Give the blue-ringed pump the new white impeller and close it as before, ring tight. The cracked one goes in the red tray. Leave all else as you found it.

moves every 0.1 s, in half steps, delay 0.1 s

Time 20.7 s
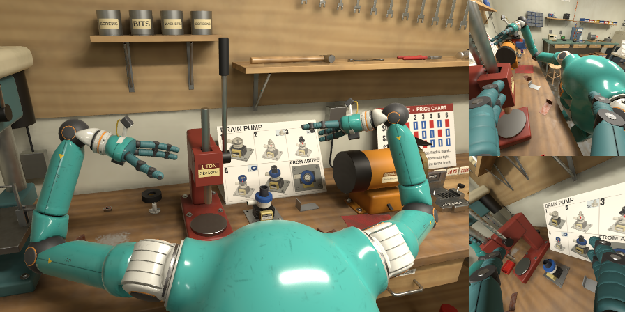C522 R563586502417535544556544571126t500425646i512574647m488574647e632633453 L456585438595531493493498400126t500575645i512426647m488426647e386634412

hold
B498498504
B493491514
B488483528
B483475540
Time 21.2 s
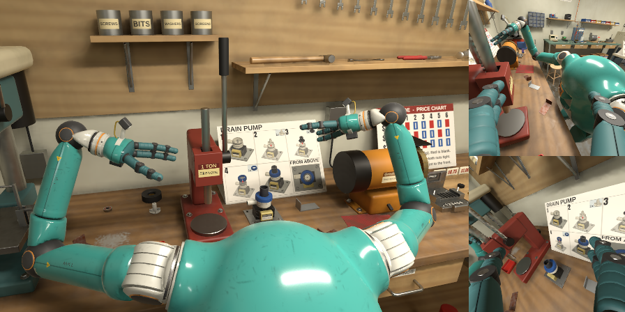C522 R561586502416535541554544572126t500425646i512574647m488574647e632633453 L456586435595531495495498400126t500575645i512426647m488426647e387634408

B479470547
B477468550
B478469549
B482474543
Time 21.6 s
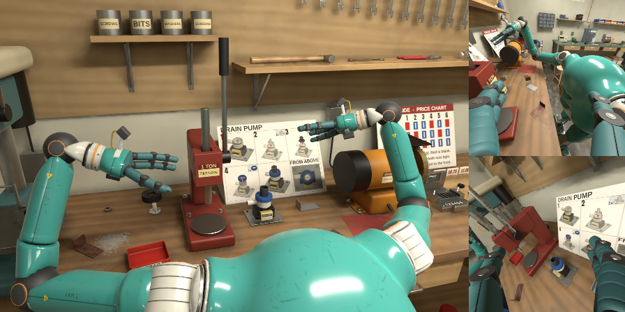C522 R557586499411535529543544579126t500425646i512574647m488574647e632633461 L462585417595531509510498400126t500575645i512426647m488426647e395634383

B486480532
B492488519
hold
hold
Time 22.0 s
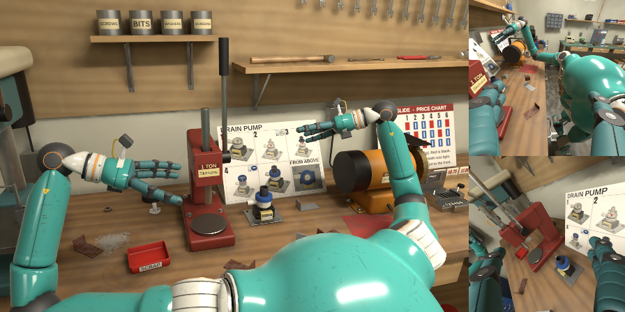C522 R554586497409535522536544582126t500425646i512574647m488574647e632633466 L467585408593531517518498402126t500575645i512426647m488426647e404634366

hold
hold
hold
hold
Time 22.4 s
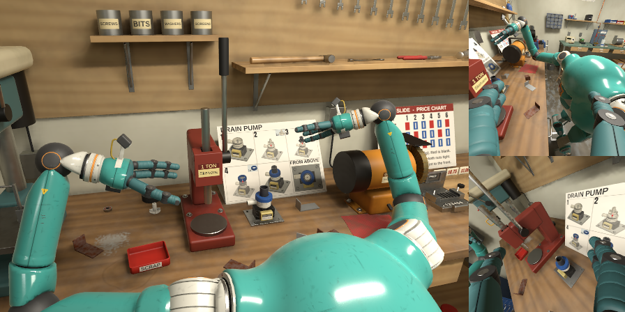C522 R553586498409535522536544582126t500425646i512574647m488574647e632633467 L466585409594531516518498402126t500575645i512426647m488426647e404634366

hold
hold
R501488498e514482493 L501490498e505500515
R502470494502500501500e532456480 L503474495502500501500e513490532
R502452494e539434473 L503456495e518474538
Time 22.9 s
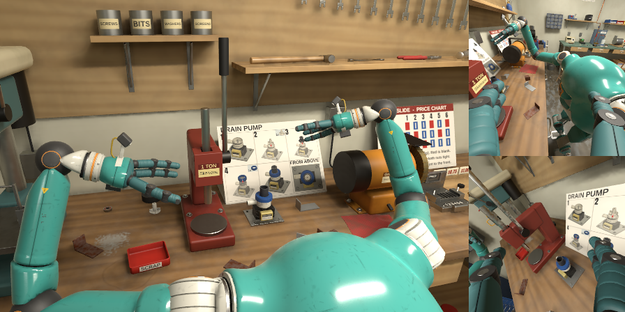C522 R553584497409535522536544582126t500425646i512574647m488574647e633632466 L466584408594531516518498402126t500575645i512426647m488426647e405634367

R502440494503500499500e532424473 L503444495502500501500e521460535
R502438497503500499500e526422474 L500442496502500501500e520454527
R502448497502500501500e522434474 L500452496e520458517
R501460498e516444475 L500460500e521464511
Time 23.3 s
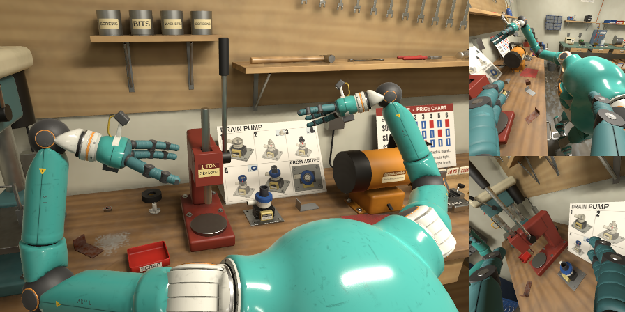C522 R554570496409534523536542583126t500425646i512574647m488574647e640616461 L466572407593532517518500402126t500575645i512426647m488426647e409626374

R499466502e513446475 L501464503e523466508
R497478508498500499500e513452473 L498476506498500499500e527474503
R495502511497500498500e512468474 L497496512497500498500e526492500
R496512509496500500500e507488485 L496506509496500500500e516502501
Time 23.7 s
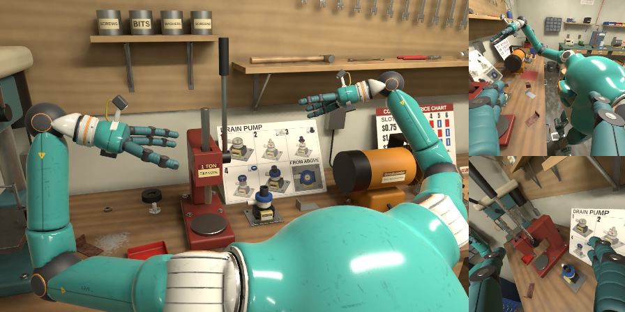C522 R554564497409534522536543583126t500425646i512574647m488574647e643604455 L466565407594531517518499402126t500575645i512426647m488426647e414619376

hold
R500502500
L501494498
Rt500501500i500499500m500499500 Lt500498500i500502500m500502500
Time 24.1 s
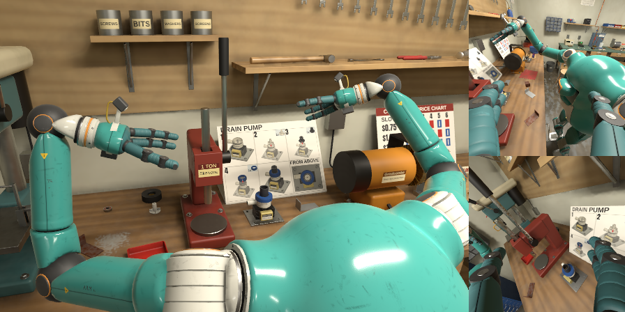C522 R553567498409535522536544582126t500425646i512574647m488574647e644603453 L466566409594531516518497402126t500575645i512426647m488426647e416619376

R495500497493506496500t500510500i500490500m500490500 Lt500490500i500510500m500510500
R489506495482514491500t500512500i500488500m500488500 Lt500488500i500512500m500512500
R479512491468526487500t500511499i500489499m500489499 Lt500489500i500511500m500511500
R472520489458538485500t500508499i500490499m500490499 Lt500492500i500511500m500511500
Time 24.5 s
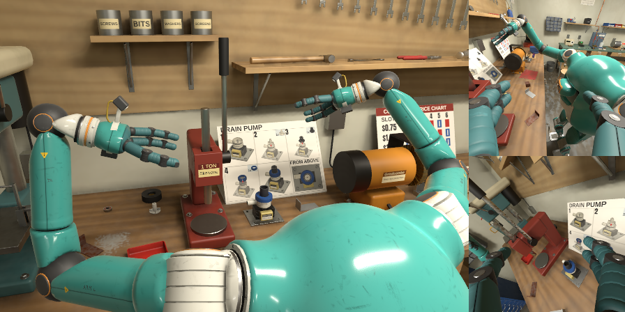C522 R552568497412541525544550575111t500435646i512563647m488563647e645600453 L466566409594532516518498402111t500565646i512437647m488437647e416619376

R466526486449548486500t500506500i500489500m500489500 Lt500494500i500511500m500511500
R464534486445556493500t500506500i500488500m500488500 Lt500495500i500511500m500511500
R465538487445564500500t500506500i500487500m500487500 Lt500494500i500511500m500511500
R467540488445568508500t500507500i500489500m500489500e468482520 Lt500493500i500511500m500511500
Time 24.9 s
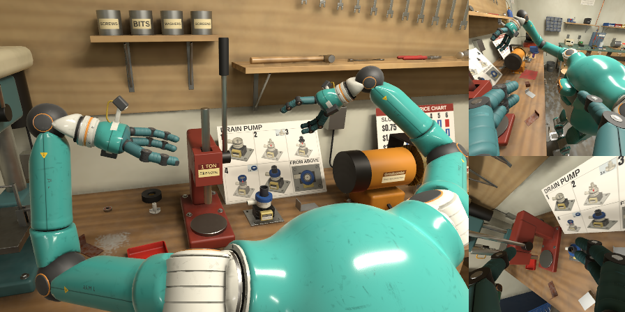C522 R545575495428559536569566531090t500443646i512550647m488550647e642589455 L466566409594532516518498402091t500557646i512449647m488449647e416619376

R470542491445568515500t500508500i500495500m500495500 Lt500492500i500511500m500511500
R471548493445568522500t500509500i500497500m500497500 Lt500492500i500511500m500511500
R472548496445570527500t500509500 Lt500491500i500510500m500510500
R472552499443570530500t500502500i500494500m500494500 Lt500491500i500505500m500505500
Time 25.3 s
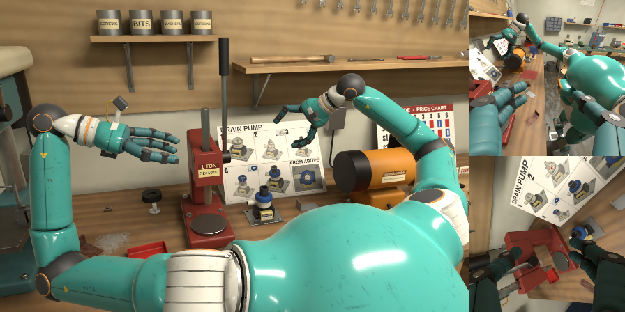C522 R539585493441568543560573468073t500453646i512543647m488543647e636587459 L466566409594532516518498402069t500548646i512462647m488462647e415619377

R475552503442570527500t500497500i500499500m500499500 Lt500491500i500504500m500504500
R476554504440570523500t500502500i500499500m500499500 Lt500490500
R477554507438572519500i500502500m500502500 Lt500496499i500506499m500506499
R475556510436574514500 Li500501500m500501500
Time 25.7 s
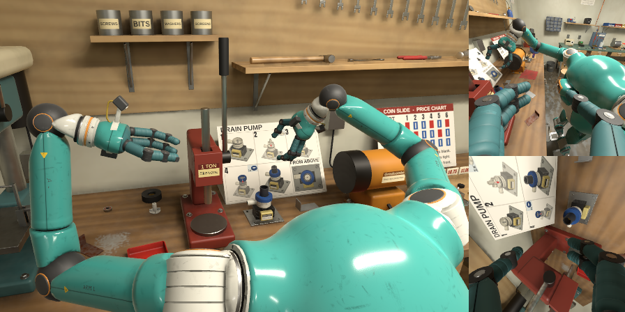C522 R534597493450577540516554418069t500455646i512540647m488540647e628590463 L466566409593532516518498402053t500537646i512467647m488467647e415619377

R474554512438576508500 Lt500498500
R474554512441576500500 Lt500497500
R475554513444576490500e424492515 Li500499500m500499500
R475552513446576484500e424472511
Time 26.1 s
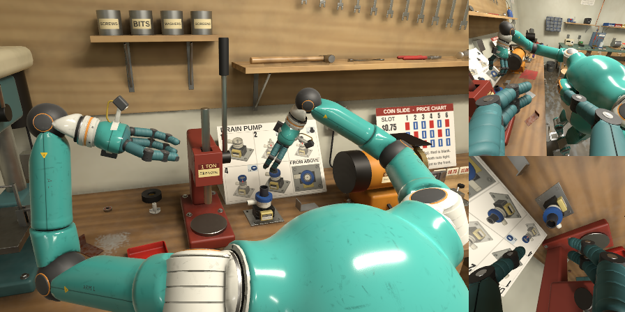C522 R529609495467591526463513408067t500457646i512541647m488541647e614592467 L466566409593532516518498402049t500534646i512468647m488468647e416619377

R476548511454572480500e426458505
R476546511461570475500e423456501
R480536509470558476500e430460498
R486528507480542480500e444472495
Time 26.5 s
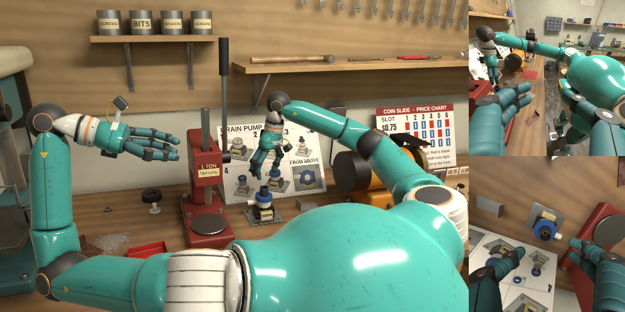C522 R524620498492600506421497438067t500457646i512541647m488541647e598585468 L466566409593532516518498402049t500534645i512468647m488468647e416619376

R494514506490524489500
R499504502498510496500 L501498498
hold
hold
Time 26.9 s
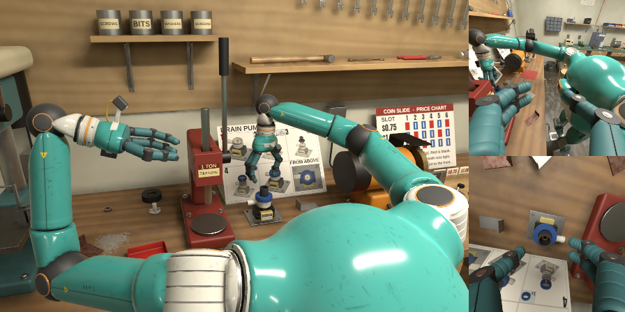C522 R524623498500600500412500452067t500457646i512541647m488541647e590581468 L466566408593532516518498402049t500534645i512468647m488468647e416619376

hold
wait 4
R502522501
R502546504
R504564505
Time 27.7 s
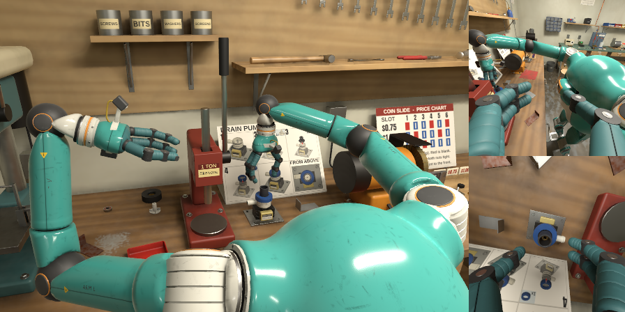C522 R524624498500600500412500452067t500457646i512541647m488541647e590582468 L466566408594531516518498402049t500534645i512468647m488468647e416619376

R505568503
R503562502
R500546500
R498526499
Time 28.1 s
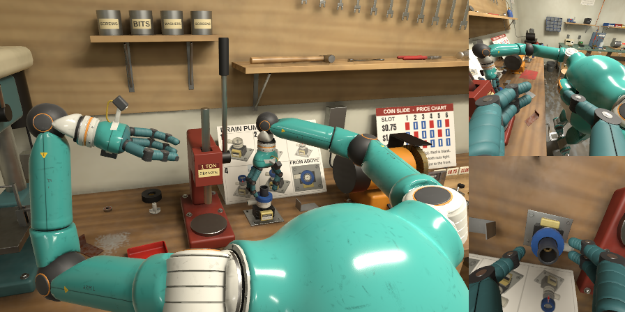C522 R525638499500600500412500452067t500457646i512541647m488541647e592589469 L466566409594532516518498402049t500534645i512468647m488468647e416619376

hold
hold
Rt500504500i500496500m500496500
Rt500511500i500489500m500489500
Rt500508499i500494499m500494499
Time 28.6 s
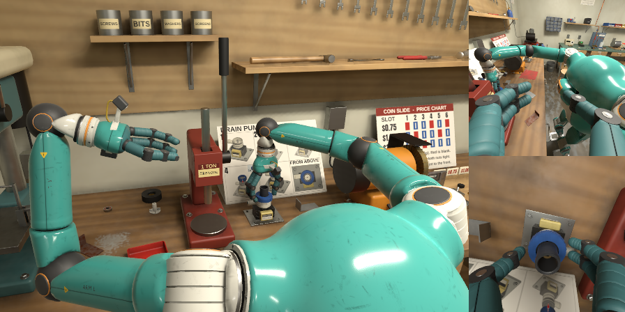C522 R524641499500600500413500451066t500458646i512541647m488541647e592591469 L466566408593532516518498402049t500534645i512468647m488468647e416619376

Rt500502500i500498500m500498500
Rt500505499i500496500m500497500
Rt500517496i500487498m500487498
Rt500528492i500478495m500478495
Rt500531490i500476494m500476494
Ri500476494
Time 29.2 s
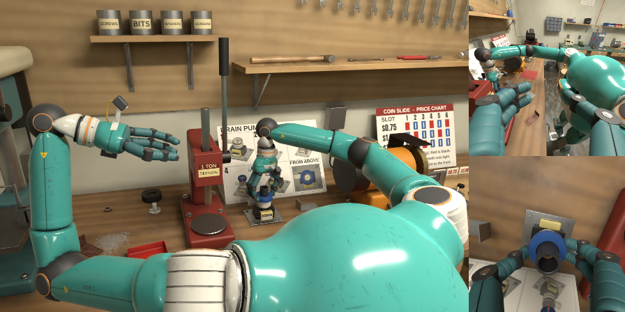C522 R524641499500600500412500452051t500466645i512534646m488533646e592591469 L466566408594532516518498402049t500534645i512468647m488468647e416619376

Rt500528492i500477495m500478495
Rt500526492i500479495m500480495
Rt500525493i500480496
Rt500524493m500481496
R500498500500492500500t500523494i500482496m500482496
R500498500500452500500t500522494m500483496
R500498500500408500500t500521495i500483497m500484497
R500498500500388500500
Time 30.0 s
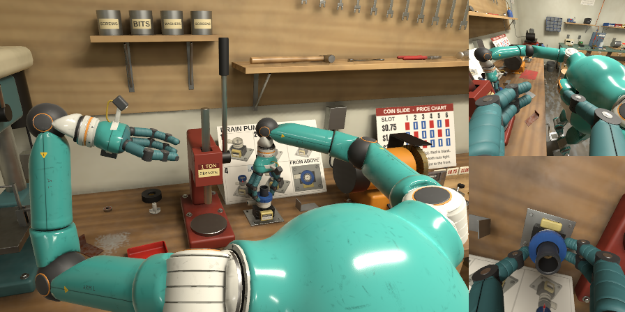C522 R524641499500600500420499439051t500466645i512534646m488533646e592591469 L466566408594532516518498402049t500534645i512468647m488468647e416619376

R500498500502384501500t500520495
R501500498502382501500
R501500498502382501500i500484496
R502500501500382500500i500484497m500484497
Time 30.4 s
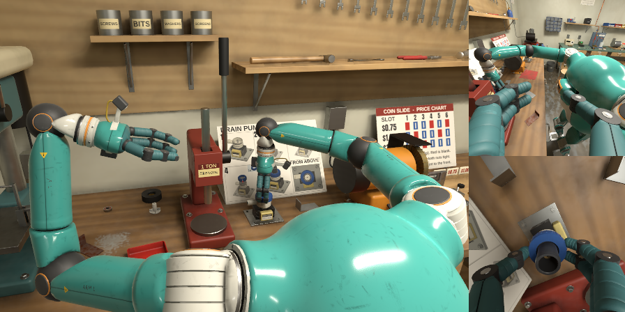C522 R524641499500600500493500400051t500466645i512534647m488534646e592591469 L466566408594531516518498402049t500534645i512468647m488468647e416619376

R502500501501382498500m500485497
R502500501503384499500
R502500501502384501500
R503500502502382501500
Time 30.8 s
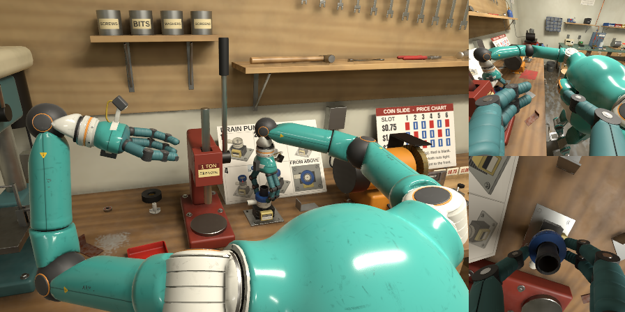C522 R524641499501600500571499430051t500466645i512534647m488534646e592590469 L466566408594531516518498402049t500534645i512468647m488468647e416619376

R503500502502382501500
R503500502502384501500
R503500502500384500500
R502500504500382500500
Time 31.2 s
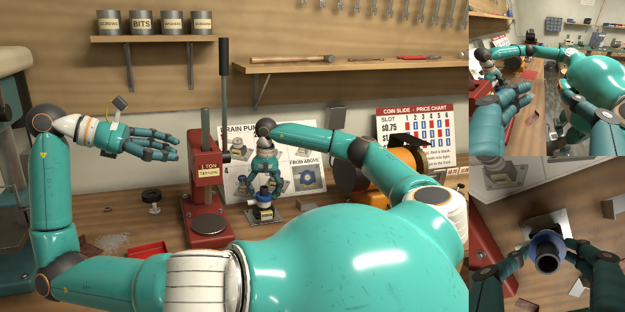C522 R524641499500600500600500510051t500466645i512534647m488533646e592590469 L466566408594531516518498402049t500534645i512468647m488468647e416619376

R502500504502382501500
R502500504501382503500
R502500504501384503500
R501500503502384501500t500519495i500485497
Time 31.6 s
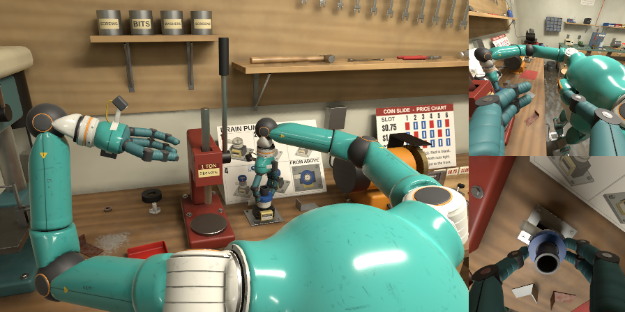C522 R524641499500600500556499583051t500465645i512534647m488533646e592590469 L466566408594531516518498402049t500534645i512468647m488468647e416619376

R501500503500384500500t500515497i500489498m500489498
R500500504500382500500t500505499i500496499m500496499
R501500503500390500500t500499500i500501500m500501500
R499500502500430500500t500499500i500502500m500503500
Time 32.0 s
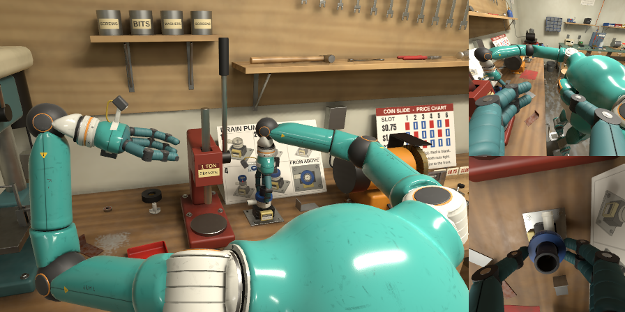C522 R525641499500600500474500596052t500464645i512534647m488533646e593590469 L466566408594531516518498402049t500534645i512468647m488468647e416619376

R499500502500482500500t500498500i500504500m500504500
R500500500500546500500t500497500i500505500m500505500
R500500500500594500500t500497500i500504500
R500500500500616500500
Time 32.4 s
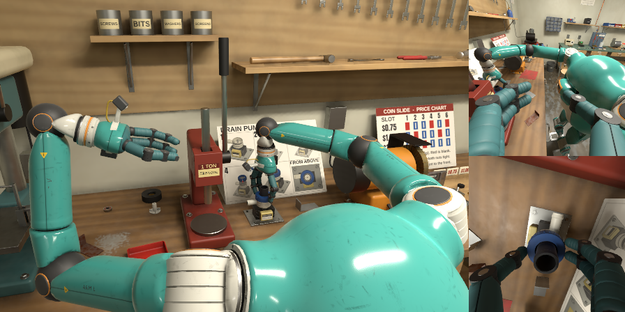C522 R525641499500600500459500591059t500461645i512537647m488537646e592590469 L466566408594531516518498402049t500534645i512468647m488468647e416619376

R500500500500620500500t500499500
R500500500500620500500
R500500500500620500500
R500500500500620500500
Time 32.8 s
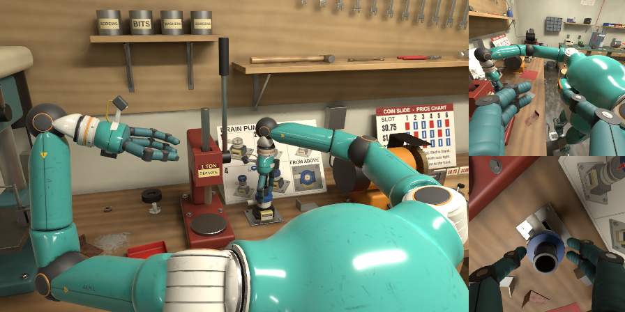C522 R525641499500600501543499590063t500459645i512539646m488539646e592590469 L466566408594531516518498402049t500534645i512468647m488468647e416619376

R498500499500620500500
R498500499500620500500
R500500500500620500500
R502500501499620502500
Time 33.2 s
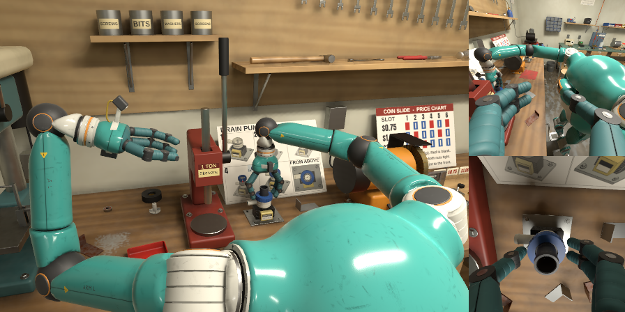C522 R524641499501600501597499523063t500459645i512539646m488539646e592590469 L466566408594532516518498402049t500534645i512468647m488468647e416619376

R500500500497620501500
R500500500498618499500
R500500500498618499500
R500500500500620500500
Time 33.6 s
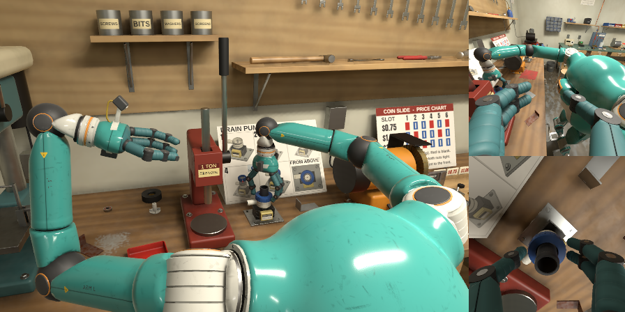C522 R524641499500600500579500439063t500459645i512539646m488539646e592590469 L466566408594532516518498402049t500534645i512468647m488468647e416619376

R500500500500620500500
R500500500498620499500
R500500500498620499500
R500500500498620499500
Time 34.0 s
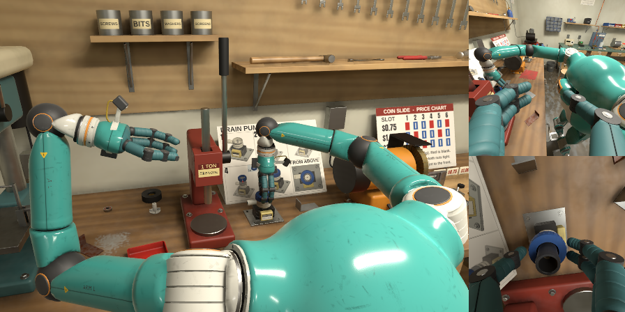C522 R525641499500600500503500400063t500459645i512539646m488539646e592590469 L466566408594532516518498402049t500534645i512468647m488468647e416619376

R500500500500620500500
R500500500500620500500
R500500500498620499500t500504500i500496500m500496500
R500500500498620499500t500505500i500495500m500495500
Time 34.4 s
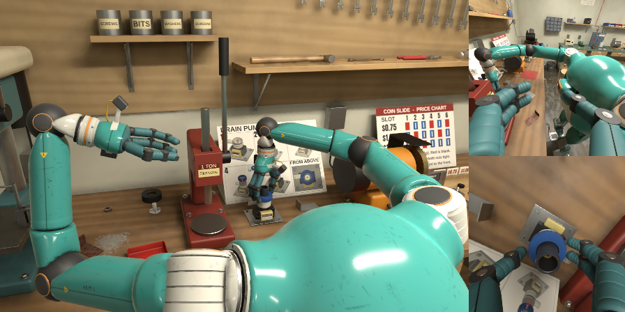C522 R524641499500600500424500435063t500459645i512539646m488539646e593590469 L466566408594532516518498402049t500534645i512468647m488468647e416619376

R500500500500612500500t500505500i500495500
R500500500500570500500t500505500i500495500m500496500
R500500500500526500500t500507499i500495500m500495500
Rt500517496i500487498m500488498
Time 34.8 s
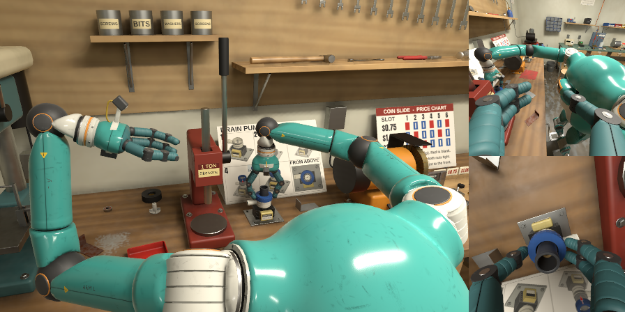C522 R524641499500600500400500503055t500463646i512535647m488535646e593590469 L466566408594532516518498402049t500534645i512468647m488468647e416619376

R500500500500492500500t500525493i500481496m500482496
R500500500500450500500t500522494i500483496m500484496
R500500500500406500500t500521495m500484497
R500500500500384500500t500518496i500485497m500486497
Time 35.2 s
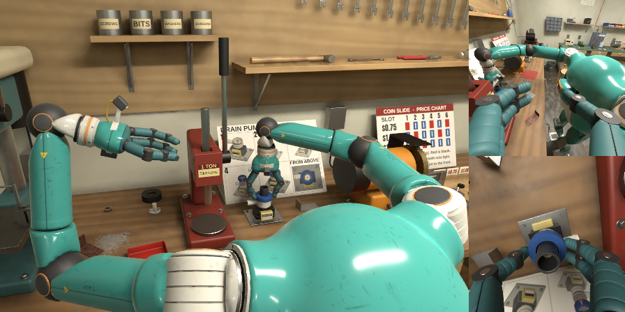C522 R525641499500600500400500490051t500465645i512534647m488533646e593590469 L466566408594532516518498402049t500534645i512468647m488468647e416619376

R500500500500380500500t500517496i500486497
R500500500500380500500t500516497i500487498m500488498
R501500498502380501500t500515497
R503500499502382501500i500488498m500489498
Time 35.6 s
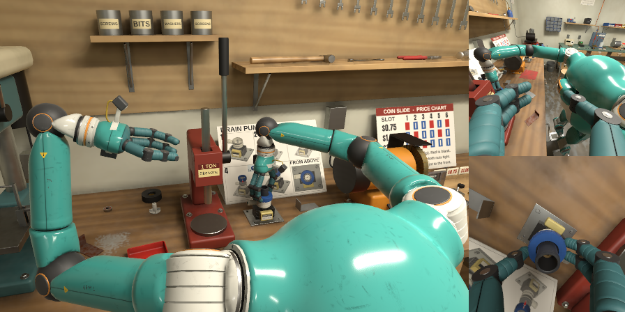C522 R524641499500600499444499417051t500465645i512534647m488533646e592590469 L466566408594531516518498402049t500534645i512468647m488468647e416619376

R502500501500380500500t500514497
R502500501500380500500
R502500501502380501500
R503500502502380501500
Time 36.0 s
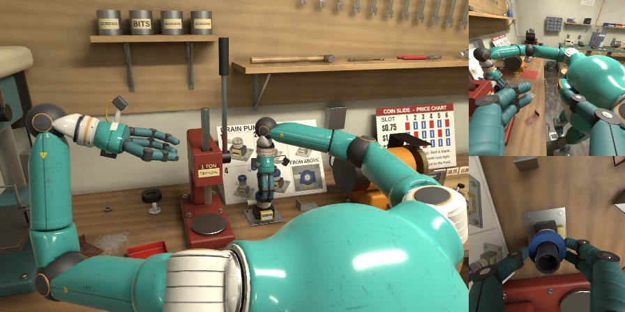C522 R524641499500600499528499404052t500465645i512534647m488533646e592590469 L466566408594531516518498402049t500534645i512468647m488468647e416619376

R503500502502380501500i500489498
R503500502502380501500
R502500504502380501500m500490498
R502500504502380501500
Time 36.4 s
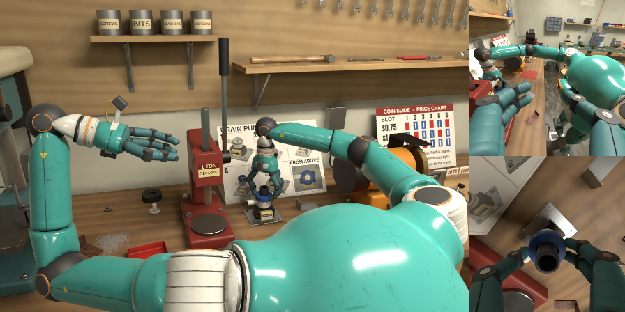C522 R524641499500600499592500462052t500465645i512534647m488533646e592590469 L466566408594531516518498402049t500534645i512468647m488468647e416619376

R502500504502380501500
R502500504502380501500
R502500504502380501500
R500500504502380501500
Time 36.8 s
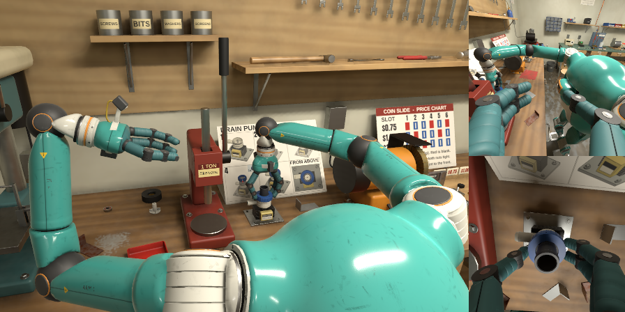C522 R524641499501600500588500548052t500465645i512534646m488533646e592590469 L466566408594531516518498402049t500534645i512468647m488468647e416619376

R500500504502382501500
R501500503502380501500
R501500503501380503500t500512498i500492499m500492499
R498500503499380502500t500504500i500497500m500497500
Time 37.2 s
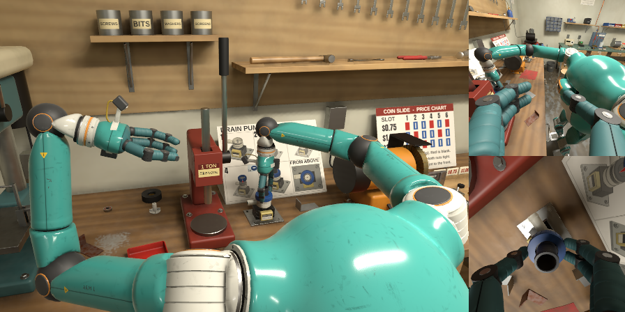C522 R525641499500600501518499598052t500464645i512534646m488533646e593590469 L466566408594532516518498402049t500534645i512468647m488468647e416619376

R499500502500388500500t500499500i500501500m500501500
R499500502500430500500t500498500i500502500m500502500
R499500502500474500500t500497500i500503500m500504500
Rt500497500i500504500m500504500
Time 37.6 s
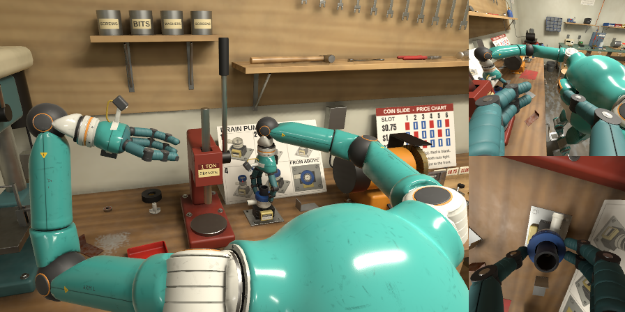C522 R525640499500600500447500585055t500462646i512535647m488534646e593590469 L466566408594532516518498402049t500534645i512468647m488468647e416619376

R500500500
Rm500503500
hold
R500500500500508500500i500501500
R500500500500548500500
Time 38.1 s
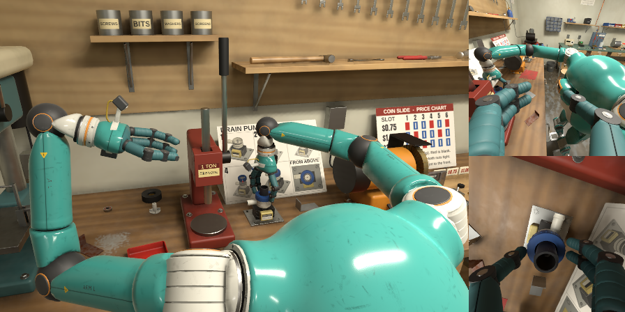C522 R525641499500600500446500584062t500459646i512539647m488538646e592590469 L466566408594532516518498402049t500534645i512468647m488468647e416619376

R500500500500594500500
R500500500500616500500
R500500500500620500500
R500500500500620500500
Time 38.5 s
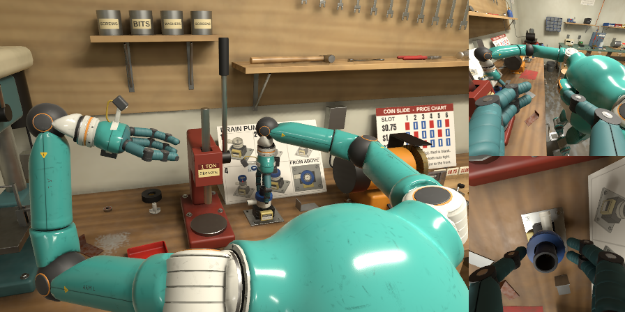C522 R525641499500600501500499600062t500459646i512539647m488539646e593590469 L466566408594532516518498402049t500534645i512468647m488468647e416619376

R498500499498620499500
R498500499498620499500
R500500500500620500500
R502498501500620500500
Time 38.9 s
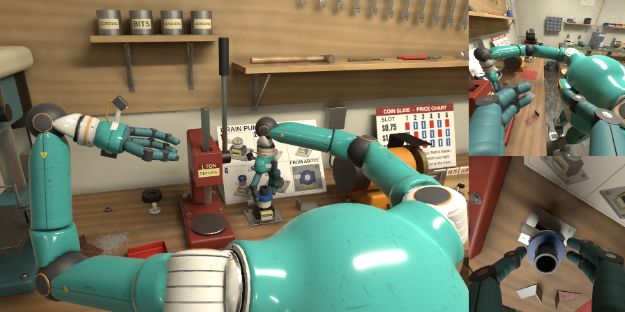C522 R524641499500600500578500563062t500459646i512539647m488539646e592590469 L466566408594532516518498402049t500534645i512468647m488468647e416619376

R500500500500620500500
R500500500498618499500
R500500500498618499500
R500500500500620500500
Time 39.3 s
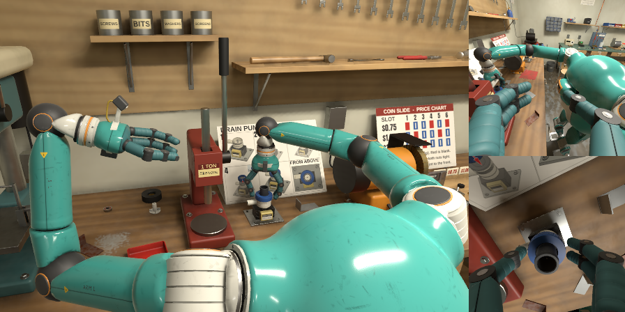C522 R525641499501600500598499479063t500459646i512539647m488539646e592590469 L466566408594532516518498402049t500534645i512468647m488468647e416619376

R500500500500620500500
R500500500500620500500
R500500500498620499500
R500500500498618499500
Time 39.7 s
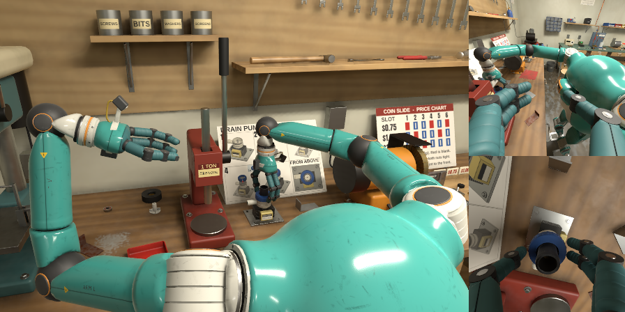C522 R524640499500600500545500411063t500459646i512539647m488539646e592590469 L466566408594532516518498402049t500534645i512468647m488468647e416619376

R500500500500618500500
R500498500500620500500
R500500500498620499500
R500500500498620499500
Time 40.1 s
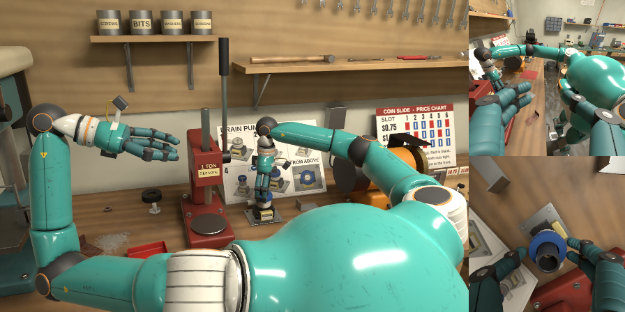C522 R525640499500600500459500409063t500459646i512539647m488539646e592590469 L466566408594532516518498402049t500534645i512468647m488468647e416619376

R500500500500620500500t500504500i500496500m500496500
R500500500500620500500t500505500i500495500m500495500
R500500500500612500500t500505500i500495500
R500500500500570500500t500501500i500499500m500499500
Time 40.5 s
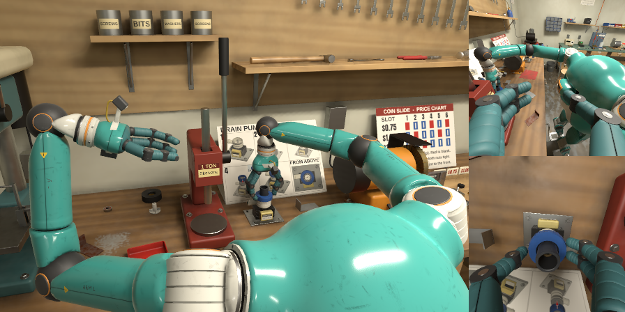C522 R525640499500600500403500474057t500462646i512537647m488536646e593590469 L466566408594531516518498402049t500534645i512468647m488468647e416619376

R500500500500526500500t500508498i500495499m500495499
Rt500518496i500487498m500488498
R500500500500492500500t500526493i500481496m500481496
R500498500500450500500t500523494i500482496m500483497
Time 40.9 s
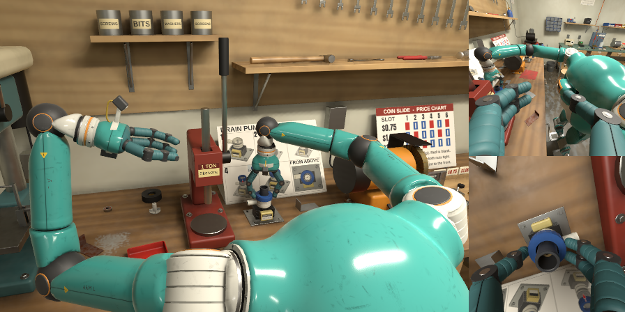C522 R525640499500600500400500506052t500465645i512535646m488534646e593590469 L466566408594532516518498402049t500534645i512468647m488468647e416619376

R500498500500406500500t500522494
R498498499500384500500t500519495i500484497m500485497
R500498500500380500500t500517496i500485497m500486497
R500500500500380500500t500516497i500486498m500488498
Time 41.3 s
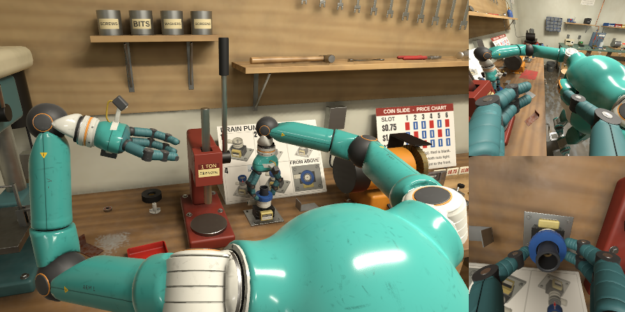C522 R524640499500600500413500450051t500466645i512534646m488533646e592590469 L466566409594531516518498402049t500534645i512468647m488468647e416619376

R501500498500380500500t500515497i500487498
R501500498502380501500t500514497m500489498
R503500499502380501500i500488498
R503500499500380500500t500514497
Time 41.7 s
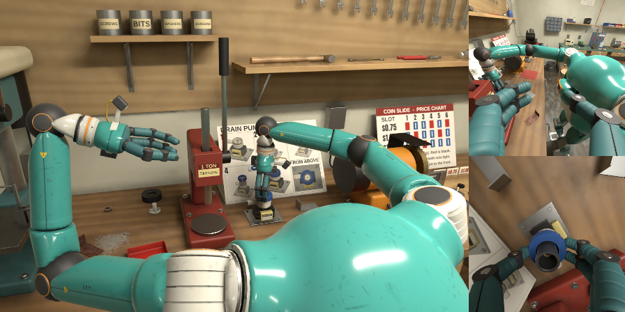C522 R524640499500600500484500401051t500465645i512534647m488533646e592590469 L466566408594531516518498402049t500534645i512468647m488468647e416619376

R502500501500380500500
R503500502502380501500i500489498
R503500502502380501500
R503500502503380499500
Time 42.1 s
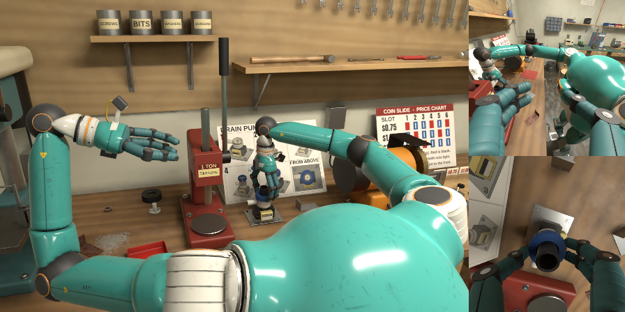C522 R524640499500600499567500426051t500465645i512534646m488533646e592590469 L466566408594531516518498402049t500534645i512468647m488468647e416619376

R503500502503380499500
R502500504502380501500
R502500504500380500500
R502500504502380501500
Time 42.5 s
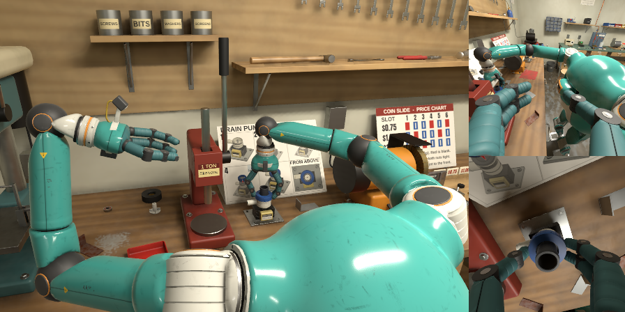C522 R524640499500600500600500505051t500465645i512534646m488533646e592589469 L466566408594531516518498402049t500534645i512468647m488468647e416619376

R502500504502380501500
R501500506502380501500
R500500504500382500500
R500500504500380500500
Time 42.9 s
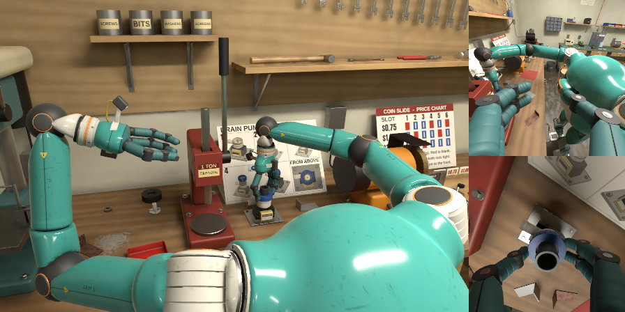C522 R525640499500600500559499581051t500465645i512534646m488533646e592589469 L466566408594531516518498402049t500534645i512468647m488468647e416619376

R500500504501380503500t500511498i500492499m500493499
R501500503501380503500t500504500i500497500m500498500
R499500502502388501500t500499500i500501500m500501500
R499500502500430500500t500498500i500502500m500502500
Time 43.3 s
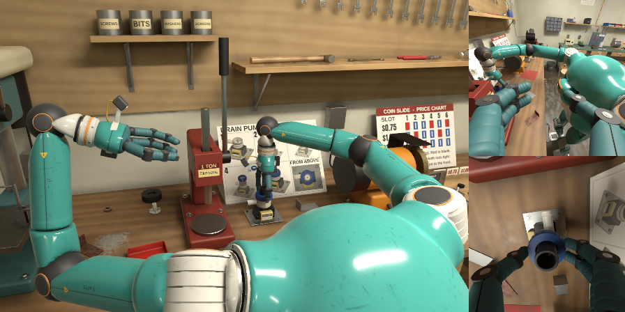C522 R525640499500600500474500597052t500464645i512534646m488533646e593590469 L466566408594532516518498402049t500534645i512468647m488468647e416619376

R499500502500482500500t500497500i500504500m500504500
R500500500500544500500t500497500i500504500m500504500
R500500500500594500500
R500500500498616499500m500503500
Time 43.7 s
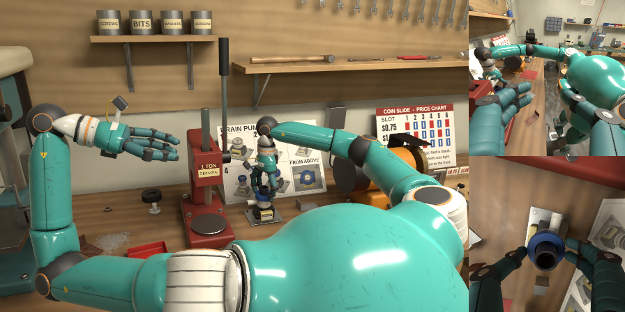C522 R525640499500600500459499591059t500461646i512537647m488536646e593589469 L466566408594531516518498402049t500534645i512468647m488468647e416619376

R500500500498620499500
R498500499500622500500i500501500
R500500500500620500500
R500500500500620500500
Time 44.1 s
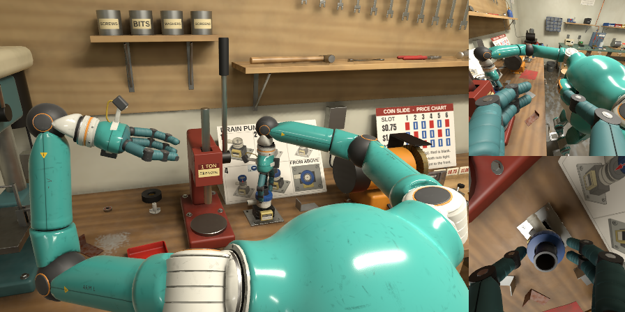C522 R524640499500600500544500590062t500460646i512539647m488539646e592589469 L466566408594531516518498402049t500534645i512468647m488468647e416619376

R500500500498620499500
R500500500498620499500
R500500500500620500500
R500500500500620500500
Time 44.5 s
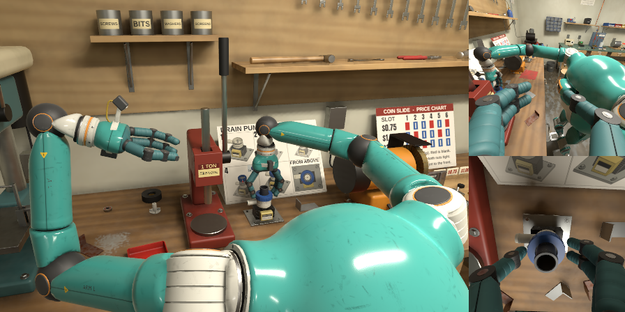C522 R525640499500600500597500522062t500460646i512539647m488539646e592589469 L466566408594532516518498402049t500534645i512468647m488468647e416619376

R500500500498622499500
R500500500498622499500
R500500500500620500500
R500500500500620500500
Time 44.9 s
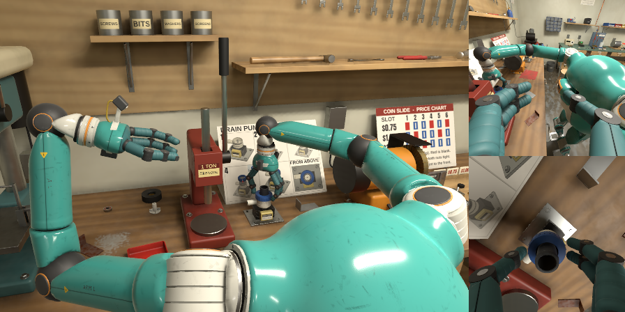C522 R524640499500600499578499438062t500460646i512539647m488539646e592589469 L466566408594532516518498402049t500534645i512468647m488468647e416619376

R500500500498620499500
R500500500498620499500
R500500500498620499500
R500500500500620500500
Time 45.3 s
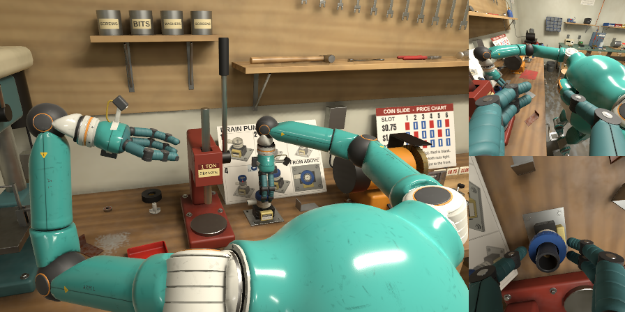C522 R524640499500600499501499400062t500460646i512539647m488539646e592589469 L466566408594532516518498402049t500534645i512468647m488468647e416619376

R500500500500620500500t500504500i500496500m500496500
R500500500498620499500t500505500i500495500m500495500
R500500500498612499500t500505500i500495500
R500500500500570500500t500501500i500499500m500500501
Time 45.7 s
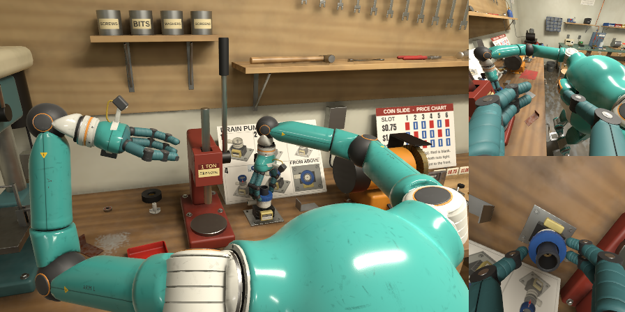C522 R525640499500600500422499437057t500462646i512537647m488536646e592589469 L466566408594532516518498402049t500534645i512468647m488468647e416619376

R500500500500526500500t500510498i500492499m500493499
Rt500521495i500484497m500484497
Rt500527492i500479495m500479495
R500500500500500500500t500523493i500482496m500483496
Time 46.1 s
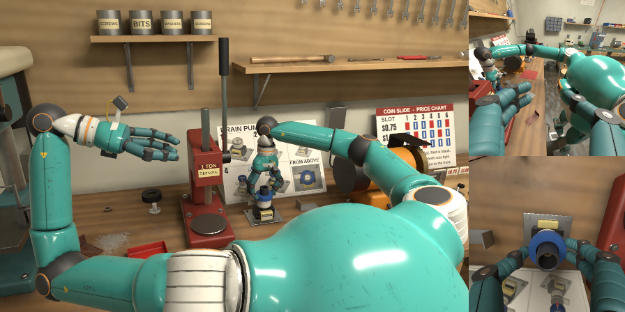C522 R525640499500600500407500464052t500465645i512534646m488534646e592589469 L466566408594532516518498402049t500534645i512468647m488468647e416619376

Rt500522494m500483497
Rt500519495i500484497m500485497
Rt500517496i500486497m500486497
R500500500500492500500t500516497i500487498m500488498
R500500500500452500500t500515497
R500500500502408501500i500488498
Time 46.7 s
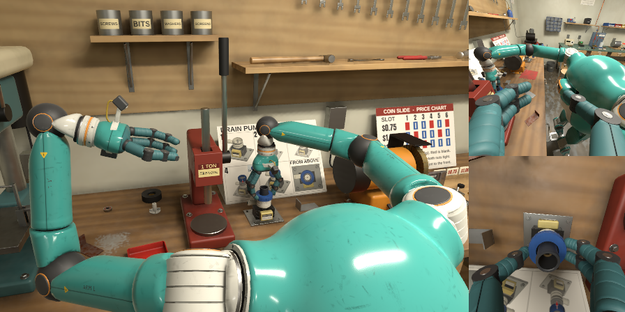C522 R525640499500600500407499462051t500466645i512534646m488534646e593589469 L466566408594532516518498402049t500534645i512468647m488468647e416619376

R500500500502386501500t500515497m500489498
R500500500500380500500
R500500500501380498500
R500500500502380501500
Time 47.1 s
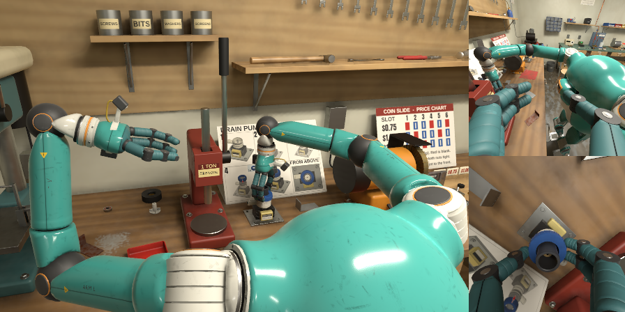C522 R524640499500600499460499409052t500465645i512534646m488534646e592589469 L466566408594532516518498402049t500534645i512468647m488468647e416619376

R502500501502380501500
R502500501500380500500
R502500501501380498500
R502500501502380501500
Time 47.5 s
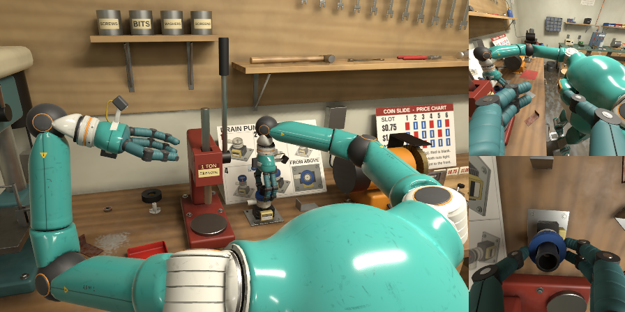C522 R524640499500600499545499411052t500465645i512534646m488534646e592589469 L466566408594531516518498402049t500534645i512468647m488468647e416619376

R502500501502380501500
R503500502502382501500
R503500502502382501500
R503500502500380500500
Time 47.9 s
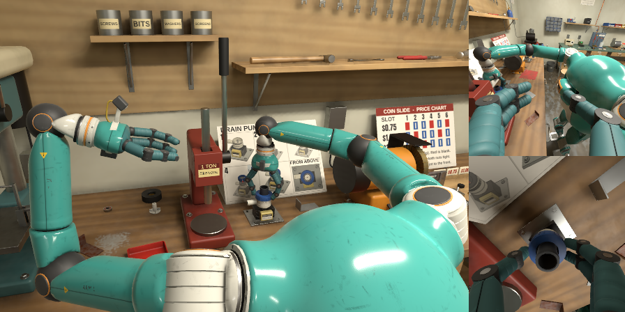C522 R524640499501600500598500479052t500465645i512534646m488534646e592589469 L466566408594531516518498402049t500534645i512468647m488468647e416619376

R502500504500380500500
R501500503502382501500
R501500503502382501500
R501500503502380501500
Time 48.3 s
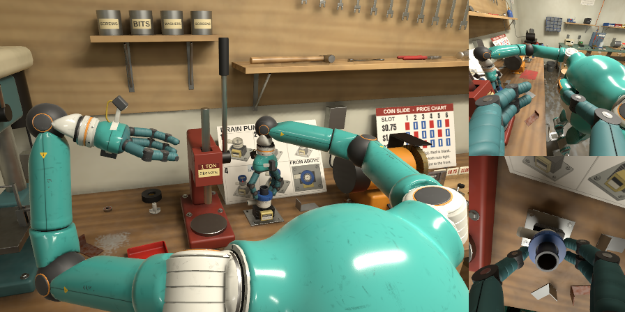C522 R524640499501600500578499562052t500465645i512534646m488533646e592589469 L466566408594531516518498402049t500534645i512468647m488468647e416619376

R501500503500380500500
R501500503500380500500t500511498i500492499m500493499
R501500503500380500500t500504500i500497500m500498500
R501500503499390502500t500499500i500501500m500501500
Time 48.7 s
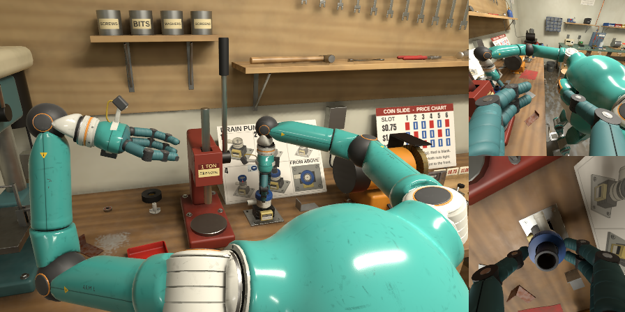C522 R524640499500600501501499600052t500465645i512534646m488533646e592589469 L466566408594531516518498402049t500534645i512468647m488468647e416619376

R499500502499432502500t500498500i500502500m500502500
R500498500500474500500t500497500i500503500m500503500
R500490500m500503500
R501480498i500502500
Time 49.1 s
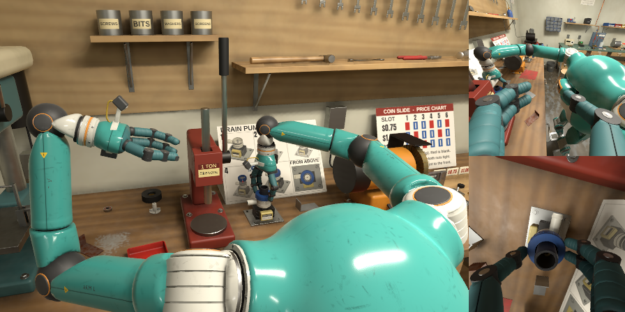C522 R525640499500600500450500587057t500462646i512535647m488535646e592589469 L466566408594532516518498402049t500534645i512468647m488468647e416619376

R501478498
R501482498t500505500i500496500m500496500
R500490500t500512500i500488500m500488500
Rt500512499i500488500
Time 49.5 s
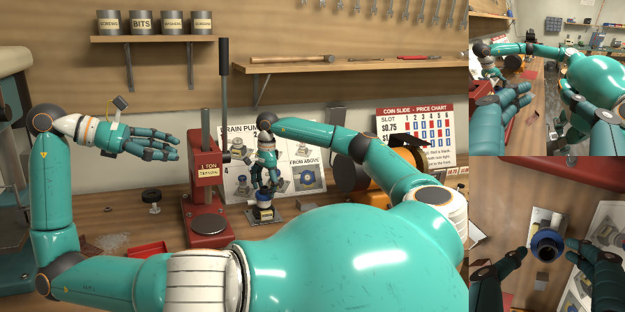C522 R525636499500600500450500587058t500461646i512537647m488537646e592587468 L466566408594532516518498402049t500534645i512468647m488468647e416619376

Rt500513500i500488500m500488500
Rt500513500i500488500m500488500
Rt500512500i500488500m500488500
Rt500503499i500497499m500498499
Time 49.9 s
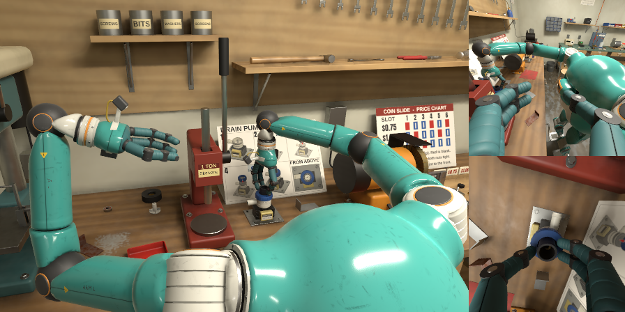C522 R525635499500600500450500587029t500477646i512522647m488523646e592587468 L466566408594532516518498402049t500534645i512468647m488468647e416619376

Rt500507497i500495498m500497499
Rt500513494i500491496m500493497
Rt500515494i500488496m500490497
Rt500515494i500486495m500488496
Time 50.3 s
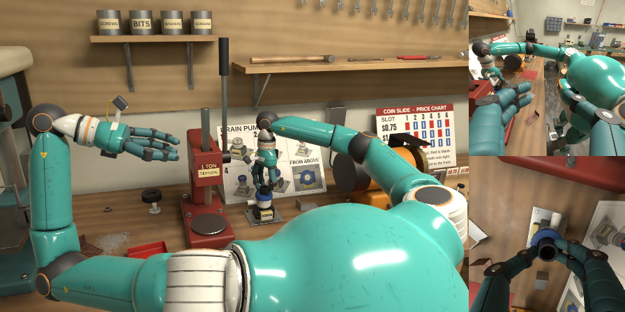C522 R525635499500600500450500587022t500480645i512520647m488519646e592587468 L466566408594532516518498402049t500534645i512468647m488468647e416619376

Rt500512496i500488496m500490497
Rt500509497i500490497m500493498
Rt500510497
hold
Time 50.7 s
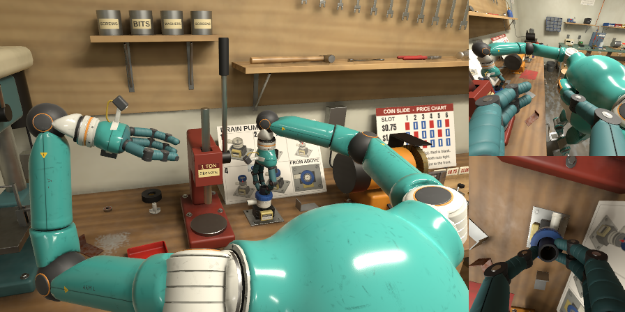C522 R525635499500600500450500587021t500481645i512519646m488518646e592587468 L466566408594532516518498402049t500534645i512468647m488468647e416619376

hold
R500482500
R500464500
R500452500
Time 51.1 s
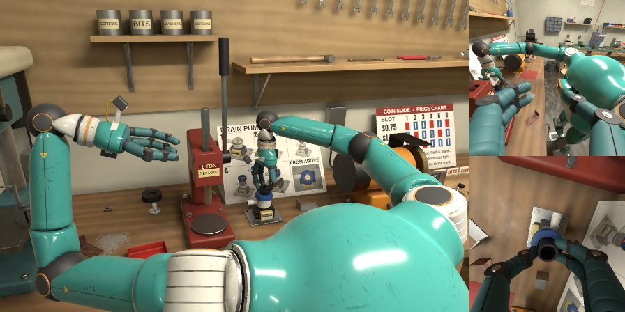C522 R525634499500600500450500587021t500481645i512519646m488518646e592586468 L466566409594532516518498402049t500534645i512468647m488468647e416619376

R503452499502500501500
R510448499511498505500
R521448497522498510500
R534460496536496514500
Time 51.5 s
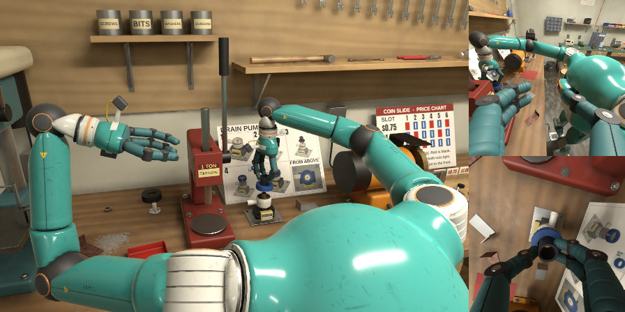C522 R525623499498600503450496586021t500481645i512519646m488518646e593581468 L466566408594531516518498402049t500534645i512468647m488468647e416619376

R544474495546496517500
R552486497552496519500
R556492498553496517500
R563500498550496515500
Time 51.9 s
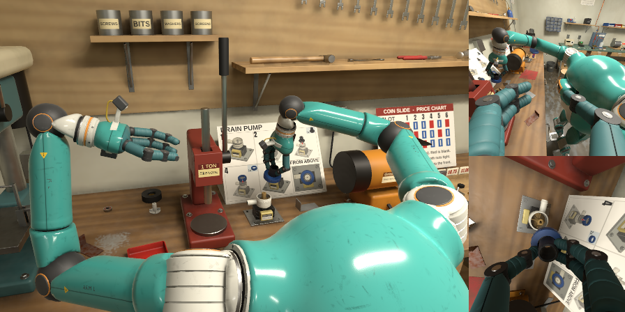C522 R534617499486593535450463578021t500481645i512519646m488518646e614579466 L466566408594531516518498402049t500534645i512468647m488468647e416619376

R573502497549498512500
R590508501542502508500
R602512504529506502500
R606514509510510495500
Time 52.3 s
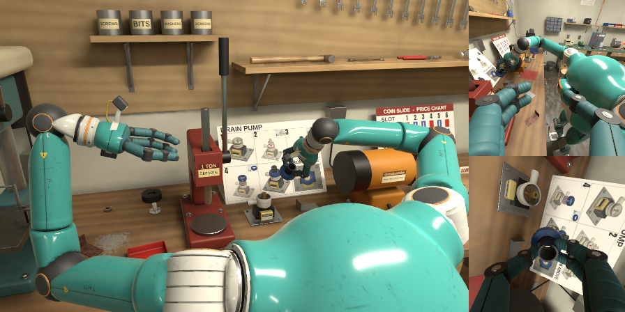C522 R550617499477573564454434559021t500481645i512519646m488518646e637580457 L466566408594531516518498402049t500534645i512468647m488468647e416619376

R598512510494510491500
R576510508487508491500
R554506504484506495500
R529504502
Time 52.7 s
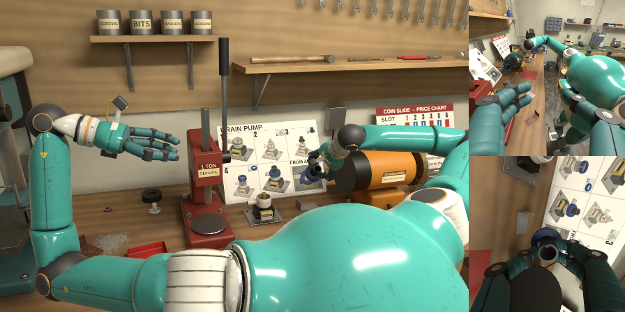C522 R570620501485573566455435561021t500481645i512519646m488518646e652577445 L466566408594531516518498402049t500534645i512468647m488468647e416619376

hold
hold
hold
L510502506502496508500t500492500i500509500m500509500e490484486
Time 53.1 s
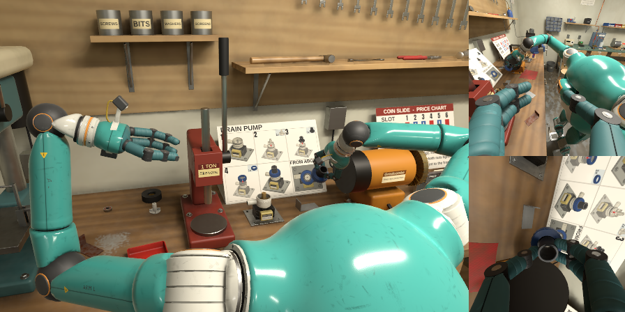C522 R574620501486576563455438565021t500481645i512519646m488518646e654576443 L466566408594531516518498402049t500534645i512468647m488468647e416619376

L522506514503492518500t500488500i500512500m500512500e480468475
L535512523502486530500t500488500i500512500m500512500e482454484
L547516530503482535500t500497499i500503499m500503499e487446501
L556516538506478539500t500488496i500510497m500510497
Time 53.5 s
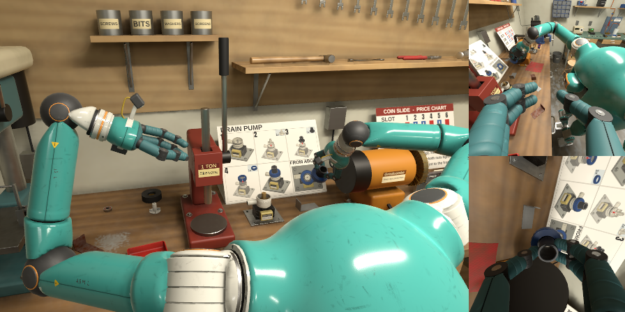C522 R574620501486576563455438565021t500481645i512519646m488518646e654576443 L471568412586546524525503403027t500522645i512479647m488479647e413613373

L562522544509474541500t500497499i500503499m500503499
L564524545512474541500t500488497i500510498m500510498
L566528549514472537500t500502502i500499501m500499501
L568532558516472534500t500496499i500503499m500503499
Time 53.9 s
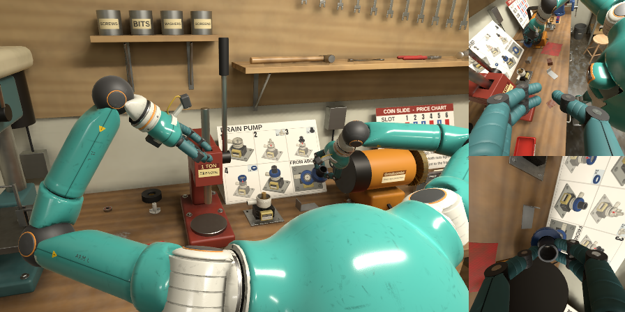C522 R574620501486576563455438565021t500481645i512519646m488518646e654577443 L484574423563566541539519410012t500514643i512485645m488485645e412599377

L569536563517474532500t500505503i500497502m500497502
L569542570518476528500
L567548576520478525500t500504502
L566552583516482522500
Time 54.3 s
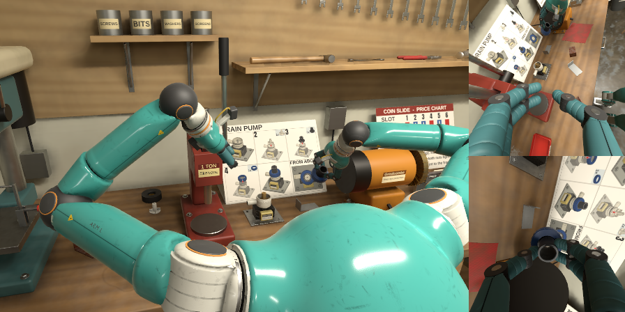C522 R574620501486576563455438565021t500481645i512519646m488518646e654577443 L498582437537572559548539422018t500518646i512483647m488483647e418588388

L563556588512486522500
L558558592507490523500
L552560593499492523500
L549562593490494522500
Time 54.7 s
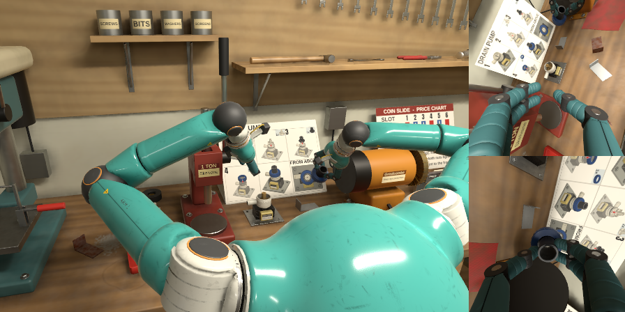C522 R574620501486576563455438565021t500481645i512519646m488518646e654577443 L510594457519573566547553429019t500519646i512483647m488483647e431585404

L545564593480494523500e589504562
L540562590469494523500
L533562585463494521500
L525560576461494516500
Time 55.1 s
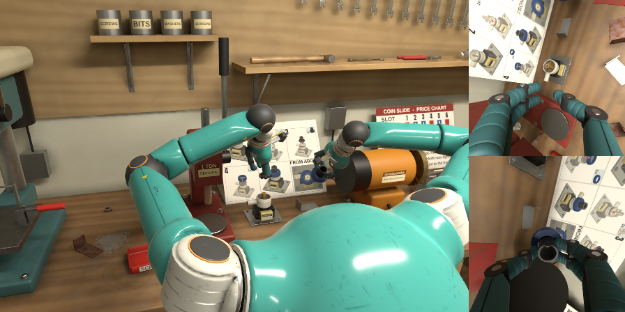C522 R574620501486576563455438565021t500481645i512519646m488518646e654576443 L518608476503585552542547422019t500519646i512483647m488483647e449584417

L519556567461494513500
L514554556463494510500
L508552548468494506500
L502550542470494502500
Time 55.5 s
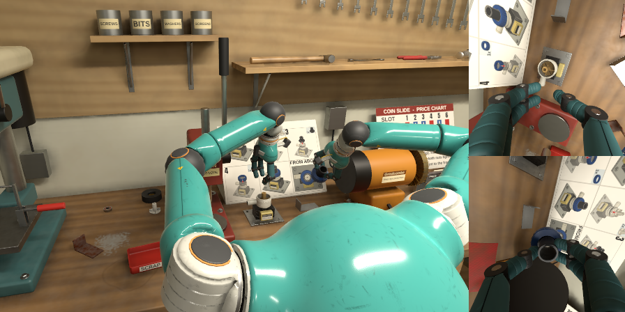C522 R574620501486576563455438565021t500481645i512519646m488518646e654576443 L521620489493596526542527413019t500519646i512483647m488483647e470583425

L499546535475494498500
L498542529481494497500
L495528518487496499500
L498512506
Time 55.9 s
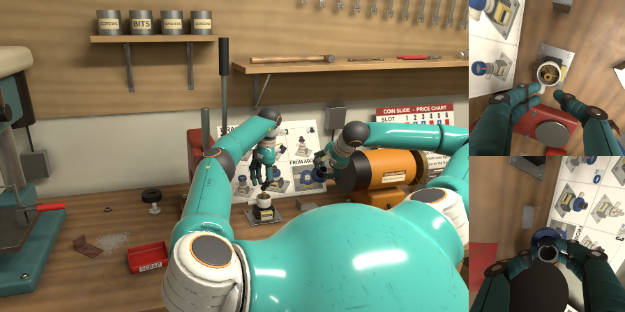C522 R574620501486576563455438565021t500481645i512519646m488518646e654577443 L521629496493599508546511412019t500519646i512483647m488483647e488584427

hold
hold
hold
hold
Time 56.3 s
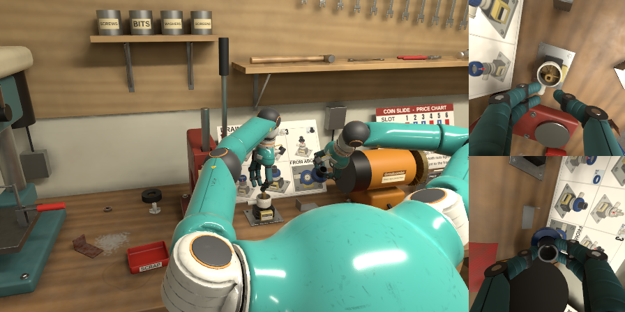C522 R574620501486576563455438565021t500481645i512519646m488518646e654576443 L521630496493599507546510412019t500519646i512483647m488483647e492584426

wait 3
L508510503
L516520505
L520524506
L517522506
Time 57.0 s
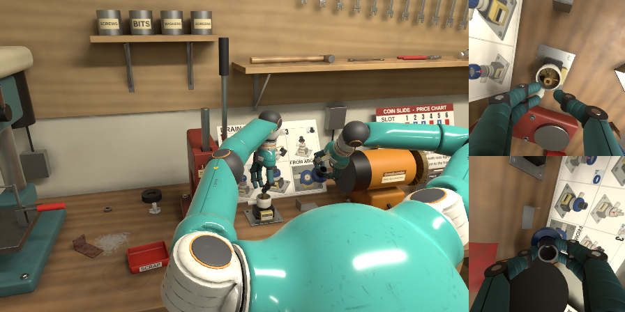C522 R574620501486576563455438565021t500481645i512519646m488518646e654576443 L522632497493599507546510412019t500519646i512483647m488483647e494585426

L509524504
L504524500
L500516500
hold
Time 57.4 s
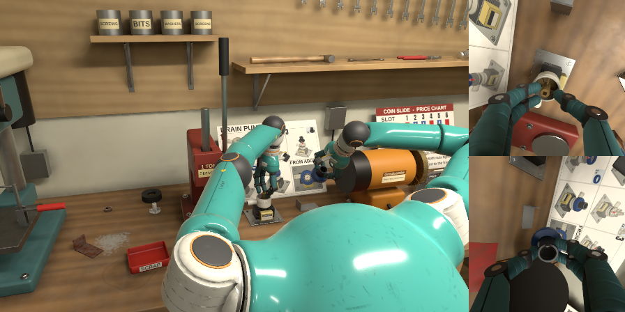C522 R574620501486576563455438565021t500481645i512519646m488518646e654576443 L525637498493599507546510412019t500519646i512483647m488483647e498587426

hold
Lt500496500i500505500m500505500
Lt500495500i500506500m500506500
Lt500495500i500506500m500506500
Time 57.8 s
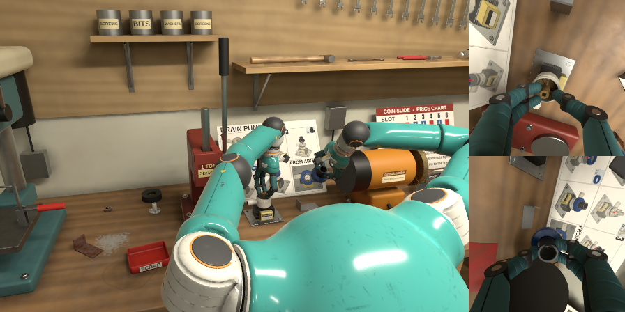C522 R574620501486576563455438565021t500481645i512519646m488518646e654576443 L525638498493599507546510412015t500517646i512485647m488485647e498587426

Lt500495500i500506500m500506500
Lt500495500i500506500m500506500
Lt500499500i500501500m500503500
Lt500496498i500504498m500504498
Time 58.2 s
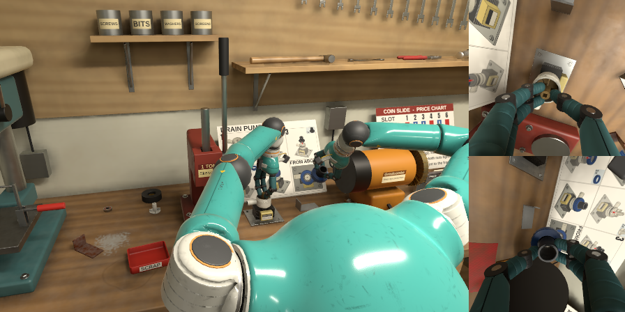C522 R574620501486576563455438565021t500481645i512519646m488518646e654577443 L525638498493599507546510412006t500513646i512489648m488490648e497587426

Lt500492496i500507496m500507496
Lt500489495i500510496m500509496
Li500509496m500508496
hold
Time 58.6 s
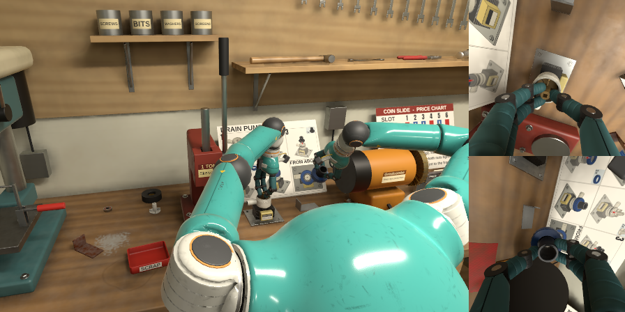C522 R574620501486576563455438565021t500481645i512519646m488518646e654576443 L525638498493599507546510412004t500512645i512490647m488491647e497587426

Lt500490496
hold
L500496500
L500482500
L500464500
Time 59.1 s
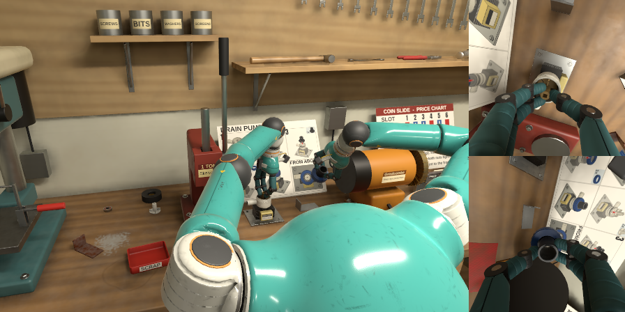C522 R574620501486576563455438565021t500481645i512519646m488518646e654576443 L525638498493599507546510412004t500511645i512491646m488491646e498587426

L501452498
L499450497503500499500
L498460492507498500500
L493472481513496501500
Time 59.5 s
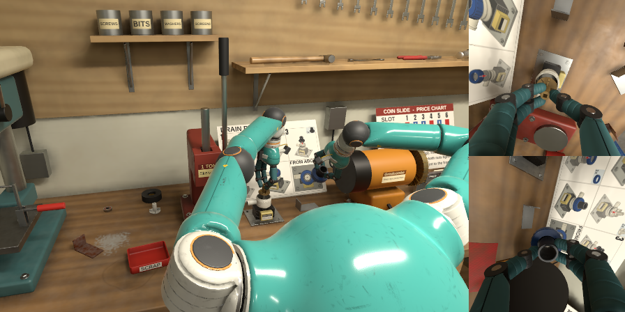C522 R574620501486576563455438565021t500481645i512519646m488518646e654576443 L525628497493599508546510412004t500511645i512491646m488491646e498582425

L492478476516496501500
L492478476516496501500
L494480472517494499500e438510496
L492486461522492500500
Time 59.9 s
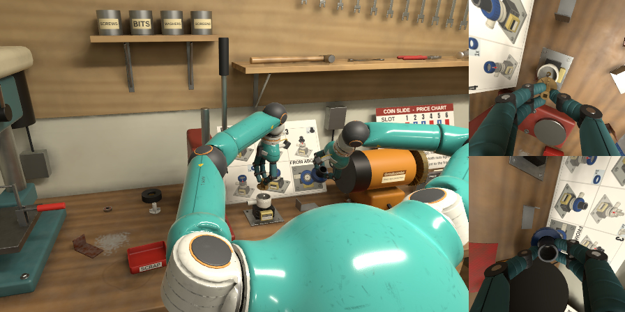C522 R574620501486576563455438565021t500481645i512519646m488518646e654576443 L523623493492598519549521415004t500511645i512491646m488491646e482582426

L488490452527492498500
L485494445531492501500
L484498435534488498500
L483500423537486495500
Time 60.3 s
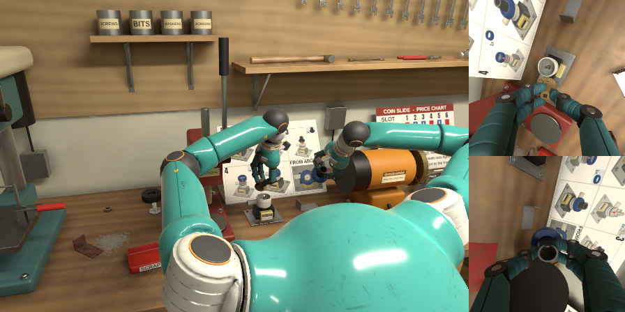C522 R574620501486576563455438565021t500481645i512519646m488518646e654576443 L521620484490592538554537424003t500511645i512491646m488491646e465585424

L475504410538484493500e427506472
L465510399537480490500e429480466
L450516399529476488500e430464460
L431520411518472483500e430466453
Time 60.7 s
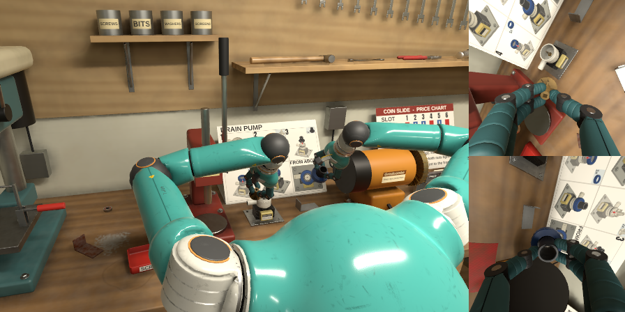C522 R574620501486576563455438565021t500481645i512519646m488518646e654577443 L515621466488578561564553445003t500511645i512491646m488491646e449585417

L412524429507468481500e424490444
L398528451497466482500e418512435
L389526469495466482500
L386528482494466484500
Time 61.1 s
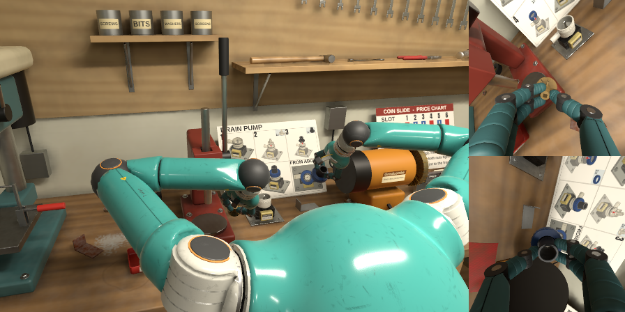C522 R574620501486576563455438565021t500481645i512519646m488518646e654576443 L497625450483574565581548466003t500511645i512491646m488491646e432583405

L384528485494466484500
L385530486496468483500
L387530484498468485500
L385532479498466485500
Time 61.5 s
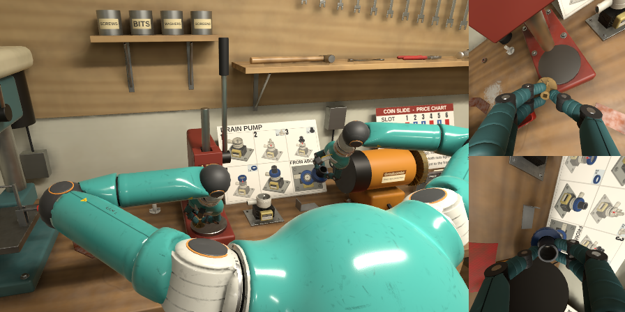C522 R574620501486576563455438565021t500481645i512519646m488518646e654576443 L472632446478579557592536486003t500511645i512491646m488491646e416587385

L392532471499468483500
L400532467499470483500t500489495i500508497m500507498
L417526470497474486500
L437522476498480489500
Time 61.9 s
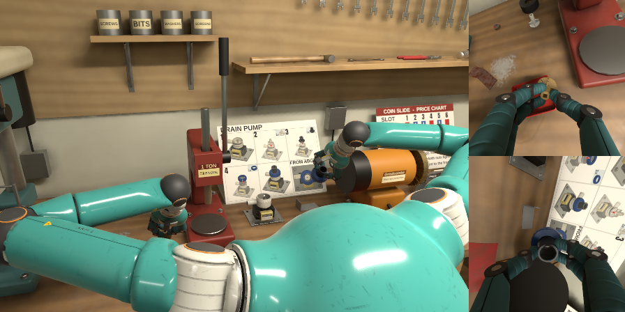C522 R574620501486576563455438565021t500481645i512519646m488518646e654576443 L449639440475583551597524509003t500511645i512491646m488491646e407587361

L462514485499488494500
L483506494
L496500500500498500500
L500500500
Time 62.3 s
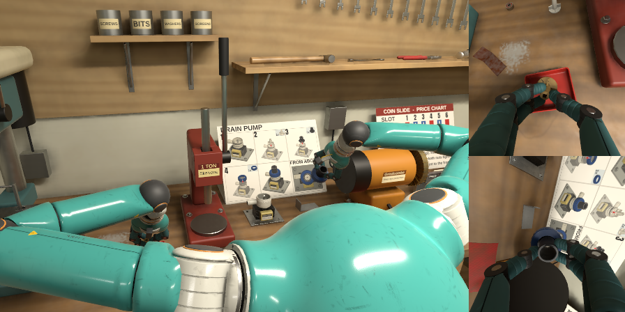C522 R574620501486576563455438565021t500481645i512519646m488518646e654576443 L440642437475584547597519518003t500511645i512491647m488491647e406585353

hold
hold
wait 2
L501514498
L499528497
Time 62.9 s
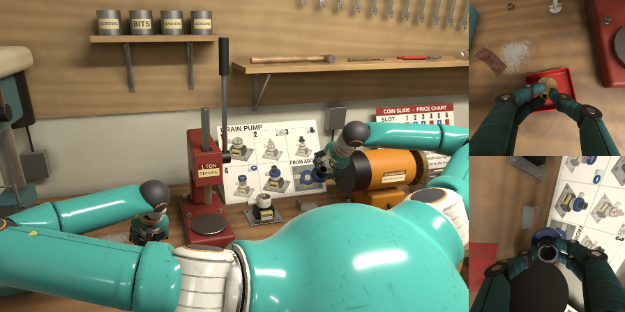C522 R574620501486576563455438565021t500481645i512519646m488518646e654576443 L440642437474584547596519519003t500511645i512491647m488491647e406585353

L499534497
L499530497
L501528498
L501524498t500493497i500506498m500506498
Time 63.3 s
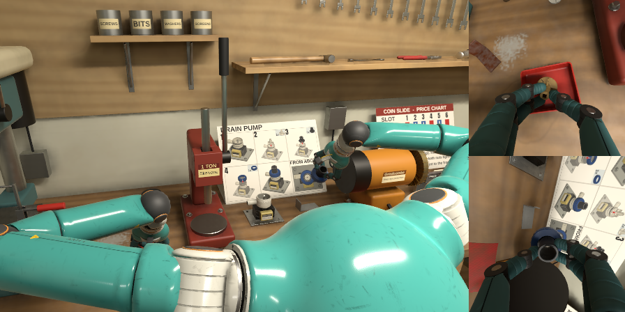C522 R574620501486576563455438565021t500481645i512519646m488518646e654576443 L439649436474584547596519519003t500511645i512491647m488491647e406588353

L500514500t500497499i500502499m500502499
L500504500t500501500i500499500m500499500
Lt500502500i500498500m500498500
Lt500503500i500497500m500497500
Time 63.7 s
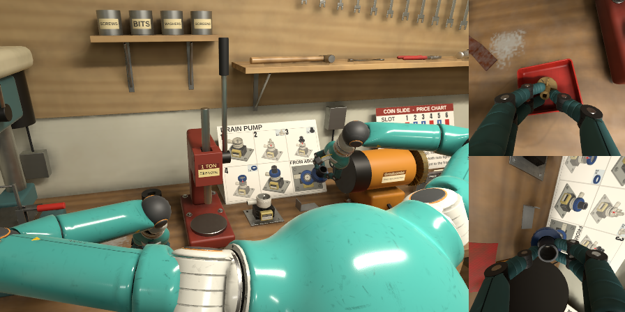C522 R574620501486576563455438565021t500481645i512519646m488518646e654576443 L440652436475584547596519519006t500512645i512489647m488490647e406590353

Lt500504500i500496500m500496500
Lt500508500i500490499m500489499
Lt500506500i500493499m500492499
Li500495500
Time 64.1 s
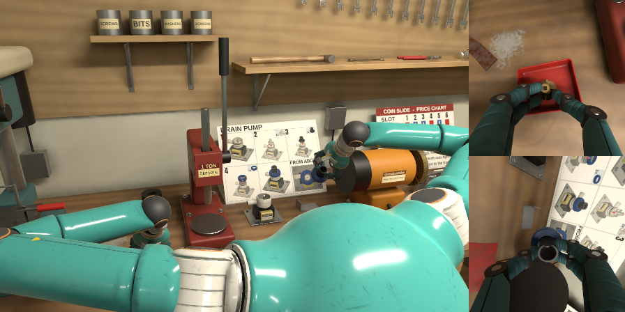C522 R574620501486576563455438565021t500481645i512519646m488518646e654576443 L440652436475584547596519519018t500518645i512483646m488483647e406590353

hold
Lt500501500
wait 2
L500482500
L499464502
L498456511504500500500
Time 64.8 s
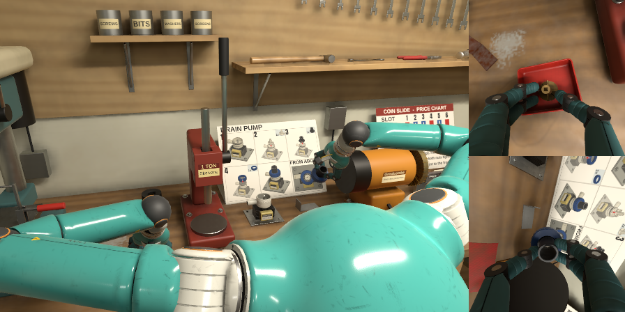C522 R574620501486576563455438565021t500481645i512519646m488518646e654576443 L440650436475584547596519519024t500521645i512480647m488480646e406589353

L498460522512500503500
L497472546525500509500
L498486570534500510500
L507486590533502507500
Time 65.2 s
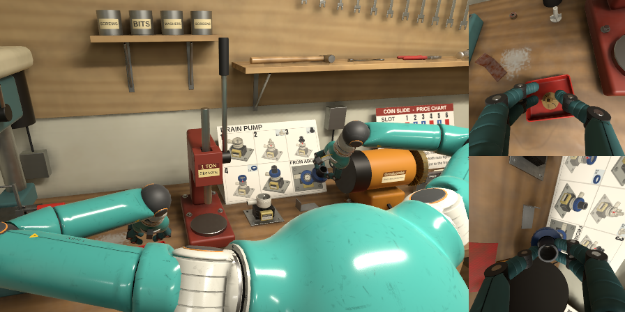C522 R574620501486576563455438565021t500481645i512519646m488518646e654576443 L439642441472578555596520520024t500521645i512480647m488480646e406588354

L513474599527504503500
L510462596511504498500e514508564
L500460588495504492500
L496466569488504490500
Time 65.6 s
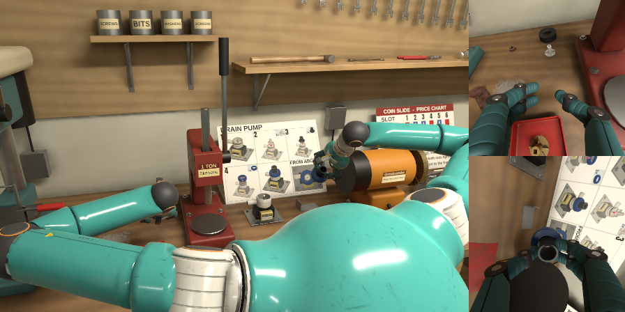C522 R574620501486576563455438565021t500481645i512519646m488518646e654576443 L440637462472567568596518522024t500521645i512480647m488480646e408594366

L494478546487502491500
L498488522492502495500
L500496507
hold
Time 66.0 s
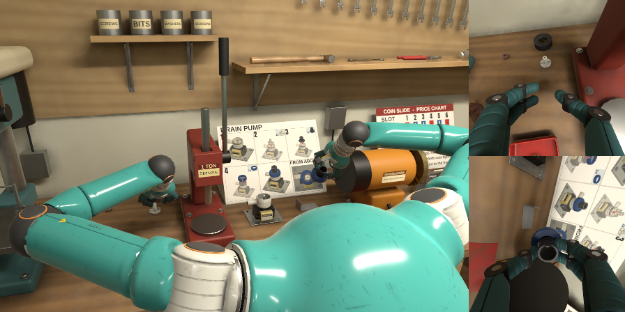C522 R574620502486576563455438565021t500481645i512519646m488518646e654576443 L440632473477574563597514519024t500521645i512480647m488480646e411592374

hold
hold
R504500498t500509497i500489497 B501501500
R509500497 B504503500
R513500494 L498500499 B506506500
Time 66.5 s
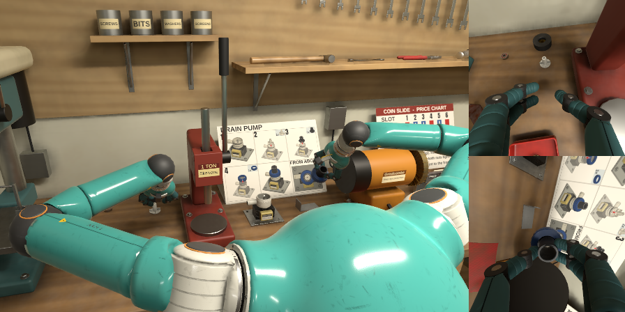C522 R574620501486576563455438565021t500480645i512519646m488518646e654576443 L440631473478574563597514518024t500521645i512480647m488480646e411592374

R516500494 B508508500
R518500490 B509509500
R522498488 B510509499
R525500487 B510509499
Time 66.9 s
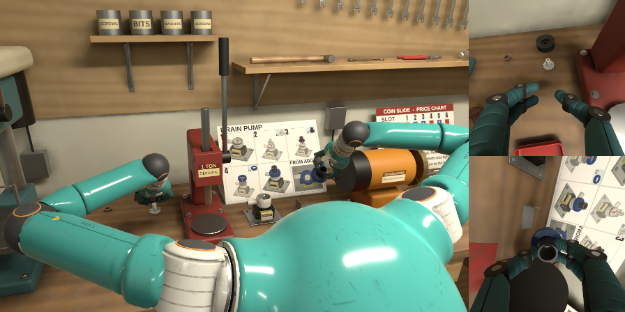C522 R574620502486576563455438565021t500480645i512519647m488518646e653575441 L435631475478574563597514519024t500521645i512480647m488480646e407592376

R524500489 B510509500
R520500491 B509508500
R514500493 B507507500
R512500493 B504505500
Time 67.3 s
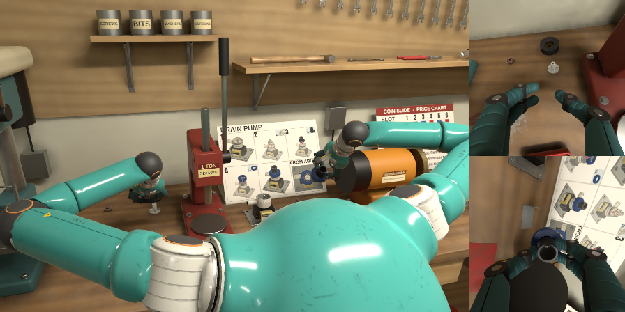C522 R574620502486576563456438565021t500480645i512519647m488518646e652573438 L430631477478574563597514518024t500521645i512480647m488480646e402592379

R508500495 B502502500
hold
hold
hold
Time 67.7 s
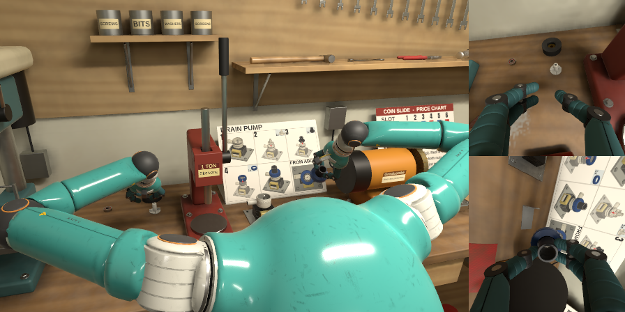C522 R574620502486576563456438565021t500480645i512519647m488518646e651572437 L429631478478574563597514518024t500521645i512480647m488480646e400592380

hold
L499502502502500501500i500501500
L499508513507502504500t500499500
L501518529510504506500t500495499i500504499m500503500
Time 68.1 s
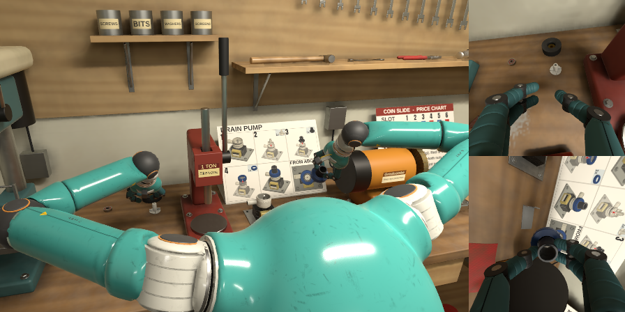C522 R574620502486576563456438565021t500480645i512519647m488518646e651572437 L429631478477574563597514518024t500521645i512480647m488480646e400592380

L497530553501504503500t500499500i500501500m500500501
L492538571485502497500t500496499i500504499m500503500
L491536570469500489500t500500501i500501500m500502500
L493530559459498483500t500497499i500502499m500503499
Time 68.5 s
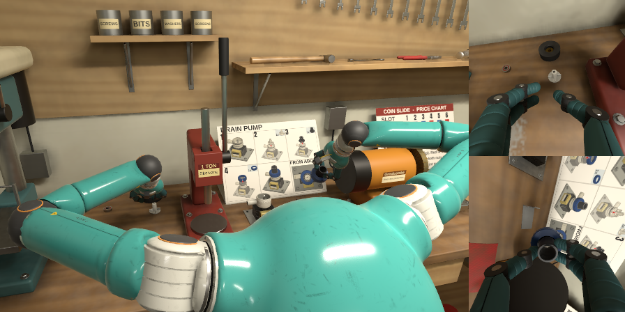C522 R574620502486576563456438565021t500480645i512519647m488518646e651572437 L428637489478574563597516516020t500519645i512482646m488481647e403596388

L495526549455496481500t500501501i500499501m500501500
L497528538457496482500
L497526527465498487500i500499501
L497520519475498491500
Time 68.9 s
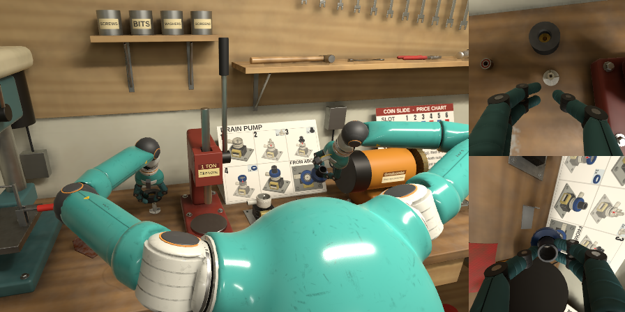C522 R574620502486576563456438565021t500480645i512519647m488518646e651572437 L427644499488593536599507514018t500518645i512482647m488483646e416596406

L496510509
hold
L498500499500500500500
hold
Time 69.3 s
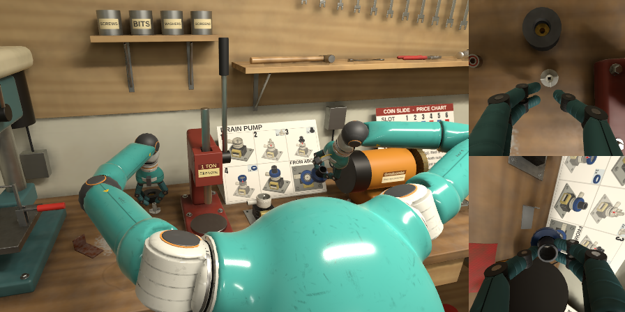C522 R574620502486576563456438565021t500480645i512519647m488518646e651572437 L427647501492597525599504514019t500519646i512482647m488482646e423595413

hold
hold
hold
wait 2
L502508511496498507500
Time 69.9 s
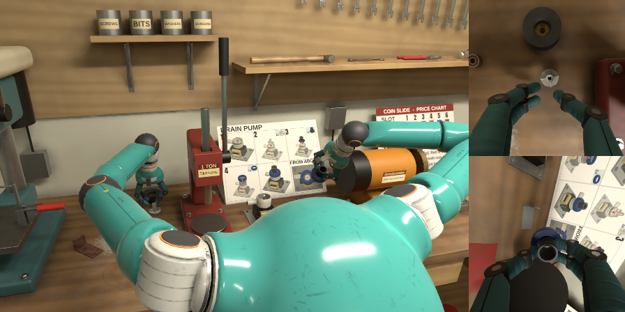C522 R574620502486576563456438565021t500480645i512519647m488518646e651572437 L427647501492597525599504514019t500519646i512482647m488482646e424595413

L504516524492498512500
L508520529490498515500
L504518527490498515500
L504522517495498511500
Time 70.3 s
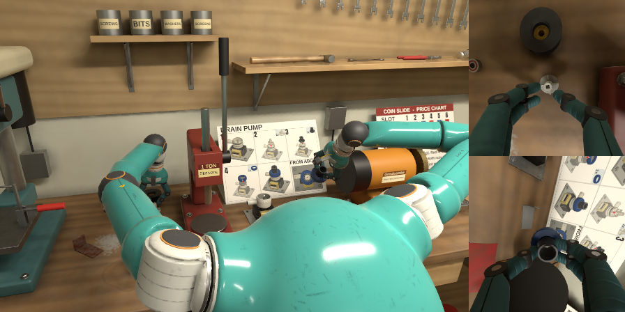C522 R574620502486576563456438565021t500480645i512519647m488518646e651572437 L428650506484597519598513515019t500519646i512482647m488483646e432595419

L500526507498500506500
L499520502
hold
L500500500
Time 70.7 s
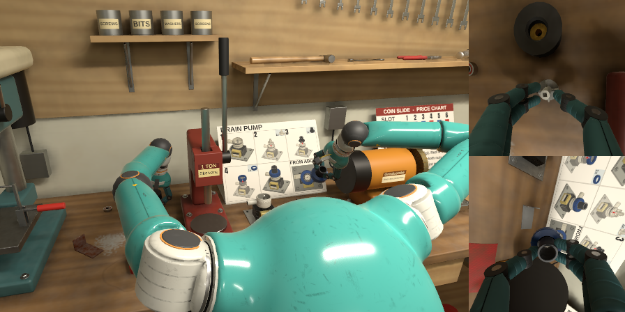C522 R574620502486576563456438565021t500480645i512519647m488518646e651572437 L428655508481597517597517515019t500519646i512482647m488483646e439597423

Lt500495500i500505500m500504500
Lt500494500i500506500m500505500
Lt500494500i500506500
Lt500494500i500506500m500505500
Lt500497500i500506500m500505500
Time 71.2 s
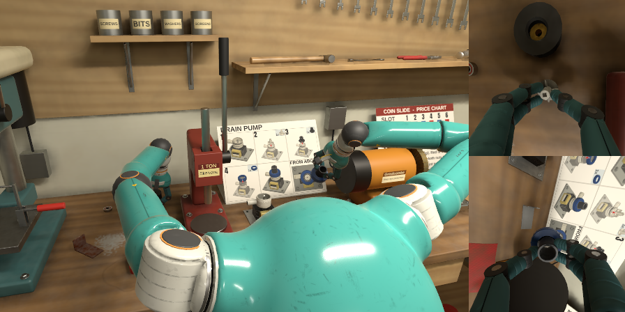C522 R574620502486576563456438565021t500480645i512519647m488518646e651572437 L428655508480597517597517515010t500514646i512487647m488486646e438597423

Lt500500499i500501499m500505500
Lt500497499i500503499m500501500
Lt500492497i500506497m500502498
Lt500488496i500509497m500504498
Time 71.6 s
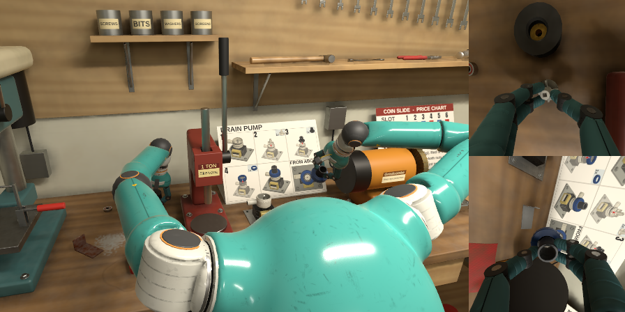C522 R574620502486576563456438565021t500480645i512519647m488518646e651572437 L428655508480597517597517515007t500513646i512488647m488490647e438597423

Lt500490496m500505498
hold
Lm500506498
hold
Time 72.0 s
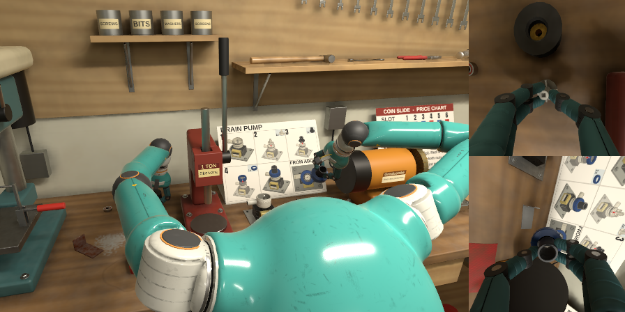C522 R574620502486576563456438565021t500480645i512519647m488518646e651572437 L428655508480597517597517515004t500510646i512489647m488490646e438597423

hold
L500480500
L501456498t500491496i500509496
L504432491503500499500
L507426481508502498500
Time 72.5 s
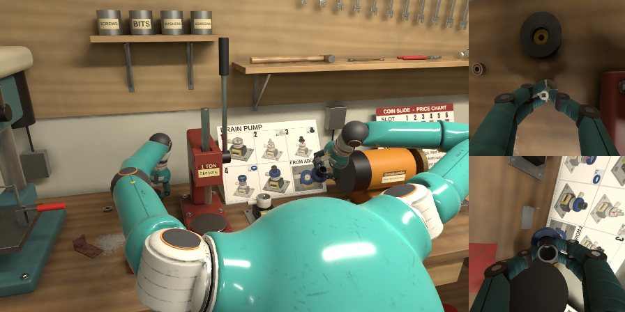C522 R574620502486576563456438565021t500480645i512519647m488518646e651572437 L428648507480596518597517515004t500510646i512489647m488490646e438595423

L513436468515506498500t500490496
L518456457518508497500i500510496m500507497
L521468449518508497500t500489495
L523472441521510497500
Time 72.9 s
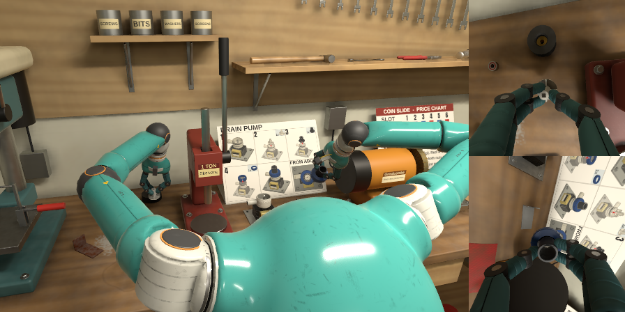C522 R574620502486576563456438565021t500480645i512519647m488518646e651572437 L431636500482594529598515512003t500510646i512489647m488490646e424589413

L529478428524512496500
L534484417527512496500
L540490407527512491500
L548494400525514490500
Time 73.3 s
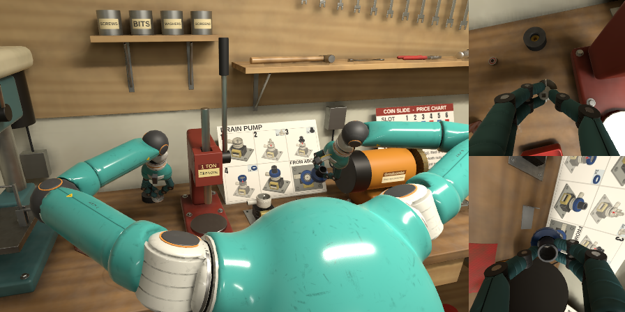C522 R574620502486576563456438565021t500480645i512519647m488518646e651572437 L438631484487587548599511507003t500510646i512489647m488490646e408589396

L554496397521514490500
Ri500489496 L562498400516514489500
L571498408510512488500
L580498416505510489500
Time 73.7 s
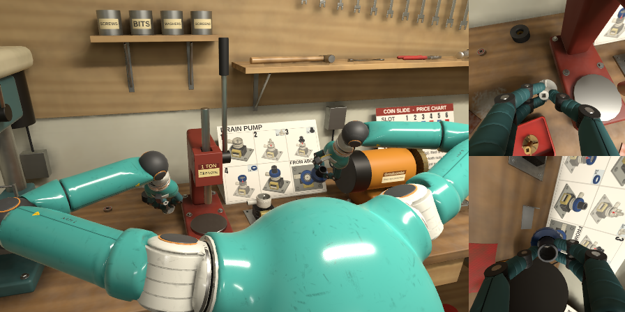C522 R574620502486576563456438565021t500480645i512519647m488518646e651572437 L450630462498579561600504498003t500510646i512489647m488490646e399589376

L592498431497508491500
L603498447491506492500
L613498468490504494500e539504599
L618498486489502498500e561500624
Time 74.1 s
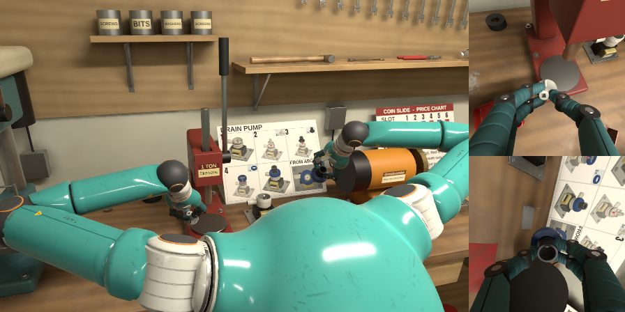C522 R574620502486576563456438565021t500480645i512518646m488518646e651572437 L471629448506580560600497493003t500510646i512489647m488490646e400589378

L620500506489500502500e587500642
L615502524488498507500e608496638
L611506542489496510500e620494624
L604502557490494512500e627486603
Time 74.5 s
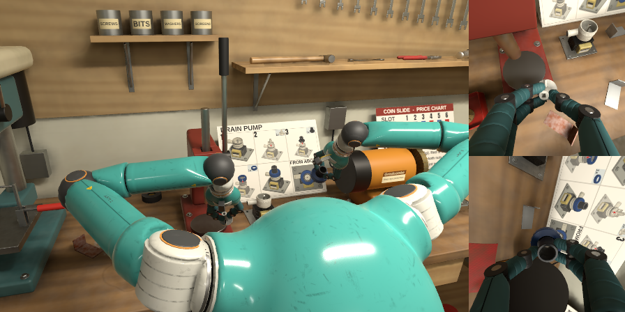C522 R574620502486576563456438565021t500480645i512518646m488518646e651572437 L496630451503585553600500494003t500510646i512489647m488490646e417589407

L593502569485492512500
L583496582482492513500
L566494590480492513500
L554492594476494511500
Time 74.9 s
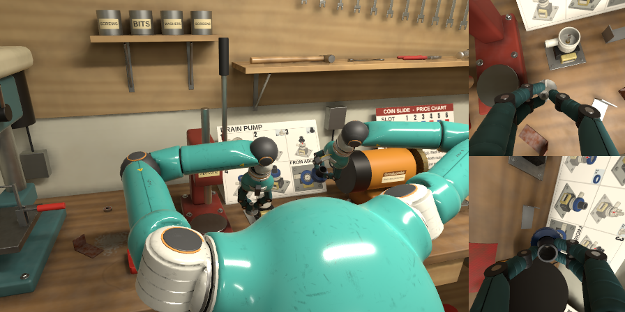C522 R574620502486576563456438565021t500480645i512518646m488518646e651572437 L515630467492590542600509499003t500510646i512489647m488490646e444586425

L539494587477494509500
L532494580480492506500
L526494571482494503500
L518498561485496502500
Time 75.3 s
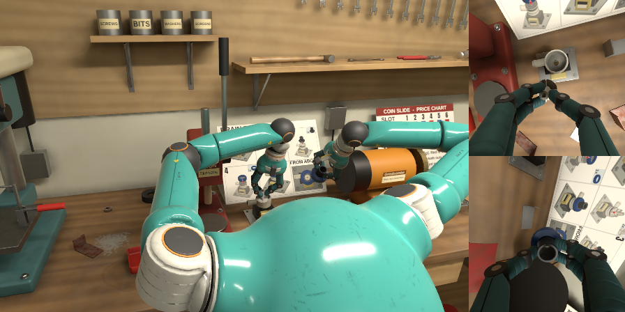C522 R574620502486576563456438565021t500480645i512518646m488518646e651572437 L523629484484596525599516503003t500510646i512489647m488490646e467582431

L511500543492496502500
L503500521497498501500
hold
hold
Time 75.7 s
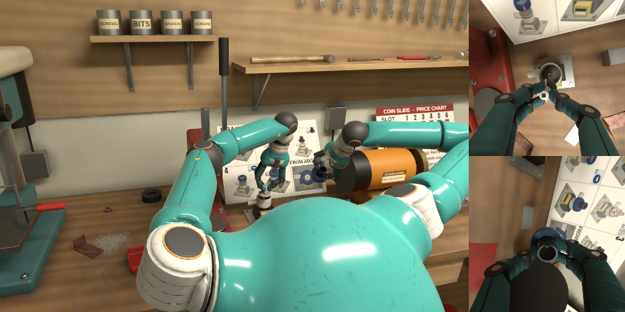C522 R574620502486576563456438565021t500480645i512518646m488518646e651572437 L526629491482597518598517504003t500510646i512489647m488490646e481581431

L499500502
hold
hold
hold
hold
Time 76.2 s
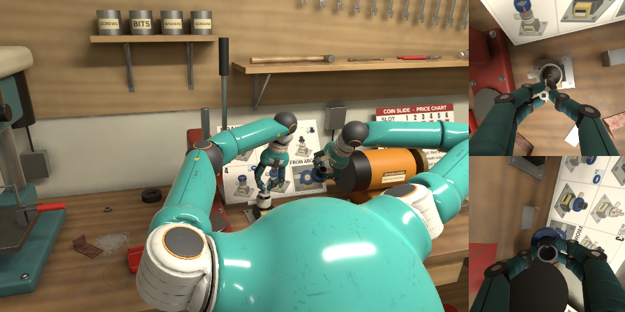C522 R574620502486576563456438565021t500480645i512518646m488518646e651572437 L525628492482597518598517504003t500510646i512489647m488490646e481581431

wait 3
L500508514498492499500
L501516529498484496500
L501520532496484495500
L500518526498486496500
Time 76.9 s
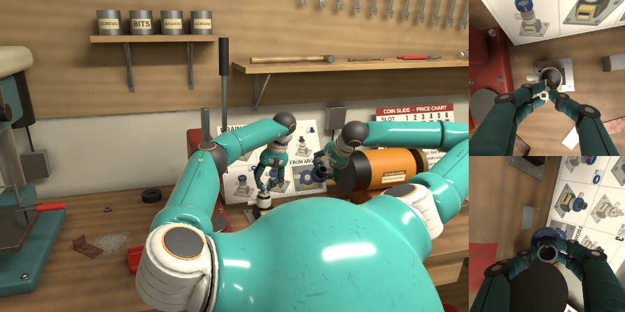C522 R574620502486576563456438565021t500480645i512518646m488518646e651572437 L525630495483597516598516509003t500510646i512489647m488490646e485582431

L500510514
hold
L500500500
hold
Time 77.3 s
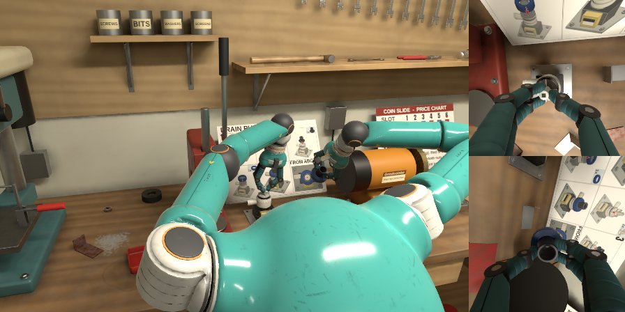C522 R574620502486576563456438565021t500480645i512518646m488518646e651572437 L526633498484598514598514515003t500510646i512489647m488490646e491583431

hold
hold
L500500500
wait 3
L502502501
L502504501
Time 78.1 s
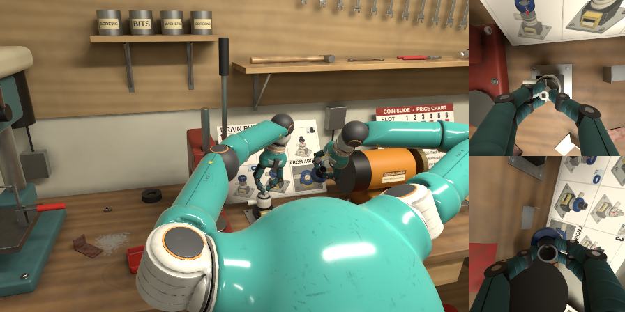C522 R574620502486576563456438565021t500480645i512518646m488518646e651572437 L525633498484598514598514515003t500510646i512489647m488490646e490583431

L500506500
L500510500
L500512500
L500512500
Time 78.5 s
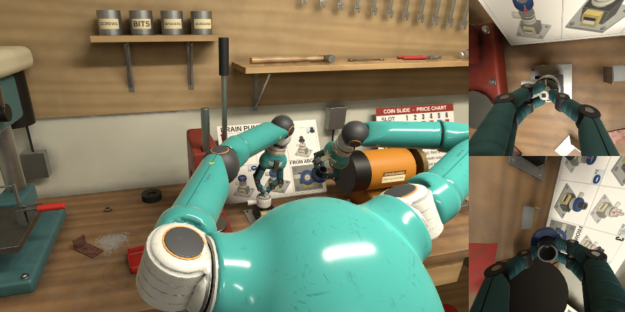C522 R574620502486576563456438565021t500480645i512518646m488518646e651572437 L526635498484598514598514515003t500510646i512489647m488490646e491584431

L500510500
L500510500
L500512500
L500512500
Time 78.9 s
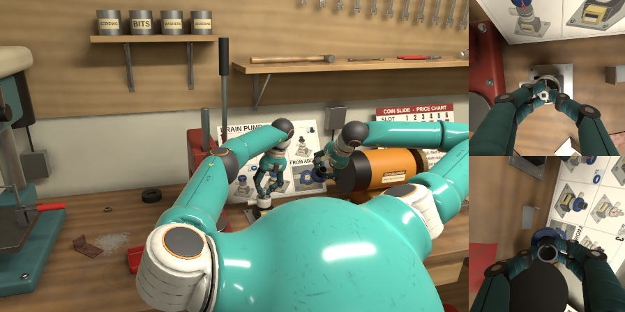C522 R574620502486576563456438565021t500480645i512518646m488518646e651572437 L526637498484598514598514515003t500510646i512489647m488490646e490585431

L500512500
L500512500
L500510500
L500508500
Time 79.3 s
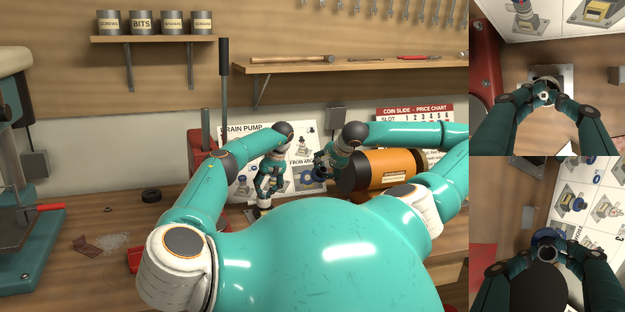C522 R574620502486576563456438565021t500480645i512518646m488518646e651572437 L526639498484598514598514515003t500510645i512489647m488491646e490587431

L500508500
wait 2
L500504500t500495498i500505499m500504499
L500500500t500501500i500501500m500501500
Lt500502500i500499500m500498500
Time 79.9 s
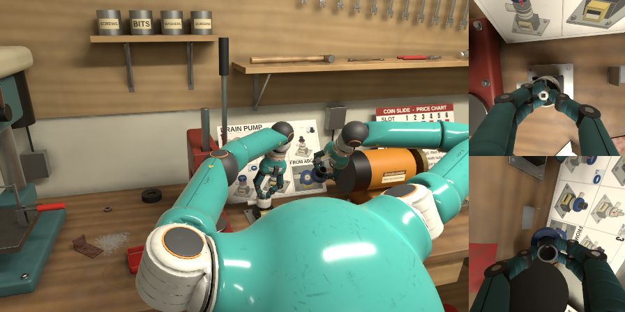C522 R574620502486576563456438565021t500480645i512518646m488518646e651572437 L526639498484598514598514515003t500510645i512489647m488490646e490587431

L500498500t500500499m500499500
L500478500t500501500i500499500m500498500
L499456497501500498500t500502500i500498500m500497500
L498446489509500497500t500513500i500488499m500487500
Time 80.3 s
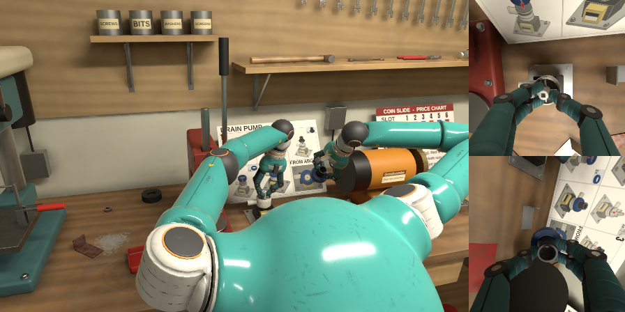C522 R574620502486576563456438565021t500480645i512518646m488518646e651572437 L526636498484598514598514515007t500512645i512487647m488489646e490586431

L496448481517502496500t500520500i500478498m500476499
L492448476522502495500t500517500i500482499m500481500
L491458466528504494500i500491500m500490500
L489468457533504493500m500499501
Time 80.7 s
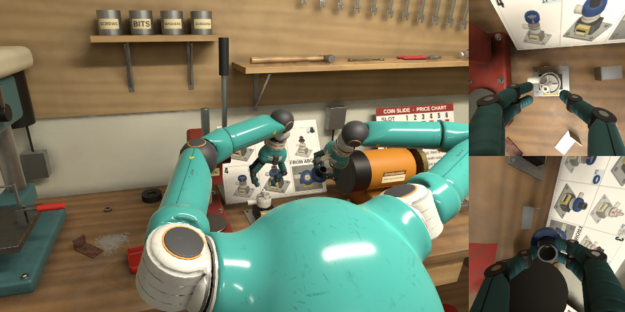C522 R574620502486576563456438565021t500480645i512518646m488518646e651572437 L525624494487595528598509516044t500530645i512469646m488469646e477580431

L488474452534504491500e411500491
L485472443535506489500i500501500
L479472432536506488500
L475466417536504485500
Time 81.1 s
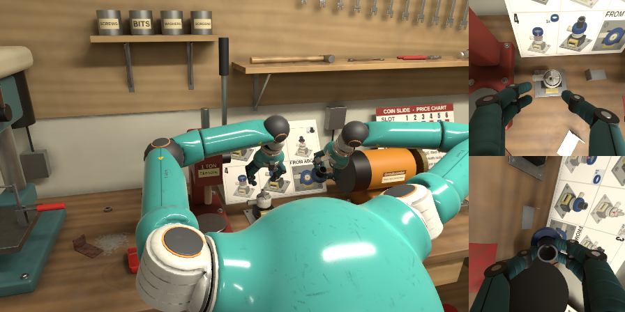C522 R574620502486576563456438565021t500480645i512518646m488518646e651572437 L521618483494584553599498513045t500532645i512469646m488469647e457578429

L468466401531504482500
L456464394516504482500
L446464394498502485500
L434464410482502491500
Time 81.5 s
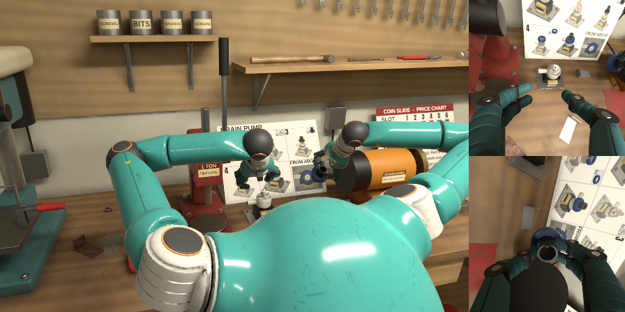C522 R574620502486576563456438565021t500480645i512518646m488518646e651572437 L513610463506573568598483509045t500532645i512469646m488470647e438577421

L422466433471502498500
L425472457468504501500
L440478476473506502500
L464488489483504501500
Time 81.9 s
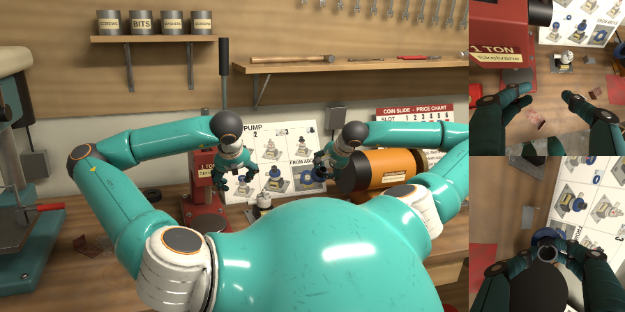C522 R574620502486576563456438565021t500480645i512518646m488518646e651572437 L498604449509584554598482511045t500532645i512469646m488470647e423574410

L486496496
L498498499497500501500
L502498501
hold
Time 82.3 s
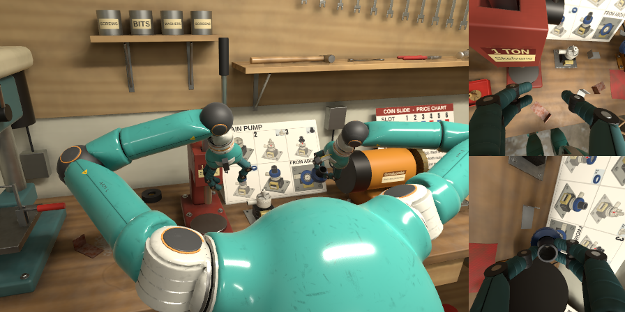C522 R574620502486576563456438565021t500480645i512518646m488518646e651572437 L495603448510587549598483510045t500532645i512469646m488470647e419574406

R489498502504500500500
R472496503512498500500
R447492504512498500500
R425490506509498501500
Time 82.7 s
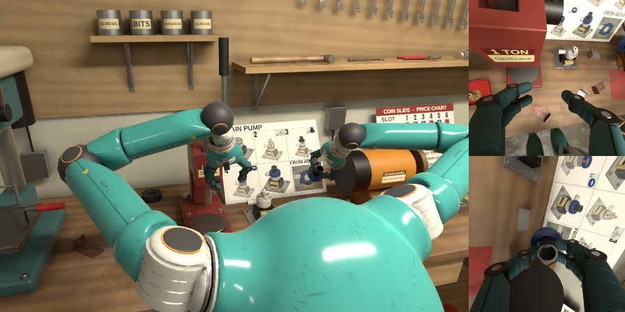C522 R570620502486573567455435561021t500480645i512518646m488518646e650573439 L495602448510587549598483510045t500532645i512469646m488470647e420574407

R410490507497498498500
R407494504475500494500
R415498503459500493500
R431502501453502491500
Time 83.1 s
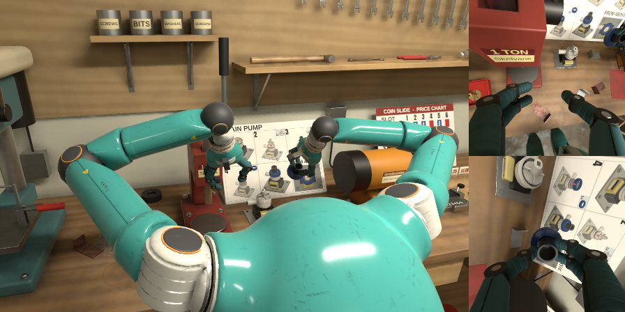C522 R551618503487580559453443567021t500480645i512518646m488518646e635579456 L495602448509587549598483511045t500532645i512469646m488470647e420574407

R444504502450502489500
R448508503449502491500
R453516503450502492500
R456520502455502492500
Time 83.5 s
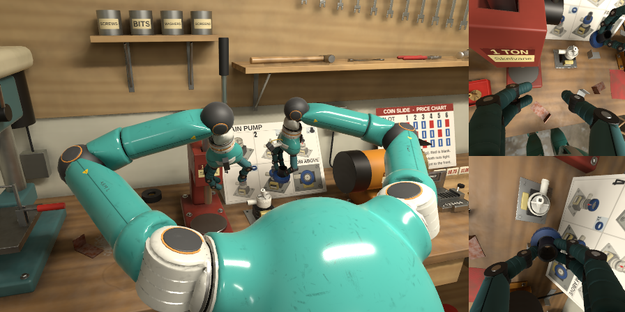C522 R539620503494596526451475584021t500480645i512518646m488518646e615580468 L495602448509587549598483511045t500532645i512469646m488470647e420574407

R463522502464502493500
R473520502473502494500
R485514502483502496500
R493506500
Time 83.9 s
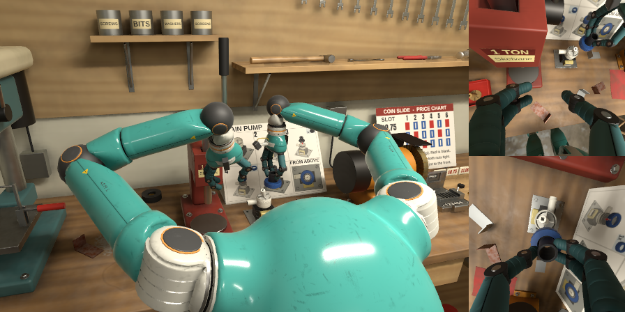C522 R532624503500600501452499588021t500480645i512518646m488518646e600582472 L495603448509587549598483511045t500532645i512469646m488470647e420574407

hold
hold
R502500501
hold
hold
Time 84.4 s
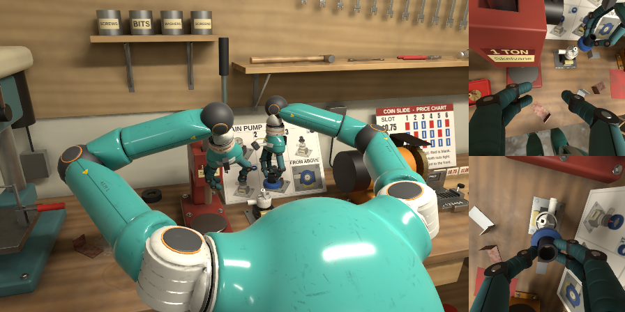C522 R531625503500600500452500588021t500480645i512518646m488518646e598583472 L495602448510587549598483510045t500532645i512469646m488470647e420574407

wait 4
R510492499509498501500
R522484500519498500500
R533480497531498503500e556478483
R541478495540498504500 L503502499501498498500t500496500i500504500m500504500
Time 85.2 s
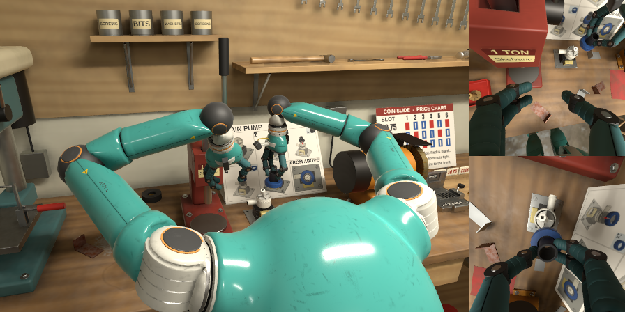C522 R534623503500600507451494587021t500480645i512518646m488518646e602582472 L495603448510587549598483510045t500532645i512469646m488470647e420574407

R548480495547498504500 L517504506506490494500t500495500i500505500m500505500
R552490497551498502500 L534510517515480488500m500505500
R556492498551500502500 L556514536524470482500t500499500i500501500m500501500
R562496497549500501500 L569520556526464478500t500497499i500502499m500503499
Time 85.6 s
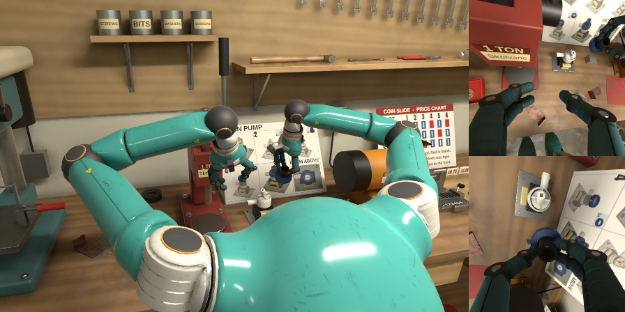C522 R543619503496592540450464579021t500480645i512518646m488518646e618578466 L499603450510584554596478517037t500528645i512473646m488474647e422575409

R575498498547502497500 L571528579517462480500t500498500i500503500m500502500
R587502498541506491500 L563532595503462481500t500497500i500502500m500503500
R588506500526510486500 L555536599484462485500t500494499i500505500m500505499
R582508498510514480500 L546538598468464491500t500500501i500501500m500500501
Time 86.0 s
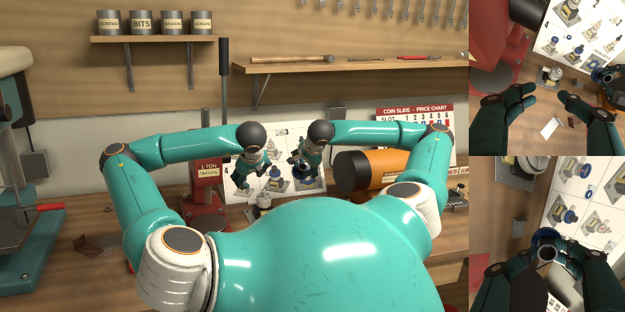C522 R559618503499573569450440563021t500480645i512518646m488518646e634577456 L513609466505576565584462539032t500525645i512475646m488476646e437579421

R564506496502514482500 L538538586460466496500m500499500
R546504491500510486500 L533536571459468497500t500503501
R526502493500506493500 L530536557463470498500
R511500498 L527534546468474498500
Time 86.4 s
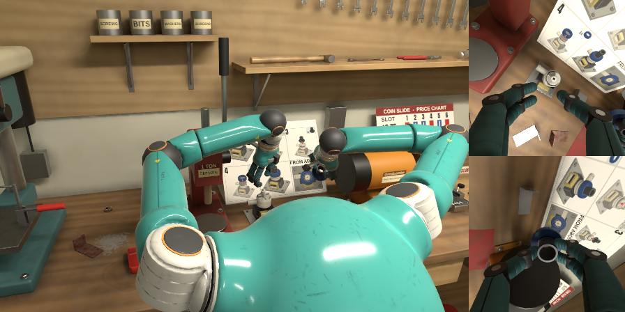C522 R574620502513568572449443564021t500480645i512518646m488518646e640576451 L522617484494591542568473568031t500525646i512477646m488477647e459580429

L526534541471476501500
L525534535475478503500
L525534528479482503500
L516522515489488502500
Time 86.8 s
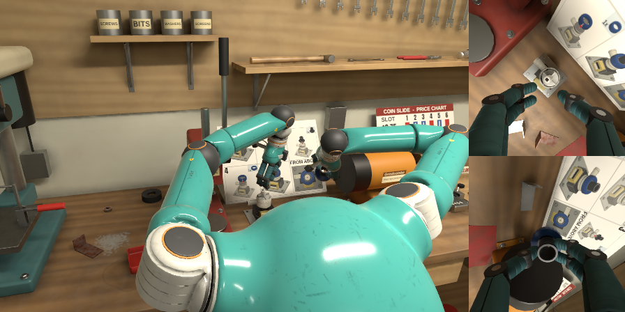C522 R575620502515568571449443565021t500480645i512518646m488518646e641576451 L527625493488598518554491584032t500525646i512477646m488476646e482581431

Ri500489496m500495499 L506508506496494502500
R498500499
hold
hold
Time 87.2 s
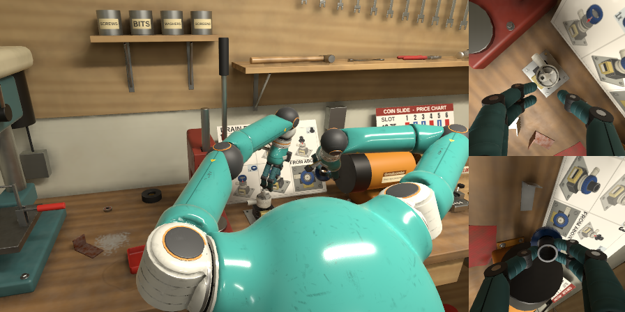C522 R575620502515568572449443565021t500480645i512518646m488518646e641576451 L529628495485598512549497587032t500525646i512477646m488476646e493581430

hold
hold
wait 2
L490508508t500503499i500496500m500497500
L482516517
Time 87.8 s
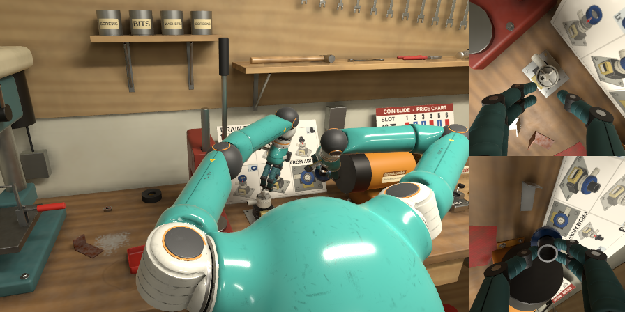C522 R575620502515568571449443565021t500480645i512518646m488518646e641576451 L529628495485598512549496587032t500525646i512477646m488476646e492581430

L479522518t500502500m500497500
L483522515
L489524510
L498524503
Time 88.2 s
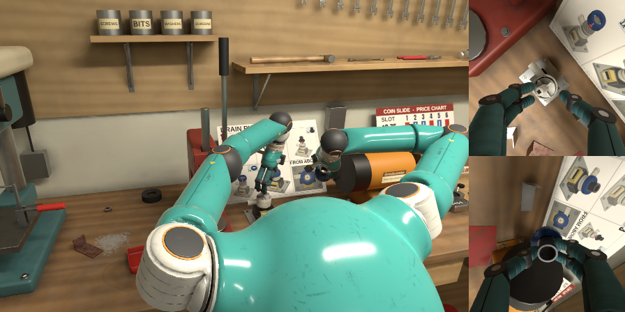C522 R575620502515568571449443565021t500480645i512518646m488518646e641576451 L525632499485598512549497587038t500528645i512473646m488473646e492583430

L503516499
L501506498
hold
Lt500496500i500503500m500504500
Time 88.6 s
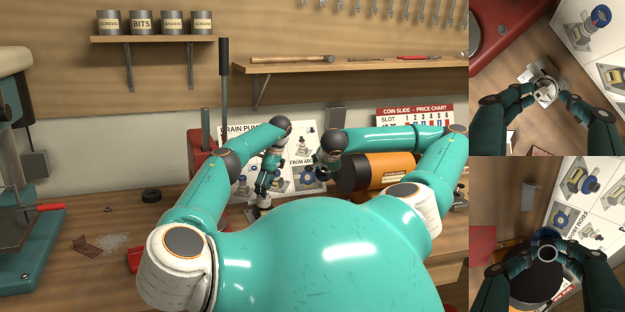C522 R575620502515568571449443565021t500480645i512518646m488518646e641576451 L525635499485598512549496587038t500528646i512473646m488473646e492585430

Lt500495500i500504500m500505500
Lt500495500
Lt500495500i500504500m500505500
Lt500495500i500504500m500505500
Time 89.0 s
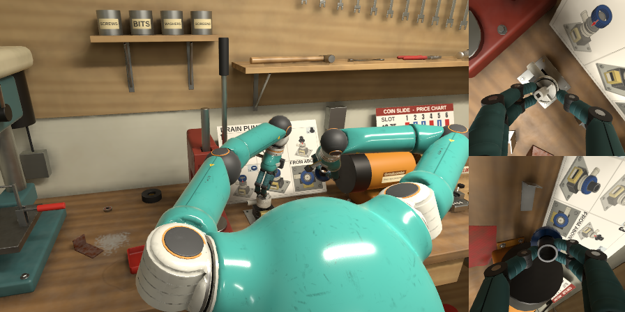C522 R575620502515568571449443565021t500480645i512518646m488518646e641576451 L525635499485598512549497587029t500523645i512476646m488477646e491585430

Lt500495500i500504500m500505500
Lt500495500i500504500m500505500
Lt500495500i500504500m500505500
Lt500495500i500504500m500505500
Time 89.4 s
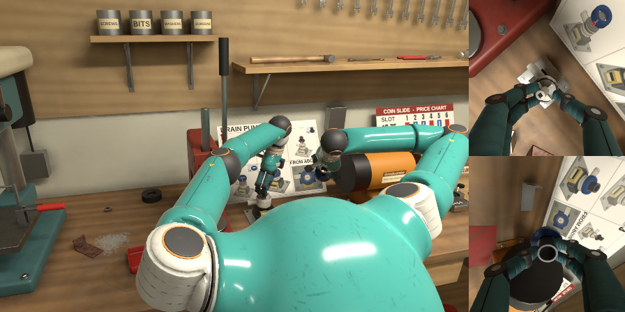C522 R575620502515568571449443565021t500480645i512518646m488518646e641576451 L525635499485598512549496587018t500517645i512481646m488483646e491585430

Lt500495500i500504500m500505500
Lt500495500i500504500m500505500
Lt500495500i500504500m500505500
Lt500495500i500504500m500505500
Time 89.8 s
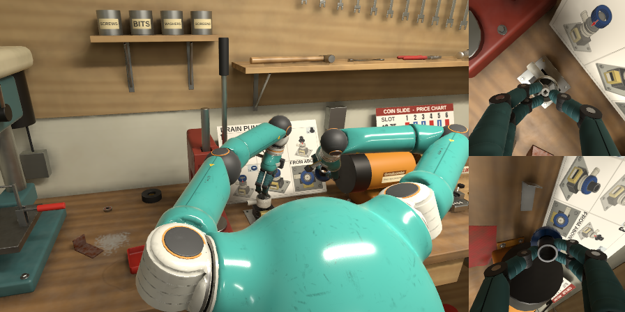C522 R575620502515568571449443565021t500480645i512518646m488518646e641576451 L525635499485598512549496587007t500511645i512485646m488489647e491585430

Lt500495500i500504500m500505500
Li500504500m500505500
Li500504501m500501500
Li500504501
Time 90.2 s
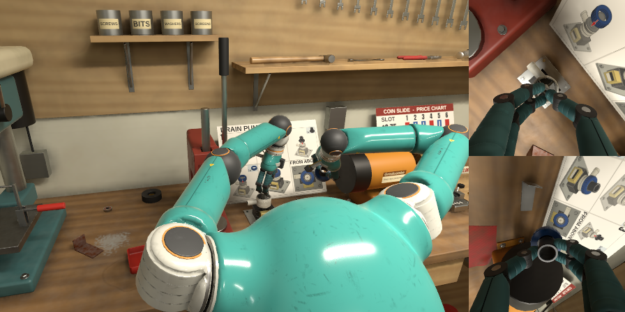C522 R575620502515568572449443565021t500480645i512518646m488518646e641576451 L525635499485598512549496587000t500506646i512490646m488493647e491585430

Li500505500
Lt500498499i500501499m500503499
Lt500494498i500503498m500506498
Rm500494498 Lt500492496i500505497m500508497
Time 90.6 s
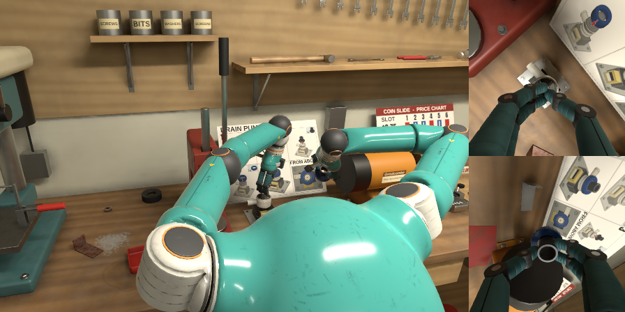C522 R575620502515568571449443565021t500480645i512518646m488518646e641576451 L525635499485598512549496587000t500505645i512493647m488493647e492585430

Lt500493497
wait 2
L499502502
L499504502
L499506502
L499510502t500492496i500506498m500509497
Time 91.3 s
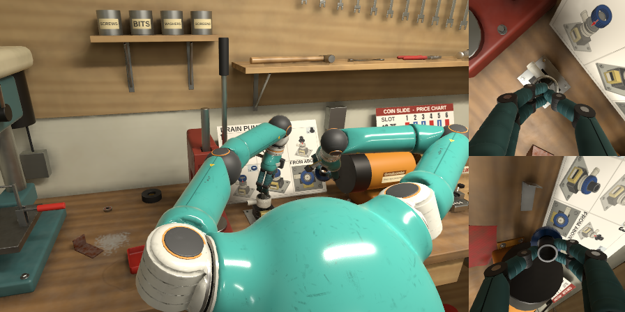C522 R575620502515568572449443565021t500480645i512518646m488518646e641576451 L525635499486598512549496587000t500504645i512493646m488494647e492585430

L499512502t500491495i500507497m500509496
L499514502t500490495m500510496
L501500503
hold
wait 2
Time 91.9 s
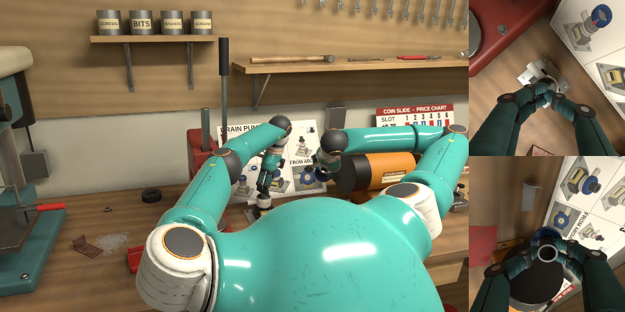C522 R575620502515568571449444565021t500480645i512518646m488518646e641576451 L525635499485598512549497587000t500504645i512493646m488494647e492585430

hold
hold
L499478502t500494497i500504498m500507497
L500458500503500499500t500507500i500493500m500494499
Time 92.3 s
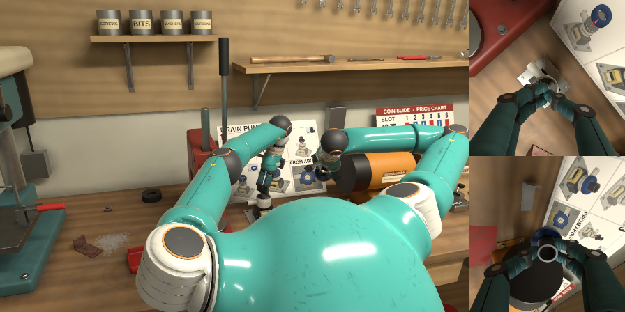C522 R575620502515568572449443565021t500480645i512518646m488518646e641576451 L525635499485598512549497587000t500504645i512493646m488494647e492585430

L498456492510502499500t500522501i500482501m500481500
L496466481516504501500t500521501i500482501m500481500
L493472474519504500500t500521500i500481500m500480500
L494474472522504500500i500489500
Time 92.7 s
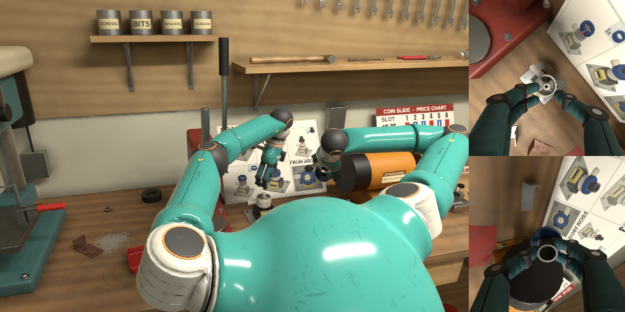C522 R575620502515568571449443565021t500480645i512518646m488518646e641576451 L525626496485597521550489586027t500523646i512478647m488478647e484581431

L494476465526504500500t500507500
L490476456532506499500
L487476449534506498500
L482476439538506496500
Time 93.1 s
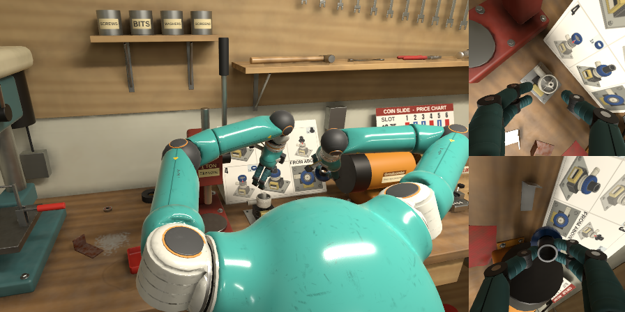C522 R575620502515568572449443565021t500480645i512518646m488518646e641576450 L523620489487590542553471579045t500531646i512470647m488469646e467580431

L477476428539508494500
L470472414535508489500
L459468400530508486500
L447464397515506484500
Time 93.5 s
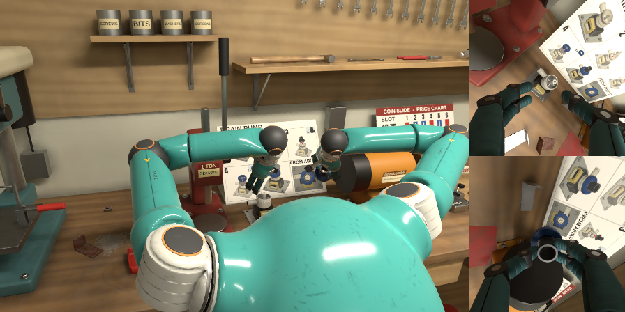C522 R575620502515568571449443565021t500480645i512518646m488518646e641576450 L517614473495575566554446565045t500532646i512470647m488469646e449578426

L438462401496506483500
L435464409480504483500
L434466417469502485500
L445472434467500488500
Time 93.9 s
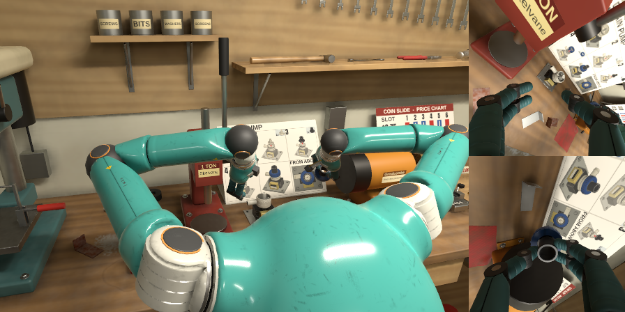C522 R575620502515568572449443565021t500480645i512518646m488518646e641576450 L504607452507577564549442565045t500532646i512470647m488469646e429577416

L459478452470500491500
L477488473480500494500
L490494489
L499498497
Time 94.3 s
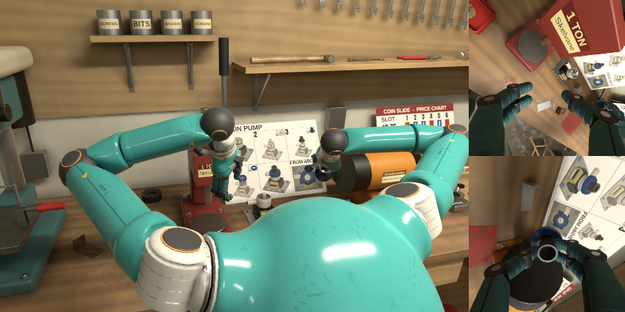C522 R575620502515568571449443565021t500480645i512518646m488518646e641576451 L496603443511586550545451574045t500532646i512470647m488469646e420576407

hold
hold
R489498502501498503500
R474496507502494508500
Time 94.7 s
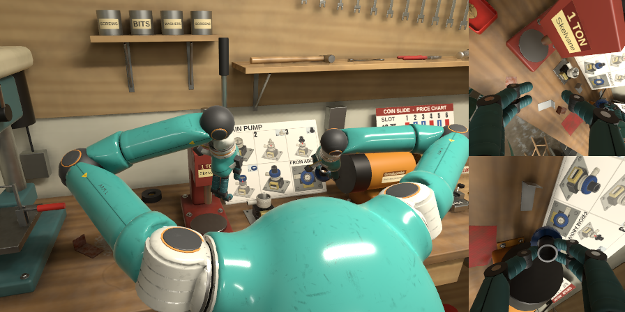C522 R575620502515568572449443565021t500480645i512518646m488518646e641576451 L496603442511586550546451574045t500532646i512470647m488469646e419576407

R452494508500490514500
R429492507497486519500
R412492503486488517500
R409496501469492511500
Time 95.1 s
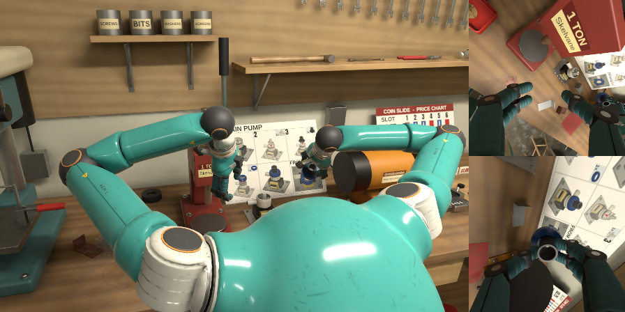C522 R563618503501570571451439562021t500480645i512518646m488518646e637577454 L497603442511586550546451574045t500532646i512470647m488469646e420576407

R415500503457496504500t500511497m500493498
R427500503451498502500
R438504503450500501500
R446508503448500500500t500511496m500493497
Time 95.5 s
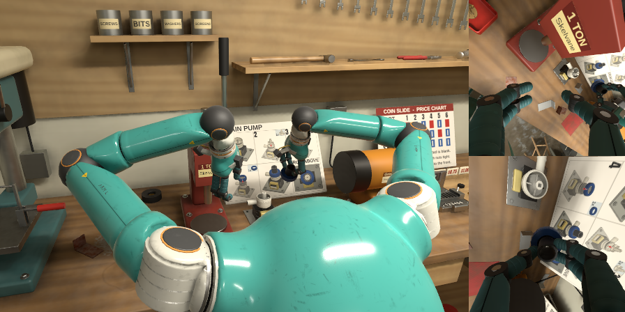C522 R545619503498589545451460577021t500480646i512518646m488517646e622579464 L496603442511586550546451574045t500532646i512470647m488469646e420576407

R448516503449500498500
R453520503453502499500
R460522503463502498500t500510496i500490496m500494498
R470518502472500499500
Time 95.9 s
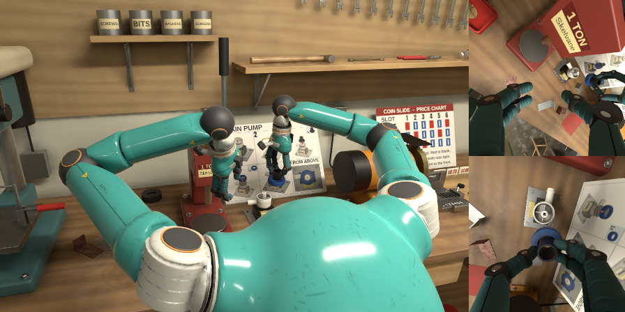C522 R535622503499599510452491587021t500480646i512518646m488517646e605581471 L496603442511586550546451574045t500532646i512470647m488469646e420576407

R483512501484500499500
R494506498
hold
hold
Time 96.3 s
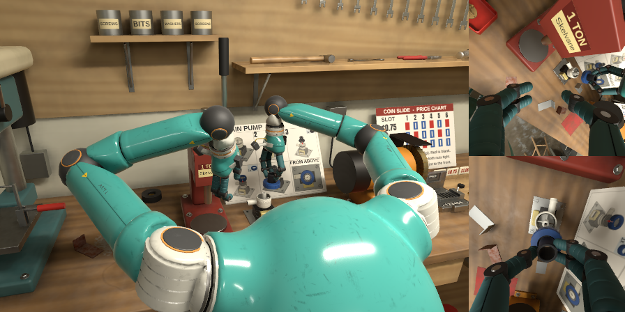C522 R531625503500600500452500588021t500480645i512518646m488517646e598583472 L497603442511586550546451574045t500532646i512470647m488469646e420576407

hold
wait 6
R489512495
R479524489
R474528485497500501500
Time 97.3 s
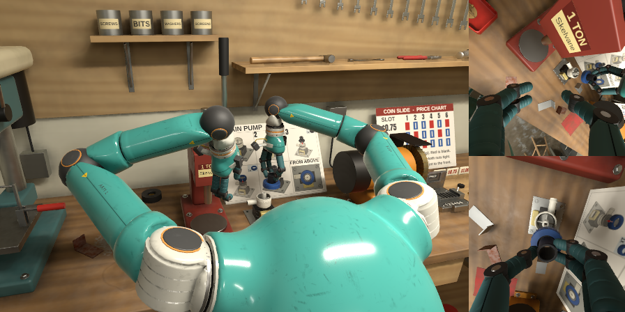C522 R531625502500600501452499588021t500480645i512518646m488517646e597583472 L497603442511586550546451574045t500532646i512470647m488469646e420576407

R474522485
R480520490
R488520492
R495520497
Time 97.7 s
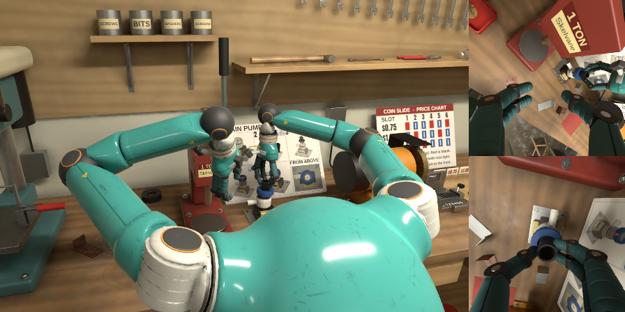C522 R525631500500600500452500588021t500480645i512518646m488517646e594586473 L496603442511586550546451574045t500532646i512470647m488469646e420576407

R498518499
R500516500
R500516500
R500512500
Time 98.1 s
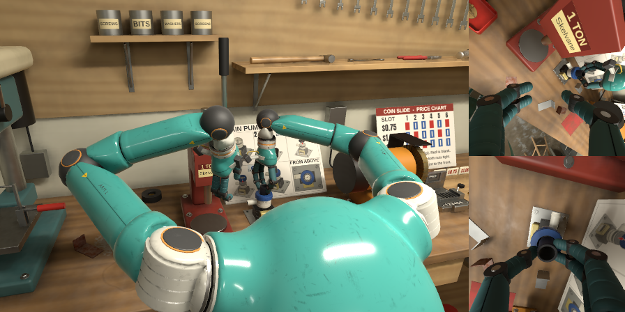C522 R525635499500600500452500588021t500479645i512518646m488517646e594588473 L497603442511586550546451574045t500532646i512470647m488469646e420576407

hold
Rt500513496
Rt500514495i500489496m500492497
Rt500516494i500488495m500491497
hold
R500500500i500488496
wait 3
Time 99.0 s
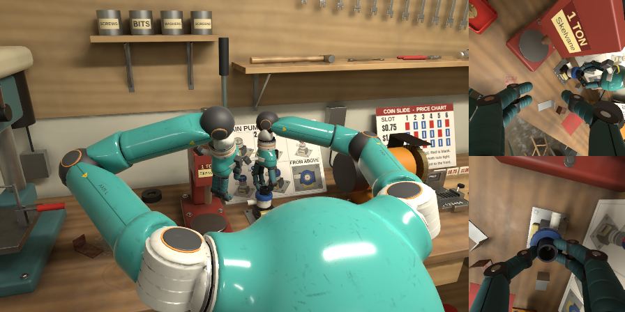C522 R525636499500600500452500588020t500480645i512518646m488517646e594588473 L497603442511586550546451574045t500532646i512470647m488469646e420576407

R500500500
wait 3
Rt500514495m500492497
Rt500507498i500494498m500496499
Rt500499500i500501500m500501500
Rt500498500i500502500m500501500
Rt500497500i500503500m500503500
Rt500497500i500503500m500504500
Rt500492500i500509500m500510500
Rt500484500i500517501m500517501
Rt500484500i500516501m500517501
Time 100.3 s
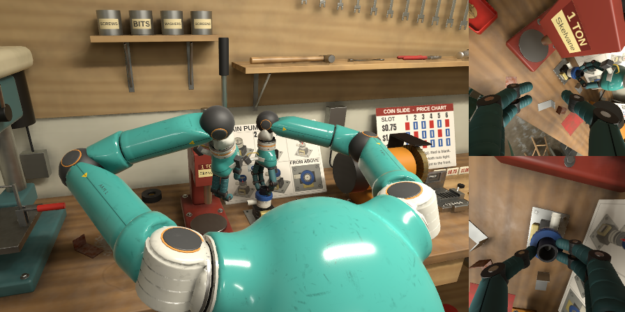C522 R525636499500600500452500588031t500475646i512523646m488523646e594588473 L497603442511586550546451574045t500532646i512470647m488469646e420576407

hold
hold
Ri500503500
hold
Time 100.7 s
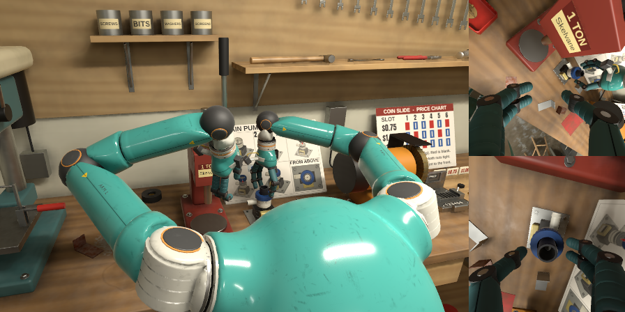C522 R525636499500600500452500588062t500459646i512539647m488539647e594588473 L497603442511586550546451574045t500532646i512470647m488469646e420576407

R500508500
R500518500
R500524500
R500520500
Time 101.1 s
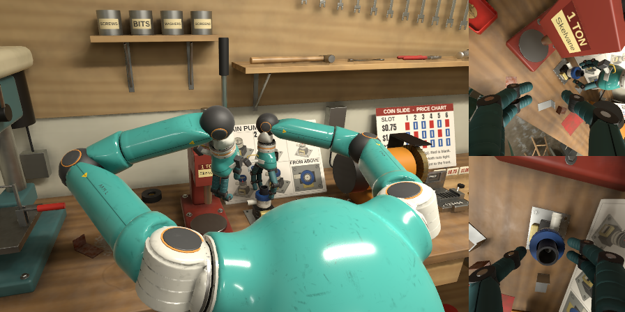C522 R525638499500600500452500588064t500459646i512540647m488539647e594589473 L497603442511586550546451574045t500532646i512470647m488469646e420576407

R500512500
hold
hold
Rt500505500i500495500m500495500
hold
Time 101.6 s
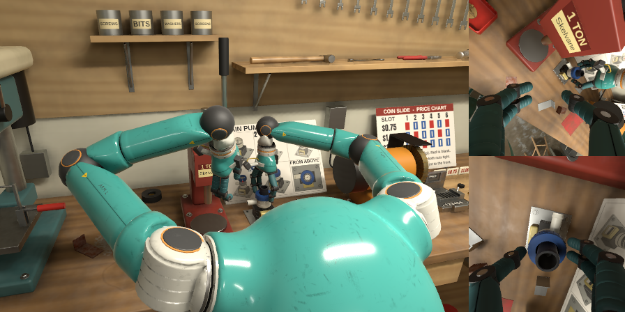C522 R525640499500600500452500588063t500459646i512540647m488539647e595591473 L497603442511586550546451574045t500532646i512470647m488469646e420576407

Rt500505500i500495500m500495500
Rt500505500i500495500m500495500
Rt500500499i500495500m500495500
Rt500507499i500494499m500494499
Rt500519496i500486497m500486497
Rt500530491i500478494m500478494
Rt500530490
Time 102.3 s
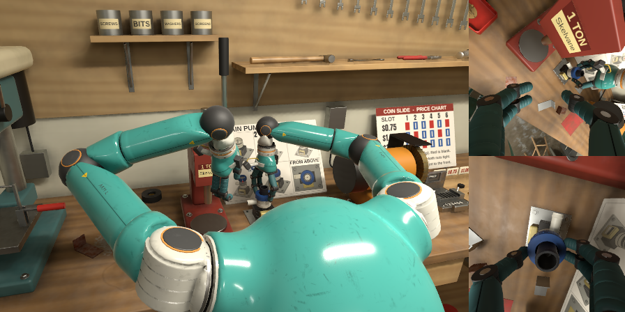C522 R525640499500600500452500588051t500465645i512534647m488533647e595591473 L497603442511586550546451574045t500532646i512470647m488469646e420576407

Rt500529491i500478494m500478494
Rt500526492i500479495m500479495
Rt500524493i500480495m500480495
Ri500481496m500481496
R500500500500512500500t500522494i500482496m500483496
R499500502500554500500t500521494i500483496
R499500502500596500500t500520495m500484496
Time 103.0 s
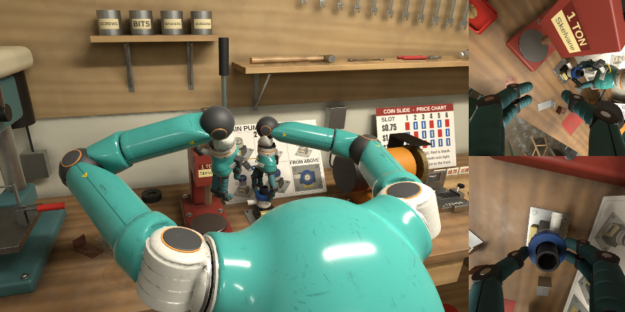C522 R525640499500600500459500591051t500466645i512534647m488533647e595591473 L497603442511586550546451574045t500532646i512470647m488469646e420576407

R499500502500614500500i500484497m500485497
R499500502500616500500i500485497
R501500503498618499500
R501500503498618499500t500520495
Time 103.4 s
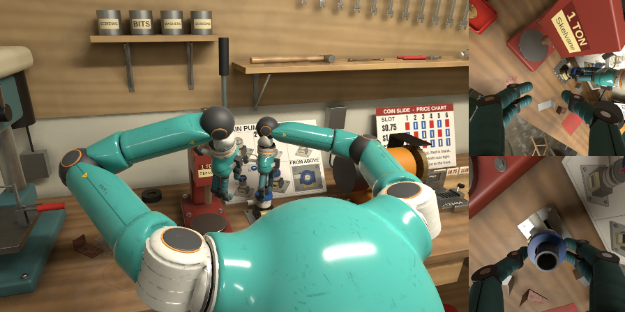C522 R525640499500600500539500592051t500465645i512533647m488533646e595591473 L497603442511586550546451574045t500532646i512470647m488469646e420576407

R501500503500618500500
R501500503500618500500
R501500503500618500500
R502500504500618500500
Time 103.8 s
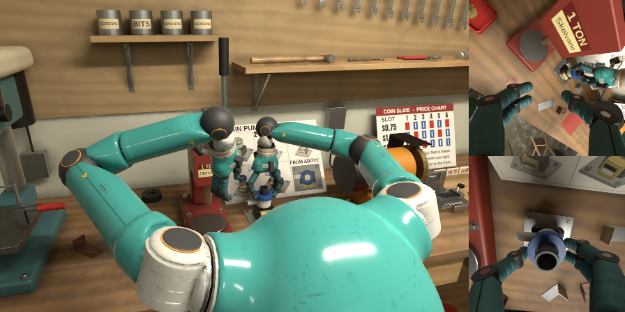C522 R524640498500600500596500529051t500465645i512533647m488533646e594591473 L496603442511586550546451574045t500532646i512470647m488469646e420576407

R502500504500618500500
R502500504500618500500
R502500504498618499500
R503498502498618499500
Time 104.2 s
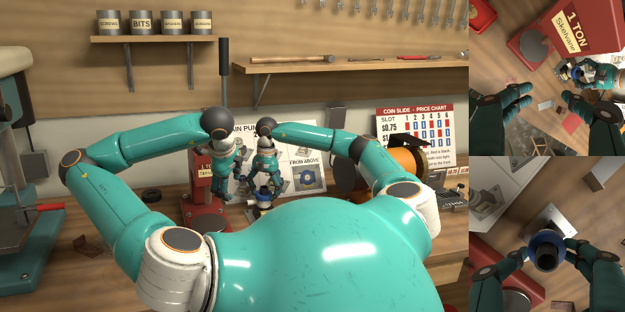C522 R524641499500600500584500446051t500465645i512533647m488533647e594591473 L496603442511586550546451574045t500532646i512470647m488469646e420576407

R503498502500618500500
R503500502500618500500
R503500502500618500500
R504498500498618499500e503492499
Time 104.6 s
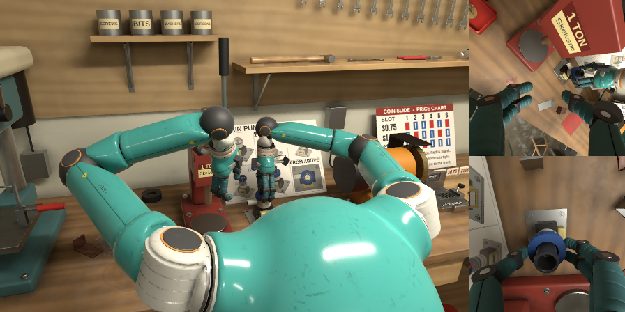C522 R524641499500600500513500401051t500465645i512534647m488533647e594591473 L496603442511586550546451574045t500532646i512470647m488469646e420576407

R504498500498618499500
R504500500498618499500t500514497i500490498m500489498
R504498500500618500500t500504500i500497500m500497500
R503498499500608500500t500499500i500501500m500501500
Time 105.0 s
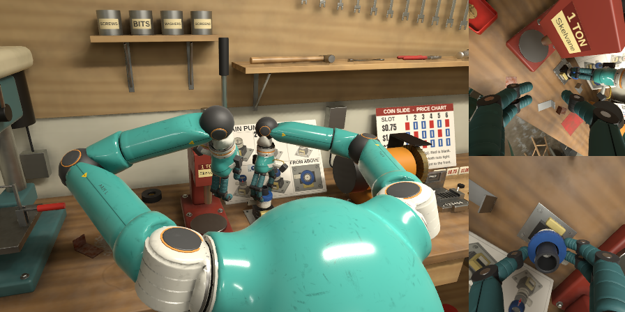C522 R524641499500600500433500426052t500465645i512534647m488533647e594590473 L496603442511586550546451574045t500532646i512470647m488469646e420576407

R503500499500566500500t500497500i500502500m500502500
R503500499500510500500t500496500i500503500m500503500
R501500498500448500500t500496500i500503500m500503500
R500500500500402500500i500503500
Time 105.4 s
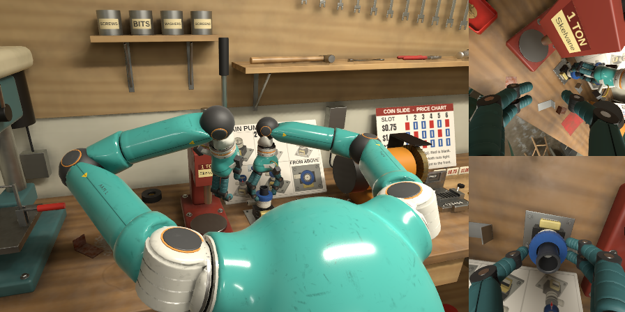C522 R525641499500600500413500451059t500462645i512537647m488537647e595590473 L497603442511586550546451574045t500532646i512470647m488469646e420576407

R500500500500384500500t500499500i500502500
R500500500500380500500m500502500
R498500499500380500500
R500500500500380500500
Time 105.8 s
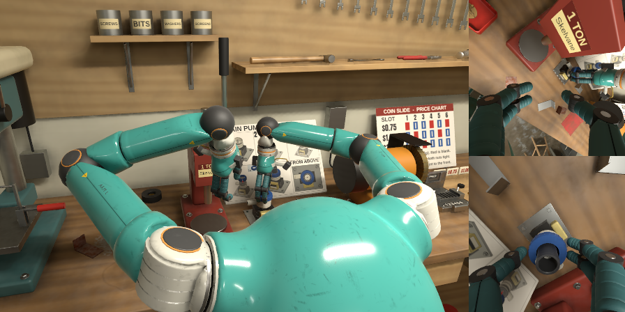C522 R525641499500600500480500402062t500460645i512539647m488539647e595590473 L497603442511586550546451574045t500532646i512470647m488469646e420576407

R500500500502380501500
R500500500502378501500
R500500500503378499500
R500500500501380498500
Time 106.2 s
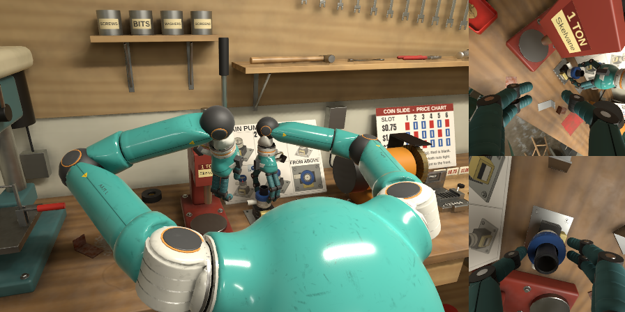C522 R525641499500600500564500423063t500460645i512539647m488539647e595591473 L497603442511586550546451574045t500532646i512470647m488469646e420576407

R500500500500380500500
R500500500500380500500
R502500501502380501500
R500500500502380501500
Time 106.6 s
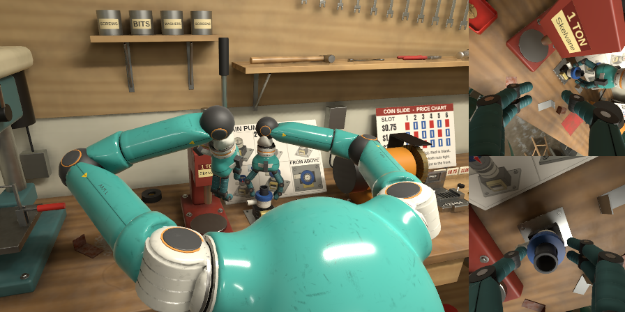C522 R525641499500600500600500502063t500460645i512539647m488539647e594591473 L497603442511586550546451574045t500532646i512470647m488469646e420576407

R500500500500380500500
R500500500500380500500
R500500500500380500500
R500500500502380501500
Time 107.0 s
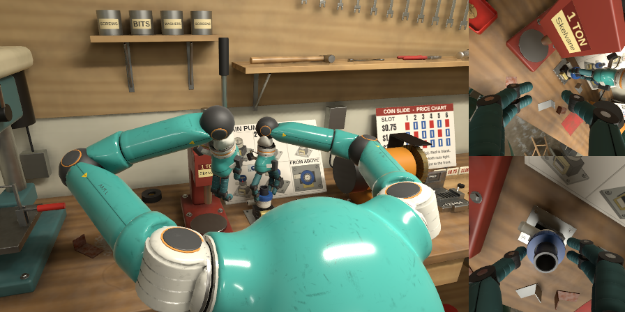C522 R525641499500600500561500579063t500460645i512539647m488539647e594591473 L496603442511586550546451574045t500532646i512470647m488469646e420576407

R500500500502380501500
R500500500500380500500t500505500i500495500m500495500
R500498500500378500500
R500498500502390501500t500505500i500495500m500495500
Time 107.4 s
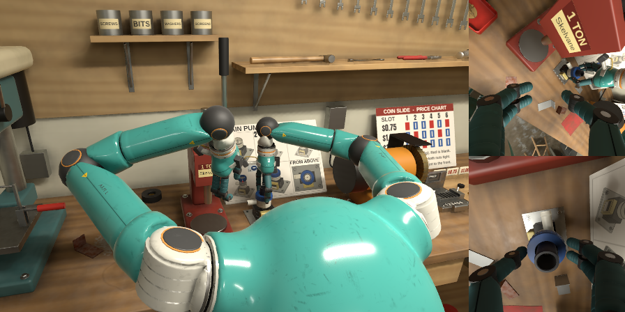C522 R525641499500600500477500597059t500462645i512537647m488538647e594591473 L497603442511586550546451574045t500532646i512470647m488469646e420576407

R500500500502434501500t500501500i500499500m500499500
Rt500508499i500494499m500494499
Rt500518496i500487497m500487497
R500500500500512500500t500524494i500482496m500483496
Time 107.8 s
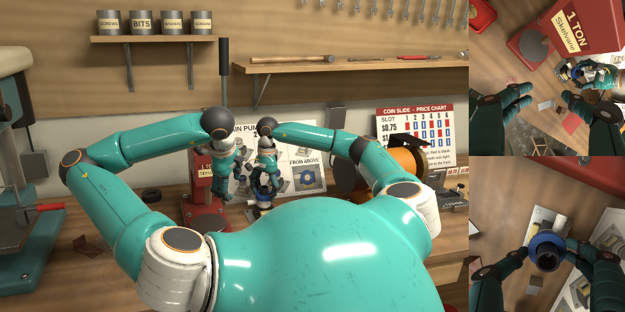C522 R525640499500600500440500580053t500464645i512535647m488534647e595591473 L497603442511586550546451574045t500532646i512470647m488469646e420576407

R500500500500554500500t500521495i500484497m500485497
R499500502498596499500i500484497m500485497
R499500502498618499500t500518496i500486498m500487498
R501500503500622500500t500517496i500487498m500488498
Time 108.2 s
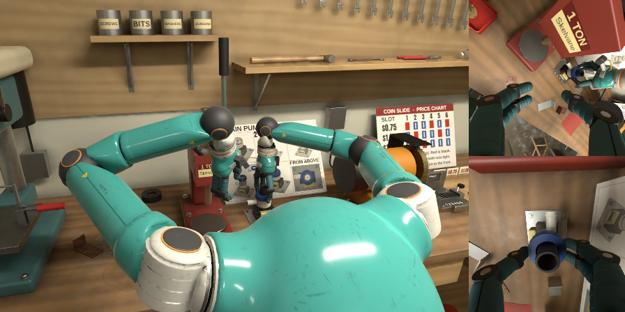C522 R525641499500600500485500599051t500465645i512534646m488533646e594591473 L497603442511586550546451574045t500532646i512470647m488469646e420576407

R501500503500620500500t500516497i500488498m500489498
R501500503500620500500t500515497i500489498m500490498
R501500503500622500500t500514497i500490498m500491498
R501500503500620500500i500491499e500492500
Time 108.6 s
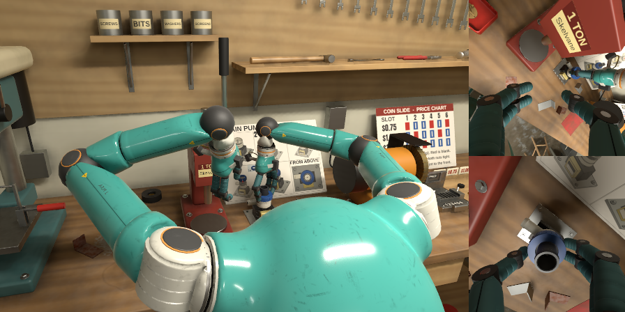C522 R524641499500600500567500574051t500464646i512533646m488533646e594591473 L496603442511586550546451574045t500532646i512470647m488469646e420576407

R501500503500622500500m500492499
R501500503500622500500
R502500504500622500500
R503500502498620499500
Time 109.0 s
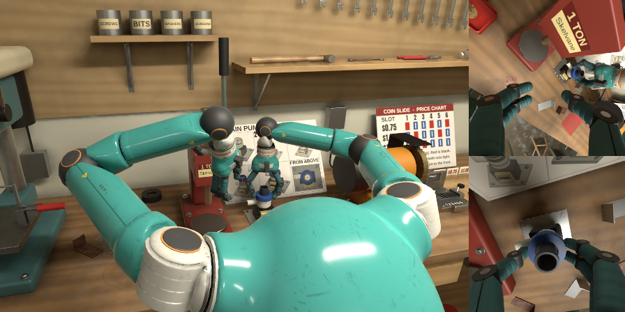C522 R524641499500600500600500493052t500465645i512534647m488533647e594591473 L496603442511586550546451574045t500532646i512470647m488469646e420576407

R503500502498620499500
R503500502500622500500
R503500502500622500500
R503500502500622500500
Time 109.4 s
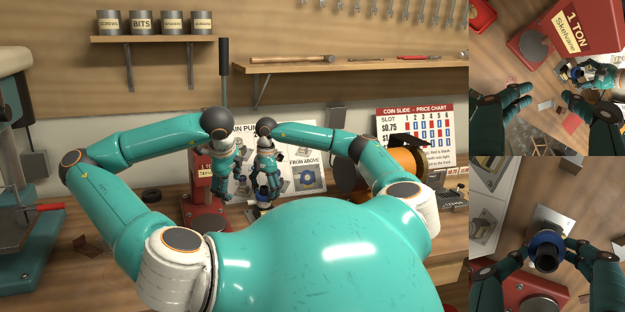C522 R524641499500600500557500418052t500465645i512534647m488533647e594591473 L496603442511586550546451574045t500532646i512470647m488469646e420576407

R503500502500622500500t500513497
R504500500500622500500
R504500500498620499500
R503500499498620499500t500509499i500493499m500494499
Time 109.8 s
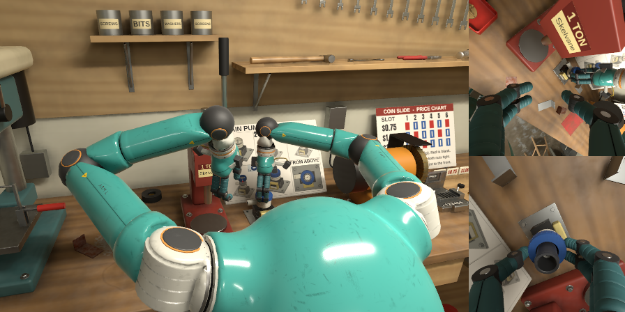C522 R524641499500600500472500404052t500465645i512534647m488533647e594591473 L496603442511586550546451574045t500532646i512470647m488469646e420576407

R503500499500622500500t500502500i500498500m500498500
R503500499500610500500t500499500i500501500m500501500
R503500499500566500500t500498500i500502500m500502500
Rt500497500i500503500m500503500
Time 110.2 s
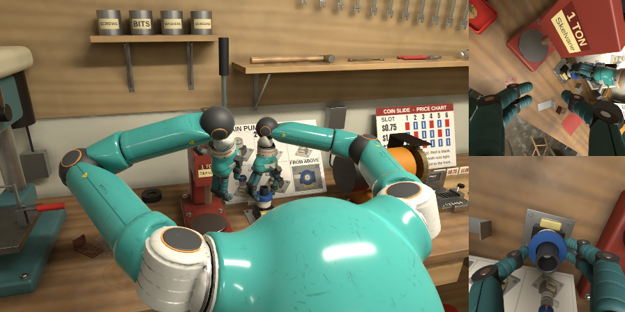C522 R525641499500600500411500455055t500464646i512535647m488535647e595591473 L497603442511586550546451574045t500532646i512470647m488469646e420576407

R502500501500504500500t500496500i500504500m500504500
hold
R500500500
hold
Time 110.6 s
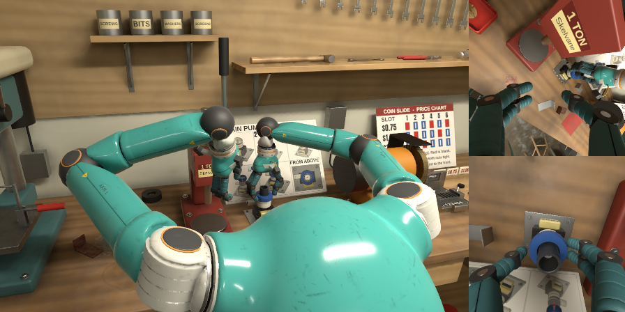C522 R525641499500600500409500459062t500460646i512539647m488539647e595591473 L497603442511586550546451574045t500532646i512470647m488469646e420576407

R498500499500488500500
R498500499500444500500
R500500500500402500500
R500500500500384500500
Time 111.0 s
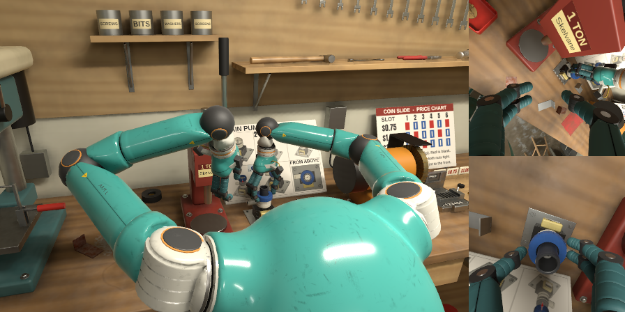C522 R525641499500600500424500435063t500460646i512539647m488539647e595591473 L497603442511586550546451574045t500532646i512470647m488469646e420576407

R500500500500382500500
R500500500500380500500
R500500500502378501500
R500500500502380501500
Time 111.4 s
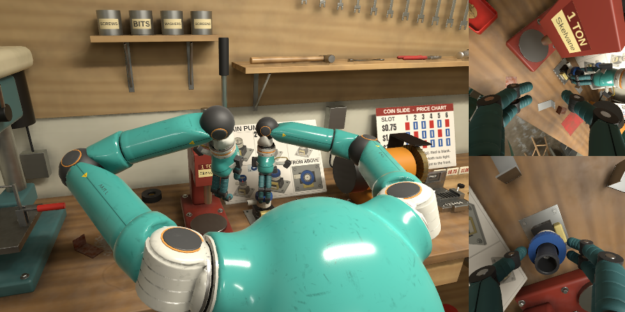C522 R525641499500600499502499400063t500460646i512539647m488539647e594591473 L497603442511586550546451574045t500532646i512470647m488469646e420576407

R500500500503380499500
R500500500501380498500
R498500499500380500500
R498500499500380500500
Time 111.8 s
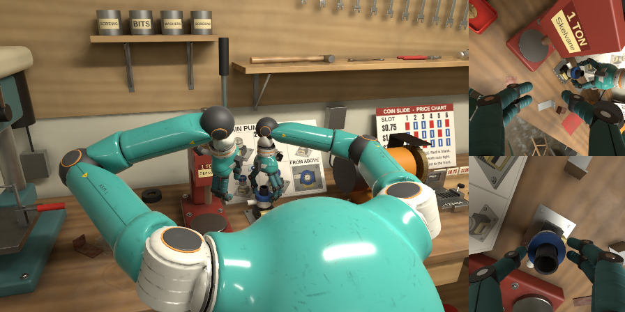C522 R525641499500600500579500439063t500460646i512539647m488539647e594591473 L497603442511586550546451574045t500532646i512470647m488469646e420576407

R500502500502378501500
R500500500502380501500
R500500500500380500500
R500500500500380500500
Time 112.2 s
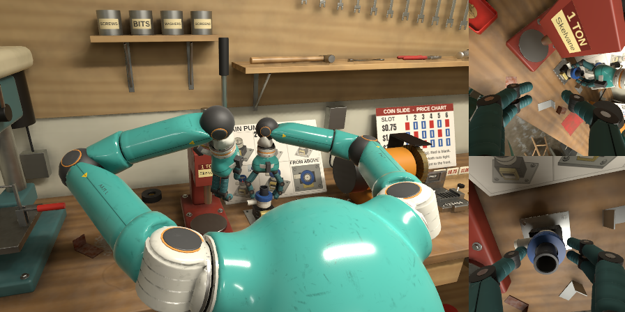C522 R524641499500600500597500524063t500460646i512539647m488539647e594591473 L497603442511586550546451574045t500532646i512470647m488469646e420576407

R500500500500380500500
R500500500500380500500
R500500500502380501500
R500500500502380501500
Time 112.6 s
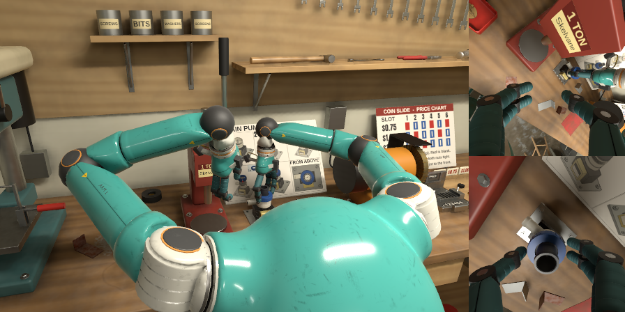C522 R524641499500600500543500590063t500460646i512539647m488539647e594591473 L497603442511586550546451574045t500532646i512470647m488469646e420576407

R501500498500378500500t500505500i500495500m500495500
R498500499500378500500
R498500499500392500500t500505500i500495500m500495500
R500500500500436500500t500501500i500499500m500499500
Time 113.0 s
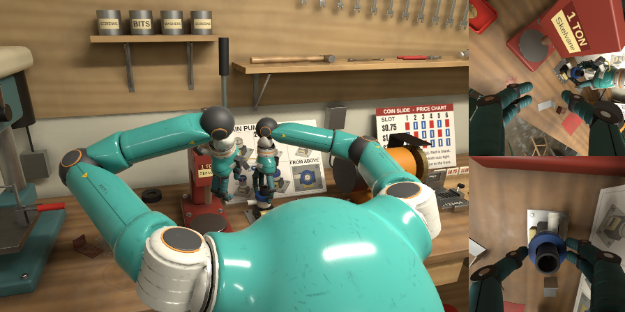C522 R524641499500600500456500590056t500463646i512536647m488536647e594592473 L497603442511586550546451574045t500532646i512470647m488469646e420576407

R500500500500476500500t500511498i500492498m500492498
R500500500t500520495i500485497m500485497
R500500500500512500500t500524493i500482496m500482496
R500498500500556500500t500521495i500484497m500484497
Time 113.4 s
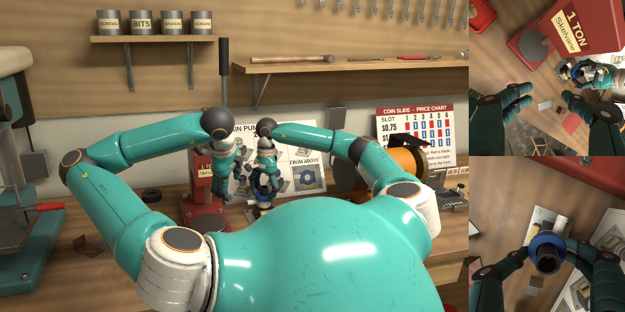C522 R524641499500600500441500581052t500465645i512534646m488534646e594592473 L497603442511586550546451574045t500532646i512470647m488469646e420576407

R500498500500598500500i500484497m500484497
R500500500500616500500t500518496i500485497m500485497
R502500501500620500500t500517496i500486497m500486497
R502498501500620500500t500516497i500487498m500487498e500492500
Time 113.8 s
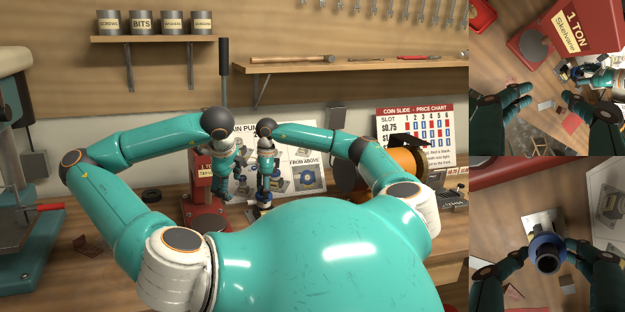C522 R524641498500600500507500600051t500466645i512534646m488534646e594592473 L496603442511586550546451574045t500532646i512470647m488469646e420576407

R502498501498622499500t500515497i500488498m500488498
R502500501498622499500
R502500501500620500500t500515497i500489498m500489498
R501500498500620500500i500490498
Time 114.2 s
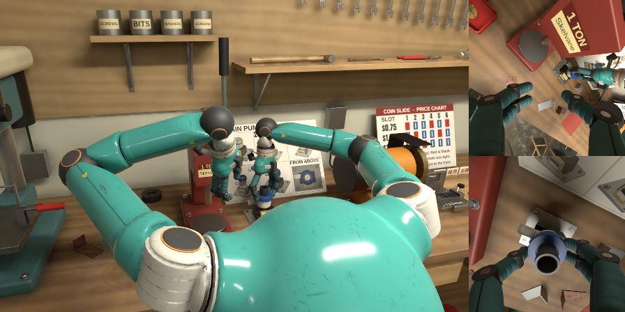C522 R524641499500600500582500557052t500465645i512534646m488534647e594591473 L496603442511586550546451574045t500532646i512470647m488469646e420576407

R501500498500622500500t500514497m500490498
R503500499498620499500
R501500498498620499500
R501498498500622500500
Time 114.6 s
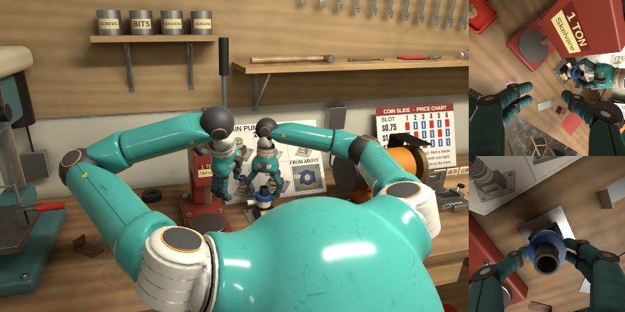C522 R524641499500600500596500471052t500465645i512533646m488533646e594591473 L496603442511586550546451574045t500532646i512470647m488469646e420576407

R501498498500620500500
R501500498500620500500
R501500498497620501500
R501498498497620501500
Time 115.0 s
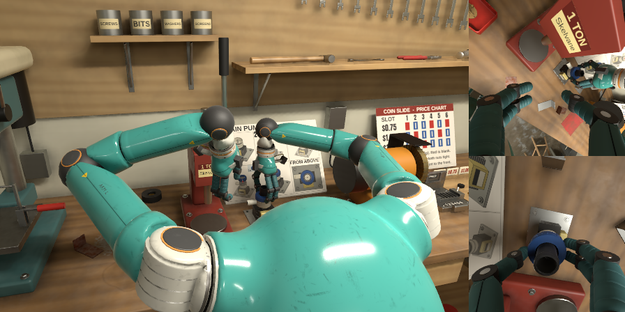C522 R524641499500600500538500407052t500465645i512533646m488533646e594591473 L496603442511586550546451574045t500532646i512470647m488469646e420576407

R501498498500622500500
R501498498500622500500e500492500
R500498500500620500500t500510498i500493499m500493499
R500498500498620499500t500503500i500498500m500498500
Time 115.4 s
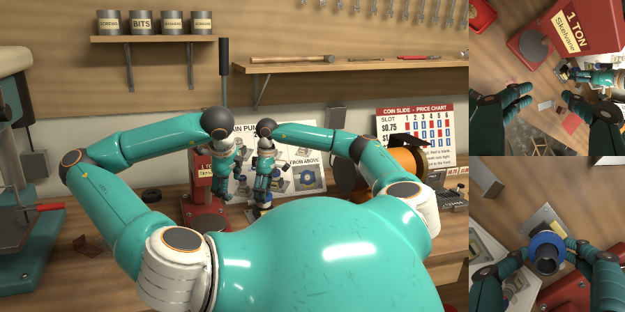C522 R524641499500600500451500413052t500465645i512533646m488534646e595591473 L496603442511586550546451574045t500532646i512470647m488469646e420576407

R500498500499610502500t500499500i500501500m500501500
R500498500499566502500t500498500i500502500m500502500
R500500500500512500500t500497500i500503500m500503500
R500500500500450500500t500496500i500504500m500504500
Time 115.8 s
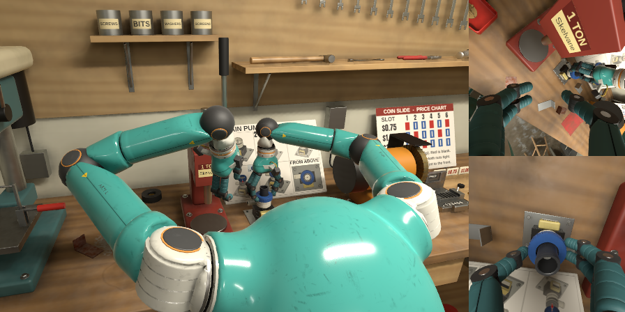C522 R525641499500600500410500457056t500463646i512536647m488536647e595590473 L497603442511586550546451574045t500532646i512470647m488469646e420576407

R500500500500404500500t500497500i500503500m500503500
R500500500500384500500
R500500500500380500500m500501500
R500500500502380501500i500501500
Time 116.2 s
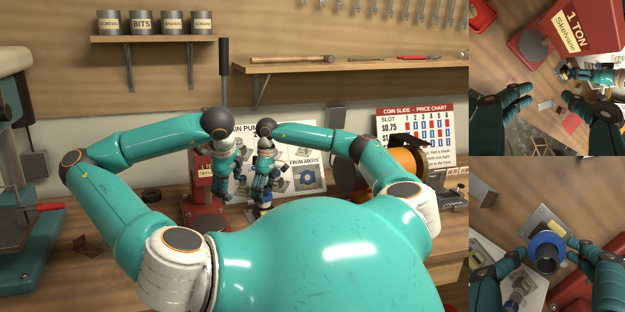C522 R524641499500600500458500409062t500460646i512538647m488539647e594590473 L497603442511586550546451574045t500532646i512470647m488469646e420576407

R500500500502382501500
R500500500500380500500
R500500500501380498500
R500500500502382501500
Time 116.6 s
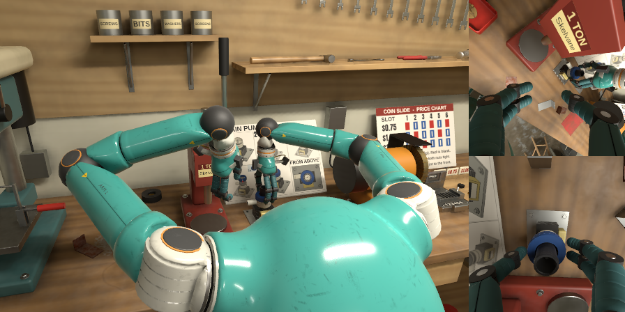C522 R524641499500600499544500410062t500460646i512539647m488539647e594591473 L497603442511586550546451574045t500532646i512470647m488469646e420576407

R500500500502380501500
R500500500500380500500
R500500500501380498500
R500500500500382500500
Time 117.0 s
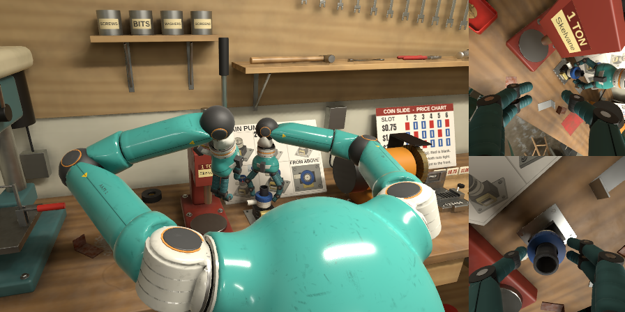C522 R524641499500600500597500478062t500460646i512539647m488539647e594591473 L497603442511586550546451574045t500532646i512470647m488469646e420576407

R501500498500382500500
R500500500502380501500
R500500500502380501500
R500500500500380500500
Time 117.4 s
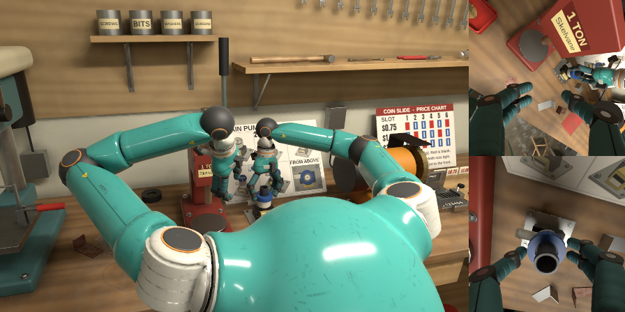C522 R524641499500600500579500561062t500460646i512539647m488539647e594591473 L497603442511586550546451574045t500532646i512470647m488469646e420576407

R500500500500382500500
R500500500500382500500
R500500500502380501500
R500500500502380501500
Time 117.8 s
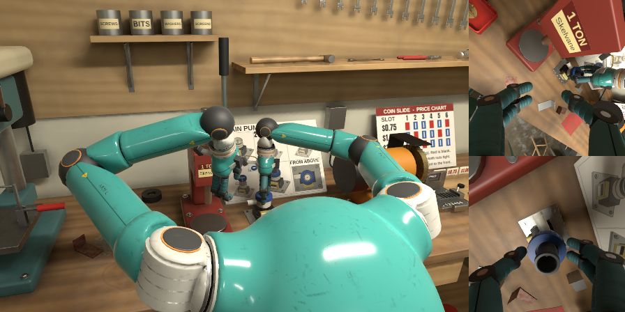C522 R525641499500600500503500600062t500460646i512539647m488539647e594591473 L497603442511586550546451574045t500532646i512470647m488469646e420576407

R500500500500380500500t500505500i500495500m500495500
R500500500500380500500
R500498500500392500500t500505500i500495500m500495500
R500500500500434500500t500505500i500495500m500495500
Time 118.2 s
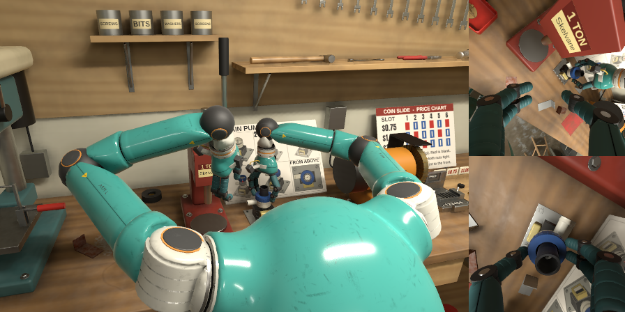C522 R524641499500600500425500566055t500463646i512536647m488535647e594592473 L496603442511586550546451574045t500532646i512470647m488469646e420576407

Rt500506499i500495499m500495499
Rt500518496i500486497m500486497
R498500499500500500500t500529491i500478495m500478495
Rt500530490i500477494m500477494
Ri500477494
Rt500527492i500478495m500479495
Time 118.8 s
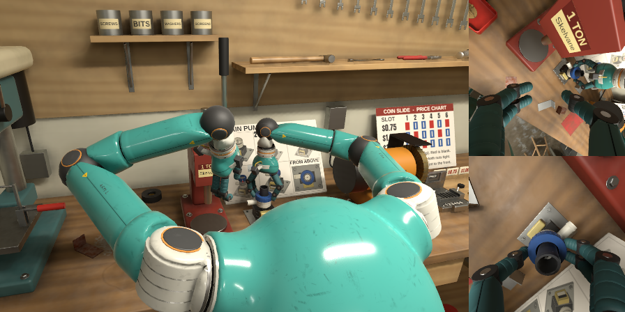C522 R525642499500600500414500550051t500466645i512534646m488533646e594592473 L497603442511586550546451574045t500532646i512470647m488469646e420576407

Rt500526492i500479495m500480495
R498498499500512500500t500525493i500480496m500481496
R498498499500554500500t500524493i500481496
R498498499500598500500
R498498499500618500500m500482496
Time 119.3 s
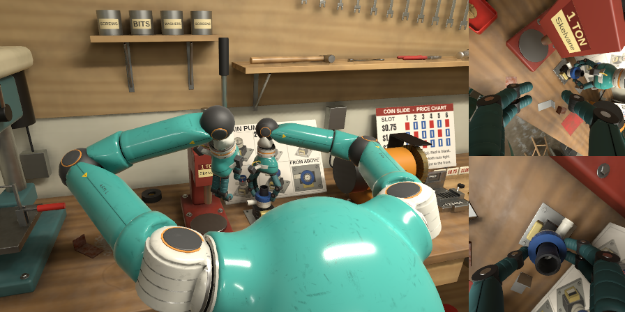C522 R525641499500600500430500572051t500465645i512534646m488533646e594592473 L497603442511586550546451574045t500532646i512470647m488469646e420576407

R500498500500620500500
R500498500500620500500
R500498500498622499500
R499498502498622499500
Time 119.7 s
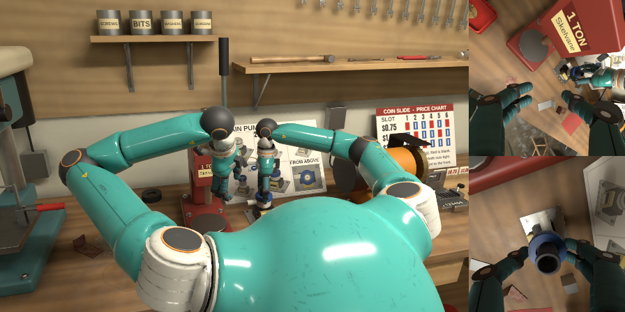C522 R524642498500600500511500599051t500466645i512534646m488533646e595592473 L497603442511586550546451574045t500532646i512470647m488469646e420576407

R499498502500622500500
R500498500500620500500e503492499
R502498501499622502500
R502498501499622502500
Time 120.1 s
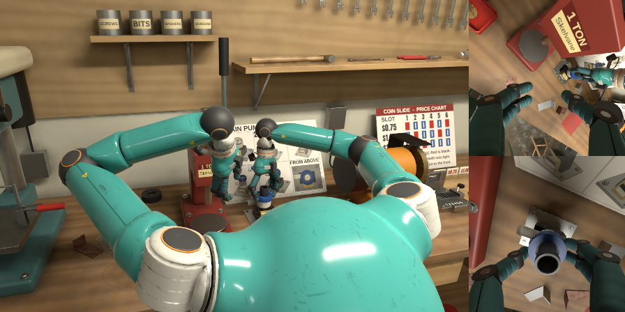C522 R524642498500600500585500553051t500465645i512534646m488533646e594591473 L496603442511586550546451574045t500532646i512470647m488469646e420576407

R502498501500620500500
R502498501500622500500
R502498501500622500500
R503498499499622502500
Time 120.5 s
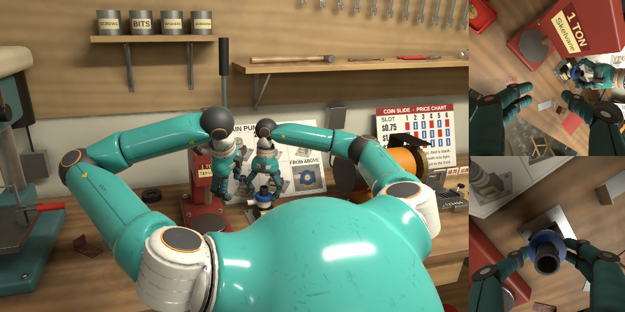C522 R524642499500600500594500466051t500465645i512534646m488533646e594591473 L496603442511586550546451574045t500532646i512470647m488469646e420576407

R503498499499620502500
R503498499498620499500
R503498499498620499500
R503498499500622500500
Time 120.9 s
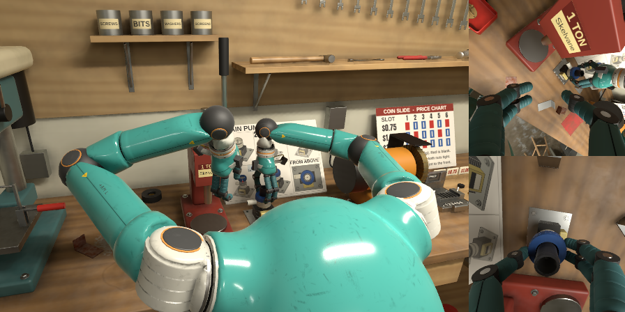C522 R524642499500600500533500405051t500465645i512534646m488533646e594591473 L496603443511586550546451574045t500532646i512470647m488469646e420576407

R501498498500614500500
R502498497500588500500
R502498497500562500500
R501498498500550500500
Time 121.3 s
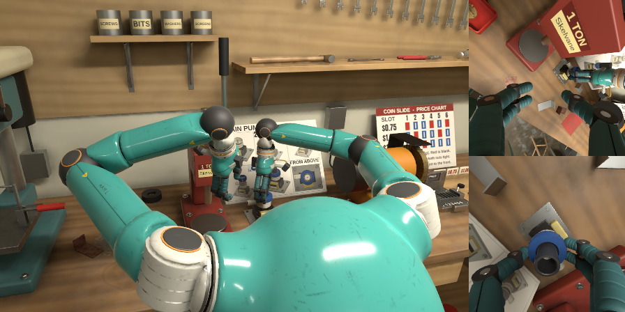C522 R524642499500600500461500408051t500465645i512534646m488533646e594591473 L496603443511586550546451574045t500532646i512470647m488469646e420576407

R501498498500546500500
R501498498500546500500
R501498498500546500500
R499498497500546500500
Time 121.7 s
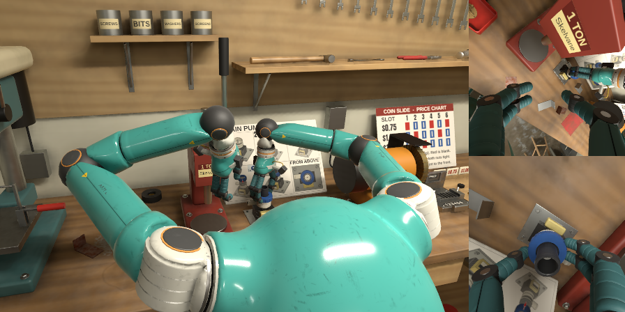C522 R524642499500600500431500427051t500465645i512534646m488533647e594591473 L497603443511586550546451574045t500532646i512470647m488469646e420576407

R499498497500546500500
R499498497500548500500
R499498497500548500500
R501498498500548500500
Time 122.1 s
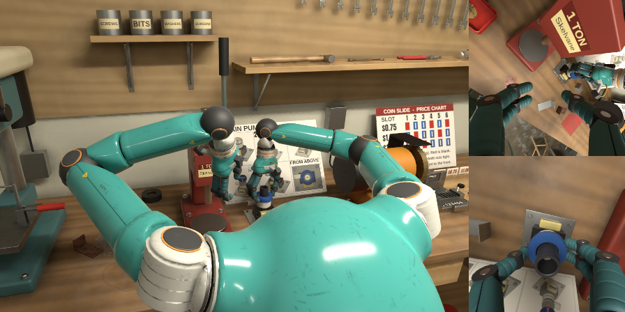C522 R524642499500600500411500455051t500465645i512533646m488533647e595591473 L497603443511586550546451574045t500532646i512470647m488469646e420576407

R500498500500546500500t500523494i500482496e500492500
R499498502500534500500
R500500500500492500500
hold
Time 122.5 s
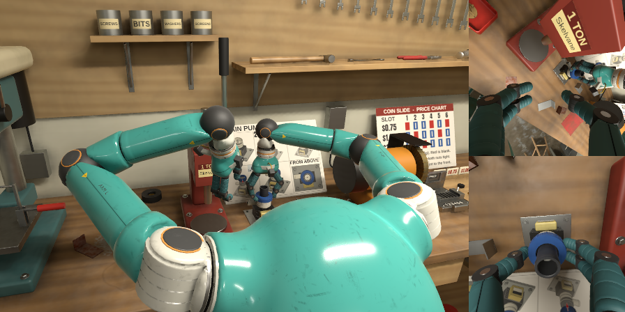C522 R525642498500600500403500477051t500465645i512532646m488534647e595590473 L497603442511586550546451574045t500532646i512470647m488469646e420576407

hold
hold
hold
Rt500516497i500488498m500487498
Rt500505499i500497499m500496499
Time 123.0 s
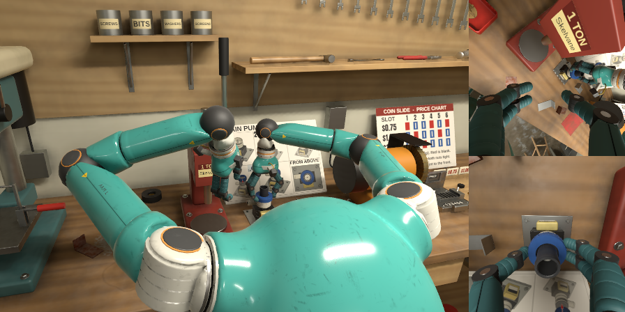C522 R525642498500600500404500471052t500465645i512534646m488535647e595590473 L497603442511586550546451574045t500532646i512470647m488469646e420576407

Rt500499500i500501500m500501500
Rt500498500i500502500m500502500
Rt500497500i500503500m500503500
Rt500497500i500503500m500503500
hold
Rt500499500i500502500
R500494500t500496500i500506500m500505500
R500476500t500487500i500514500m500513500
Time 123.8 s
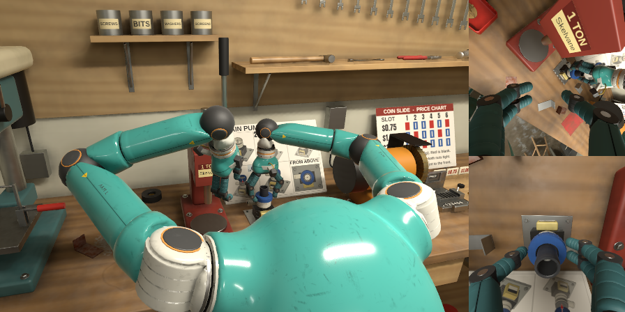C522 R525642498500600500405500470060t500461645i512537646m488538647e595590473 L497603442511586550546451574045t500532646i512470647m488469646e420576407

R500454500t500481500i500520500m500519500
R501432498502500501500
R503420495508498503500
R508416488523494505500
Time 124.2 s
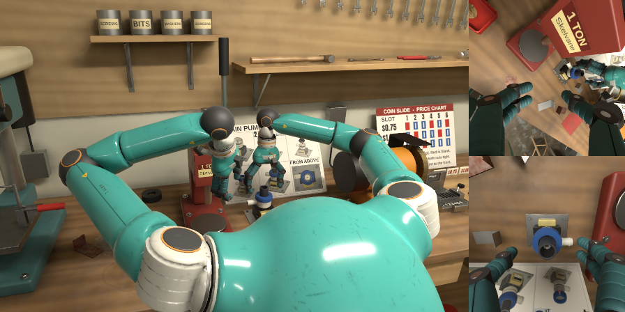C522 R525630498500600502405500470096t500443645i512556647m488556647e594586473 L496603442511586550546451574045t500532646i512470647m488469646e420576407

R515420481538492510500
R522438476549490512500t500499500
R527458472553490510500
R533470471554488504500
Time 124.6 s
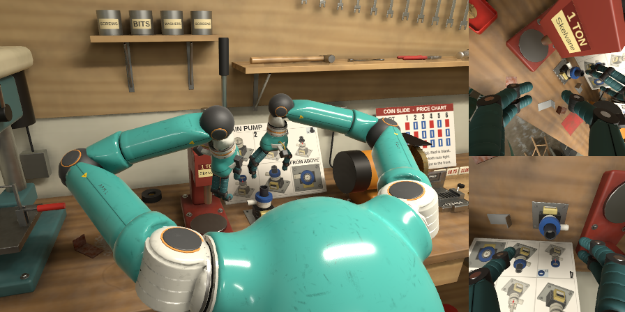C522 R528615495491595531407503464099t500441645i512558647m488557647e604578470 L497603442511586550546451574045t500532646i512470647m488469646e419576407

R542474468553486498500
R560478455545486486500
R570484443532488476500
R568494434508492469500
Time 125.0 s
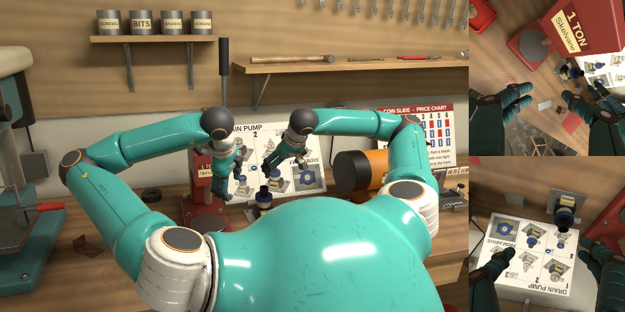C522 R539610487491579561411521459100t500441645i512558647m488558647e616574466 L497603442511586550546451574045t500532646i512470647m488469646e419576407

R558506435486498470500
R543510447480500475500e506474490
R530510460485500483500e505472489
R517506478491500492500e501482491
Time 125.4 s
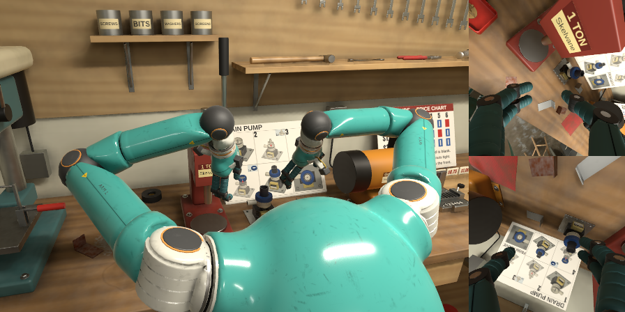C522 R551611474504582557418535455100t500441645i512558647m488558647e620569462 L496603442511586550546451574045t500532646i512470647m488469646e419576407

hold
hold
hold
hold
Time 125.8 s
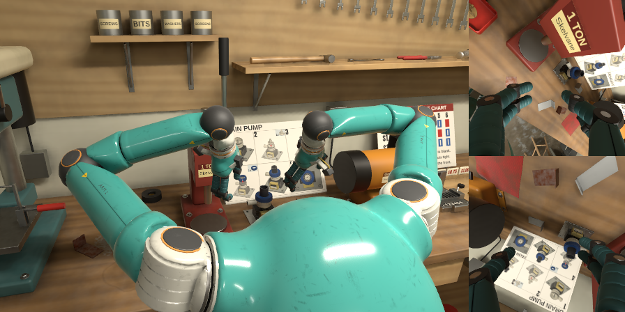C522 R552611473506584554419535454100t500441645i512558647m488558647e621566461 L497603442511586550546451574045t500532646i512470647m488469646e420576407

hold
hold
hold
hold
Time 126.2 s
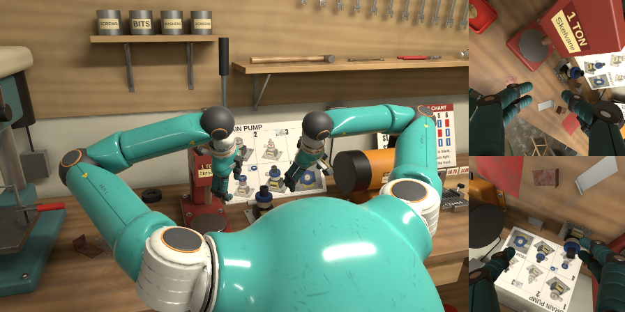C522 R552611473506584554419535454100t500441645i512558647m488558647e620566461 L497603442511586550546451574045t500532646i512470647m488469646e420576407

hold
hold
hold
hold
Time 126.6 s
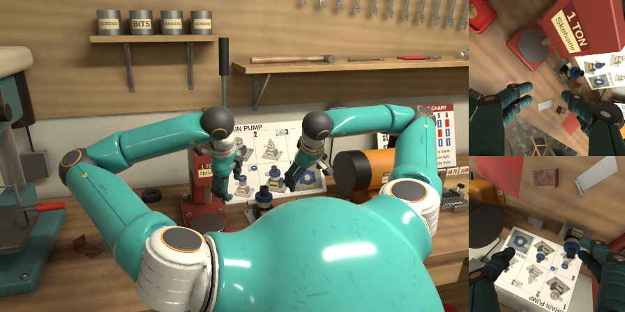C522 R552611473506584554419535454100t500441645i512558647m488558647e620566461 L497603442511586550546451574045t500532646i512470647m488469646e420576407

done
